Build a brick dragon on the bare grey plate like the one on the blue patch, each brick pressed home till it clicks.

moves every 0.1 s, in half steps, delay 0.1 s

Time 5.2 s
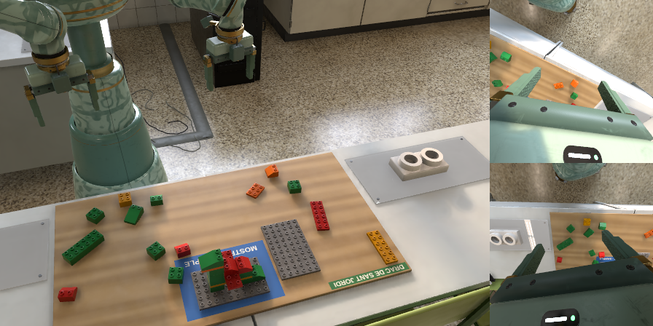C543 R402651452499600499586501551110e339562444 L491659502500600500586500552110e445610558

hold
Le508502507
L500498500e520502515
Le526502522
R499498502
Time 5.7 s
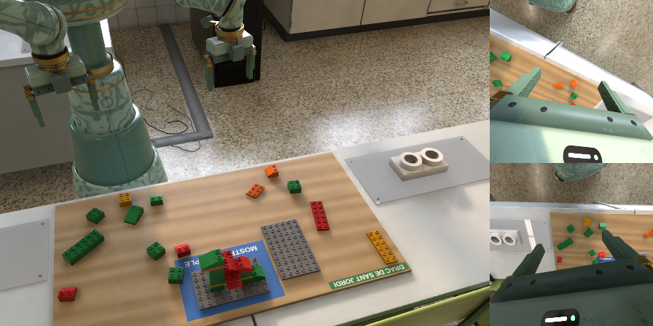C543 R402651452499600499586501551110e339562444 L491659502501600500586500552110e447610559

hold
hold
hold
B501503499
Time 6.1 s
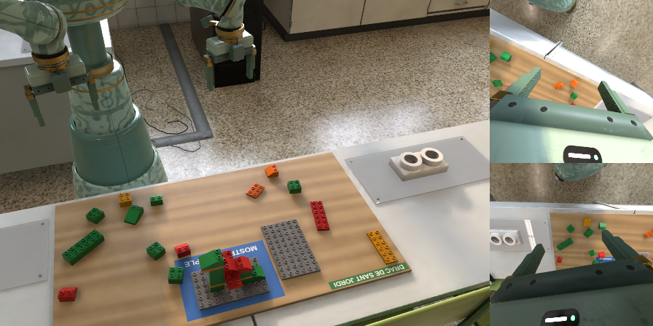C543 R402651452499600499586501551110e339562444 L491659502500600500586500552110e449610561

B504509497
B509517493
B513526490
B516534487
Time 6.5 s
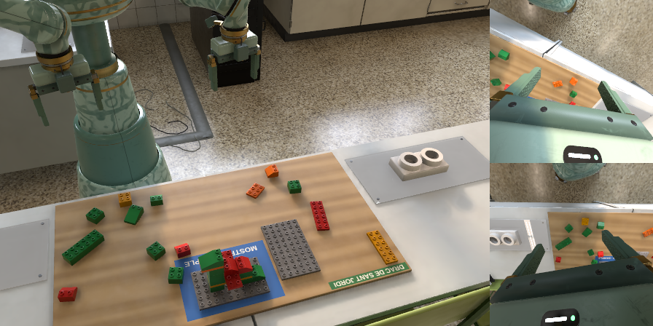C543 R405651452500600499586501550110e342562445 L496659501501600500586500550110e453610561

B520541485
B523547483
B526552481
B528556479
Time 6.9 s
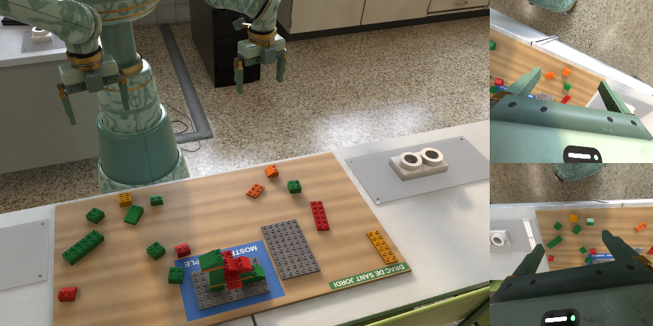C543 R421651453499600499589501546110e356562448 L514659498500600500589500546110e472610559

B530559477
B531562477
B531563477
B531562477
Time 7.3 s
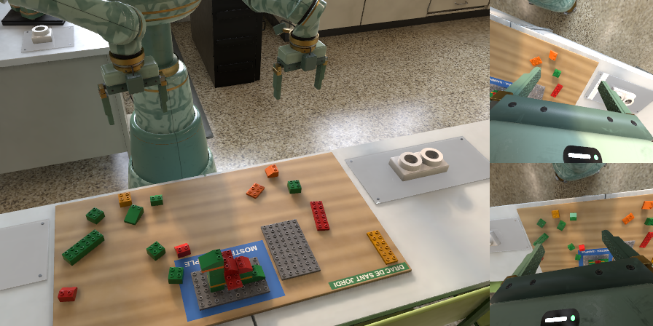C543 R443651453499600500592501540110e377562452 L539659491500600500591500540110e501610555

B530561477
B529559478
B527555479
B525550481
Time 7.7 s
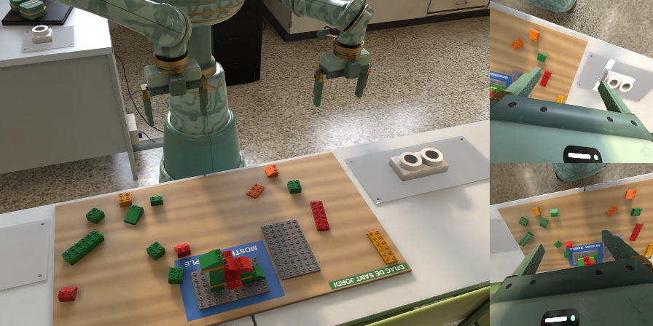C543 R465651451499600500594501534110e400562455 L563659483500600500594500534110e530610549

B522544483
B519538486
B515531488
B511523491
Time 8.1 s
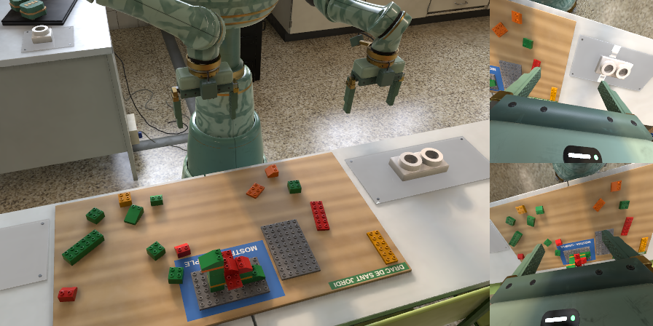C543 R481651448499600500596501529110e416562456 L580659475500600500596500530110e551610543

B507515494
hold
hold
hold
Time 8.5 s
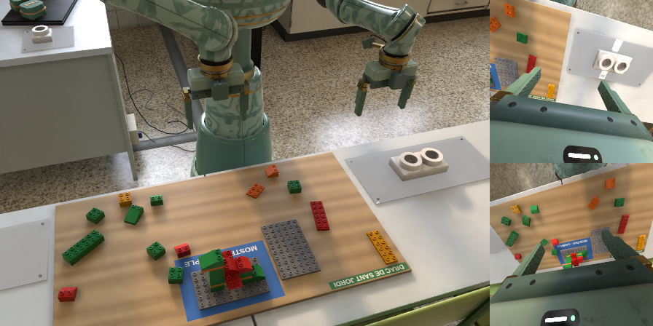C543 R485651448499600500596501528110e422562456 L584659473500600500596500528110e558610541

hold
hold
hold
hold
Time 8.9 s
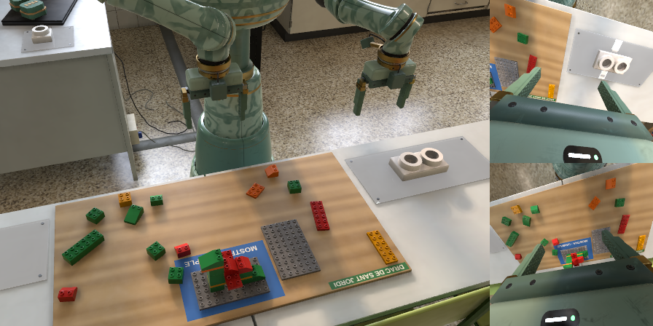C543 R485651448499600500596501528110e422562456 L584659473500600500596500528110e558610541

hold
hold
Le527500509
L503498499e557498519
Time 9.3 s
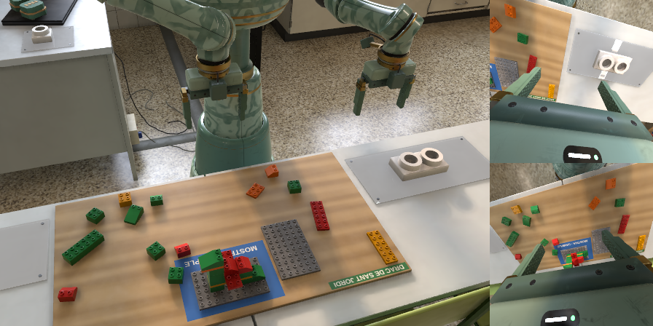C543 R484651448499600500596501528110e422562456 L584659473500600500596500528110e558610541

Le575494521
Le580488519
L500498500e581482515
Le581476511
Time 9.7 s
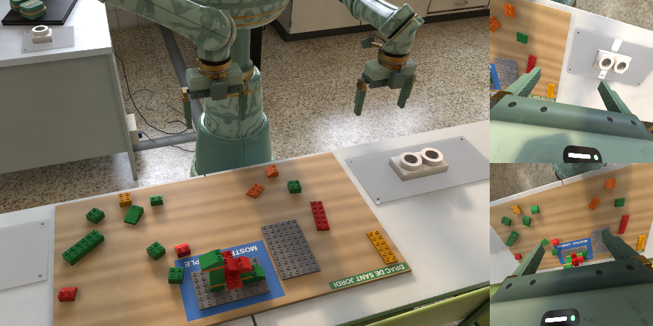C543 R485651448499600500596501528110e422562456 L584659473501600500596500528110e572609545

L501498498e580470506
Le578464499
L500498500e575460496
L498496499e570456492
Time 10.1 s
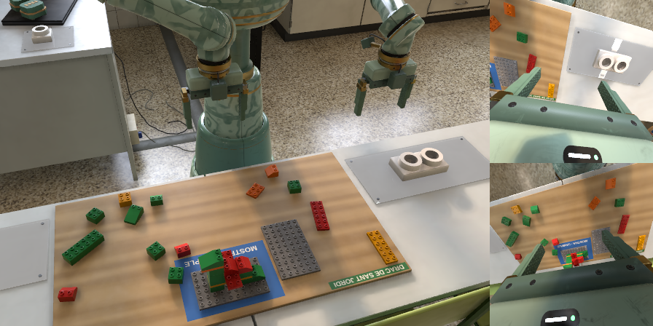C543 R485651448499600500596501528110e422562456 L584659473500600500596500528110e589603546

Le564452486
Le558450484
L501498498498500499500e551448479
R499500502500500500460 L501498498498500499460e546448478
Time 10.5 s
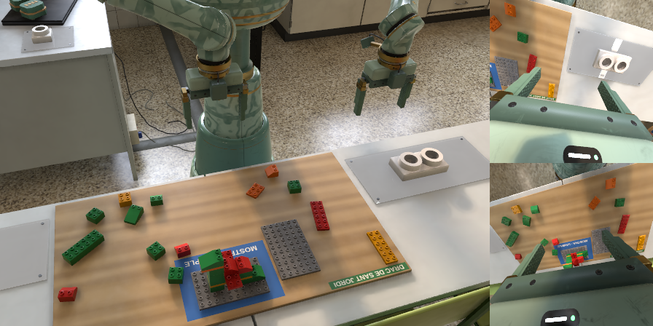C543 R485651448499600500596501528110e422562456 L584659474500600500596500528110e602593543

R492496499500502500460 L494494498499504502460e530462481
R478490497501506498460 L486488497501514503460e513482486
R456480493501514498482 L472476495502528501471
R432472489501520498500 L458464492500542500500
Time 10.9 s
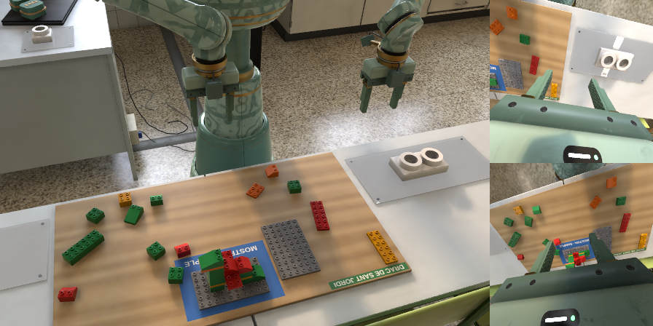C543 R482649447500600500597500525053e419561456 L582658473500600500598500521056e609586539

R414466486500524500500 L446454486500552500500
R402462484500528500500 L439450486500560500500
R396458482500530500500 L436446484500564500500
R394458483502532501500 L436446484500566500500
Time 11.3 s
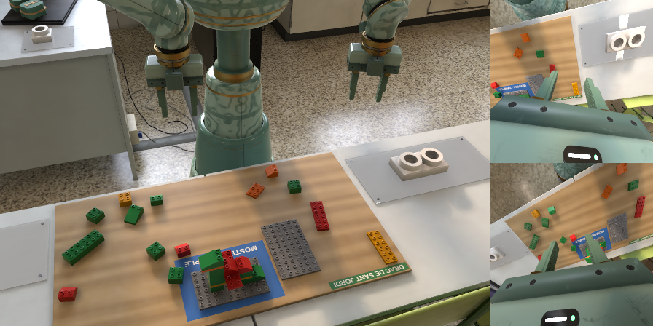C543 R463642444500600500600500506052e403555461 L571648470500600499598500481051e608584533

R394458481502532501500 L436446484502566501500
R396458484502530501500 L436448484502564501500
R396458482499530502500 L434446484500564500500
R396458482499530502500 L436446484500564500500
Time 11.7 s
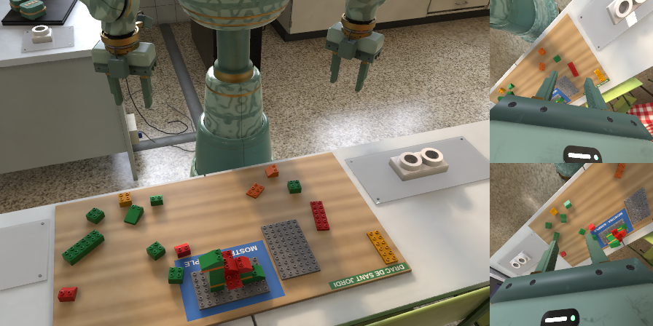C543 R440633440501600500599500483052e385547471 L557636467500600500578500438051e604582524

R394458481500530500500 L436446484500564500500
R394458481500530500500 L436446484500564500500
R404462484500528500500 L441450486500558500500
R420468488500524500500 L451458488500550500500
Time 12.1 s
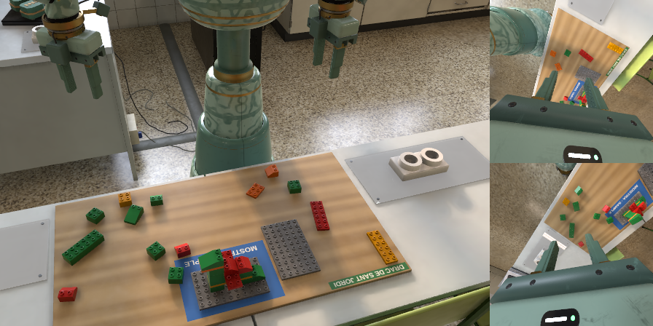C543 R418624436501600500592499461052e373542484 L543625464500600500541500409051e598578513

R444476491501518503500 L465470490500536500500
R465484492501510503500 L479482495500522500500
R482490496500506500500 L490492499502512501500
hold
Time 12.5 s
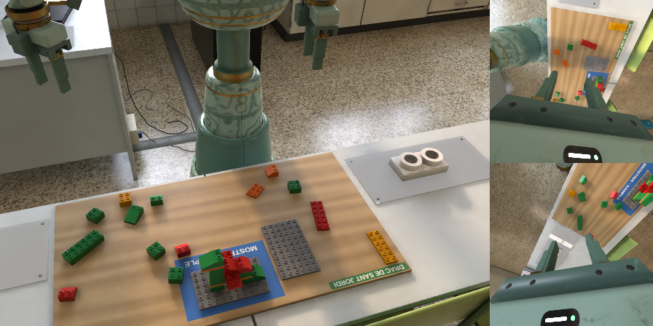C543 R407619435500600500587500451052e369539490 L536619462500600500518500402051e593574506

L500498500
hold
hold
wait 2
R500504500 L499504502
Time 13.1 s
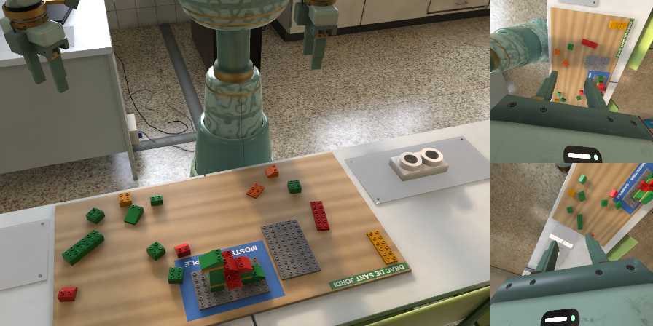C543 R406619434500600500587500450052e369539491 L536619462500600500517500401051e593574506

R500510500e501512498 L499510502e507498498
R499518502e500522500 L500518500e511498493
R499526502e499530502 L500524500e511506493
R500530500e500536500 L500530500e509516492
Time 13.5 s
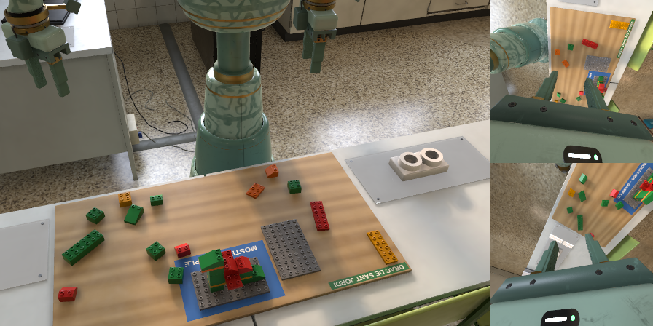C543 R406622434500600500587500450052e369542491 L536622462500600500517500401051e594574505

R500536500e500542500 L500536500e508524494
R501542503e500544500 L502542501e508530496
R501550503e501546498 L499548502e505534498
R500548500e501544498 L500546500e506534496
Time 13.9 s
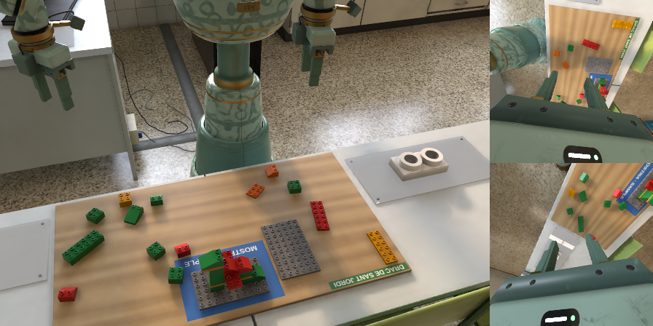C543 R406631435500600500587500450052e369550491 L536631462500600500517500401051e595579504

R500546500e501546498 L500546500e506534496
R500542500e500544500 L500544500e506534496
R499542502e500542500 L499542502e506534496
R500540500e501542498 L499540502e506534496
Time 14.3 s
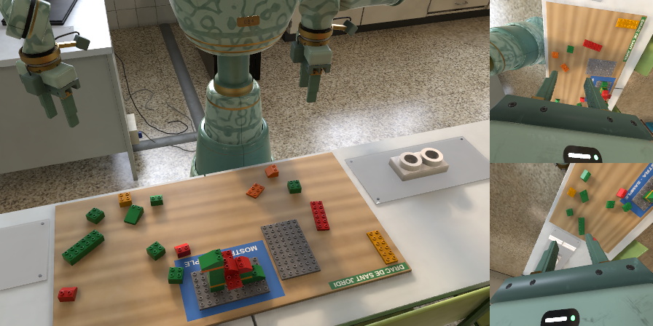C543 R406641434500600500587500450052e369560491 L536641462500600500517500401051e596586503

R499538502e501540498 L500536500e506534496
R499536502e500540500 L500536500e506534494
R500542500500500500500e501544498 L499542502e504538493
R500542500e501546498 L499544502e504538493
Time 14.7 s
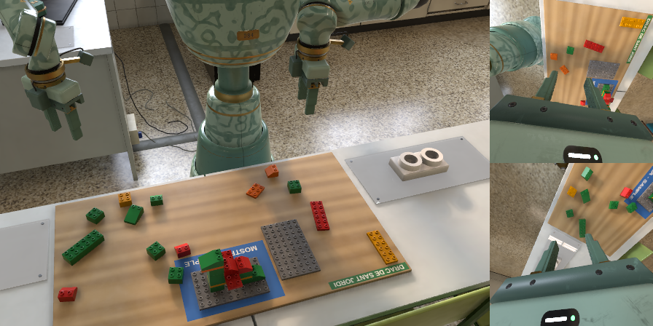C543 R406650434500600500587500450052e368568491 L536650462500600500517500401051e597593502

R500544500e501544498 L500544500e504538493
R499542502e499542497 L500542500e506536494
R501542503e501544498 L500542500e506538494
R502542501e501542498 L500540500e506538494
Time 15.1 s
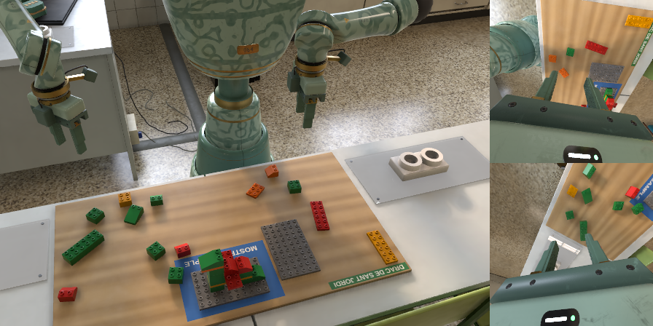C543 R406659434500600500587500451052e368578490 L536659462500600500517500401051e598602500

R500540500e501542498 L500540500e506538494
R500538500e499540497 L500540500e506536494
R499540502e499538497 L499540502e506536494
R500538500e499538497 L499540502e507536492
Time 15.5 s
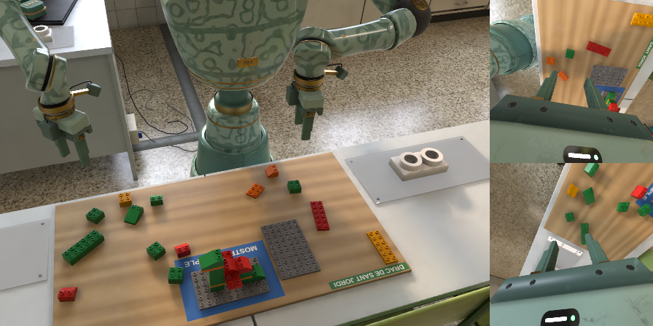C543 R406668434500600500587500451052e368587490 L536668462500600500517500401051e599610498

R500542500e499542497 L500542500e507538492
R500546500502500501500e499542496 L500544500e505540491
R499544502e499540496 L500542500e507538492
R500538500e499538497 L500540500e507536492
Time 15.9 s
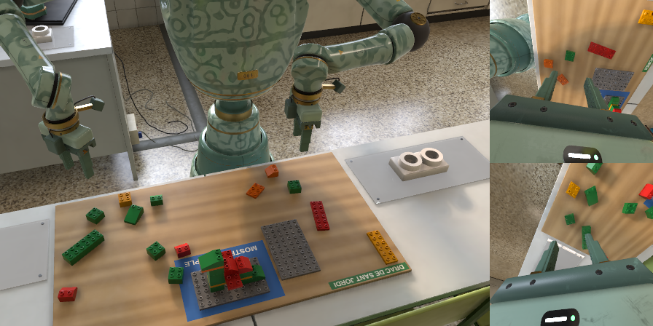C543 R406677434500600501587501451052e368595490 L536677462500600500517500401051e600618497

R501536503e498536499 L499538502e507536492
R499538502e498536499 L499538502e506536489
R500542500e499536497 L500540500e506538489
R500542500e499536497 L500542500e506538489
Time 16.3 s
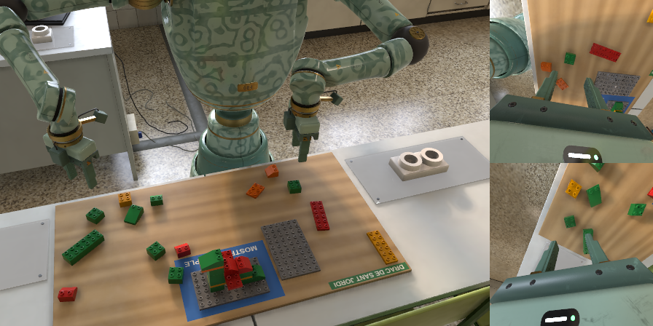C543 R406686435500600501587501451052e368603489 L536686462500600500517500401051e601626494

R500540500e499534497 L500540500e506536489
R499538502e499534497 L500538500e506534489
R500536500e499532497 L500536500e506534487
R500538500e499532497 L500538500e506534487
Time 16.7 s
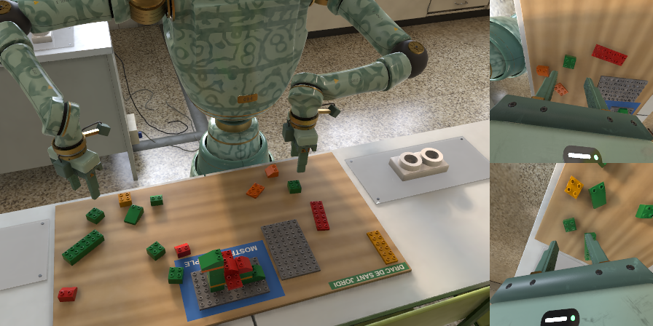C543 R406694434500600501587501451052e368611488 L536694462500600500517500401051e602634492

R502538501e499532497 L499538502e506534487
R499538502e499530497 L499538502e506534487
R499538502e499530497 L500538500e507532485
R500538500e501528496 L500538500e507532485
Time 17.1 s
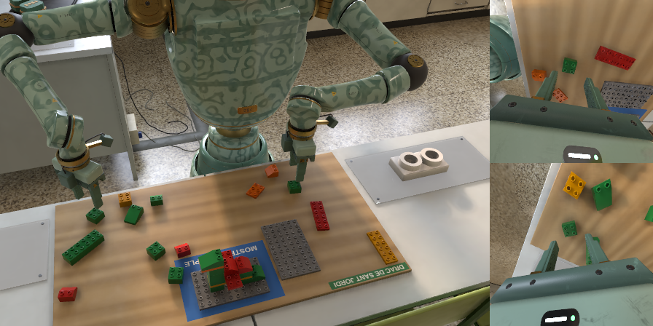C543 R406703434500600501587501451052e368618488 L536703462500600501517500401051e603641489

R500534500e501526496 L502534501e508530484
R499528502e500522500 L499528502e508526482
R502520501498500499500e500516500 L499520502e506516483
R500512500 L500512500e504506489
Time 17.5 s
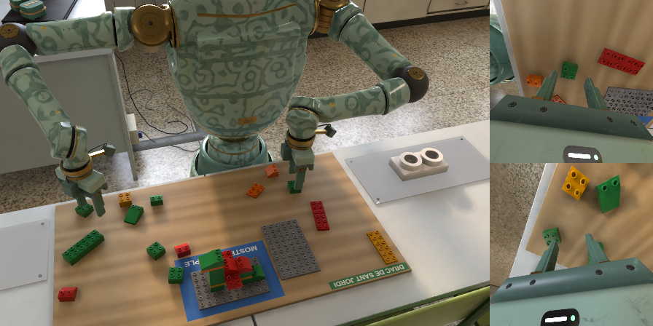C543 R406710435500600501587500451052e368623487 L536710462500600500517500401051e604647486

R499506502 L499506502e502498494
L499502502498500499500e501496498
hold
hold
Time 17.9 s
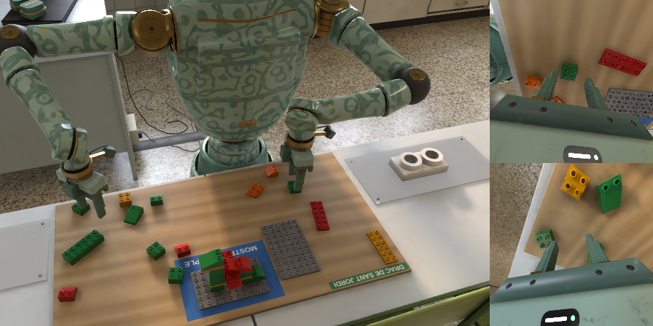C543 R406711434500600500587500451052e368624487 L536711462500600500517500401051e605647484

R499500502
R491496508
R480492514500502500500
R464494526
R452502535500504500500
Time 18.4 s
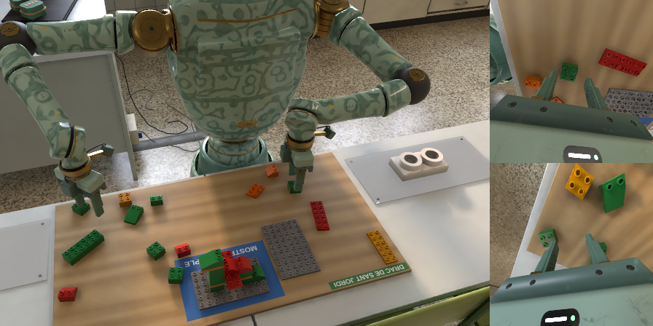C543 R404710436500600500587500450052e367622489 L536711462500600500517500401051e605647484

R456520531
R470536521
R483534511
R494524504
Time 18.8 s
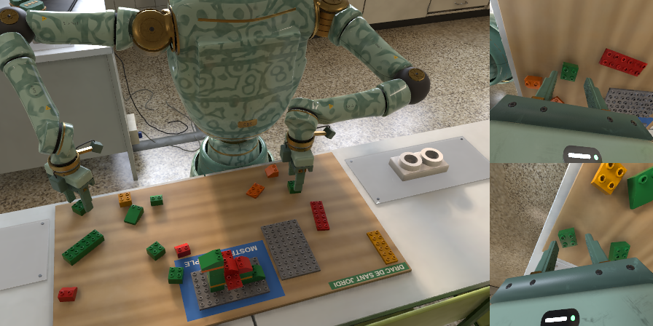C543 R396714442500600500586500449052e367617493 L536711462500600500517500401051e605648484

R499512502499502502500
R499504502
hold
hold
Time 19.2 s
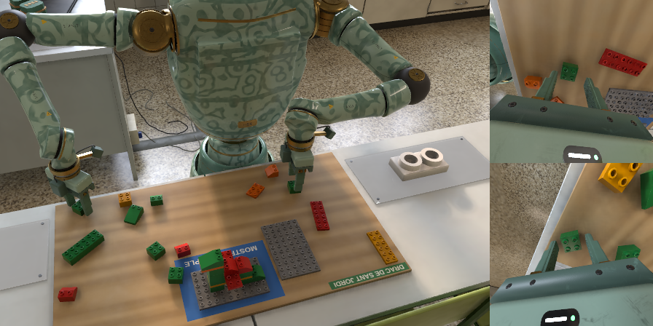C543 R395717442500600500586500448052e367618492 L536711462500600500517500401051e605648484

R500498500500500500460
R500498500500500500460
R500500500500500500460
R500500500500500500490
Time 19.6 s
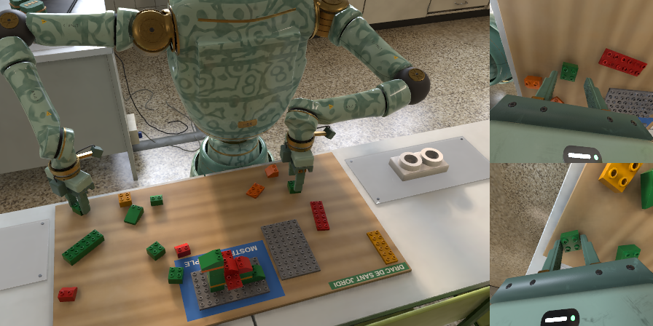C543 R395717442500600500586500448031e367618492 L536711462500600500517500401051e605648484

R502498501500500500490
R506484500500502500490
R516468497500506500500
R541458491501520498500
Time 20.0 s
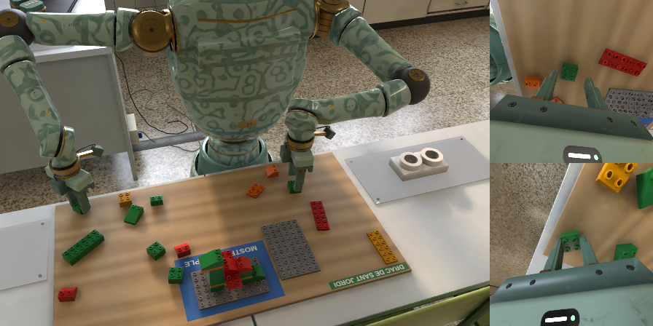C543 R396715442499600500585500447031e367617493 L536711462500600500517500401051e605648484

R567456483501534498500
R595472475500546500500
R612490468502554501500
R621498467502558501500
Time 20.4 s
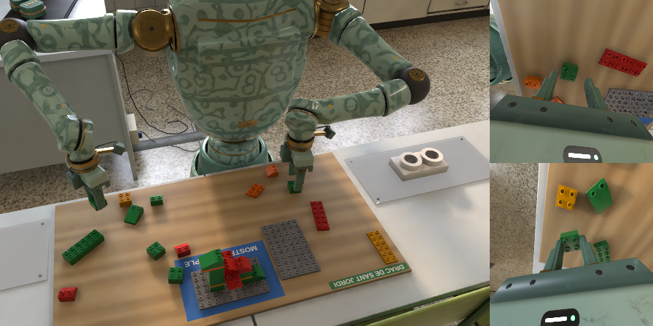C543 R412708438500600500567500426031e367622489 L536711462501600500517500401051e605648484

R621498467500558500500
R621498467500560500500
R621500467500560500500
R621500467500560500500
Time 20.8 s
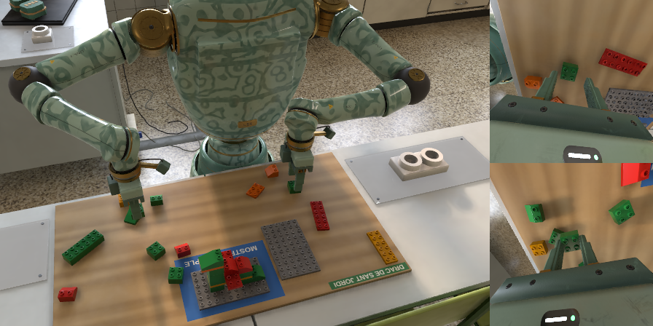C543 R438708430500600501529501404031e376643472 L536711462501600500517500401051e605648484

R620500469500558500500
R620498469500558500500e599546426
R623498468500558500500e601520427
R623498468498560499500e602496429
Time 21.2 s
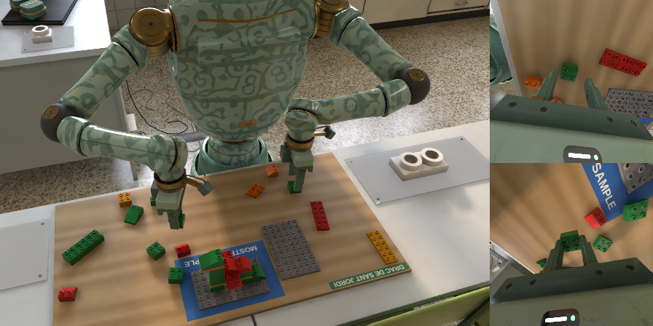C543 R464708423499600501486501401031e396657455 L536711462501600500517500401051e605648484

R621498467498560499500e604482436
R621498467501560498500e609480446
R621500467501558498500e612482458
R620500469498558499500e617482468
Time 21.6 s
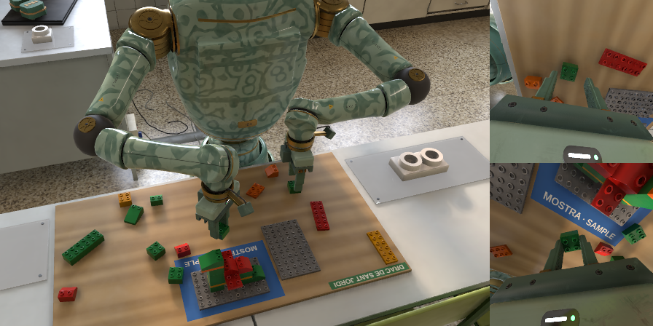C543 R490708415499600501444500417031e419654440 L536711462501600500517500401051e605648484

R621500467498560499500e621486480
R621500467499560497500e626484490
R617502468499558497500e628486503
R601510471499550497500e616488512
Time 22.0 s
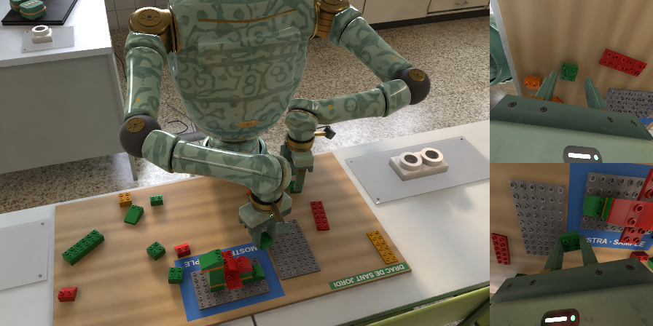C543 R515708408499600501414500448031e446650435 L536711462501600500517500401051e605648484

R579520478499540497500e597494518
R551522486499526497500e568502519
R528518493499514497500e540510514
R510512495e516508508
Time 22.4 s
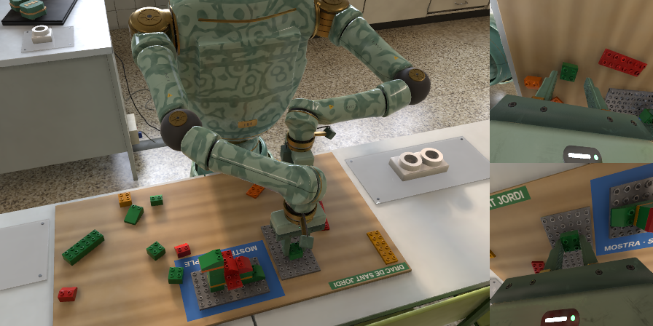C543 R531711404500600500404500472031e467649439 L536711462500600500517500401051e605648484

Re504502499
R498500499500500500500
R499500502
hold
R497502503
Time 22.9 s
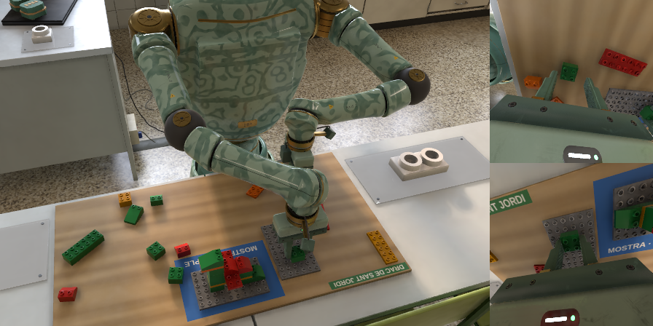C543 R531713403500600500404500473031e469649440 L536711462500600500517500401051e605648484

R494506506 L500500500501500503500
R494512506
R497514508 L499500502
R503506503 L499502504
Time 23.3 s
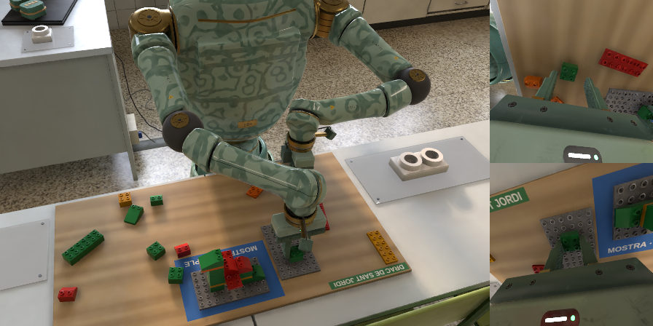C543 R530714404500600500404500473031e468650440 L536711462499600500517501401051e605648484

R507500498 L500506506
R501498498 L500512506500502500500
R493502502 L500516506
R492506504 L498518506
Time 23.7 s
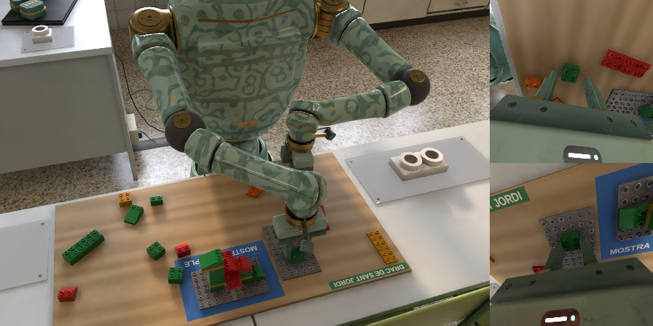C543 R531715404500600500404500473031e469651440 L536713463499600501516501401051e605649485

R499510502 L499518504
R501514503 L500516500
R501516503 L500510500
R501514503 L500504500
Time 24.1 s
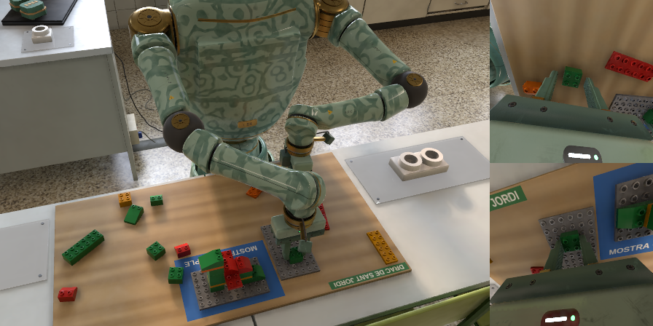C543 R530716404500600500404500473031e468651440 L536716463499600500516501401051e605652485

hold
R499508502
R499502502
R499500502
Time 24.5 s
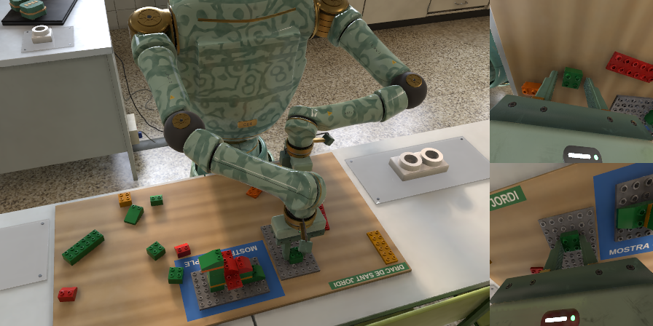C543 R530716404500600500404499473031e469651440 L536717463499600500516501401051e605652486

hold
hold
hold
R502506501
R502510501
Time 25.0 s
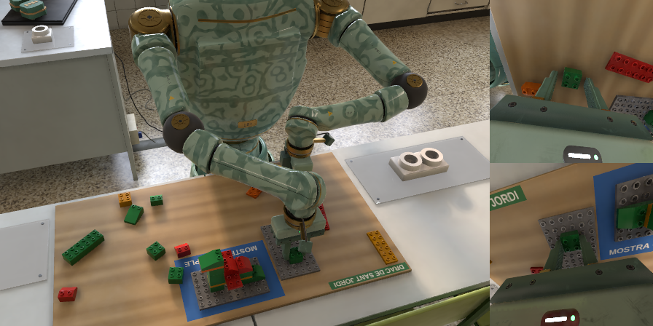C543 R530716405500600500404500473031e468651440 L536717463499600500516501401051e605652486

R499516502
R499520502
hold
hold
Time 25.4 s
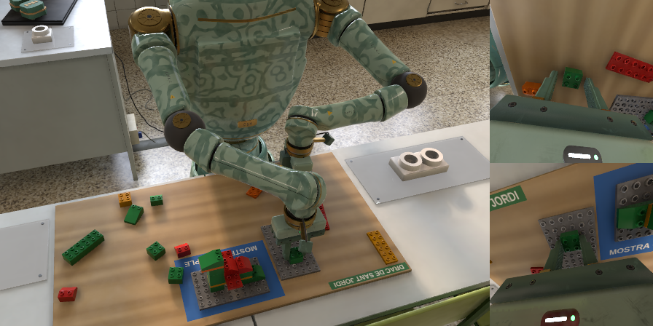C543 R531716404500600499404499473031e469651440 L536717463499600500516500401051e605652486

R499512502
R499504502
R499502502
hold
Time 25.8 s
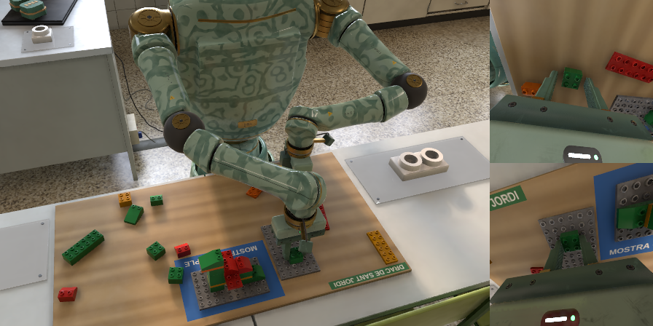C543 R531716404499600499404499473031e469651440 L536717463499600500516501401051e605652486

hold
hold
R499502502501500498521 L500500500500500500460
L500500500500500500460
L499500502500500500460
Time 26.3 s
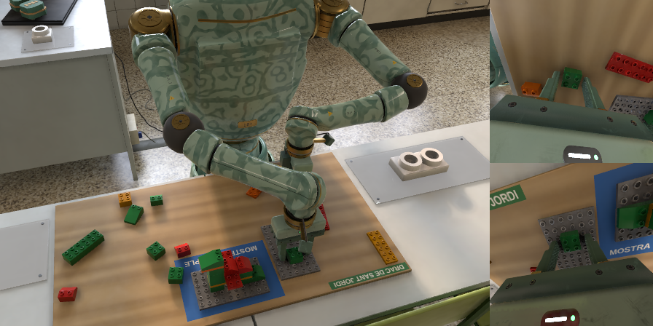C543 R530716405500600500404500473052e468651440 L536717463499600500516501401031e605652486

L499498502500500500490
R500496500 L499498502500500500490
R497482501 L500500500501500498490
R489466507
R466454518 L499500502498500499500
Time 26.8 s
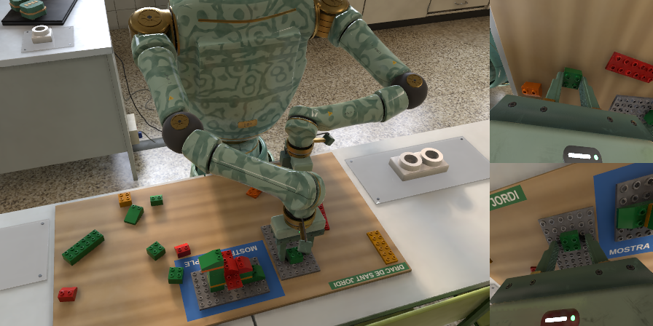C543 R530715405500600500404500473052e467651440 L536717463500600501516501401031e605652485

R442454529 L500496500
R416468541502502501500 L499486497500504500500
R398486552502504501500e380512493 L497472490500512500500
R388498557e376518504 L493460472500528500500
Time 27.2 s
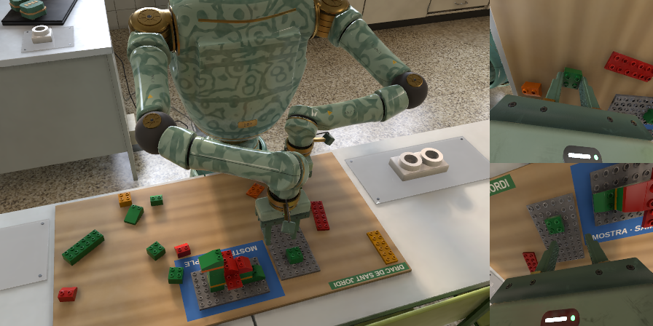C543 R519706410501600499404501474052e451648435 L536716463500600500515500401031e605651485

R385502558501502503500 L489456452500546500500
R385504558501502503500 L485470432500566500500
R388504557502504501500 L482486418500580500500
R388502557 L482496411500586500500
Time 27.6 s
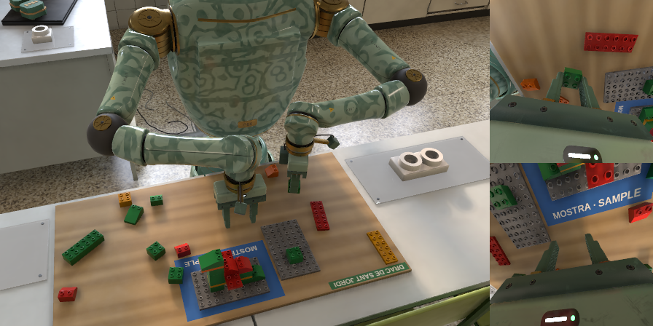C543 R496706422500600499403500476052e425651438 L534708453500600501482500402031e601647481

R388502557501502503500 L482500409498588499500
R388502557501502503500 L480502409497588501500
R388502557502502501500 L481502413497586501500
R387504559502504501500 L485510427497574501500
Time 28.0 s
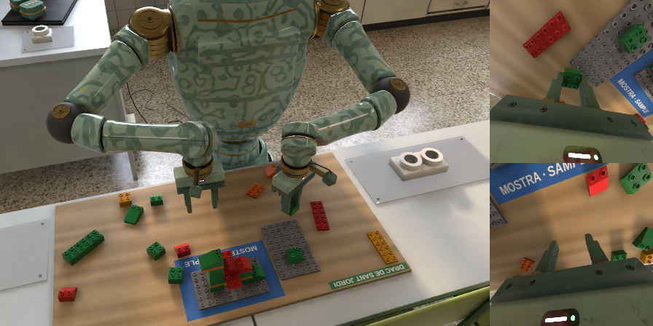C543 R472706434500600499403500477052e401649448 L530708434500600501427501432031e589650475

R390504558 L488518441496558501500
R407510549 L492522461497538501500
R428516537502502501500 L496518480498522499500
R454520524 L499510489
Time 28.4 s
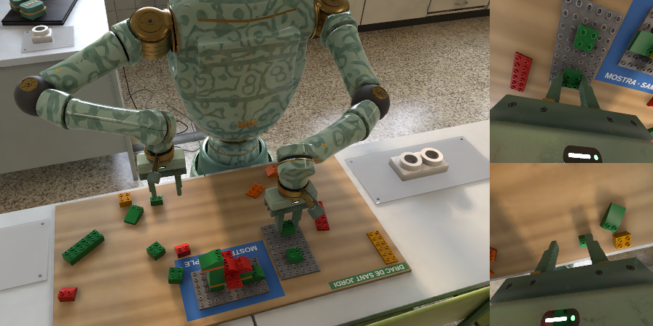C543 R450707446501600500402501479052e381643465 L527711421500600501405500470031e578654472

R474518514
R489512507
L501500503
hold
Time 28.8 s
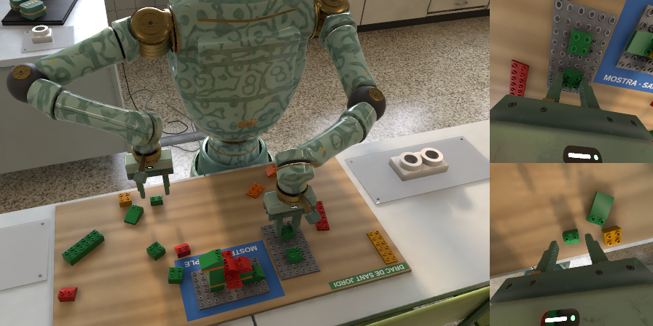C543 R443711450501600500402501480052e376640471 L527712419500600500404500473031e576654472

R500498500
hold
hold
L499502502
R500500500 L499508504
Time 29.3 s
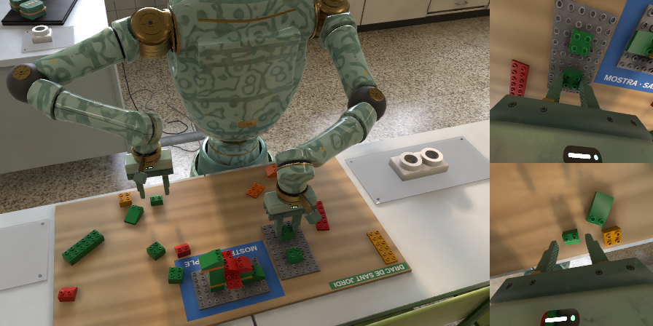C543 R443711450500600501402501480052e376640471 L527712420500600500404500473031e577654472

L498512506
L498512506
L497506501
L497498497
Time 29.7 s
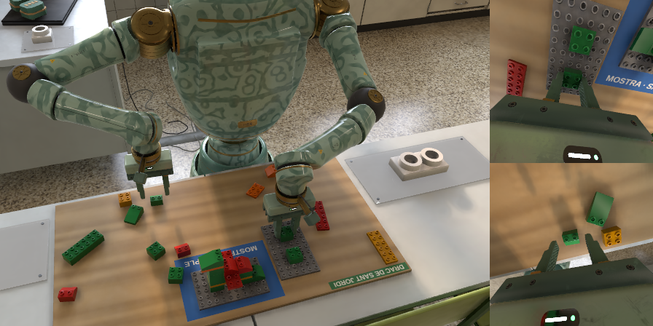C543 R443711449500600501402500480052e376640471 L527715420500600500404500473031e576656473

R499502504 L501500498
R500506506 L505502504
R500512506 L504506506
R500516506 L499510502
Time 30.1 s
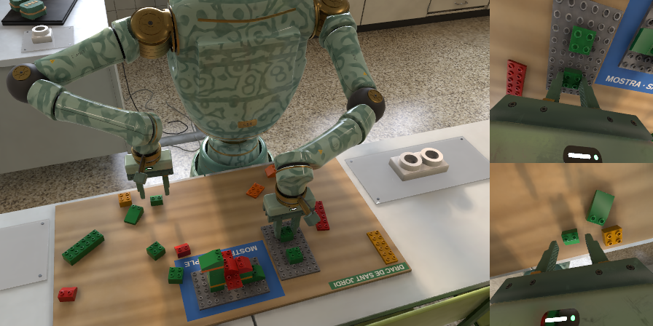C543 R443712450500600501402501480052e376640471 L527715420500600500404500473031e576656473

R501518504 L500514500
R501518503 L500516500
R500514500 L500516500
R501510498 L500520500
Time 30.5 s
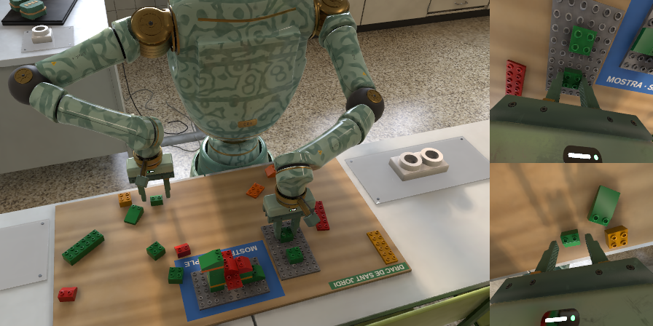C543 R443716451500600501402500480052e376642471 L527715420500600500404500473031e576656473

hold
hold
L500512500
L500504500
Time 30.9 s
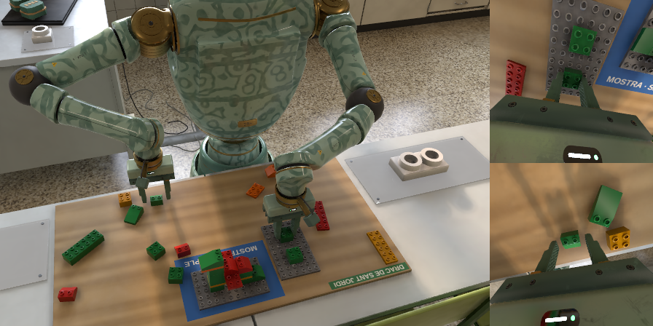C543 R443717451500600500402500480052e377643471 L527715420500600500404500473031e576656473

L499502502
hold
hold
hold
hold
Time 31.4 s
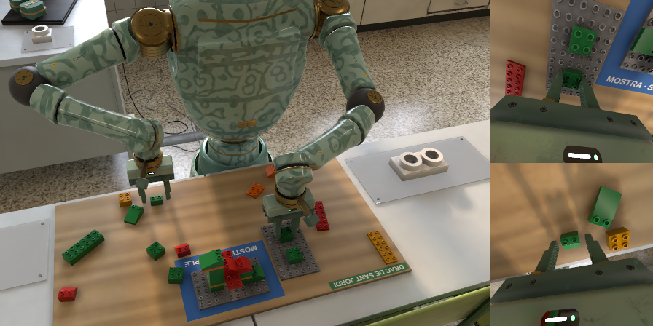C543 R443717451500600501402500480052e377642471 L526715420500600500404500473031e576656473

R500500500499500502460 L500502500500500500521
R500500500499500502460
R500500500498500499460
hold
R502492501 L501492503
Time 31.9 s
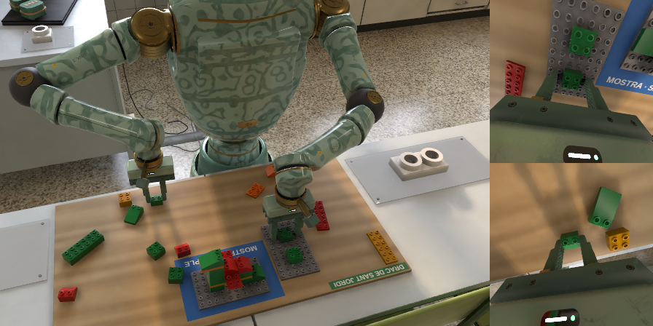C543 R443717451500600500402500480031e377643471 L526716420500600500404500473052e576656473

R509478499 L504482501
R527464494500498500500 L513470498
R553456488 L530462498
R579464480502498501500 L553466495
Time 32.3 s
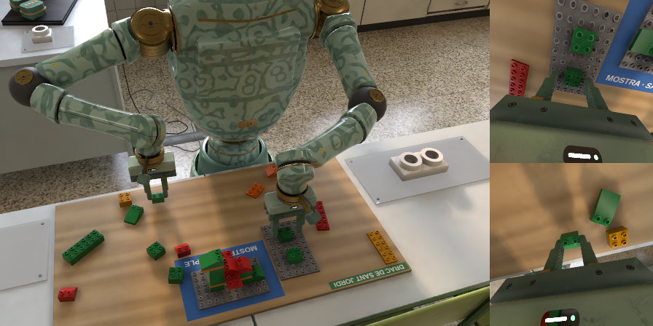C543 R446713450500600499402500479031e378643469 L528712420500600500404500473052e578655473

R600480473502498501500 L572478493
R612492468500498500500 L584490490499498502500
R616498470498496499500 L587498492
R615498472 L587504492
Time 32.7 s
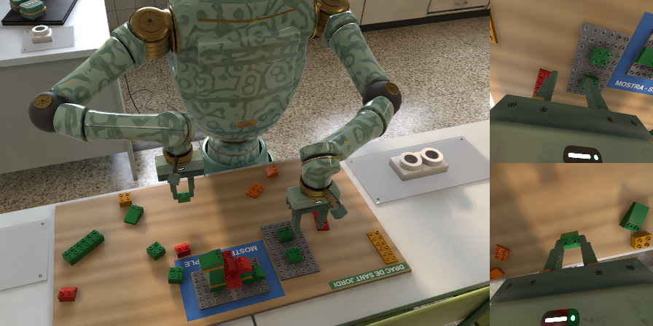C543 R466708444500600500402500478031e394650453 L542707418500600500404500473052e587652475

R615498472500498500500 L585506491
R616498470500498500500 L585506491
R616500470 L585504491
R614500469499498497500 L585506491
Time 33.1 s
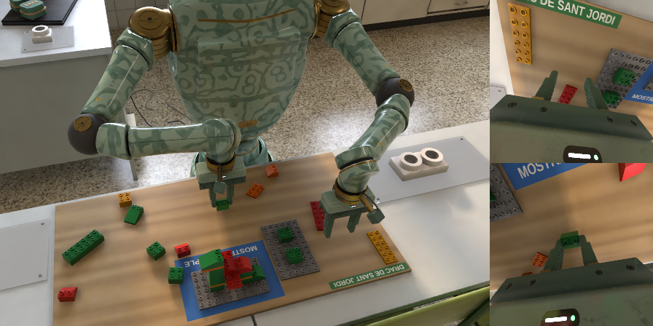C543 R490708438499600501403499476031e419654441 L560709416499600500404499472052e596652480

R614500469499496497500e611484479 L585506491501498498500
R605506472e602482486 L578506493
R586518476499498497500 L565506495
R561522483 L547508497
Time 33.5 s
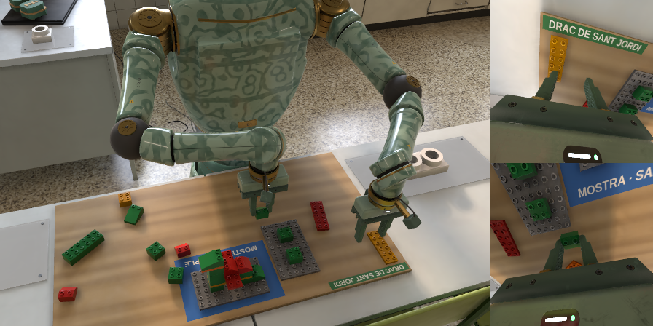C543 R514709431499600500403499474031e443652436 L578710414500600501404500471052e601652483

R537520489 L530506498
R516514495 L515502499
R504508499 L504500499
R500502500
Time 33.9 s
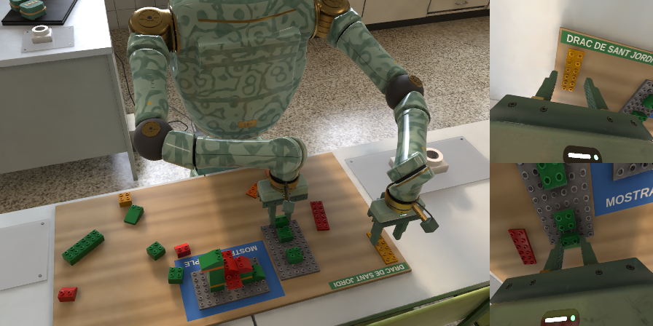C543 R524713428500600500403500474031e452654437 L586712413500600501404500472052e602653484

hold
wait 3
L499496502
hold
hold
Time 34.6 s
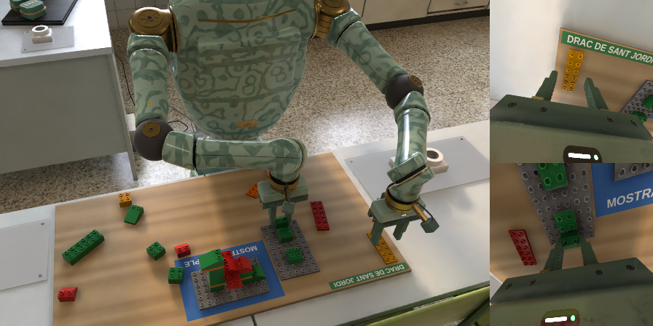C543 R524713428500600500404500474031e452654437 L586711413500600501404500472052e602653484

hold
R501500496
R503504492
R503508492
R502512494
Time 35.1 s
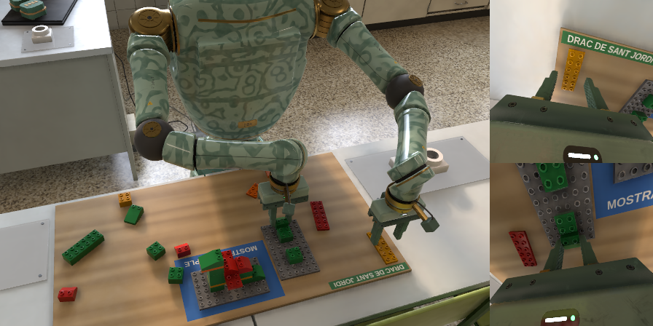C543 R524714427500600500404500474031e453654437 L586711413500600501404500471052e602652484

R499508497 L497504501
R496502501 L497510503
R497504503 L499516504
R501508503 L499520504
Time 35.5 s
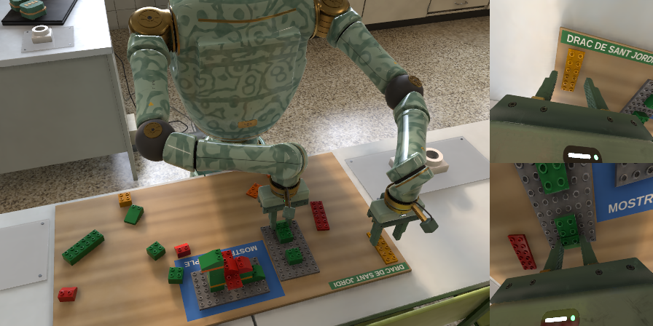C543 R524715427500600500404500474031e453655438 L585712413500600501404500471052e602653484

R503512503 L499524502
R501516503 L500524500499498502500
R501518503 L500518500
R501518503 L500512500
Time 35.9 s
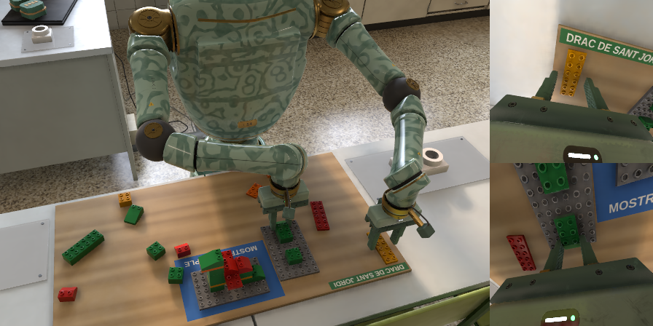C543 R524716427500600500403500474031e453655438 L585717414500600501404500471052e601655484

R501520503 L500508500
R501518503
R499510502
R499504502
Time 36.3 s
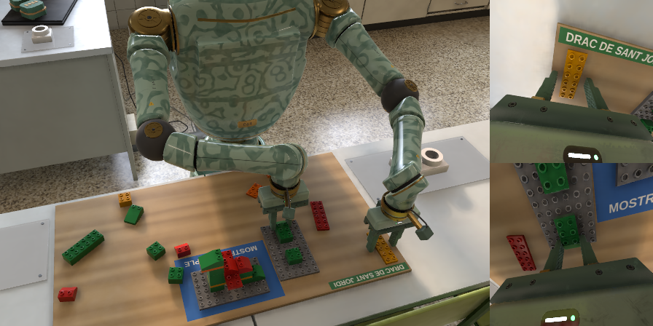C543 R524716427500600500403500474031e453655438 L585719414499600500404499471052e601656484

R501502503
hold
hold
hold
R499500502500498500521 L500498500500500500460
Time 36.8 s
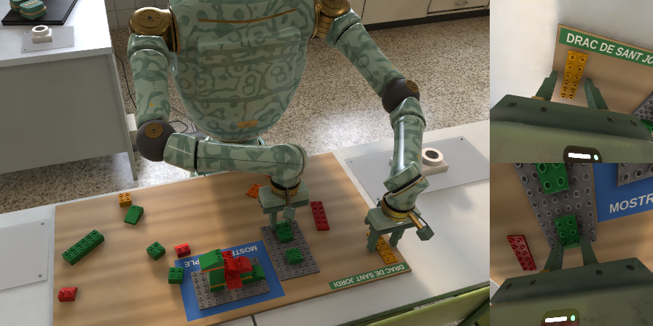C543 R524716427500600500403500474031e453655438 L585719414499600500404499471052e601656484

L500500500500500500460
L499500502500500500463
L499500502
R500498500 L499498502
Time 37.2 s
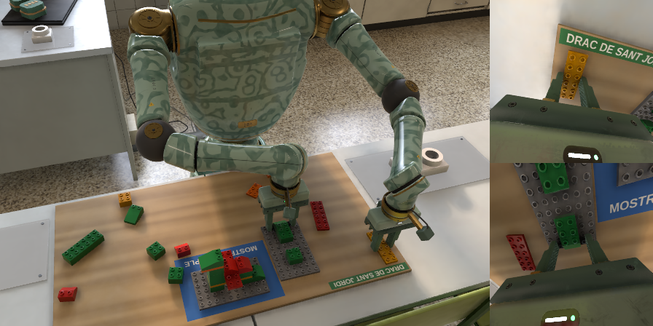C543 R524716427500600500404500473052e453655438 L585719414499600500404499471031e601656484

R499484502 L496488501
R494468500500502500500 L489478501
R467458497500508500500 L477464500
R437456491500514500500 L462458500500502500500
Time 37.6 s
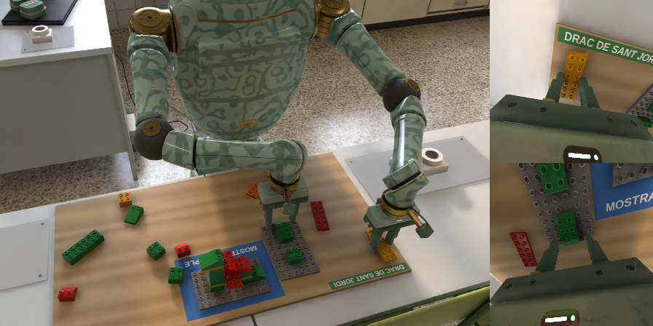C543 R523712427500600500403500474052e452653437 L584716414499600500404499471031e601655484

R410470486500520500500 L441464499
R391486484500524500500 L425478498
R383498483502526501500 L418488498501502498500
R381500485502526501500 L416492499
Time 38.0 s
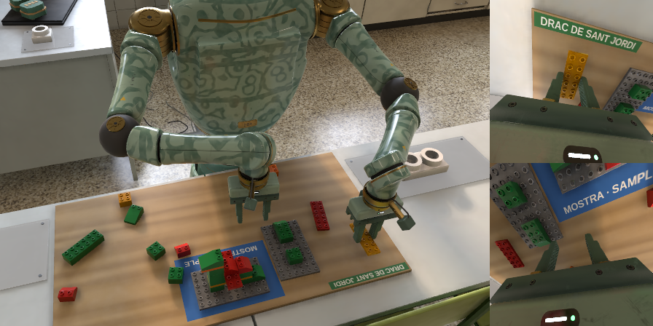C543 R503706424500600499401500489052e435650436 L571710413500600500404500472031e599653481

R381502485502526501500 L418496500
R383502483500526500500 L418496500
R381502483499528502500 L418496498499502502500
R381502483499526502500 L418496498
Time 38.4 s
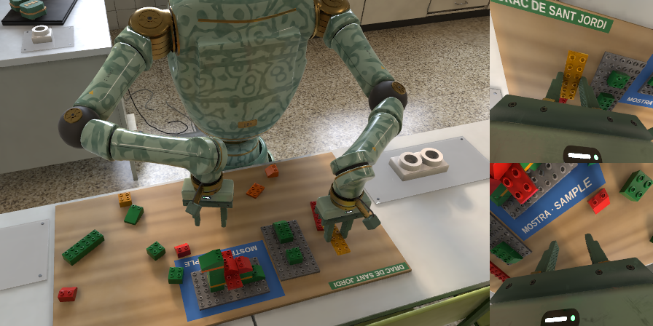C543 R478707420501600500400501509052e412650442 L553709413500600500404500472031e590653477

R383502483502526501500 L418496500
R382500485502526501500 L418496500
R382500485500526500500 L430498500500502500500
R383500483500526500500 L445502500
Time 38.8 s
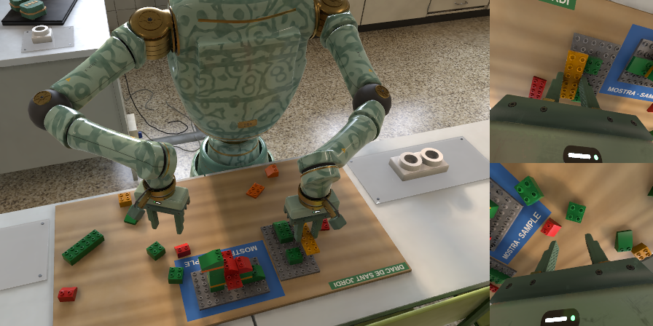C543 R453707417500600500404500528052e393646453 L536708413500600500404500473031e579653472

R383500483499528502500 L462504500
R383502483499526502500 L477506499
R383502483500526500500
R388502483500526500500 L497500501
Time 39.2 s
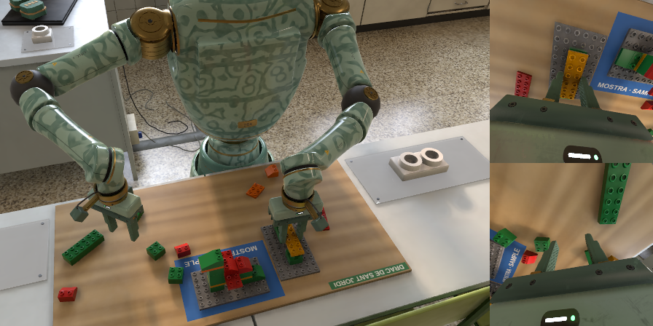C543 R427708414500600500411500546052e380641465 L529709412500600500403500474031e572653471

R401506486500522500500
R424512489499518502500
R449516493499512502500
R472514497500506500500
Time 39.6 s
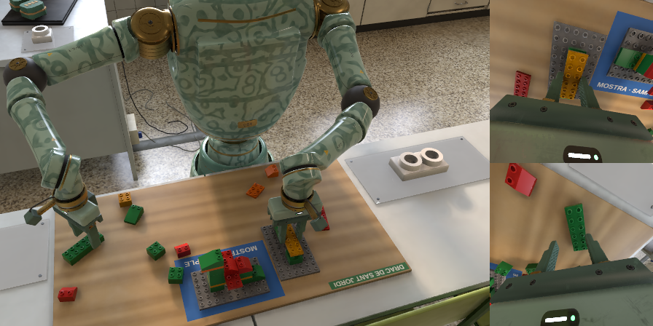C543 R408710411500600500420500560052e375637472 L528709412500600500403500474031e572653471

R487508500500502500500
hold
hold
hold
hold
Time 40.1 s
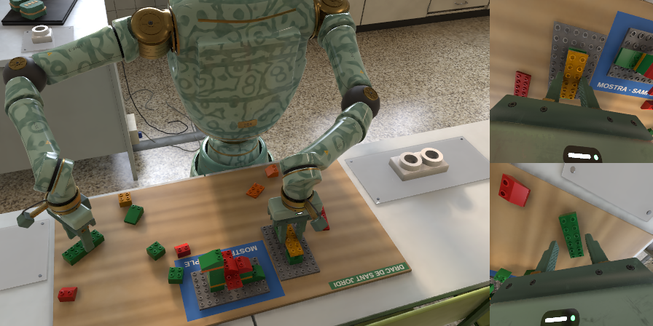C543 R406711410500600500421500561052e374637473 L529709412500600500403500474031e572653471

hold
R502498501
hold
R501498503
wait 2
L500502500
L501506498
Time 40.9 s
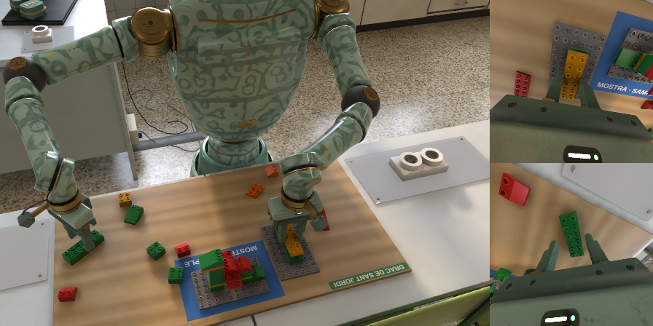C543 R406711411500600500421500561052e374637473 L529709412500600500403500474031e572653471

L500512500
L499512504
L497506501
L497500497
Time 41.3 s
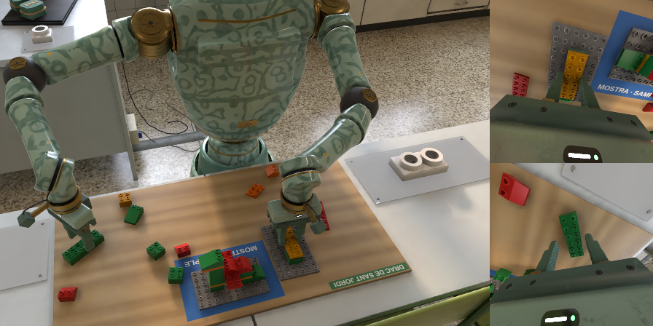C543 R406711411500600500421500561052e374637473 L528712412500600500403500474031e571654471

R499502502 L500500500
R499506504 L504502506
R500512506500502500500 L504506506
R500516506 L501512503
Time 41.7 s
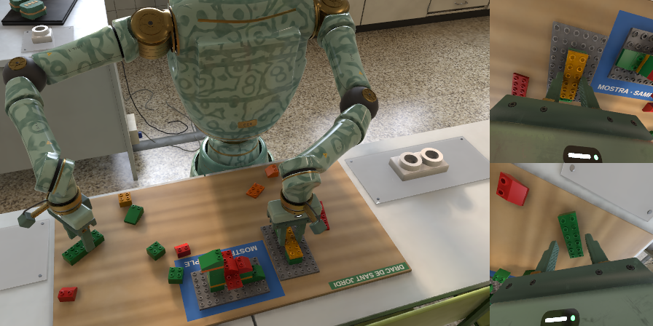C543 R406712411500600500421500561052e374637473 L528712412499600500403499474031e571654471

R499518502 L500518500
R500516500 L500522500
R501514498 L500528500
R499510497 L500532500
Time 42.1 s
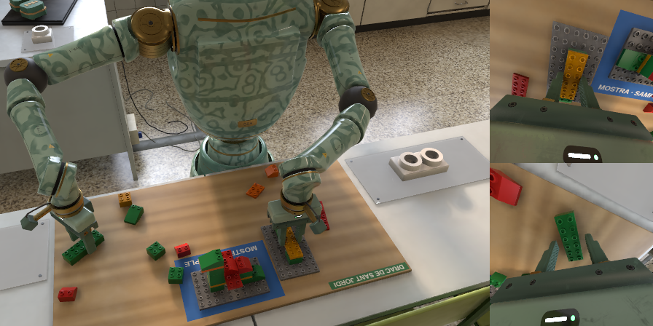C543 R406716412500600500421500561052e375638473 L528712412500600500403500474031e571654471

hold
R501502498 L500524500
L499514502
L499504502
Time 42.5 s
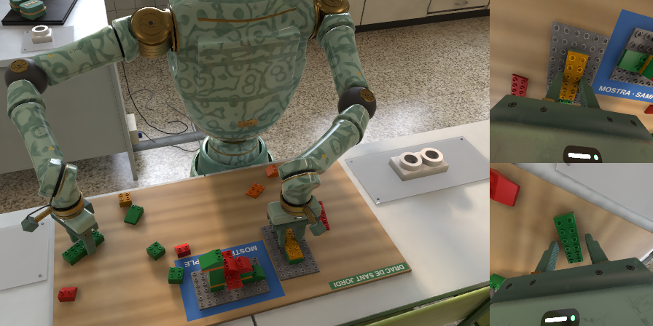C543 R406717412500600500421500561052e375639473 L528713412500600500403500474031e570655471

L499502502
hold
hold
hold
R500500500500500500460 L500502500500498500540
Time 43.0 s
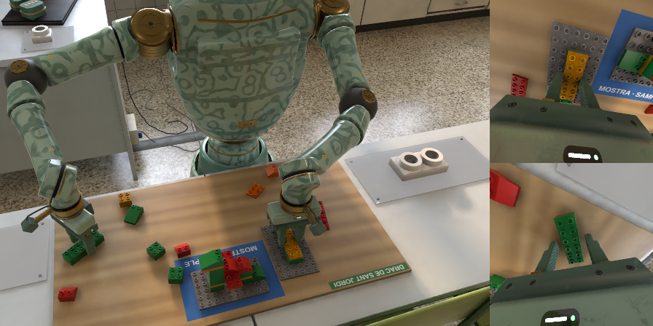C543 R406717412500600500421500561052e375639473 L528713412500600500403500474031e571655471

R500500500500500500460 L500502500500498500540
R499500502500500500460 L499500502500500500540
R499500502500500500490 L499498502500500500540
R499500502500500500490 L502498501500500500535
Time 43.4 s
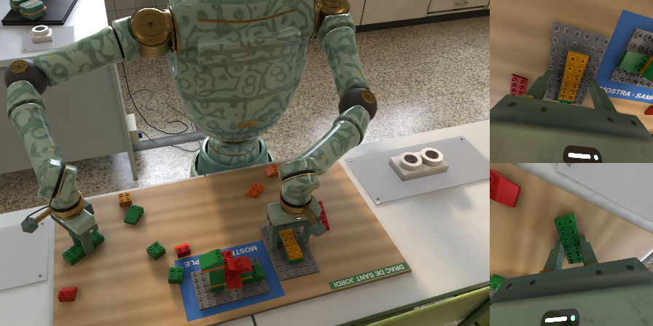C543 R406717411500600500421500561031e375639473 L528713412500600500404500473076e571655471

R500500500500500500490
R502496501
R506484500500498500500 L505488504500496500500
R516470501500496500500 L513474506500488500500
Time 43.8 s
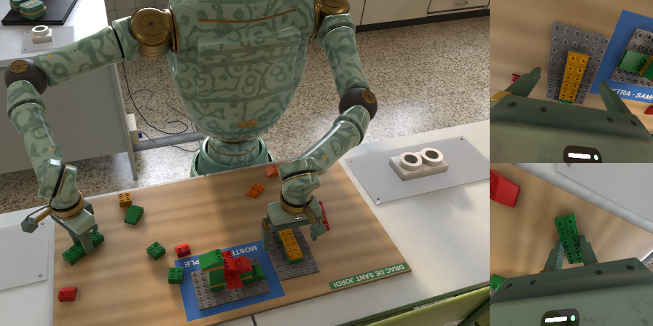C543 R406716412500600500421500561031e375639473 L529713412500600500404500473110e571655471

R539456503500492500500 L532466511500470500500
R566452504500486500500 L551466517502454501500e561478508
R594460502500480500500 L572474524502438501500
R613472503500476500500 L583486530500426500500
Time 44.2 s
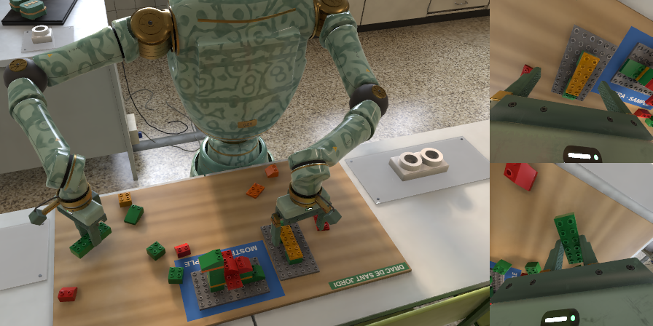C543 R414708412500600500417500556031e376638471 L535707414500600500411500454110e579652472

R620480503500474500500 L588494532500420500500
R620482503500474500500 L588498532502420501500
R620480501500474500500 L589498530502420501500
R620480503500474500500 L587498530502422501500
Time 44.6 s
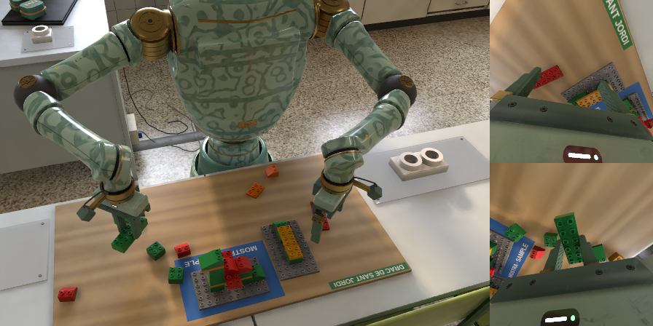C543 R438704412500600500409500540031e385643460 L553705421500600499449499414110e597649479

R620482503500474500500 L575498528502432501500
R620482503500474500500 L560498522503444499500
R620482503501474498500 L542498514501462498500
R620484503501474498500 L525500508500478500500
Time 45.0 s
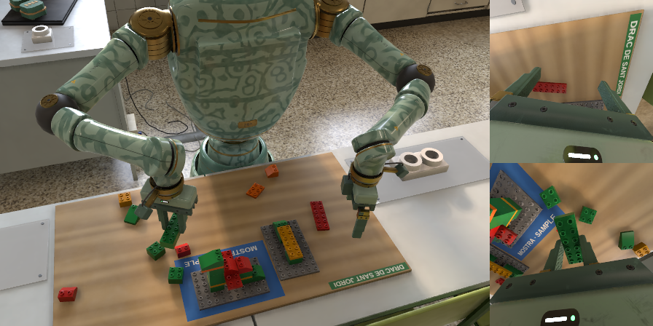C543 R464700412500600500402500522031e401646446 L569705426500600500498500400110e609647487

R620488503500474500500 L511500506500490500500
R620494503498474499500
R620502501499474497500
R620510501499474497500
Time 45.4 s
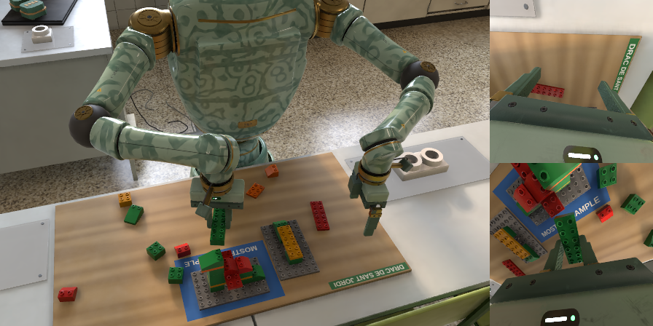C543 R490698412499600500400499503031e423645437 L573705427500600500509500400110e611646489

R620518503498476499500
R615522503498476499500
R599524502499478497500
R580522502499482497500
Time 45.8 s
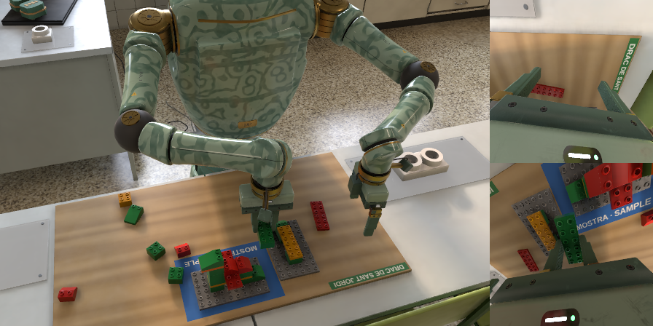C543 R515701412499600500401499484031e447646434 L573705427500600500508500400110e611646489

R552520501499490497500
R530516500499494497500
R511510499
hold
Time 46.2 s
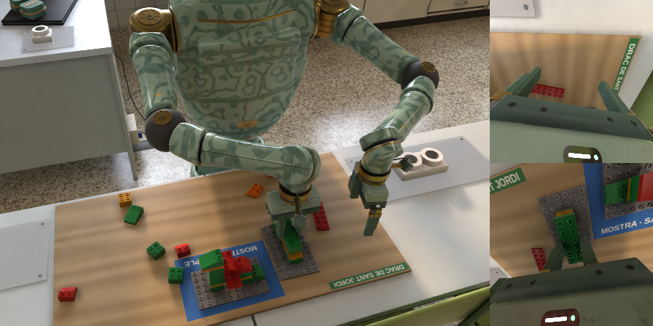C543 R528705412500600500403500475031e460647436 L573705427500600500508500400110e611646489

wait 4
R498498499
hold
hold
hold
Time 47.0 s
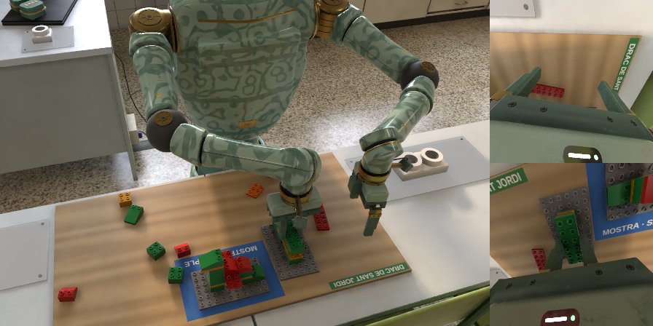C543 R528706412500600500403500474031e460647436 L572705427500600500508500400110e611646489

R498502499
R499508497
R497512501
R500512506
R503506503
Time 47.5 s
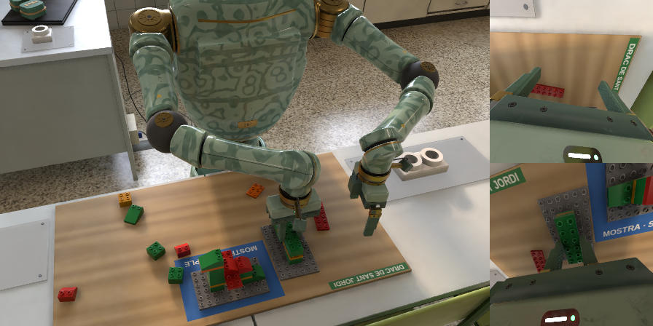C543 R528708412500600500403500474031e460648437 L572705427500600500508500400110e611646489

R505500498
R501500498
R493502502
R494506504
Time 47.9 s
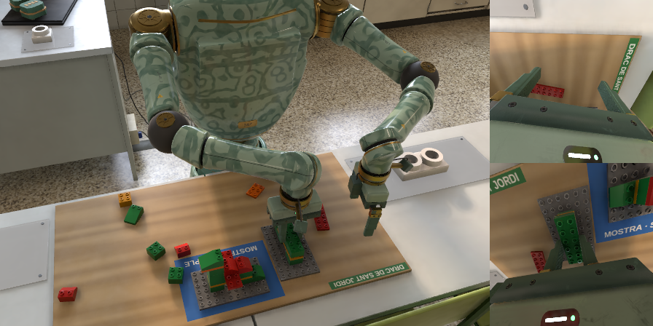C543 R528708411500600500403500474031e461648437 L573705427500600500508500400110e611646489

R499512502
R502516501
R500522500
R500528500
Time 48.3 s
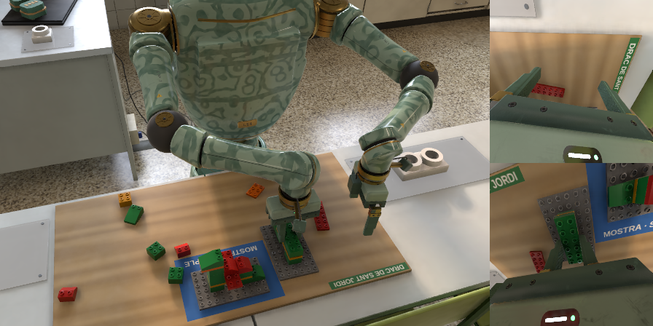C543 R528708412500600500403500474031e460648437 L572705427500600500508500400110e611646489

R500532500
hold
hold
R499516502
R499508502
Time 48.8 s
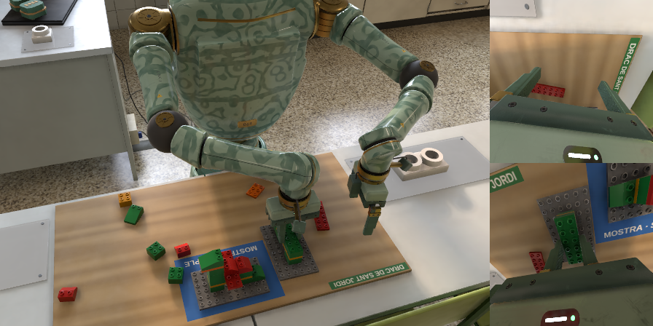C543 R528709412501600499403500474031e461649437 L572705428500600500508500400110e611646489

R499506502
hold
hold
hold
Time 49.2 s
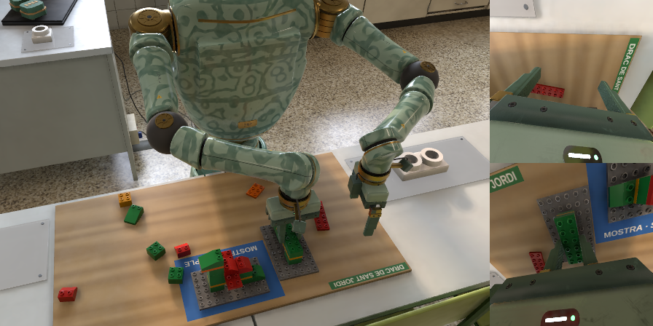C543 R528709412500600499403500474031e460649437 L572705427500600500508500400110e611646489

R500500500500500500500
hold
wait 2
R499500502500500500521
hold
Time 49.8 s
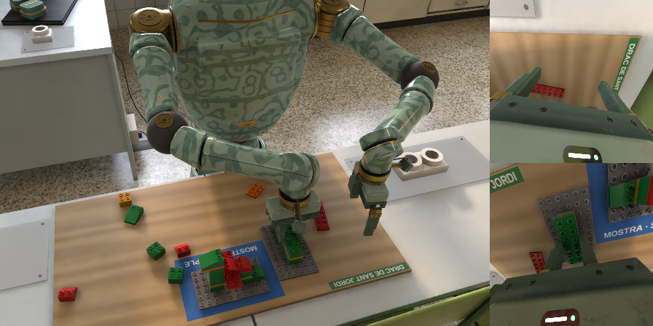C543 R528709411500600499403500474031e460649437 L573705427500600500508500400110e611646489

hold
hold
R500498500
R497488501 L492500504
R493476502502498501500 L482504509
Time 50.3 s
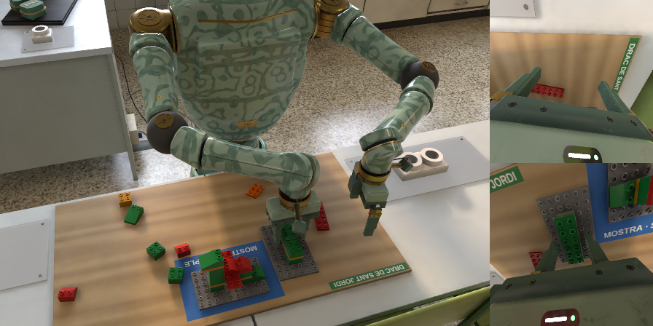C543 R528709411500600500403500474052e460649437 L572705427500600500508500400110e611646489

R470462500500494500500 L466508518
R446452498500490500500 L454512524
R417458497500484500500 L441514531
R396472496500478500500 L433516534
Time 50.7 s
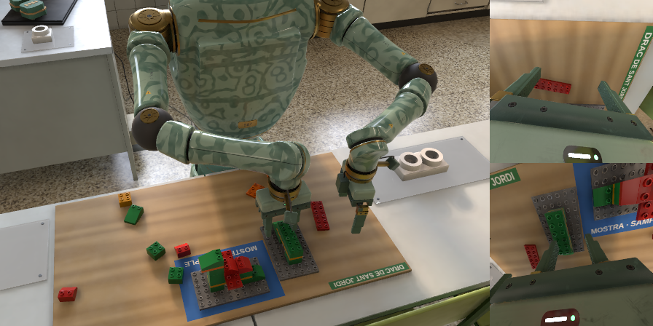C543 R520700411500600500405500469052e453645434 L565707431500600500508500400110e610647488

R383488496500476500500 L437516531
R381498496502476501500 L449514525
R381508496501476503500 L464512519
R383516496499476502500 L479508512
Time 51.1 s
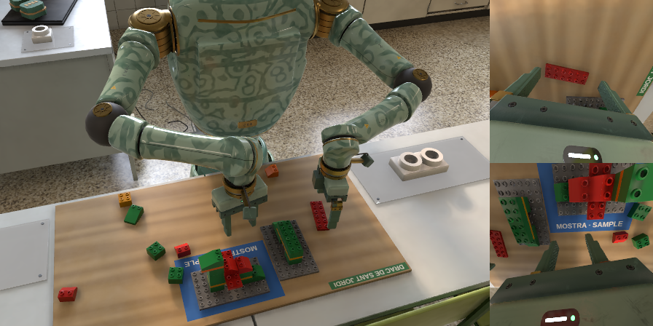C543 R496698410501600500412500453052e430641434 L552711437500600500508500400110e607649486

R383522496500478500500 L489504507
R384524494502478501500
R384524494500478500500
R386522495500478500500
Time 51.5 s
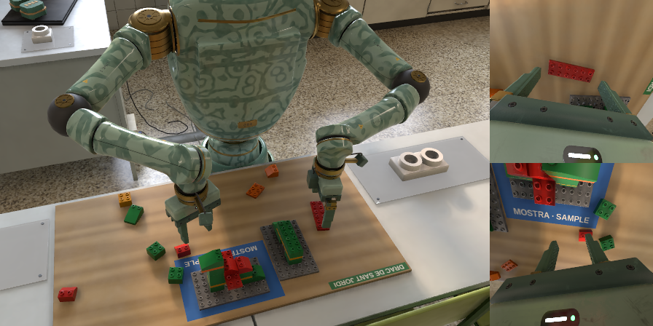C543 R471703409500600500421500439052e409641441 L550712438500600500508500400110e606650485

R401524498500480500500
R421528496499484502500
R448526497499490502500
R470522500500494500500
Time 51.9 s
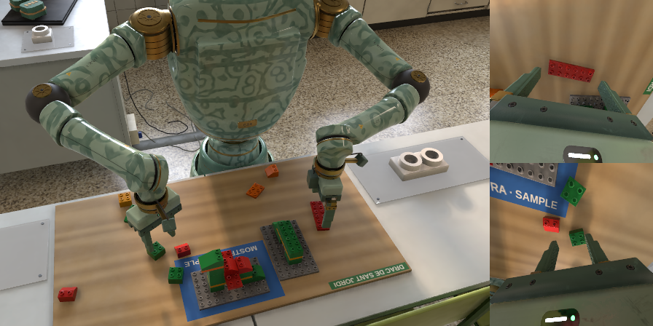C543 R451709408500600500430500429052e395640450 L550712438500600500508500400110e606650485

R489512501
R496504501
hold
hold
hold
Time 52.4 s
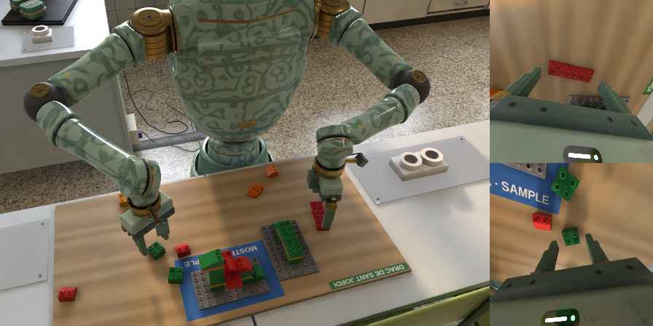C543 R449711408500600500431500428052e392641452 L551712438500600500508500400110e606650485

hold
R502498501
hold
R502498501
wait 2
L499516502
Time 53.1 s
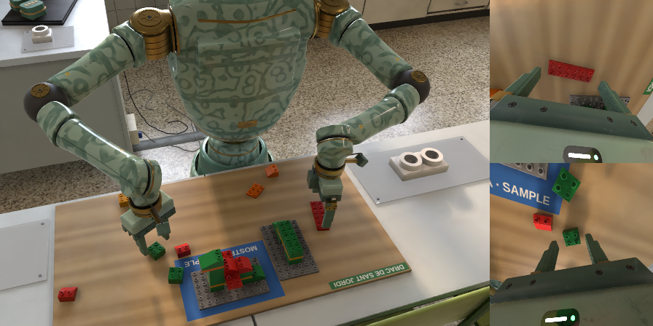C543 R449711408500600500431500428052e393641451 L551712438500600500508500400110e606650485

L499534504
L499536504
L499528502
L500514500
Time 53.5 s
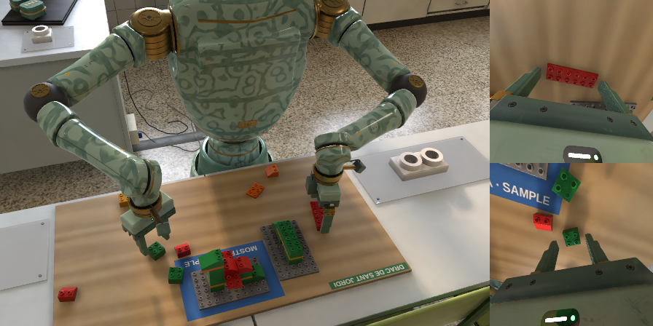C543 R449711408500600500431500428052e393641451 L550718439500600500508500400110e605653486

hold
hold
L499500502500500500460
L499500502500500500460
L500500500500500500460
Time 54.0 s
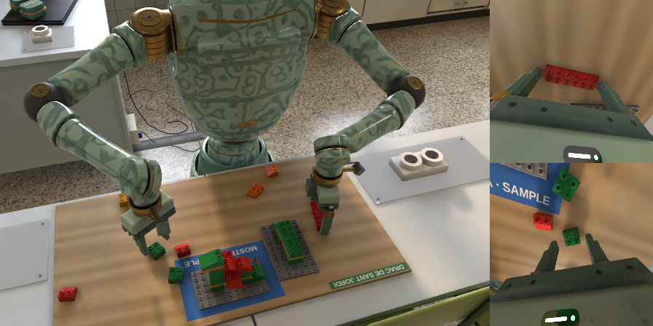C543 R449711408500600500431500428052e393641451 L550719439500600500508500400105e605654486

L500498500500500500490
L500496500500500500490
L499484497500504500490
L494470494500512500500
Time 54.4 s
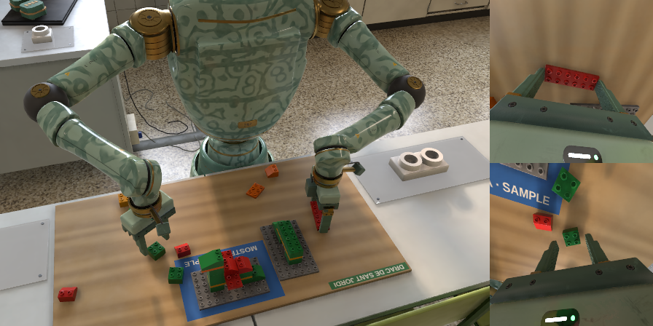C543 R449711408500600500431500428052e393641451 L550719439500600500508500400095e605654486

L484456484500526500500
L477444475500542500500
L468436464500556500500
L462438456498566499500
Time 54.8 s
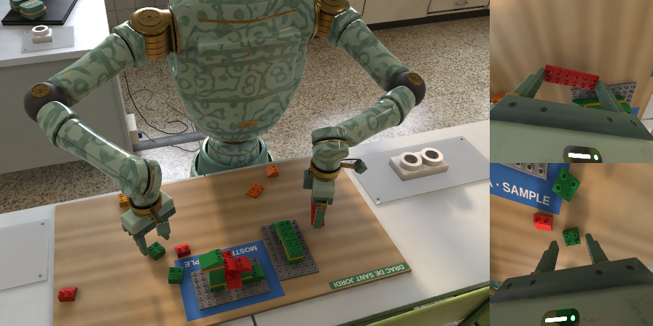C543 R449711408500600500431500428052e393641451 L547709434500600500484500401095e602650483

L457456452498576499500
L454476448500582500500
L454492444500584500500
L454500444497584501500
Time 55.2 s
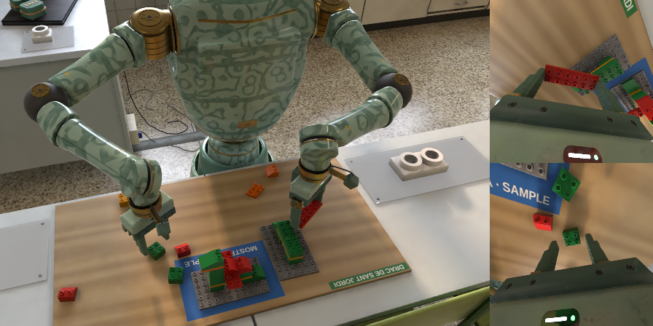C543 R449711408500600500431500428052e393641451 L537700423500600501433501426095e591647475

L457506452497574501500
L466510463497560501500
L479512476498540499500
L488510485498524499500
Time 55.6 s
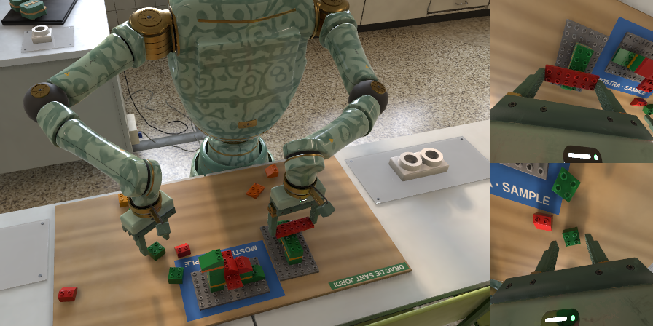C543 R449711408500600500431500428052e393641451 L529702414500600501406500467095e576649470

L496506494
hold
hold
hold
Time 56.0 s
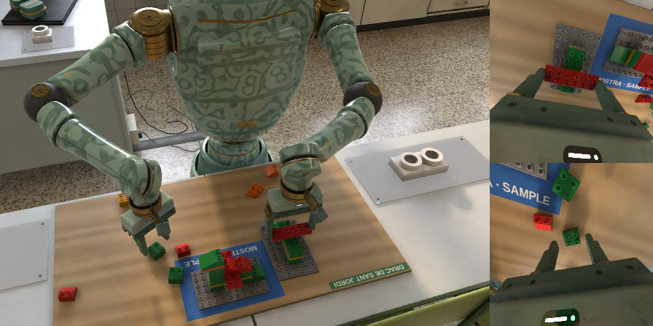C543 R449711408500600500431500428052e393641451 L528703412500600500403500474095e572649470

hold
L501504498
L503508497
L500510500
L499510504
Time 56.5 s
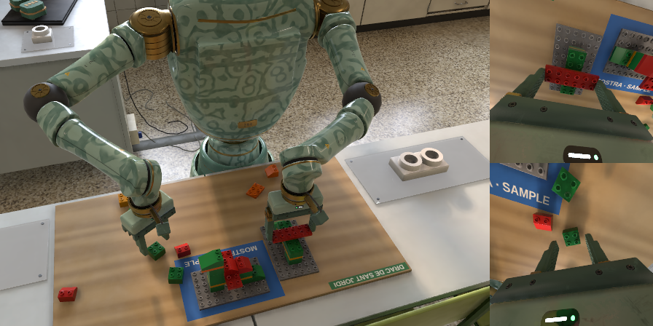C543 R449711408500600500431500428052e393641451 L528704412500600500404500474095e572650470

L497506501
L498500495
R500504500 L501498498
R499508502 L504500506
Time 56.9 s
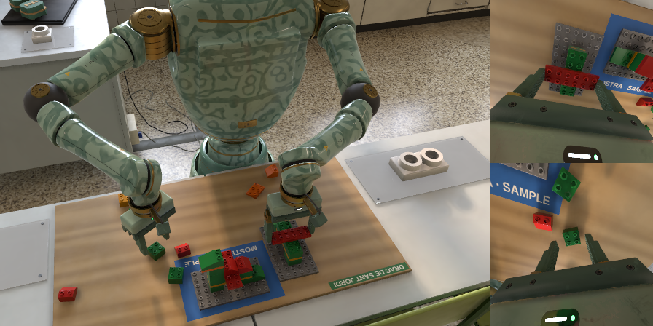C543 R449711408500600500431500428052e393641451 L528705412500600500404500474095e571651470

R499512502 L504504506
R497514501500498500500 L499508502
R497516501 L498514499
R499516502 L498516499
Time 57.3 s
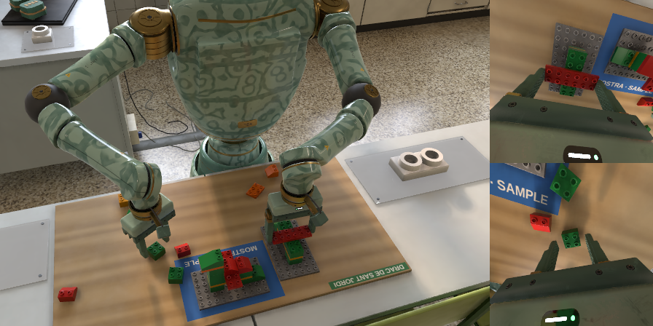C543 R449714409500600500432500427052e393642451 L528706412500600500404500474095e572651470

R500514500 L499518502
R500510500 L499518502
L499520502
R501502498 L499518502
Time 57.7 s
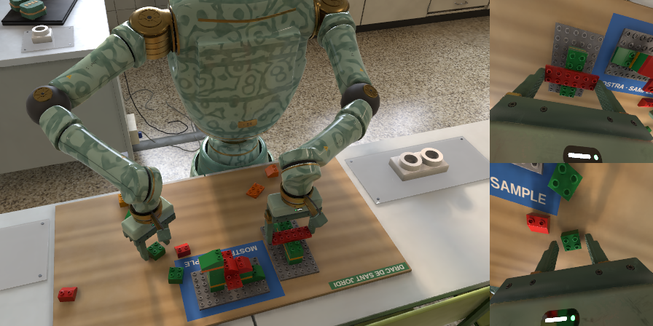C543 R449717409500600500432500427052e393643451 L528706412500600500404500474095e571651470

L499510502
L499502502
hold
hold
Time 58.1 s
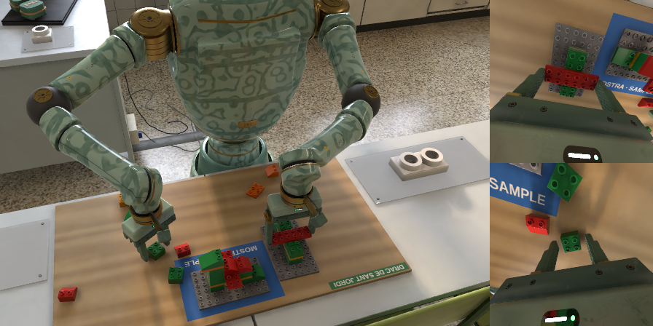C543 R449717409500600500432500427052e393643451 L528706412501600500404501474095e572651470

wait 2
R500498500500500500460 L499500502499500502515
R500498500500500500460
R499498502500500500460
R499500502500500500490 L500500500
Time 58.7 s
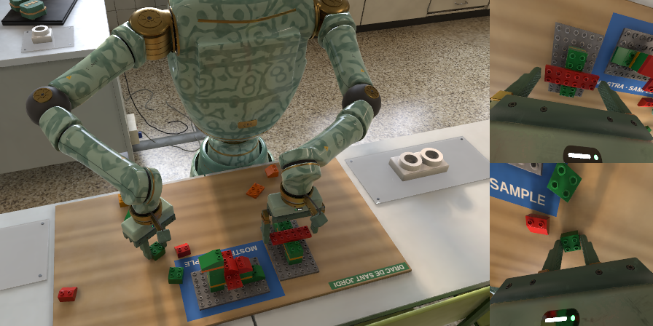C543 R449717408500600500432500427031e393643451 L528706412500600500404500474110e572651470

R499500502500500500490 L499498502
R502500501500500500490 L497488508500504500500
R502496501 L494476517500508500500
R506484502500502500500 L484470541500520500500
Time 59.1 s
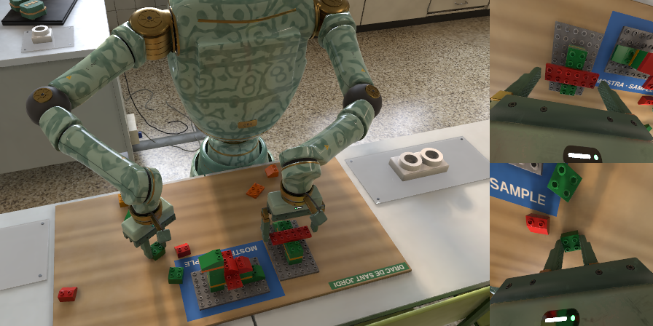C543 R449717409500600500432500427031e393643451 L528705413500600500403500475110e573651470

R513468500 L476474564500530500500
R534452499500506500500 L472490583501540498500
R559444499500512500500 L468510595501546498500
R587448498499518502500 L465524598500548500500
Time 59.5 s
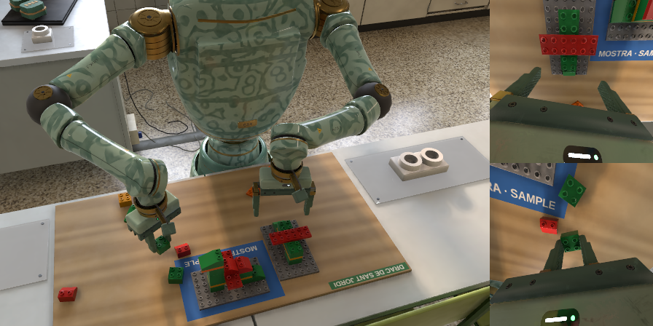C543 R454709408501600500429500430031e395641450 L523701428500600499400500499110e579651472

R605456496502520501500 L464528600502548501500
R614462494502522501500 L464528600503548499500
R614464494500522500500 L463528597503546499500
R616472493498522499500 L469526585502540501500e494534513
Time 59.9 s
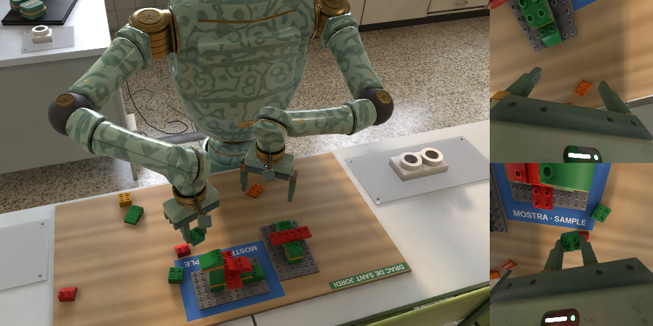C543 R476700407500600501419500441031e410640440 L515707448500600499406501534110e582657475

R618482494500522500500 L475522568502534501500e494532513
R620492494500522500500 L484516547500524500500
R618496494498524499500 L490510530500514500500
R618500494498524499500 L495504515
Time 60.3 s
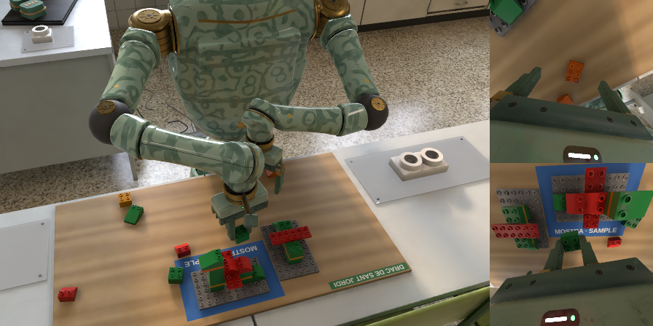C543 R502697405499600501410500456031e432640433 L511711461500600499415500553110e581663477

R616506493499522497500
R601512494499518497500
R580516495498516499500
R552516497498512499500
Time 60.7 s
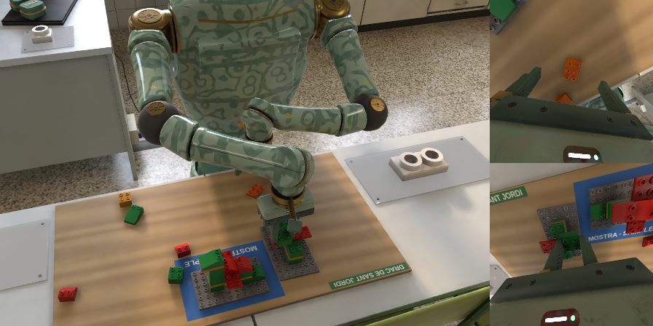C543 R525699404500600501405500470031e457640434 L510711462500600500416500554110e581664478

R530514498
R513508500
hold
R498500499500500500500
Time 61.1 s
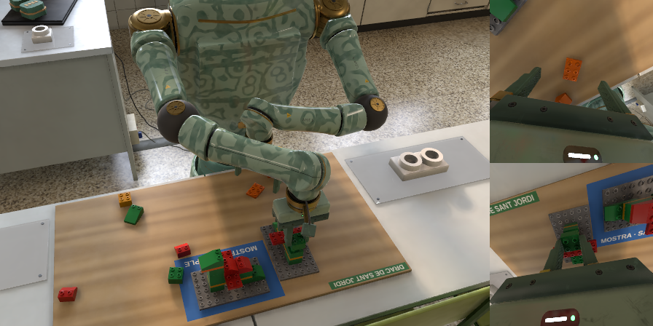C543 R531701403500600500403500474031e467641437 L510711462500600500416500554110e581664478

R498500499
hold
hold
R497502501
R497504501500502500500
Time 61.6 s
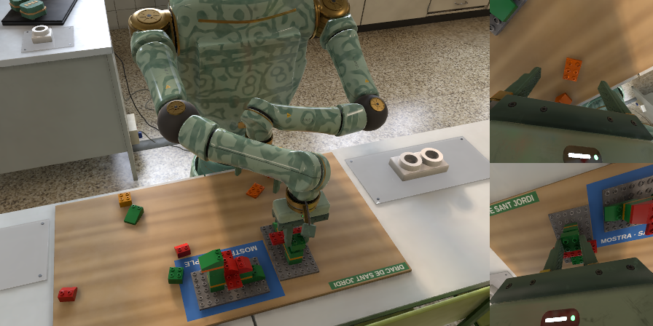C543 R530701403500600500403500474031e467641437 L510711462500600500416500554110e581664478

R498506499
R500506500
R500506506
R499506508
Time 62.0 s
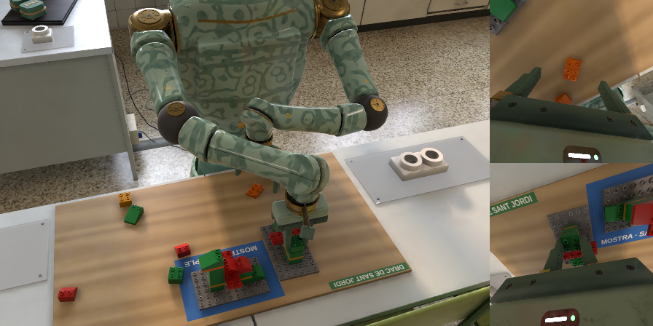C543 R530703403500600500403500475031e467642437 L510711462500600500416500554110e581664478

R497502503
R494500498
R496504499
R502508501
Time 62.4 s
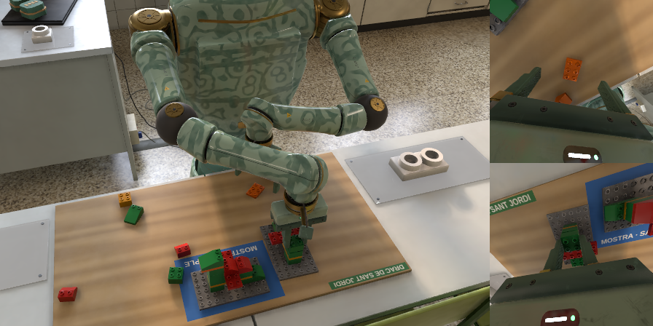C543 R530703404500600500403500475031e466643437 L510711462500600500416500554110e581664478

R504512501
R504516501 L500500500
R502518501
R502518501
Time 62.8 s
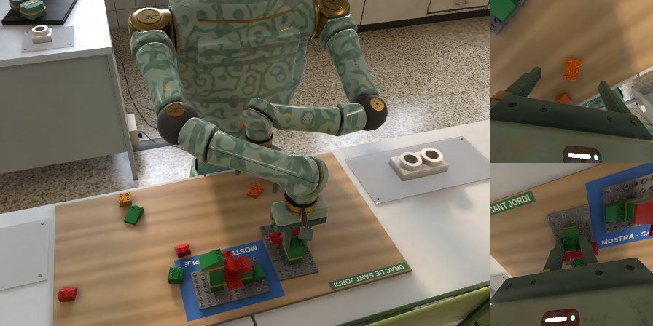C543 R530704404500600500403500475031e466643437 L510711462500600500416500554110e581664478

R502520501
R502518501
R502510501e499514504
R501502503
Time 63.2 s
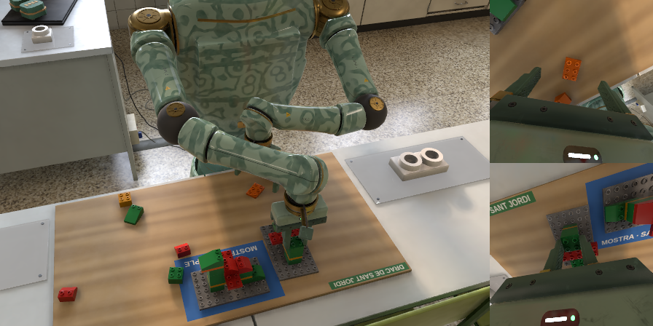C543 R530704404500600499403500475031e467643437 L510711463500600500416500554110e581664478

hold
hold
R499500502
hold
R499500502500500500521
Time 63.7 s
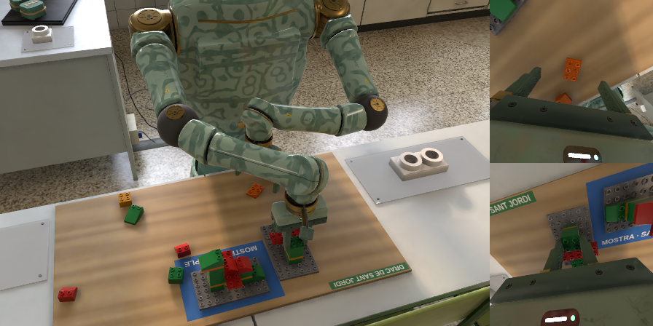C543 R530704404500600500403500475031e466644437 L510711462500600500416500554110e581664478

hold
hold
R500500500
R500496500
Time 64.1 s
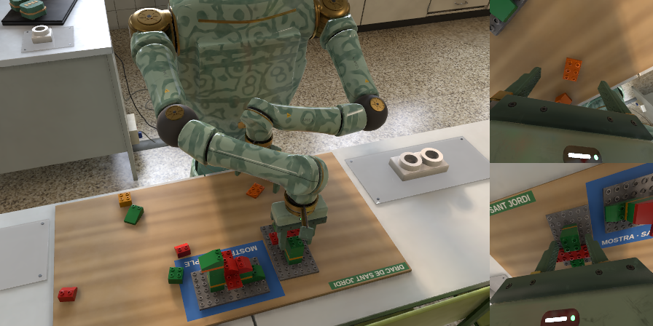C543 R530704404500600499403500475052e466644437 L510711462500600500416500554110e581664478

R497482501
R489468502
R459462503
R423464501502504501500
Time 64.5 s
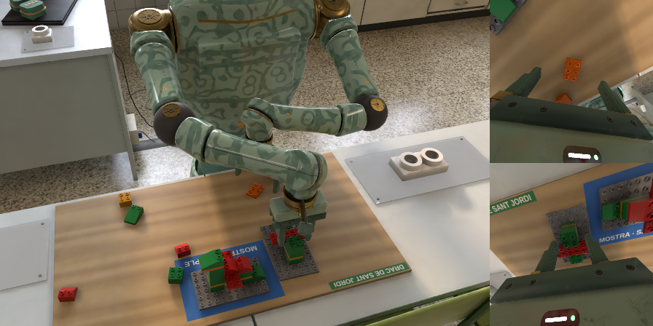C543 R528700404500600499403500475052e465643436 L510711462500600500416500554110e581664478

R394478500503506499500
R378494499501506498500
R372504497500506500500
R371508494501506503500
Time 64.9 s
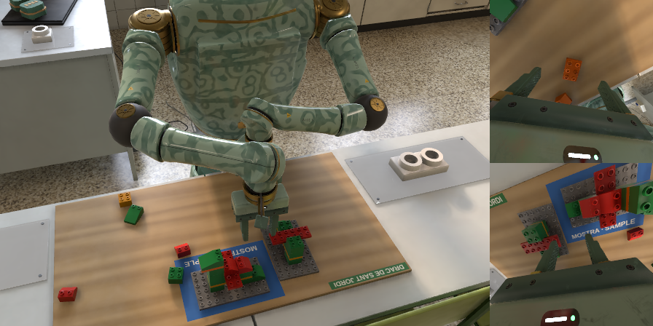C543 R506696404501600499402501479052e443641433 L510711462500600500416500554110e581664478

R372510490502506501500
R374512487502506501500
R374512485502506501500
R376512481499506502500
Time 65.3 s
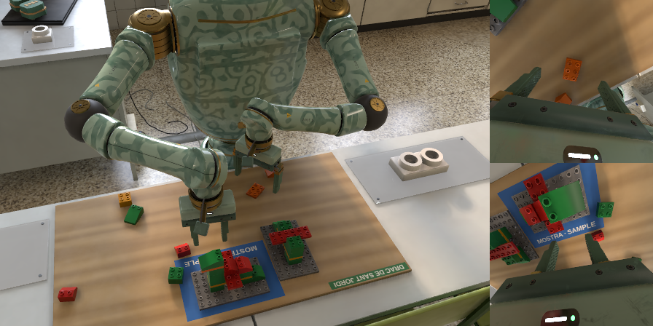C543 R479699401501600500401501483052e419641437 L510711462500600500416500554110e581664478

R377514477499506502500
R379516476500506500500
R381518472500506500500
R380518468500506500500
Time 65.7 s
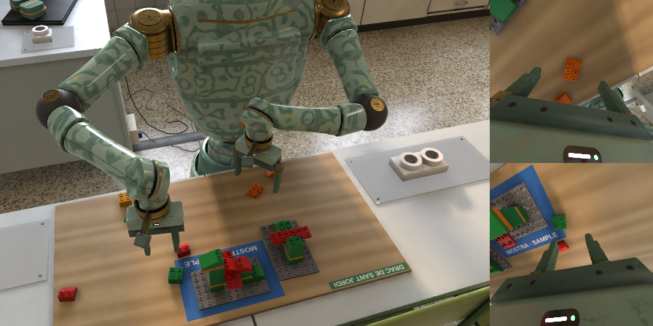C543 R453702396501600500401501487052e402641445 L510711462500600500416500554110e581664478

R381516466500506500500
R382516462499506502500
R381516458499506502500
R385516459498506499500
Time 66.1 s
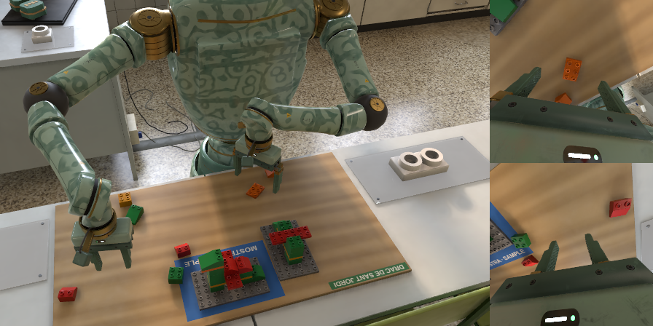C543 R427706389500600501400500491052e393640451 L510711462500600500416500554110e581664478

R403518463498506499500
R422518469
R451518477499502502500
R471514486
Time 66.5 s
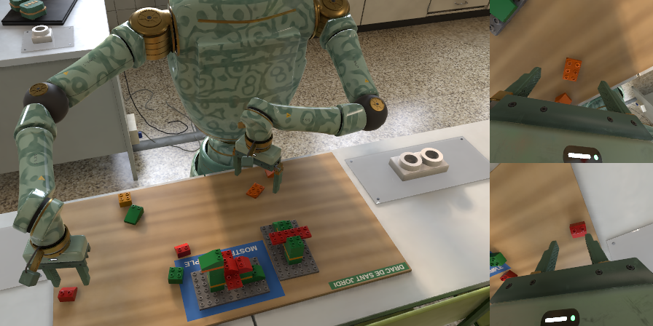C543 R407710382501600501400501495052e393641451 L510711462500600500416500554110e581664478

R489508494
R498502499
hold
hold
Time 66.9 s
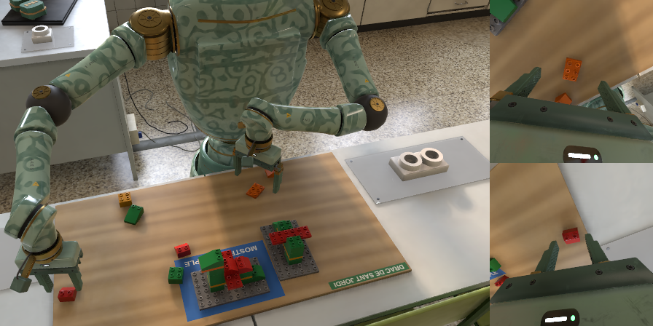C543 R405711380500600500400500495052e394642450 L510711462500600500416500554110e581664478

R501512503500498500500
R501526504500496500500
R499528504
R499520504
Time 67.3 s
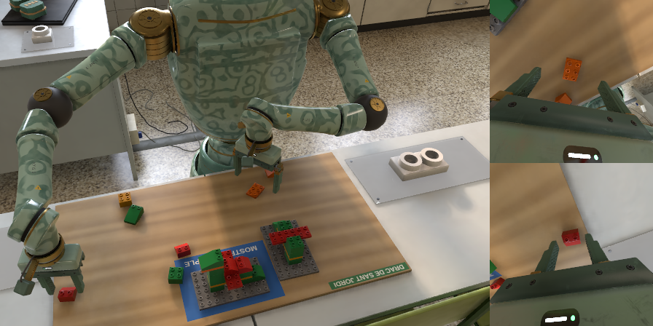C543 R405715381500600501400500493052e395643450 L510711462500600500416500554110e581664478

R499510502
hold
hold
hold
R499500502500498500460
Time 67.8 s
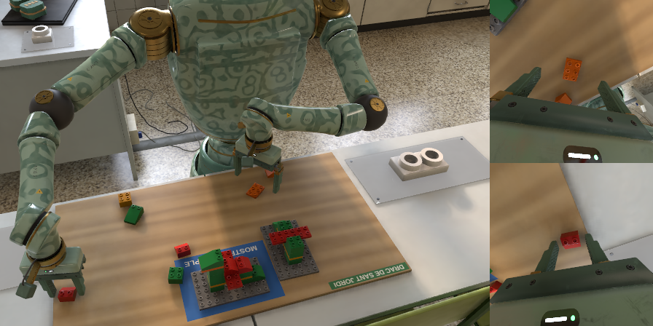C543 R405717381500600500400500493052e395644450 L510711462500600500416500554110e581664478

R499500502500498500460
R500498500500500500460
R500498500500500500490
R504490501500500500490
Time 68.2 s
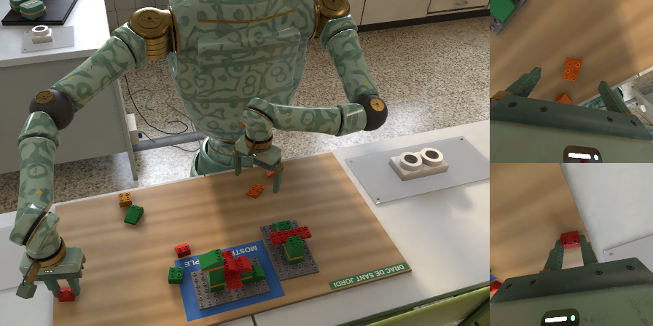C543 R405717381500600500400500493031e395644450 L510711462500600500416500554110e581664478

R509476505500500500490
R528460510
R554452516500498500500
R583456522500496500500
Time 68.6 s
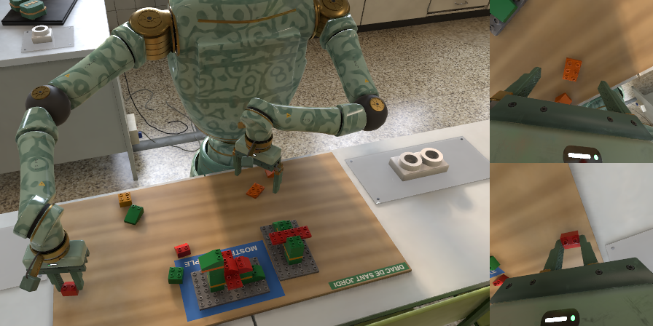C543 R409711382500600500400500492031e393642451 L510711462500600500416500554110e581664478

R604468529500496500500
R616476533500494500500
R619480534503494499500
R621482535503494499500
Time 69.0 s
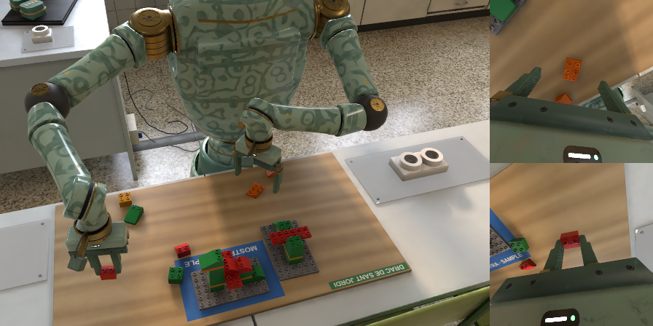C543 R431705388500600499401499489031e394640450 L510711462500600500416500554110e581664478

R622482533
R620480532500496500500
R620480532500494500500
R619482534500494500500
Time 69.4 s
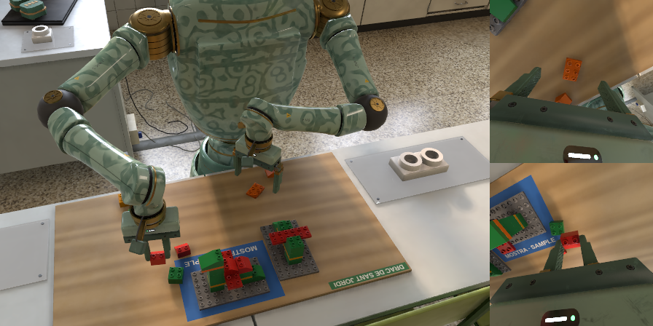C543 R457701394500600500401500485031e403641444 L510711462500600500416500554110e581664478

R619482534500494500500
R620484532501494498500
R620486532501496498500
R620488532500496500500
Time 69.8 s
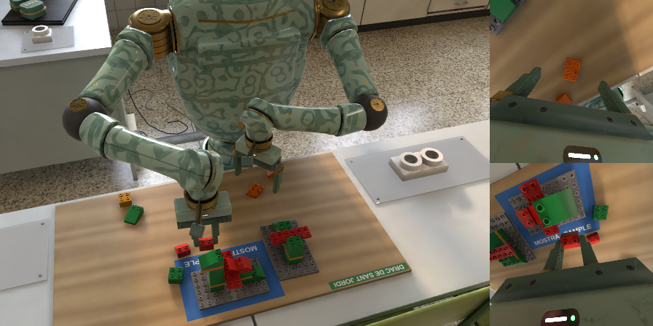C543 R483698401500600500402500481031e418641437 L510711462500600500416500554110e581664478

R619488534500494500500e599506483
R619490534500494500500
R620492532501496498500
R611500529501496498500
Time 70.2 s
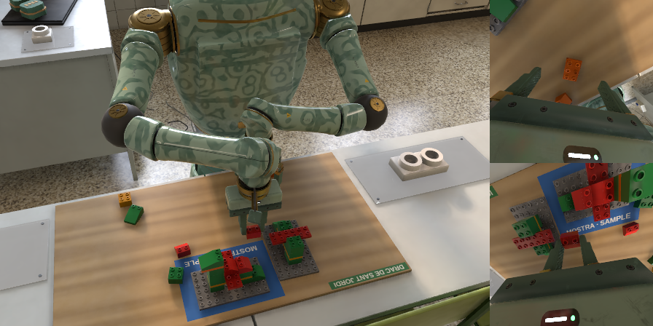C543 R509696408499600500403499478031e439641433 L510711462500600500416500554110e581664478

R591512525500496500500
R564520517498496499500
R539520511
R517514506
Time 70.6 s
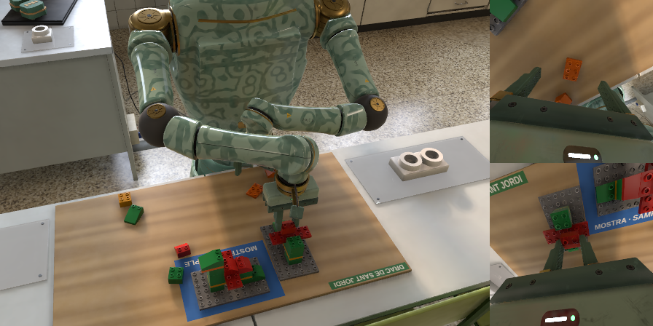C543 R526699412499600500403499475031e457642435 L510711462500600500416500554110e581664478

R506506502
hold
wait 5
R497498501
hold
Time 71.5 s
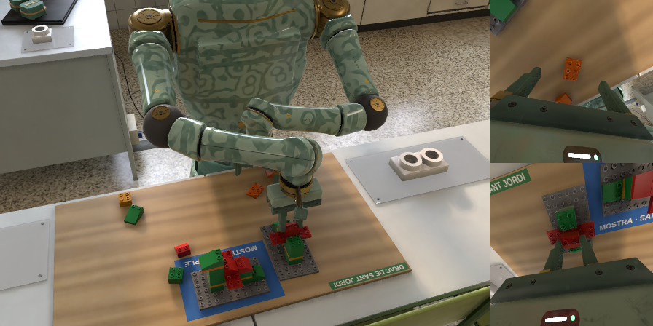C543 R528700413500600500403500475031e459643435 L510711462500600500416500554110e581664478

hold
hold
R501502498
R502506494
R503512492
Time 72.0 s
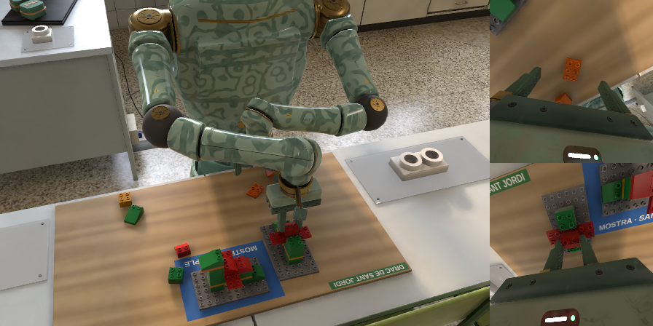C543 R528700412500600500403500475031e459643435 L510711462500600500416500554110e581664478

R503512492
R503506497
R503500503
R501504503
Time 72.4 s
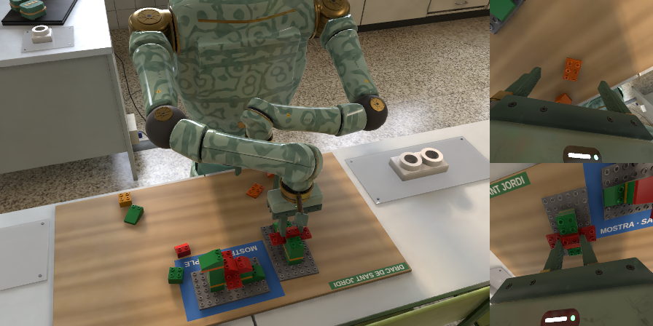C543 R528702411500600500403500475031e461644436 L510711462500600500416500554110e581664478

R497508501
R496512501
R496516501
R497520501
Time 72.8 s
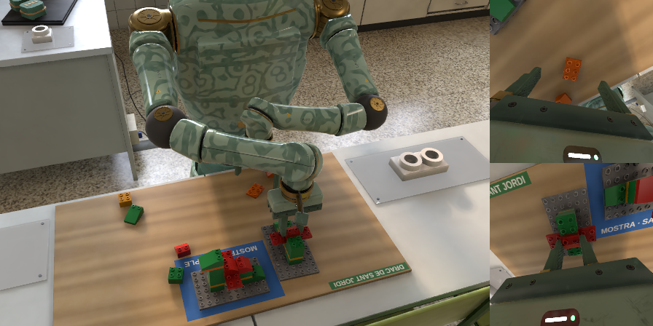C543 R528702411500600499403500475031e460645436 L510711462500600500416500554110e581664478

R497518501
R497520501
R497518501
R496510501
R496502501
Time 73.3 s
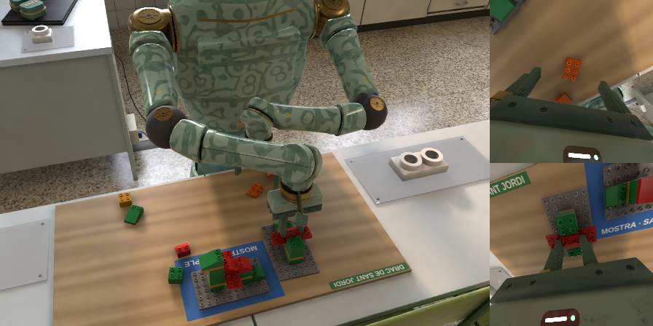C543 R528703411500600499403500475031e460645436 L510711462500600500416500554110e581664478

hold
R497500501
hold
hold
R497500501502500501521
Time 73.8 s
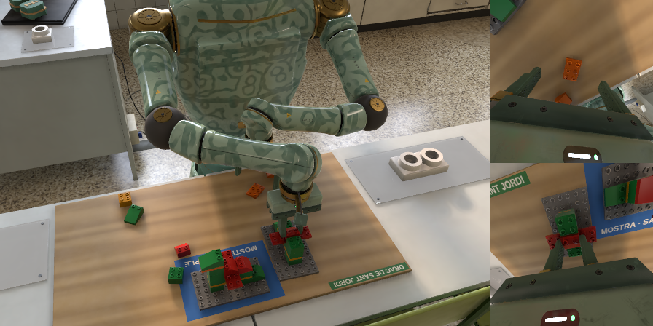C543 R528703411500600499403500475031e460645436 L510711462500600500416500554110e581664478

hold
hold
hold
R502490501
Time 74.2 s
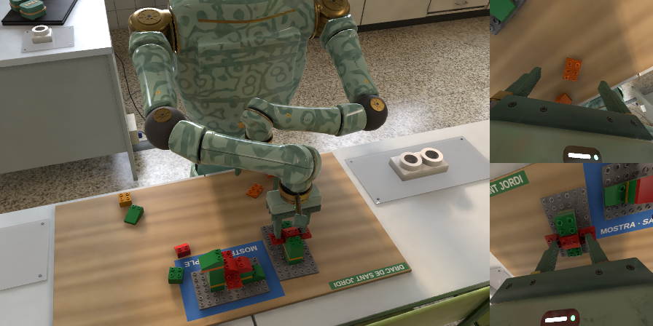C543 R528703411500600500403500475052e460645436 L510711462500600500416500554110e581664478

R500476500
R485460501
R461448502500498500500
R430456500500494500500
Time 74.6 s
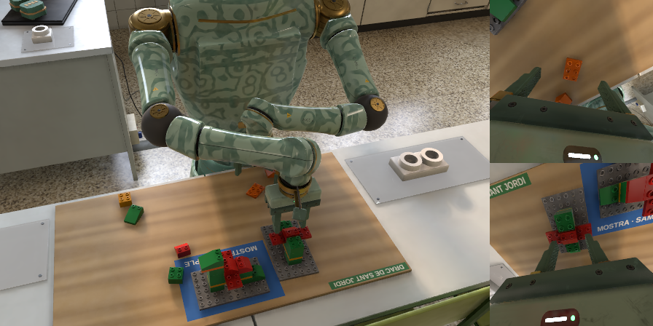C543 R526697411500600500403500475052e459642435 L510711462500600500416500554110e581664478

R403480499500492500500e402498490
R387506497500492500500
R382524498500492500500
R384532499501492503500
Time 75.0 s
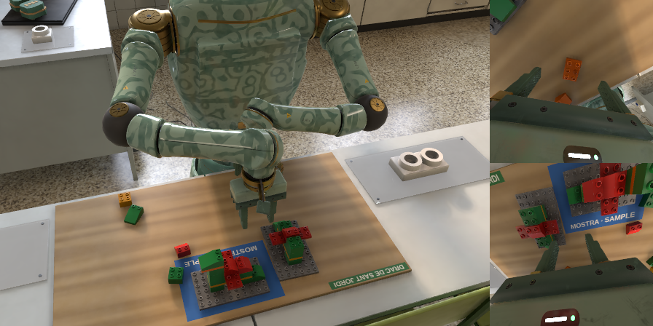C543 R505694411501600499405501470052e439641433 L510711462500600500416500554110e581664478

R384534499501492503500
R384536499500492500500
R384536499500492500500
R397536499500494500500
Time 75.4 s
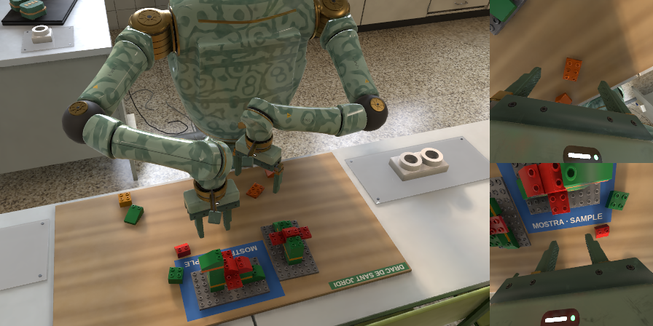C543 R481702410501600500407500464052e417643438 L510711462500600500416500554110e581664478

R418536500500496500500
R445534500499496502500
R468528500
R487518500
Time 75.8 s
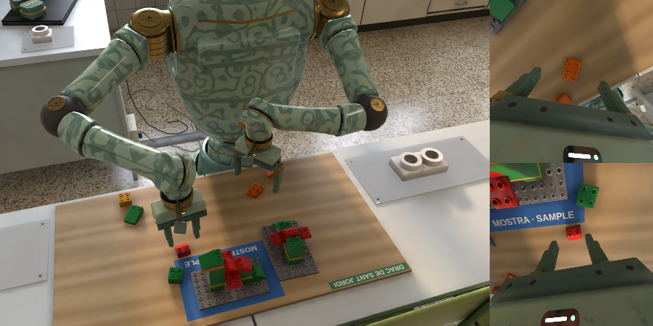C543 R465709410500600500408500460052e403645445 L510711462500600500416500554110e581664478

R496508501
hold
hold
hold
R502512501500500500492
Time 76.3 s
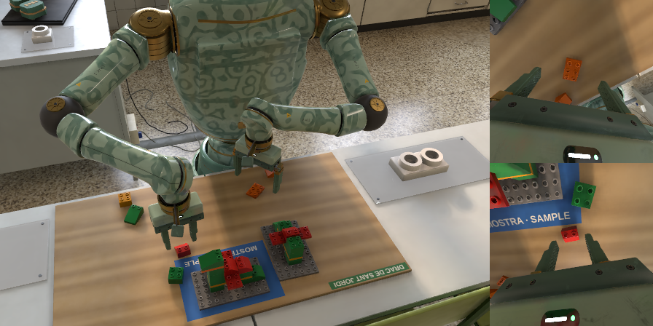C543 R464711410500600500408500461052e402646446 L510711462500600500416500554110e581664478

R503526499
R501530498
R500522500
R500510500
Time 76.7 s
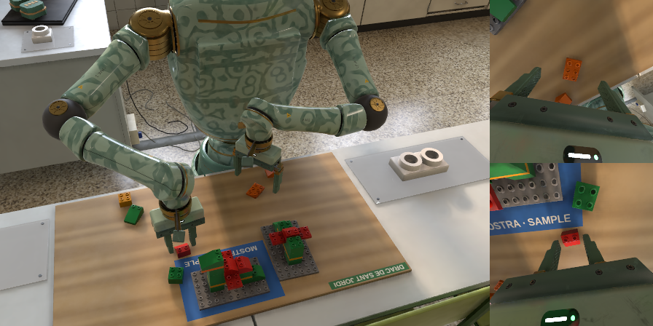C543 R464716410500600500408500460044e403648446 L510711462500600500416500554110e581664478

hold
R499500502
hold
R499500502500500500460
R500498500500500500460
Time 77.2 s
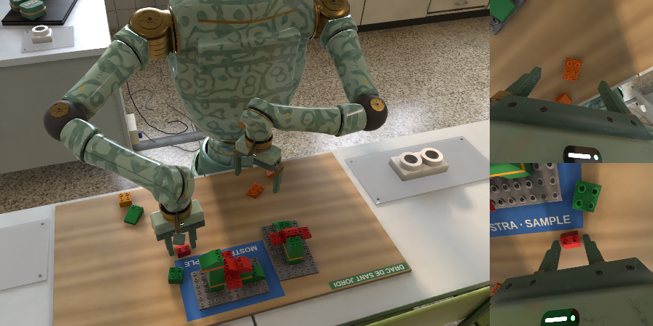C543 R464717410500600500408500460044e403649446 L510711462500600500416500554110e581664478

R500498500500500500468
hold
R501498503
R504486506
R512470508500502500500
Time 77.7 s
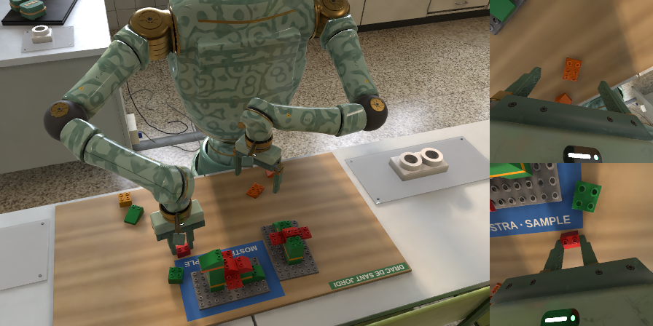C543 R464717410500600500408500460031e403649446 L510711462500600500416500554110e581664478

R530458519
R552452533500504500500
R574460542502506501500
R591472544502506501500
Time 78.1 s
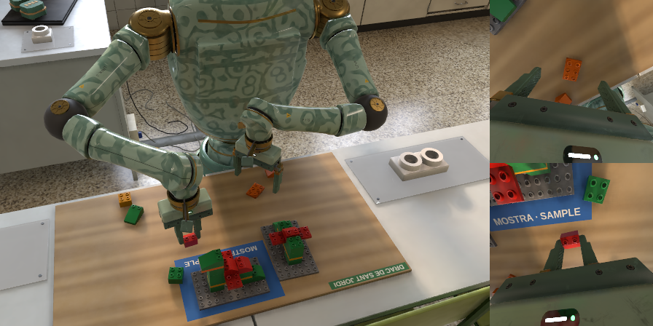C543 R471709414500600499407500462031e405646444 L510711462500600500416500554110e581664478

R599480538502508501500
R601480532500508500500
R602480522500508500500
R603482514501508498500
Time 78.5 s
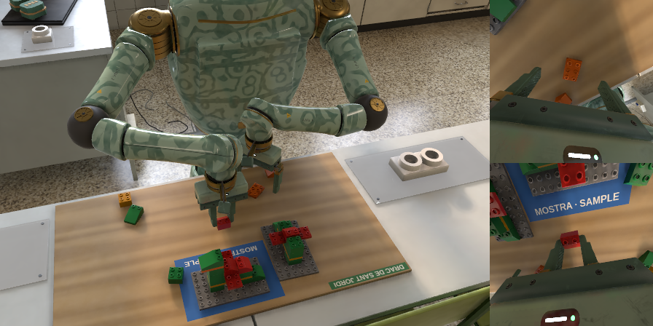C543 R491704422499600500405499468031e421647437 L510711462500600500416500554110e581664478

R604482504501508498500
R604484497498506499500
R594490490498506499500
R576498488499506497500
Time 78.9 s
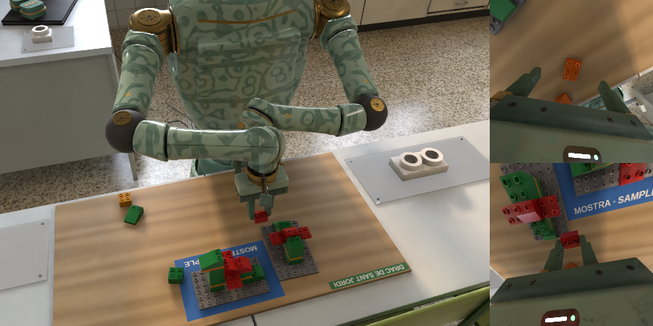C543 R513701423499600500404499473031e442646434 L510711462500600500416500554110e581664478

R551502488
R530504491
R512504496
R503502499500500500500
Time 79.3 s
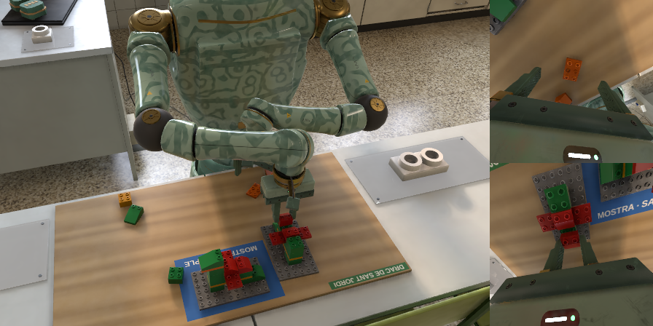C543 R525701420500600500403500476031e455645435 L510711462500600500416500554110e581664478

hold
hold
R499498502
hold
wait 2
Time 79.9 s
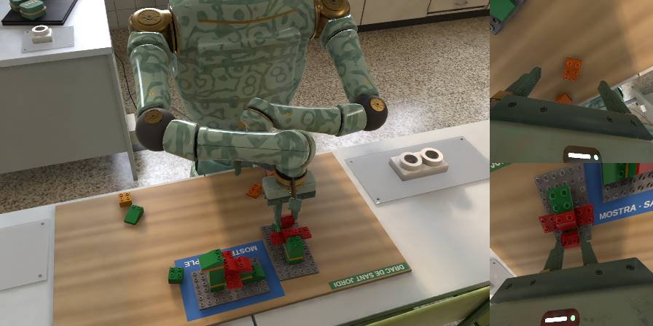C543 R526701420500600500403500476031e455645435 L510711462500600500416500554110e581664478

R501502498
R502506494
R503512492e507514504
R503514492
R499508497
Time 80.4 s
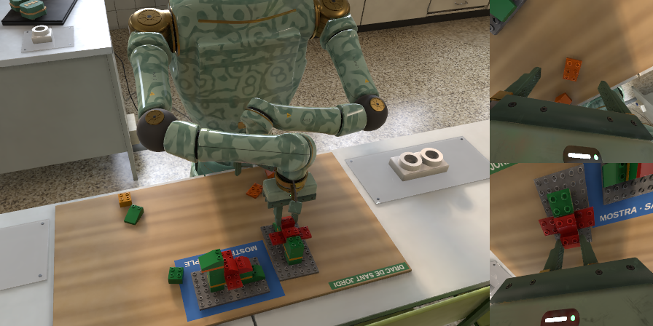C543 R526703419500600500403500476031e456646435 L510711462500600500416500554110e581664478

R495500502
R497502503
R501506503
R504512501
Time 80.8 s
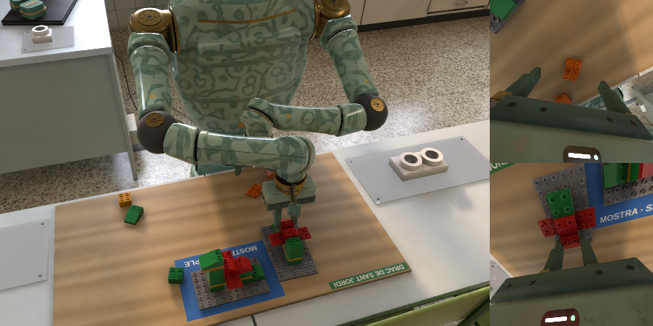C543 R526704419500600500403500476031e456648435 L510711462500600500416500554110e581664478

R504516501 L500500500
R502516501
R499518502
hold
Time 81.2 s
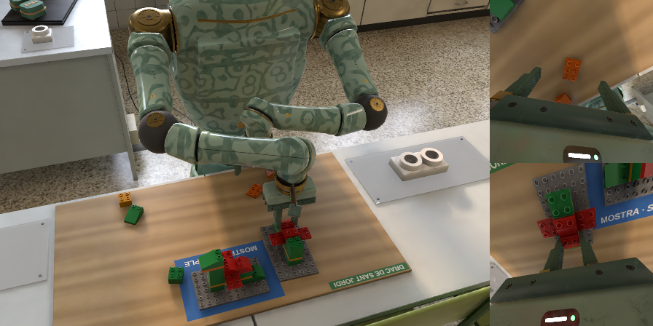C543 R526705419500600500403500476031e456648436 L510711462500600500416500554110e581664478

hold
R501510503
R501502503
R501500503
hold
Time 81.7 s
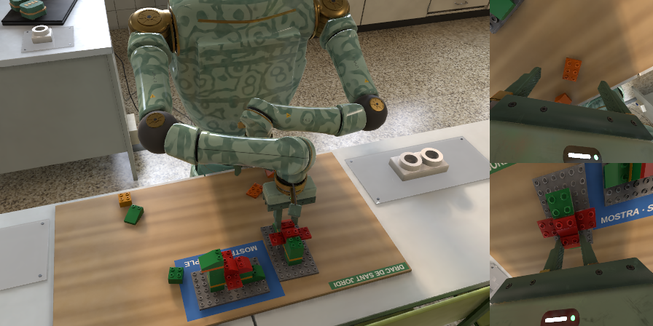C543 R526705419500600499403500476031e456648436 L510712462500600500416500554110e581664478

R499500502
hold
R500500500500500500513
hold
hold
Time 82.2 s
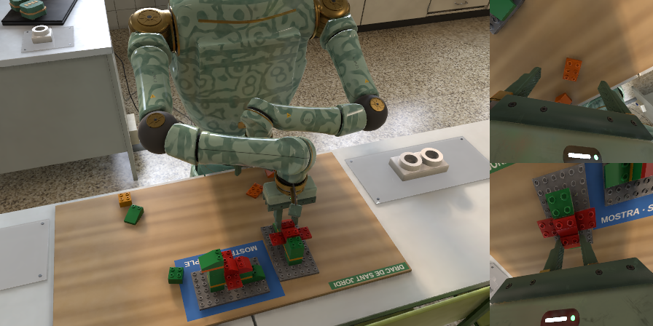C543 R526705419500600500403500476031e456648436 L510711462500600500416500554110e581664478

hold
R499496502
R499484502
R495468502500504500500
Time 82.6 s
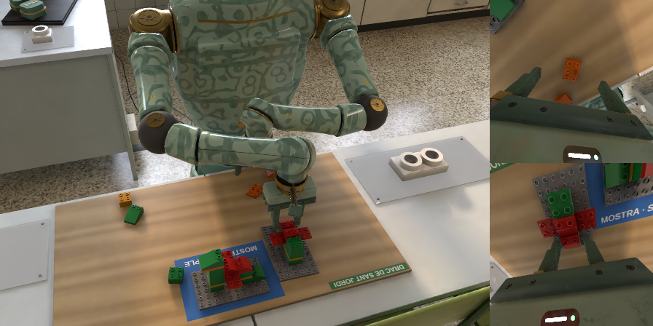C543 R526704419500600500403500476044e456648436 L510711462500600500416500554110e581664478

R471452509500518500500
R442448516502534501500
R410466516502554501500
R390488513502570501500
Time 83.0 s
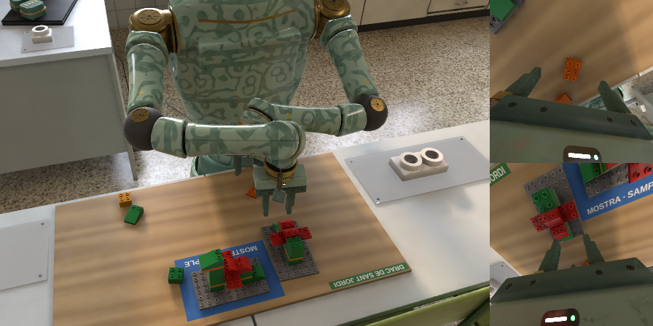C543 R518695421500600500400500493044e449644434 L510711462500600500416500554110e581664478

R384506505502578501500
R388512494502580501500
R393516478501578503500
R400516464501578503500e420508525
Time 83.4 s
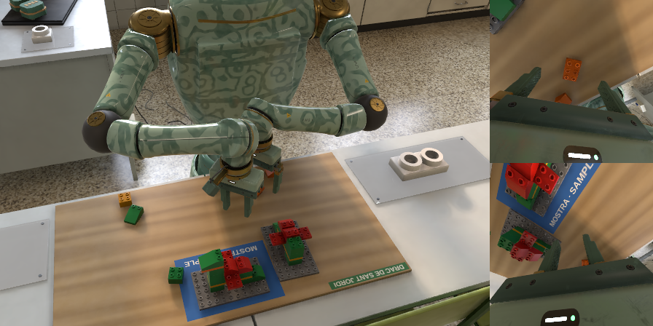C543 R494696421501600500412501548044e426648436 L510711462500600500416500554110e581664478

R407516449501578503500
R413516439502578501500
R418518424500578500500
R427522416500574500500
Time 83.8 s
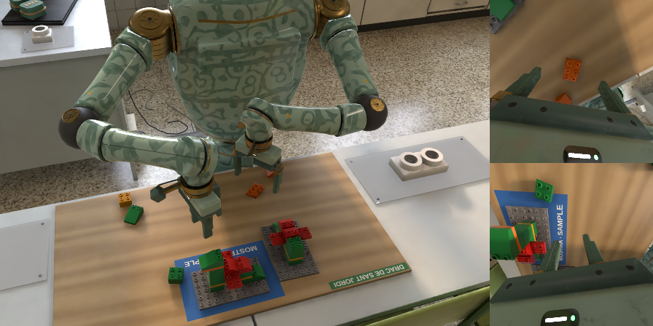C543 R475700409501600500453500588044e412650442 L510711462500600500416500554110e581664478

R442530423499562502500
R461536436499546502500e509504499
R477532456500528500500e510502497
R489522475500516500500
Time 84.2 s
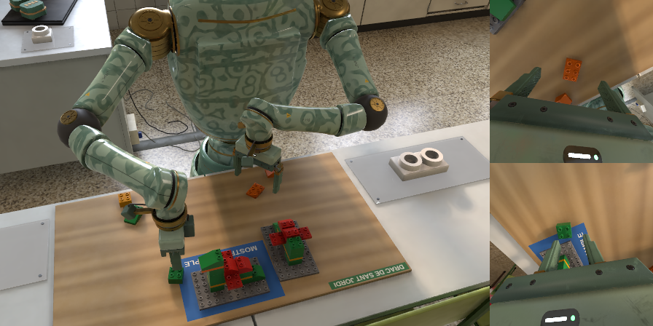C543 R463706394500600501493499600044e410652443 L510711462500600500416500554110e581664478

R496512492
R501502498
hold
hold
hold
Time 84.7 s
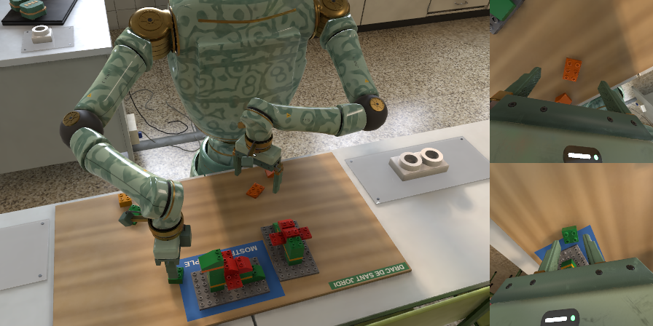C543 R462708392500600501497499600044e411653443 L510711462500600500416500554110e581664478

hold
hold
R502498501
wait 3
R500518500498504499500
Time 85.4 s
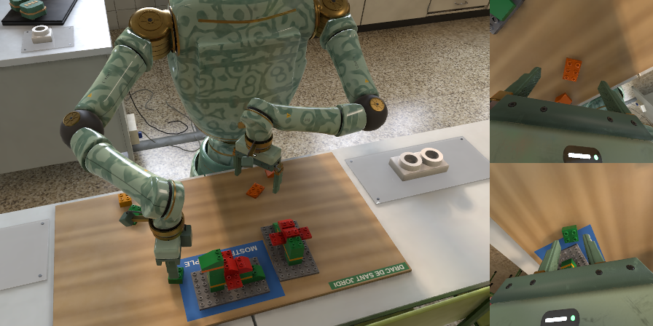C543 R463708392500600501497499600044e412653443 L510711462500600500416500554110e581664478

R500538500498508499500
R502540501500506500500
R502530501500504500500
R500516500
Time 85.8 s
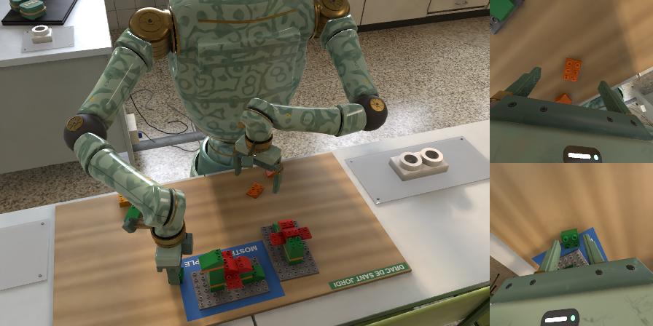C543 R463715392500600500501500600044e413656443 L510712462500600500416500554110e581664478

hold
hold
hold
R499498502500500500460
R499498502500500500460
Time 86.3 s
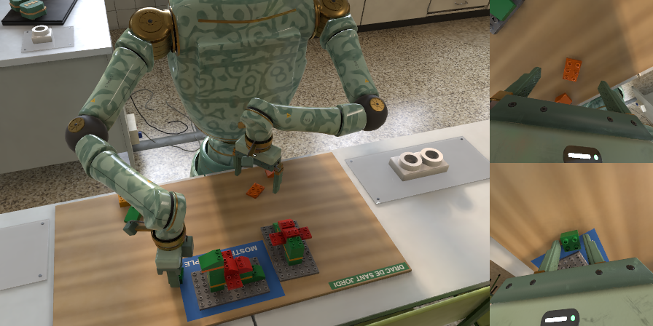C543 R463717392500600500501500600044e413657444 L510711462500600500416500554110e581664478

R499498502500500500468
hold
R500490500
R500476500
R508454509500492500500
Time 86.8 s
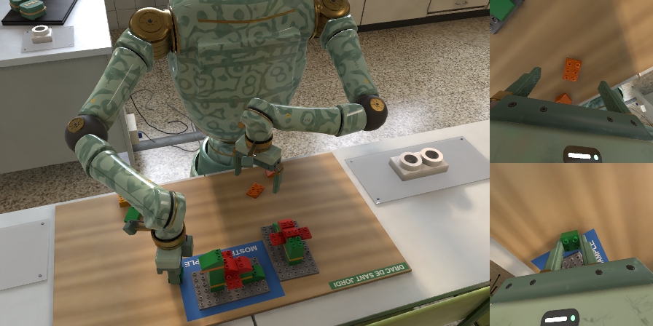C543 R463716392500600500501500600031e413657444 L510712462500600500416500554110e581664478

R519434524500482500500
R540428545500464500500
R565436564500442500500
R584452571499428502500
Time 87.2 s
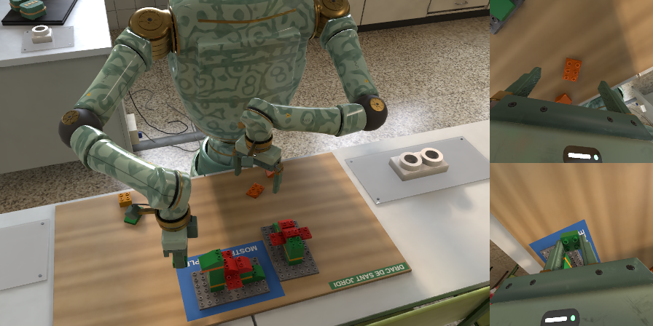C543 R467704396500600499488501599031e411651442 L510711462500600500416500554110e581664478

R594464566502422501500
R600474555502418501500
R603478539500416500500
R606480523501418498500
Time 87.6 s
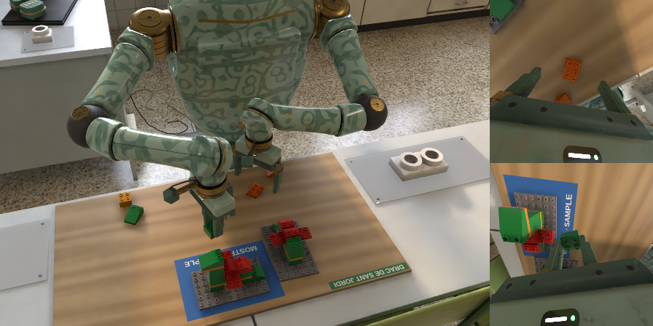C543 R487696409500600500436500577031e420646437 L510712462500600500416500554110e581664478

R607480507499418497500
R611482491499418497500
R614486475499418497500
R606498466499426497500
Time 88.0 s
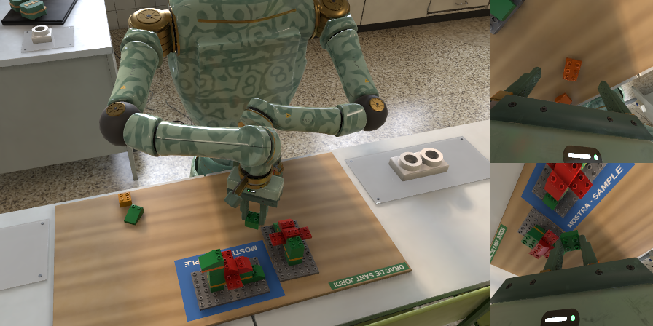C543 R509692411500600500403499526031e441639433 L510712462500600500416500554110e581664478

R588512464499438497500
R561522470497456497500
R537524479496476499500
R517518489498490499500
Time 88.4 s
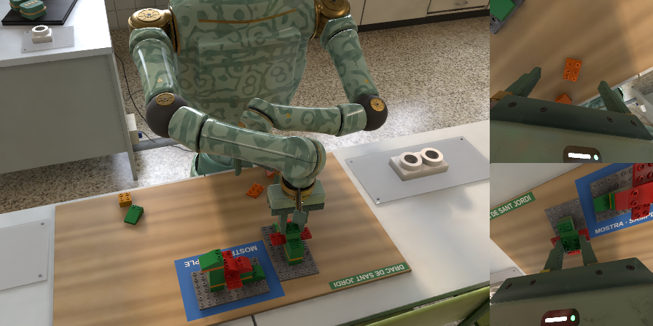C543 R528694404500600501402500480031e463636435 L510712462500600500416500554110e581664478

hold
hold
hold
hold
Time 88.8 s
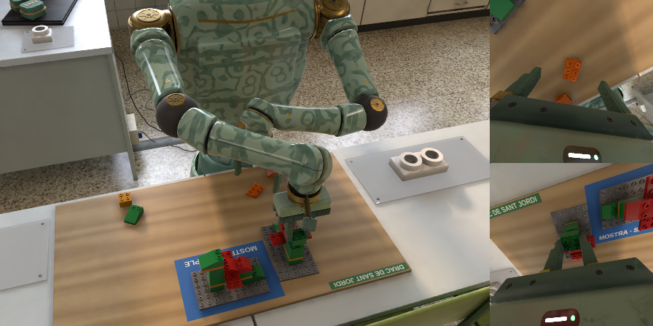C543 R530696403500600500403500476031e467637436 L510711462500600500416500554110e581664478

hold
R498504499 L499500502500500500460
R498506499 L499500502500500500460
R497506501 L500500500500500500460
R499506502 L500498500500500500478
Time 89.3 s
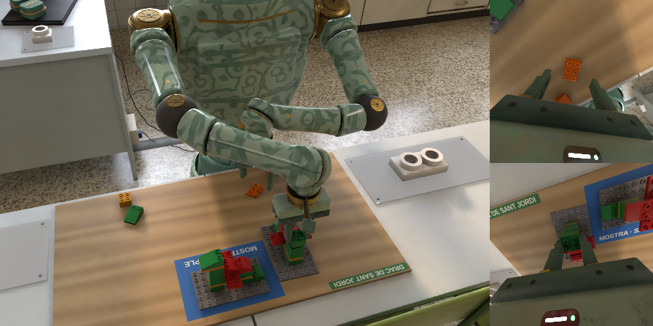C543 R530697403500600500403500476031e467637436 L510712462500600500416500554065e581664478

R497508503
R497506508
R500504506 L501504503
R504502501 L501510504
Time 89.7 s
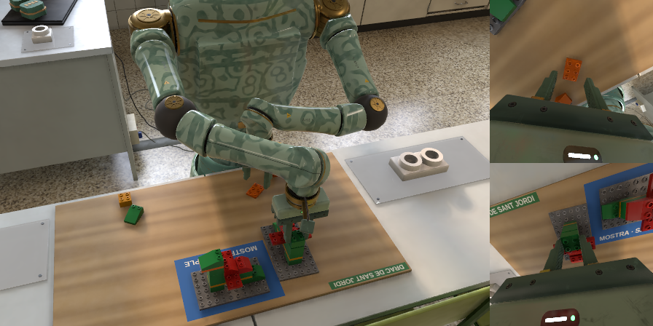C543 R530698403500600500403500476031e466638436 L510712462500600500416500554052e581664478

R503506499 L502516505
R499510497 L503520503
R498514499 L503524503
R498518499 L502524501
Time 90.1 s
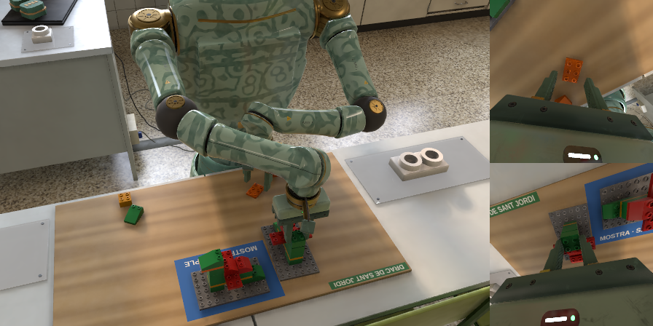C543 R530699403500600500403500476031e466638436 L511715463500600500416500554052e581666479

R498518499 L500518500500498500500
R498522499 L501512498
hold
R498520499
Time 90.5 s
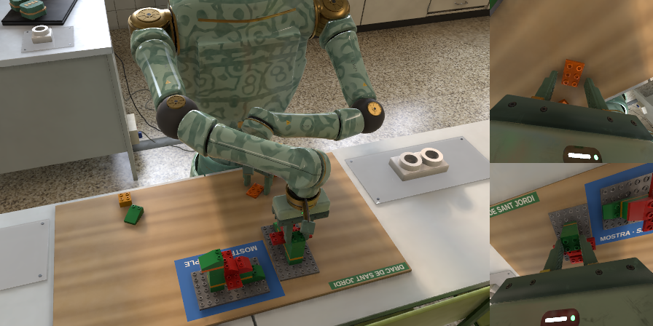C543 R530699403500600500403500476031e467639436 L511719463500600500416500554052e581669481

R498512499
R498506499
R498504499 L500500500
hold
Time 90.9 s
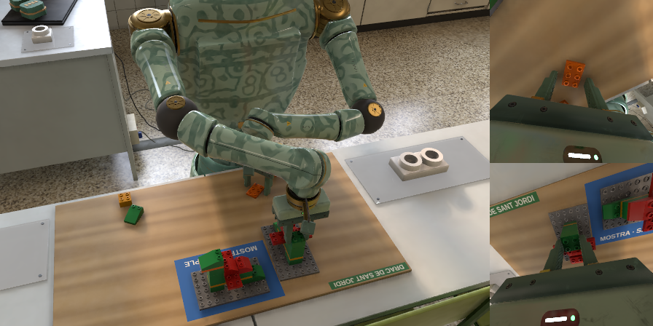C543 R530699403500600500403500476031e466639436 L511719463500600500416500554052e581669481

hold
R500500500
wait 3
R500500500500500500521 L500498500500500500460
L500500500500500500460
L500500500500500500462
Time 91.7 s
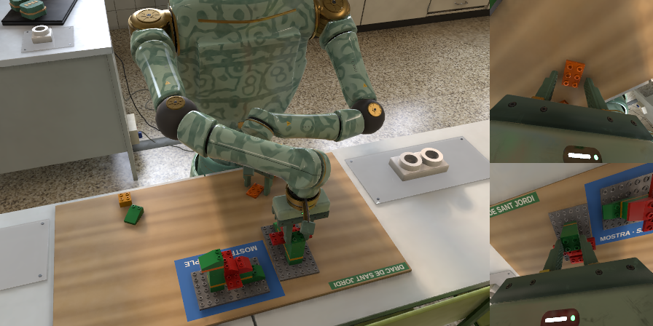C543 R530699403500600500403500476045e466639436 L511719463500600500416500554038e581669481

R499498502 L499500502
R499492502
R496480501
R484468505498502499500
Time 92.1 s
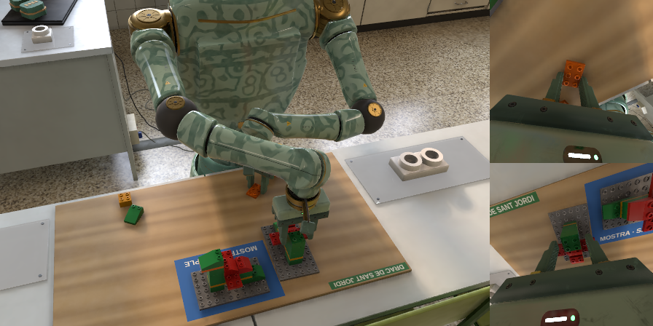C543 R530699403500600500403500476052e466638436 L511719463500600500416500554031e581669481

R458460513500506500500
R429466522500510500500
R405482531500516500500
R392500537502518501500
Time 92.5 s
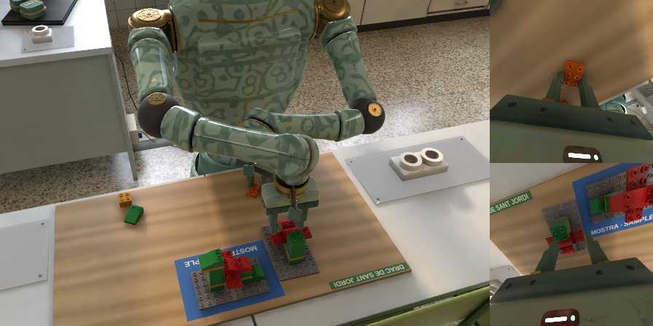C543 R522692406500600499402500480052e455635433 L511719463500600500416500554031e581669481

R388514538502518501500
R388522538502518501500
R387524540502520501500
R388524538501520503500 L501494498
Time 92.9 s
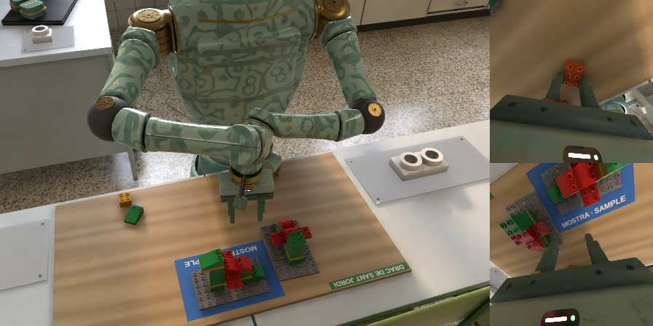C543 R499694414501600499400501493052e429638434 L511719463500600500416500554031e581669481

R388524538501518503500 L502482494500498500500
R388526538502518501500 L505466485500494500500
R388526538502518501500 L512450466500486500500
R388524538502518501500 L519440445500478500500
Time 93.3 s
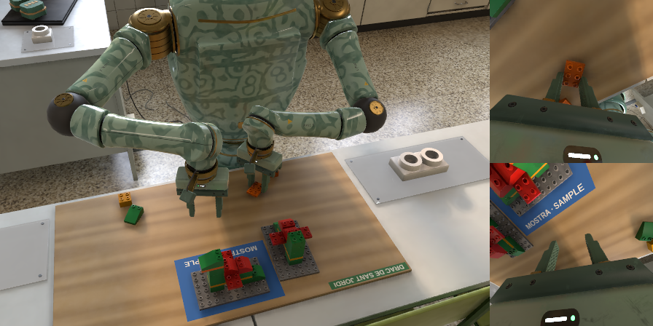C543 R476699422501600499400501507052e406640442 L511715461500600500415500552031e582666479

R388524538501518503500 L526440424500470500500
R390524537501518503500 L530444413500464500500
R390524537502518501500 L531446409500462500500e496456482
R397524535500518500500 L532448407500462500500e489460482
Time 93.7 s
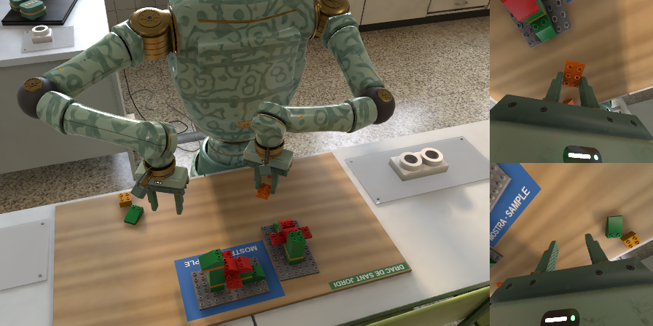C543 R452704430500600500402500520052e386640458 L516703446500600501406500533031e583655474

R414526530500516500500 L532456405498462499500
R435524522502512501500 L533464402498460499500
R459520514 L535474398498460499500
R478516507499502502500 L533486403498462499500
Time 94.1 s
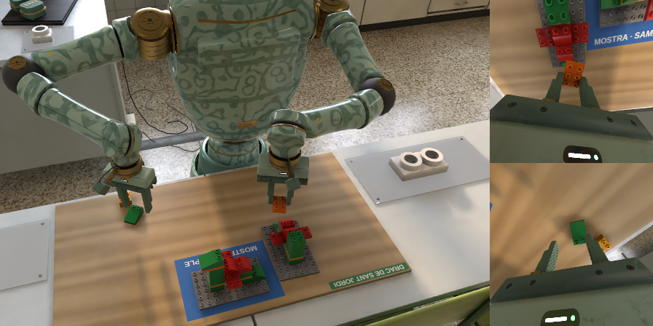C543 R433709436501600500405501531052e374635473 L523694425500600501400500504031e579647470

R492508504 L528498417498466499500
R499500502500502500500 L522504436498474499500
L512508458498482499500
R499498502500500500500 L508510477498490499500
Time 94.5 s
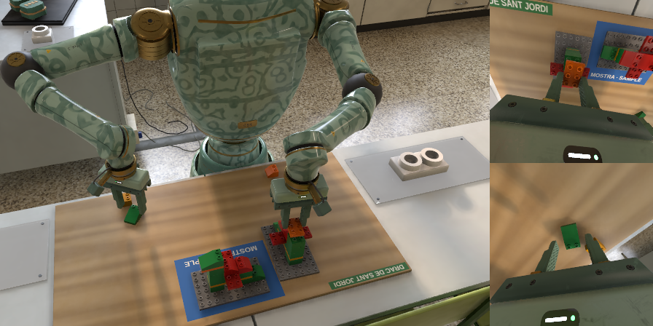C543 R431711437500600500405500532052e373635475 L529692407500600501402500479031e569642467

R499500502
hold
hold
hold
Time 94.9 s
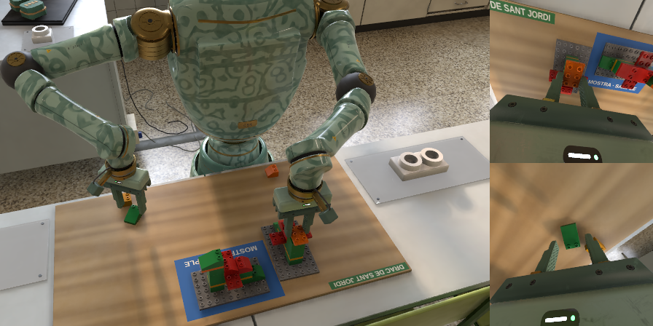C543 R431711437500600500405500532052e373635475 L530694404500600500403500475031e566642467

hold
L503502499
L503506497
L502512501
L498512506
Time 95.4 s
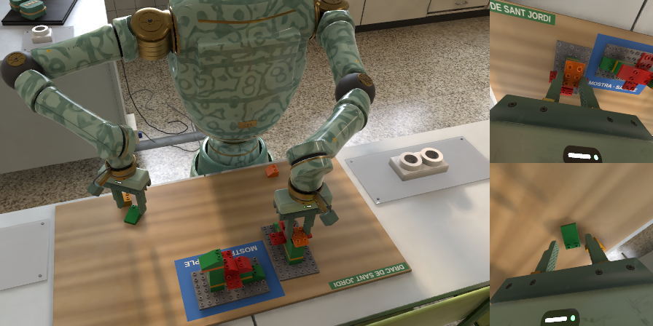C543 R430711437500600500405500532052e373635475 L531695404500600500403500475031e566642467

L497506501
L498500495
R500502500 L501500498
R501506498 L504502506
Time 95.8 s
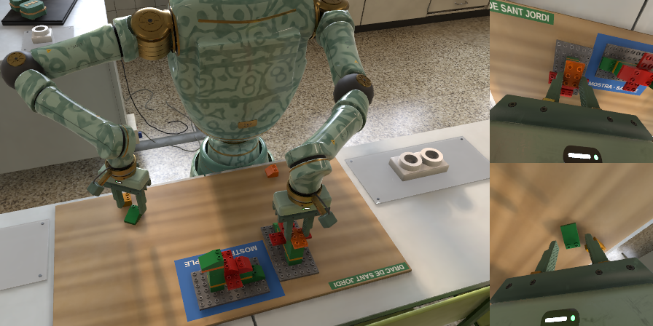C543 R431711437500600500405500532052e373635475 L530696404500600500403500475031e565643467

R502512501500498500500 L504506506
R502516501 L501510503
R500518500 L500514500
R501516498 L500518500
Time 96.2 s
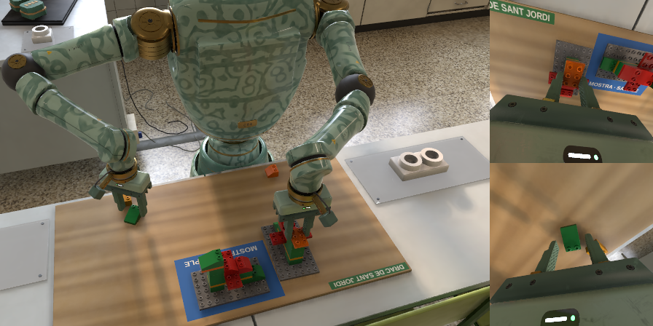C543 R431714437500600500405500532052e373636474 L531696404500600500403500475031e566643467

R502512501 L500516500
R500510500 L500520500
hold
hold
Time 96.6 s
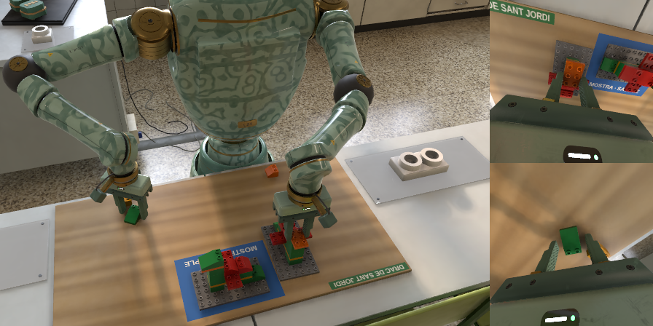C543 R431717437500600500405500531052e374637474 L531697404500600500403500475031e566643467

L500512500
L500504500
L500502500
hold
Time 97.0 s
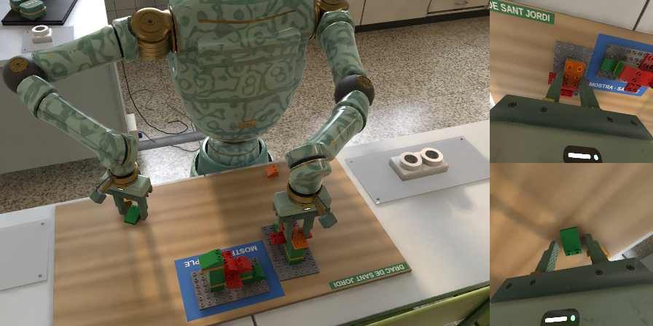C543 R431717437500600500405500531052e374637474 L531697404500600500403500475031e566643467

hold
R502500501500500500460 L499502502500500500521
R500500500500500500460
R499500502500500500463
hold
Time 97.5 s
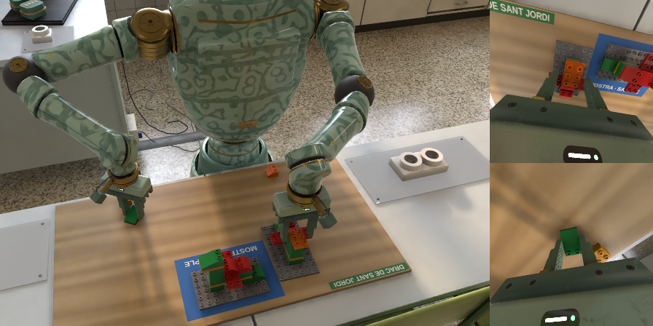C543 R431717437500600500405500531031e374637474 L530697404501600500403501475052e566644467

R504490501 L501492503
R509476499500498500500 L505480504
R526462492500496500500 L517470512
R548454484500492500500 L535466527
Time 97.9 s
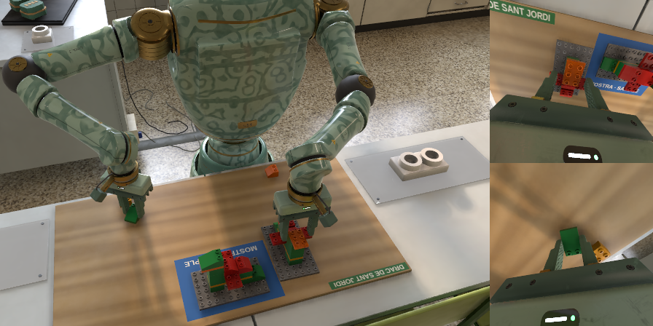C543 R432715437500600500405500531031e374636474 L531695404500600500403500475052e567643467

R574454475500488500500 L555472542
R595462469500484500500 L571484554
R607470465500482500500 L577492560500500500500
R610474463500482500500 L578496562
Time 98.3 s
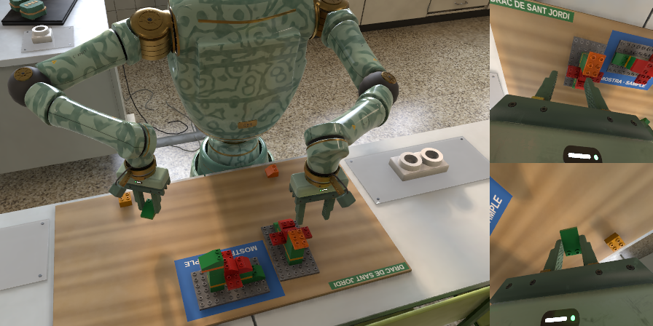C543 R446706431500600500403500523031e382640462 L541690412500600500403500475052e583643471

R610474463500482500500 L580498563
R608474463500482500500 L580498563
R608474463498482499500 L572498556
R609474465498482499500 L559498550
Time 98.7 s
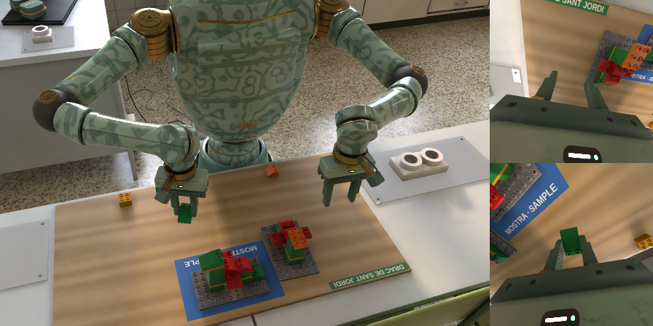C543 R469700423500600501400500510031e401642445 L558689425500600499403500475052e603644481

R607474465498484499500 L545500536
R608474463499484497500 L530500525
R608474463499482497500 L516500514
R610474463498482499500
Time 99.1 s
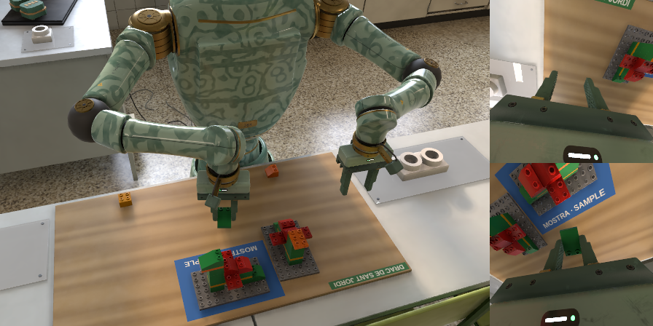C543 R493695415500600500400500497031e424640435 L568689433500600500403500475052e613644489

R610476463498482499500
R610478461499482497500
R601484465499484497500
R584494470499486497500
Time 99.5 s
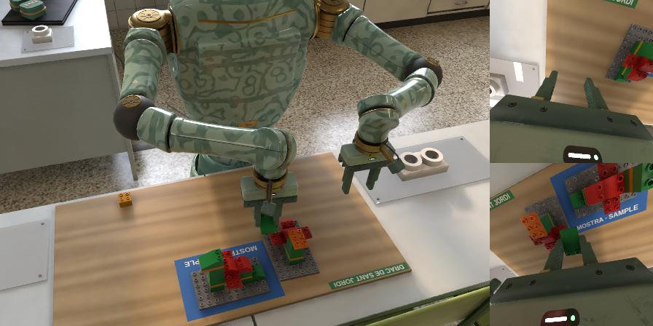C543 R516690407499600501401499484031e449635432 L569689433500600500403500475052e613644490

R563502477498490499500
R539506486498494499500
R520506492 L499498502
R506504496499498497500
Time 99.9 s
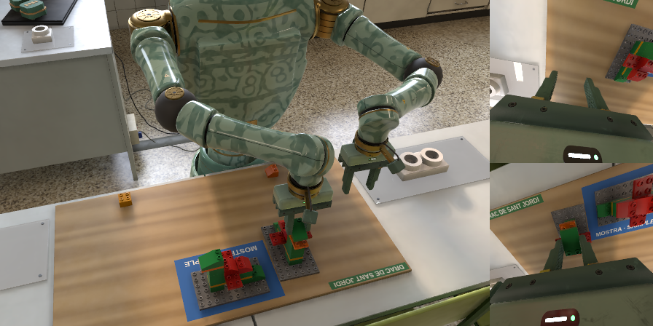C543 R531690402499600501403499476031e467633436 L569689433500600500403500475052e613644490

hold
hold
hold
hold
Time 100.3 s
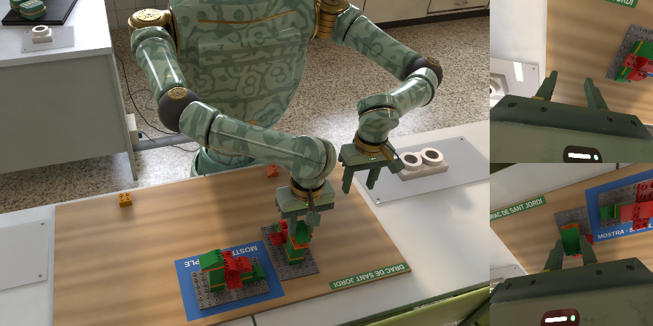C543 R531690401500600500403500475031e468634436 L569689434500600500403500475052e613644490

hold
hold
R498500499
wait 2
R499498502
hold
R496500499
R494504498500502500500
R495510502
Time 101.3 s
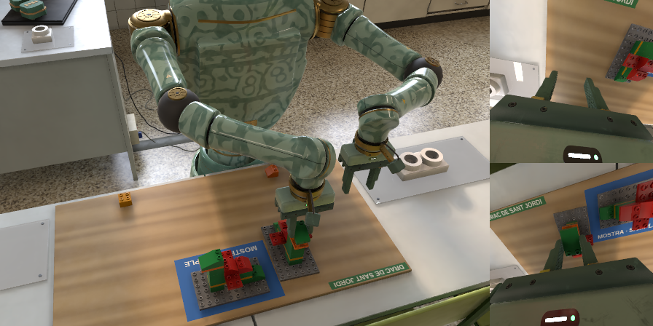C543 R531691401500600500403500475031e468634436 L569689434500600500403500475052e613644490

R498512506
R503506503
R506500500
R502500501
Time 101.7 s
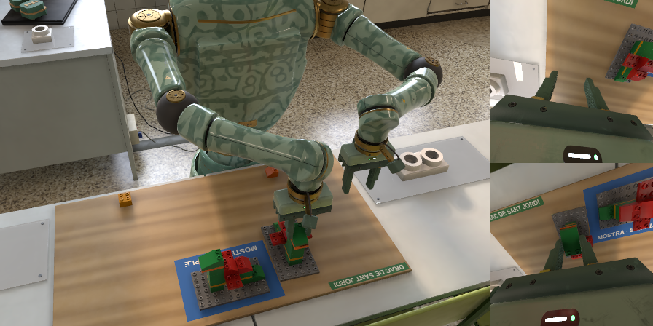C543 R531692401500600500403500476031e467635436 L569689434500600500403500475052e613644490

R493502502
R493506502
R497512501
R501516503
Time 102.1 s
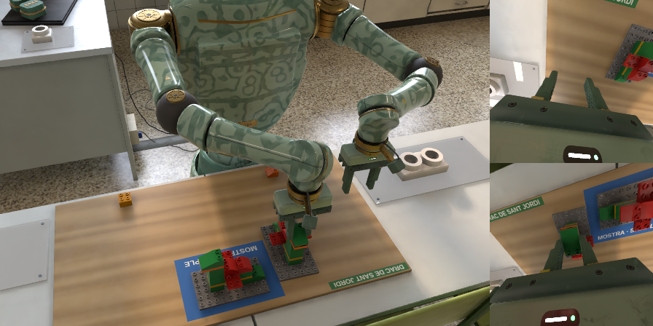C543 R530692401501600500403501476031e467635436 L569689434500600500403500475052e613644490

R501520503
R501524503
R499524502
hold
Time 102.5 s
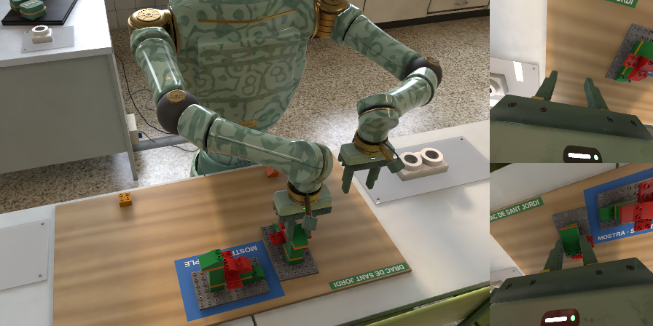C543 R530693401500600500403500476031e467635436 L568689434500600500403500475052e613644490

hold
R501514503
R501506503
R501504503
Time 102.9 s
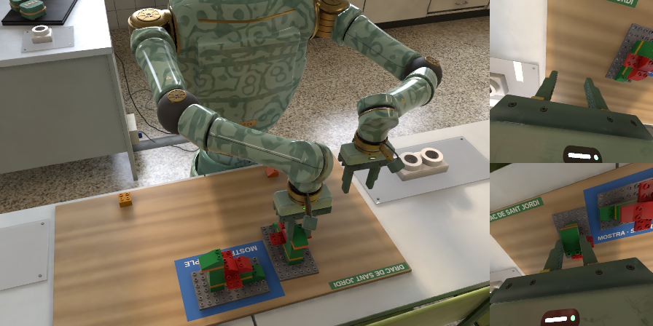C543 R530693401500600500403500476031e467635436 L569689434500600500403500475052e613644490

hold
hold
R500498500
hold
hold
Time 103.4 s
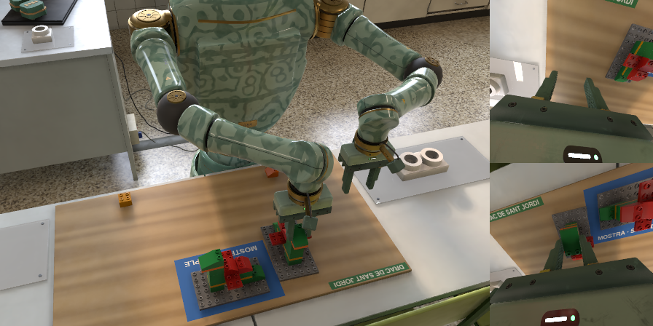C543 R530693401500600500403500476031e467635436 L569689434500600500403500475052e613644490

hold
R499498502500500500522
hold
hold
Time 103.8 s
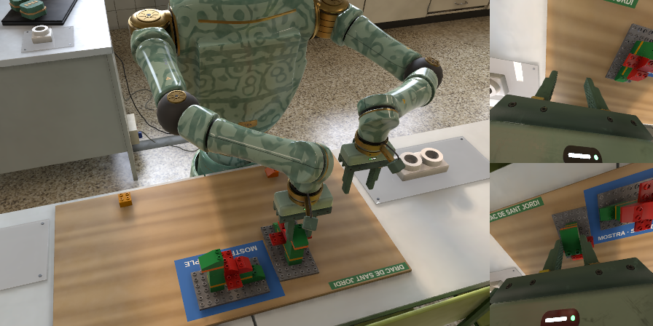C543 R531693401500600500403500476048e467635436 L569689434500600500403500475052e613644490

R499500502
hold
R498490506
R494476511
R483464526
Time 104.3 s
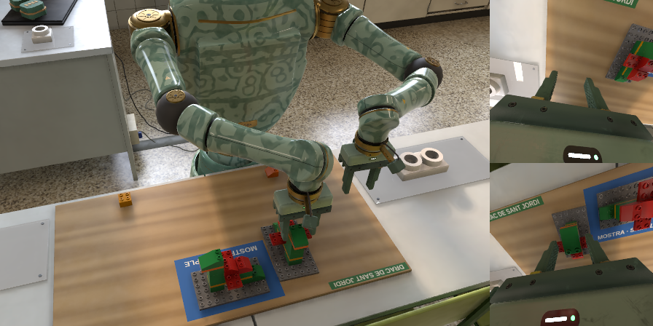C543 R530692402500600500403500476053e467635436 L569689434500600500403500475052e613644490

R467456548
R449462569
R436480588
R430494599
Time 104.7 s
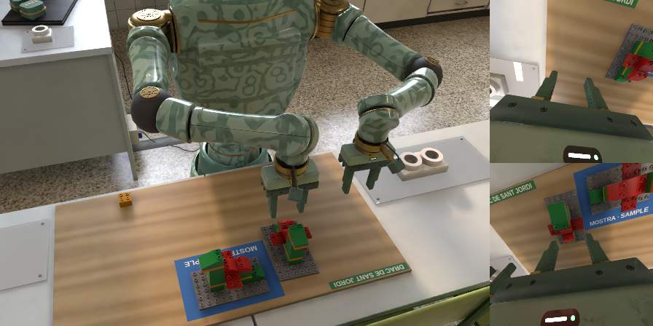C543 R522684413501600499403500476053e455631433 L569689434500600500403500475052e613644490

R428498600501500503500
R436500590
R447500575e450516504
R460500554
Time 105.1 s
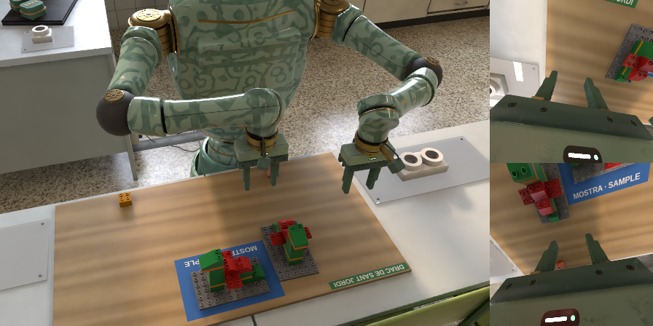C543 R509684432500600499403500476053e438633432 L569689434500600500403500475052e613644490

R475500536
R487500519
hold
hold
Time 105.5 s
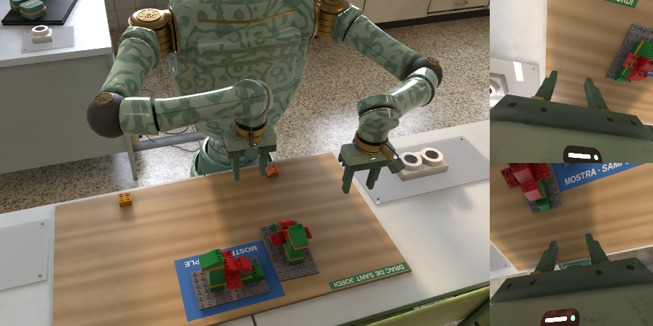C543 R504684439500600500403500476053e433635433 L569689434500600500403500475052e613644490

hold
hold
hold
hold
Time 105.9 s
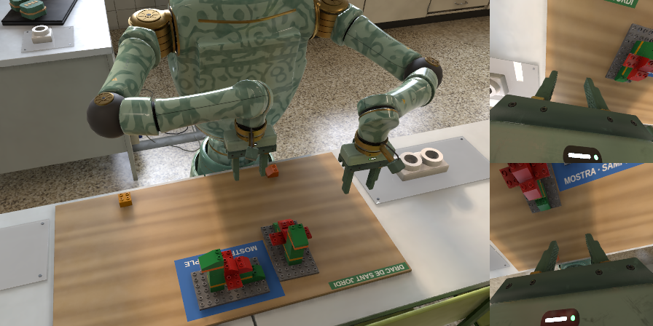C543 R504684439500600500403500476053e433635433 L569689434500600500403500475052e613644490

hold
hold
hold
hold
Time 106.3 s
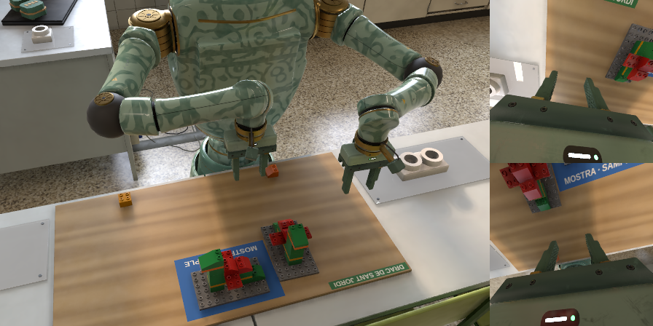C543 R504684439500600500403500476053e433635433 L569689434500600500403500475052e613644490

done
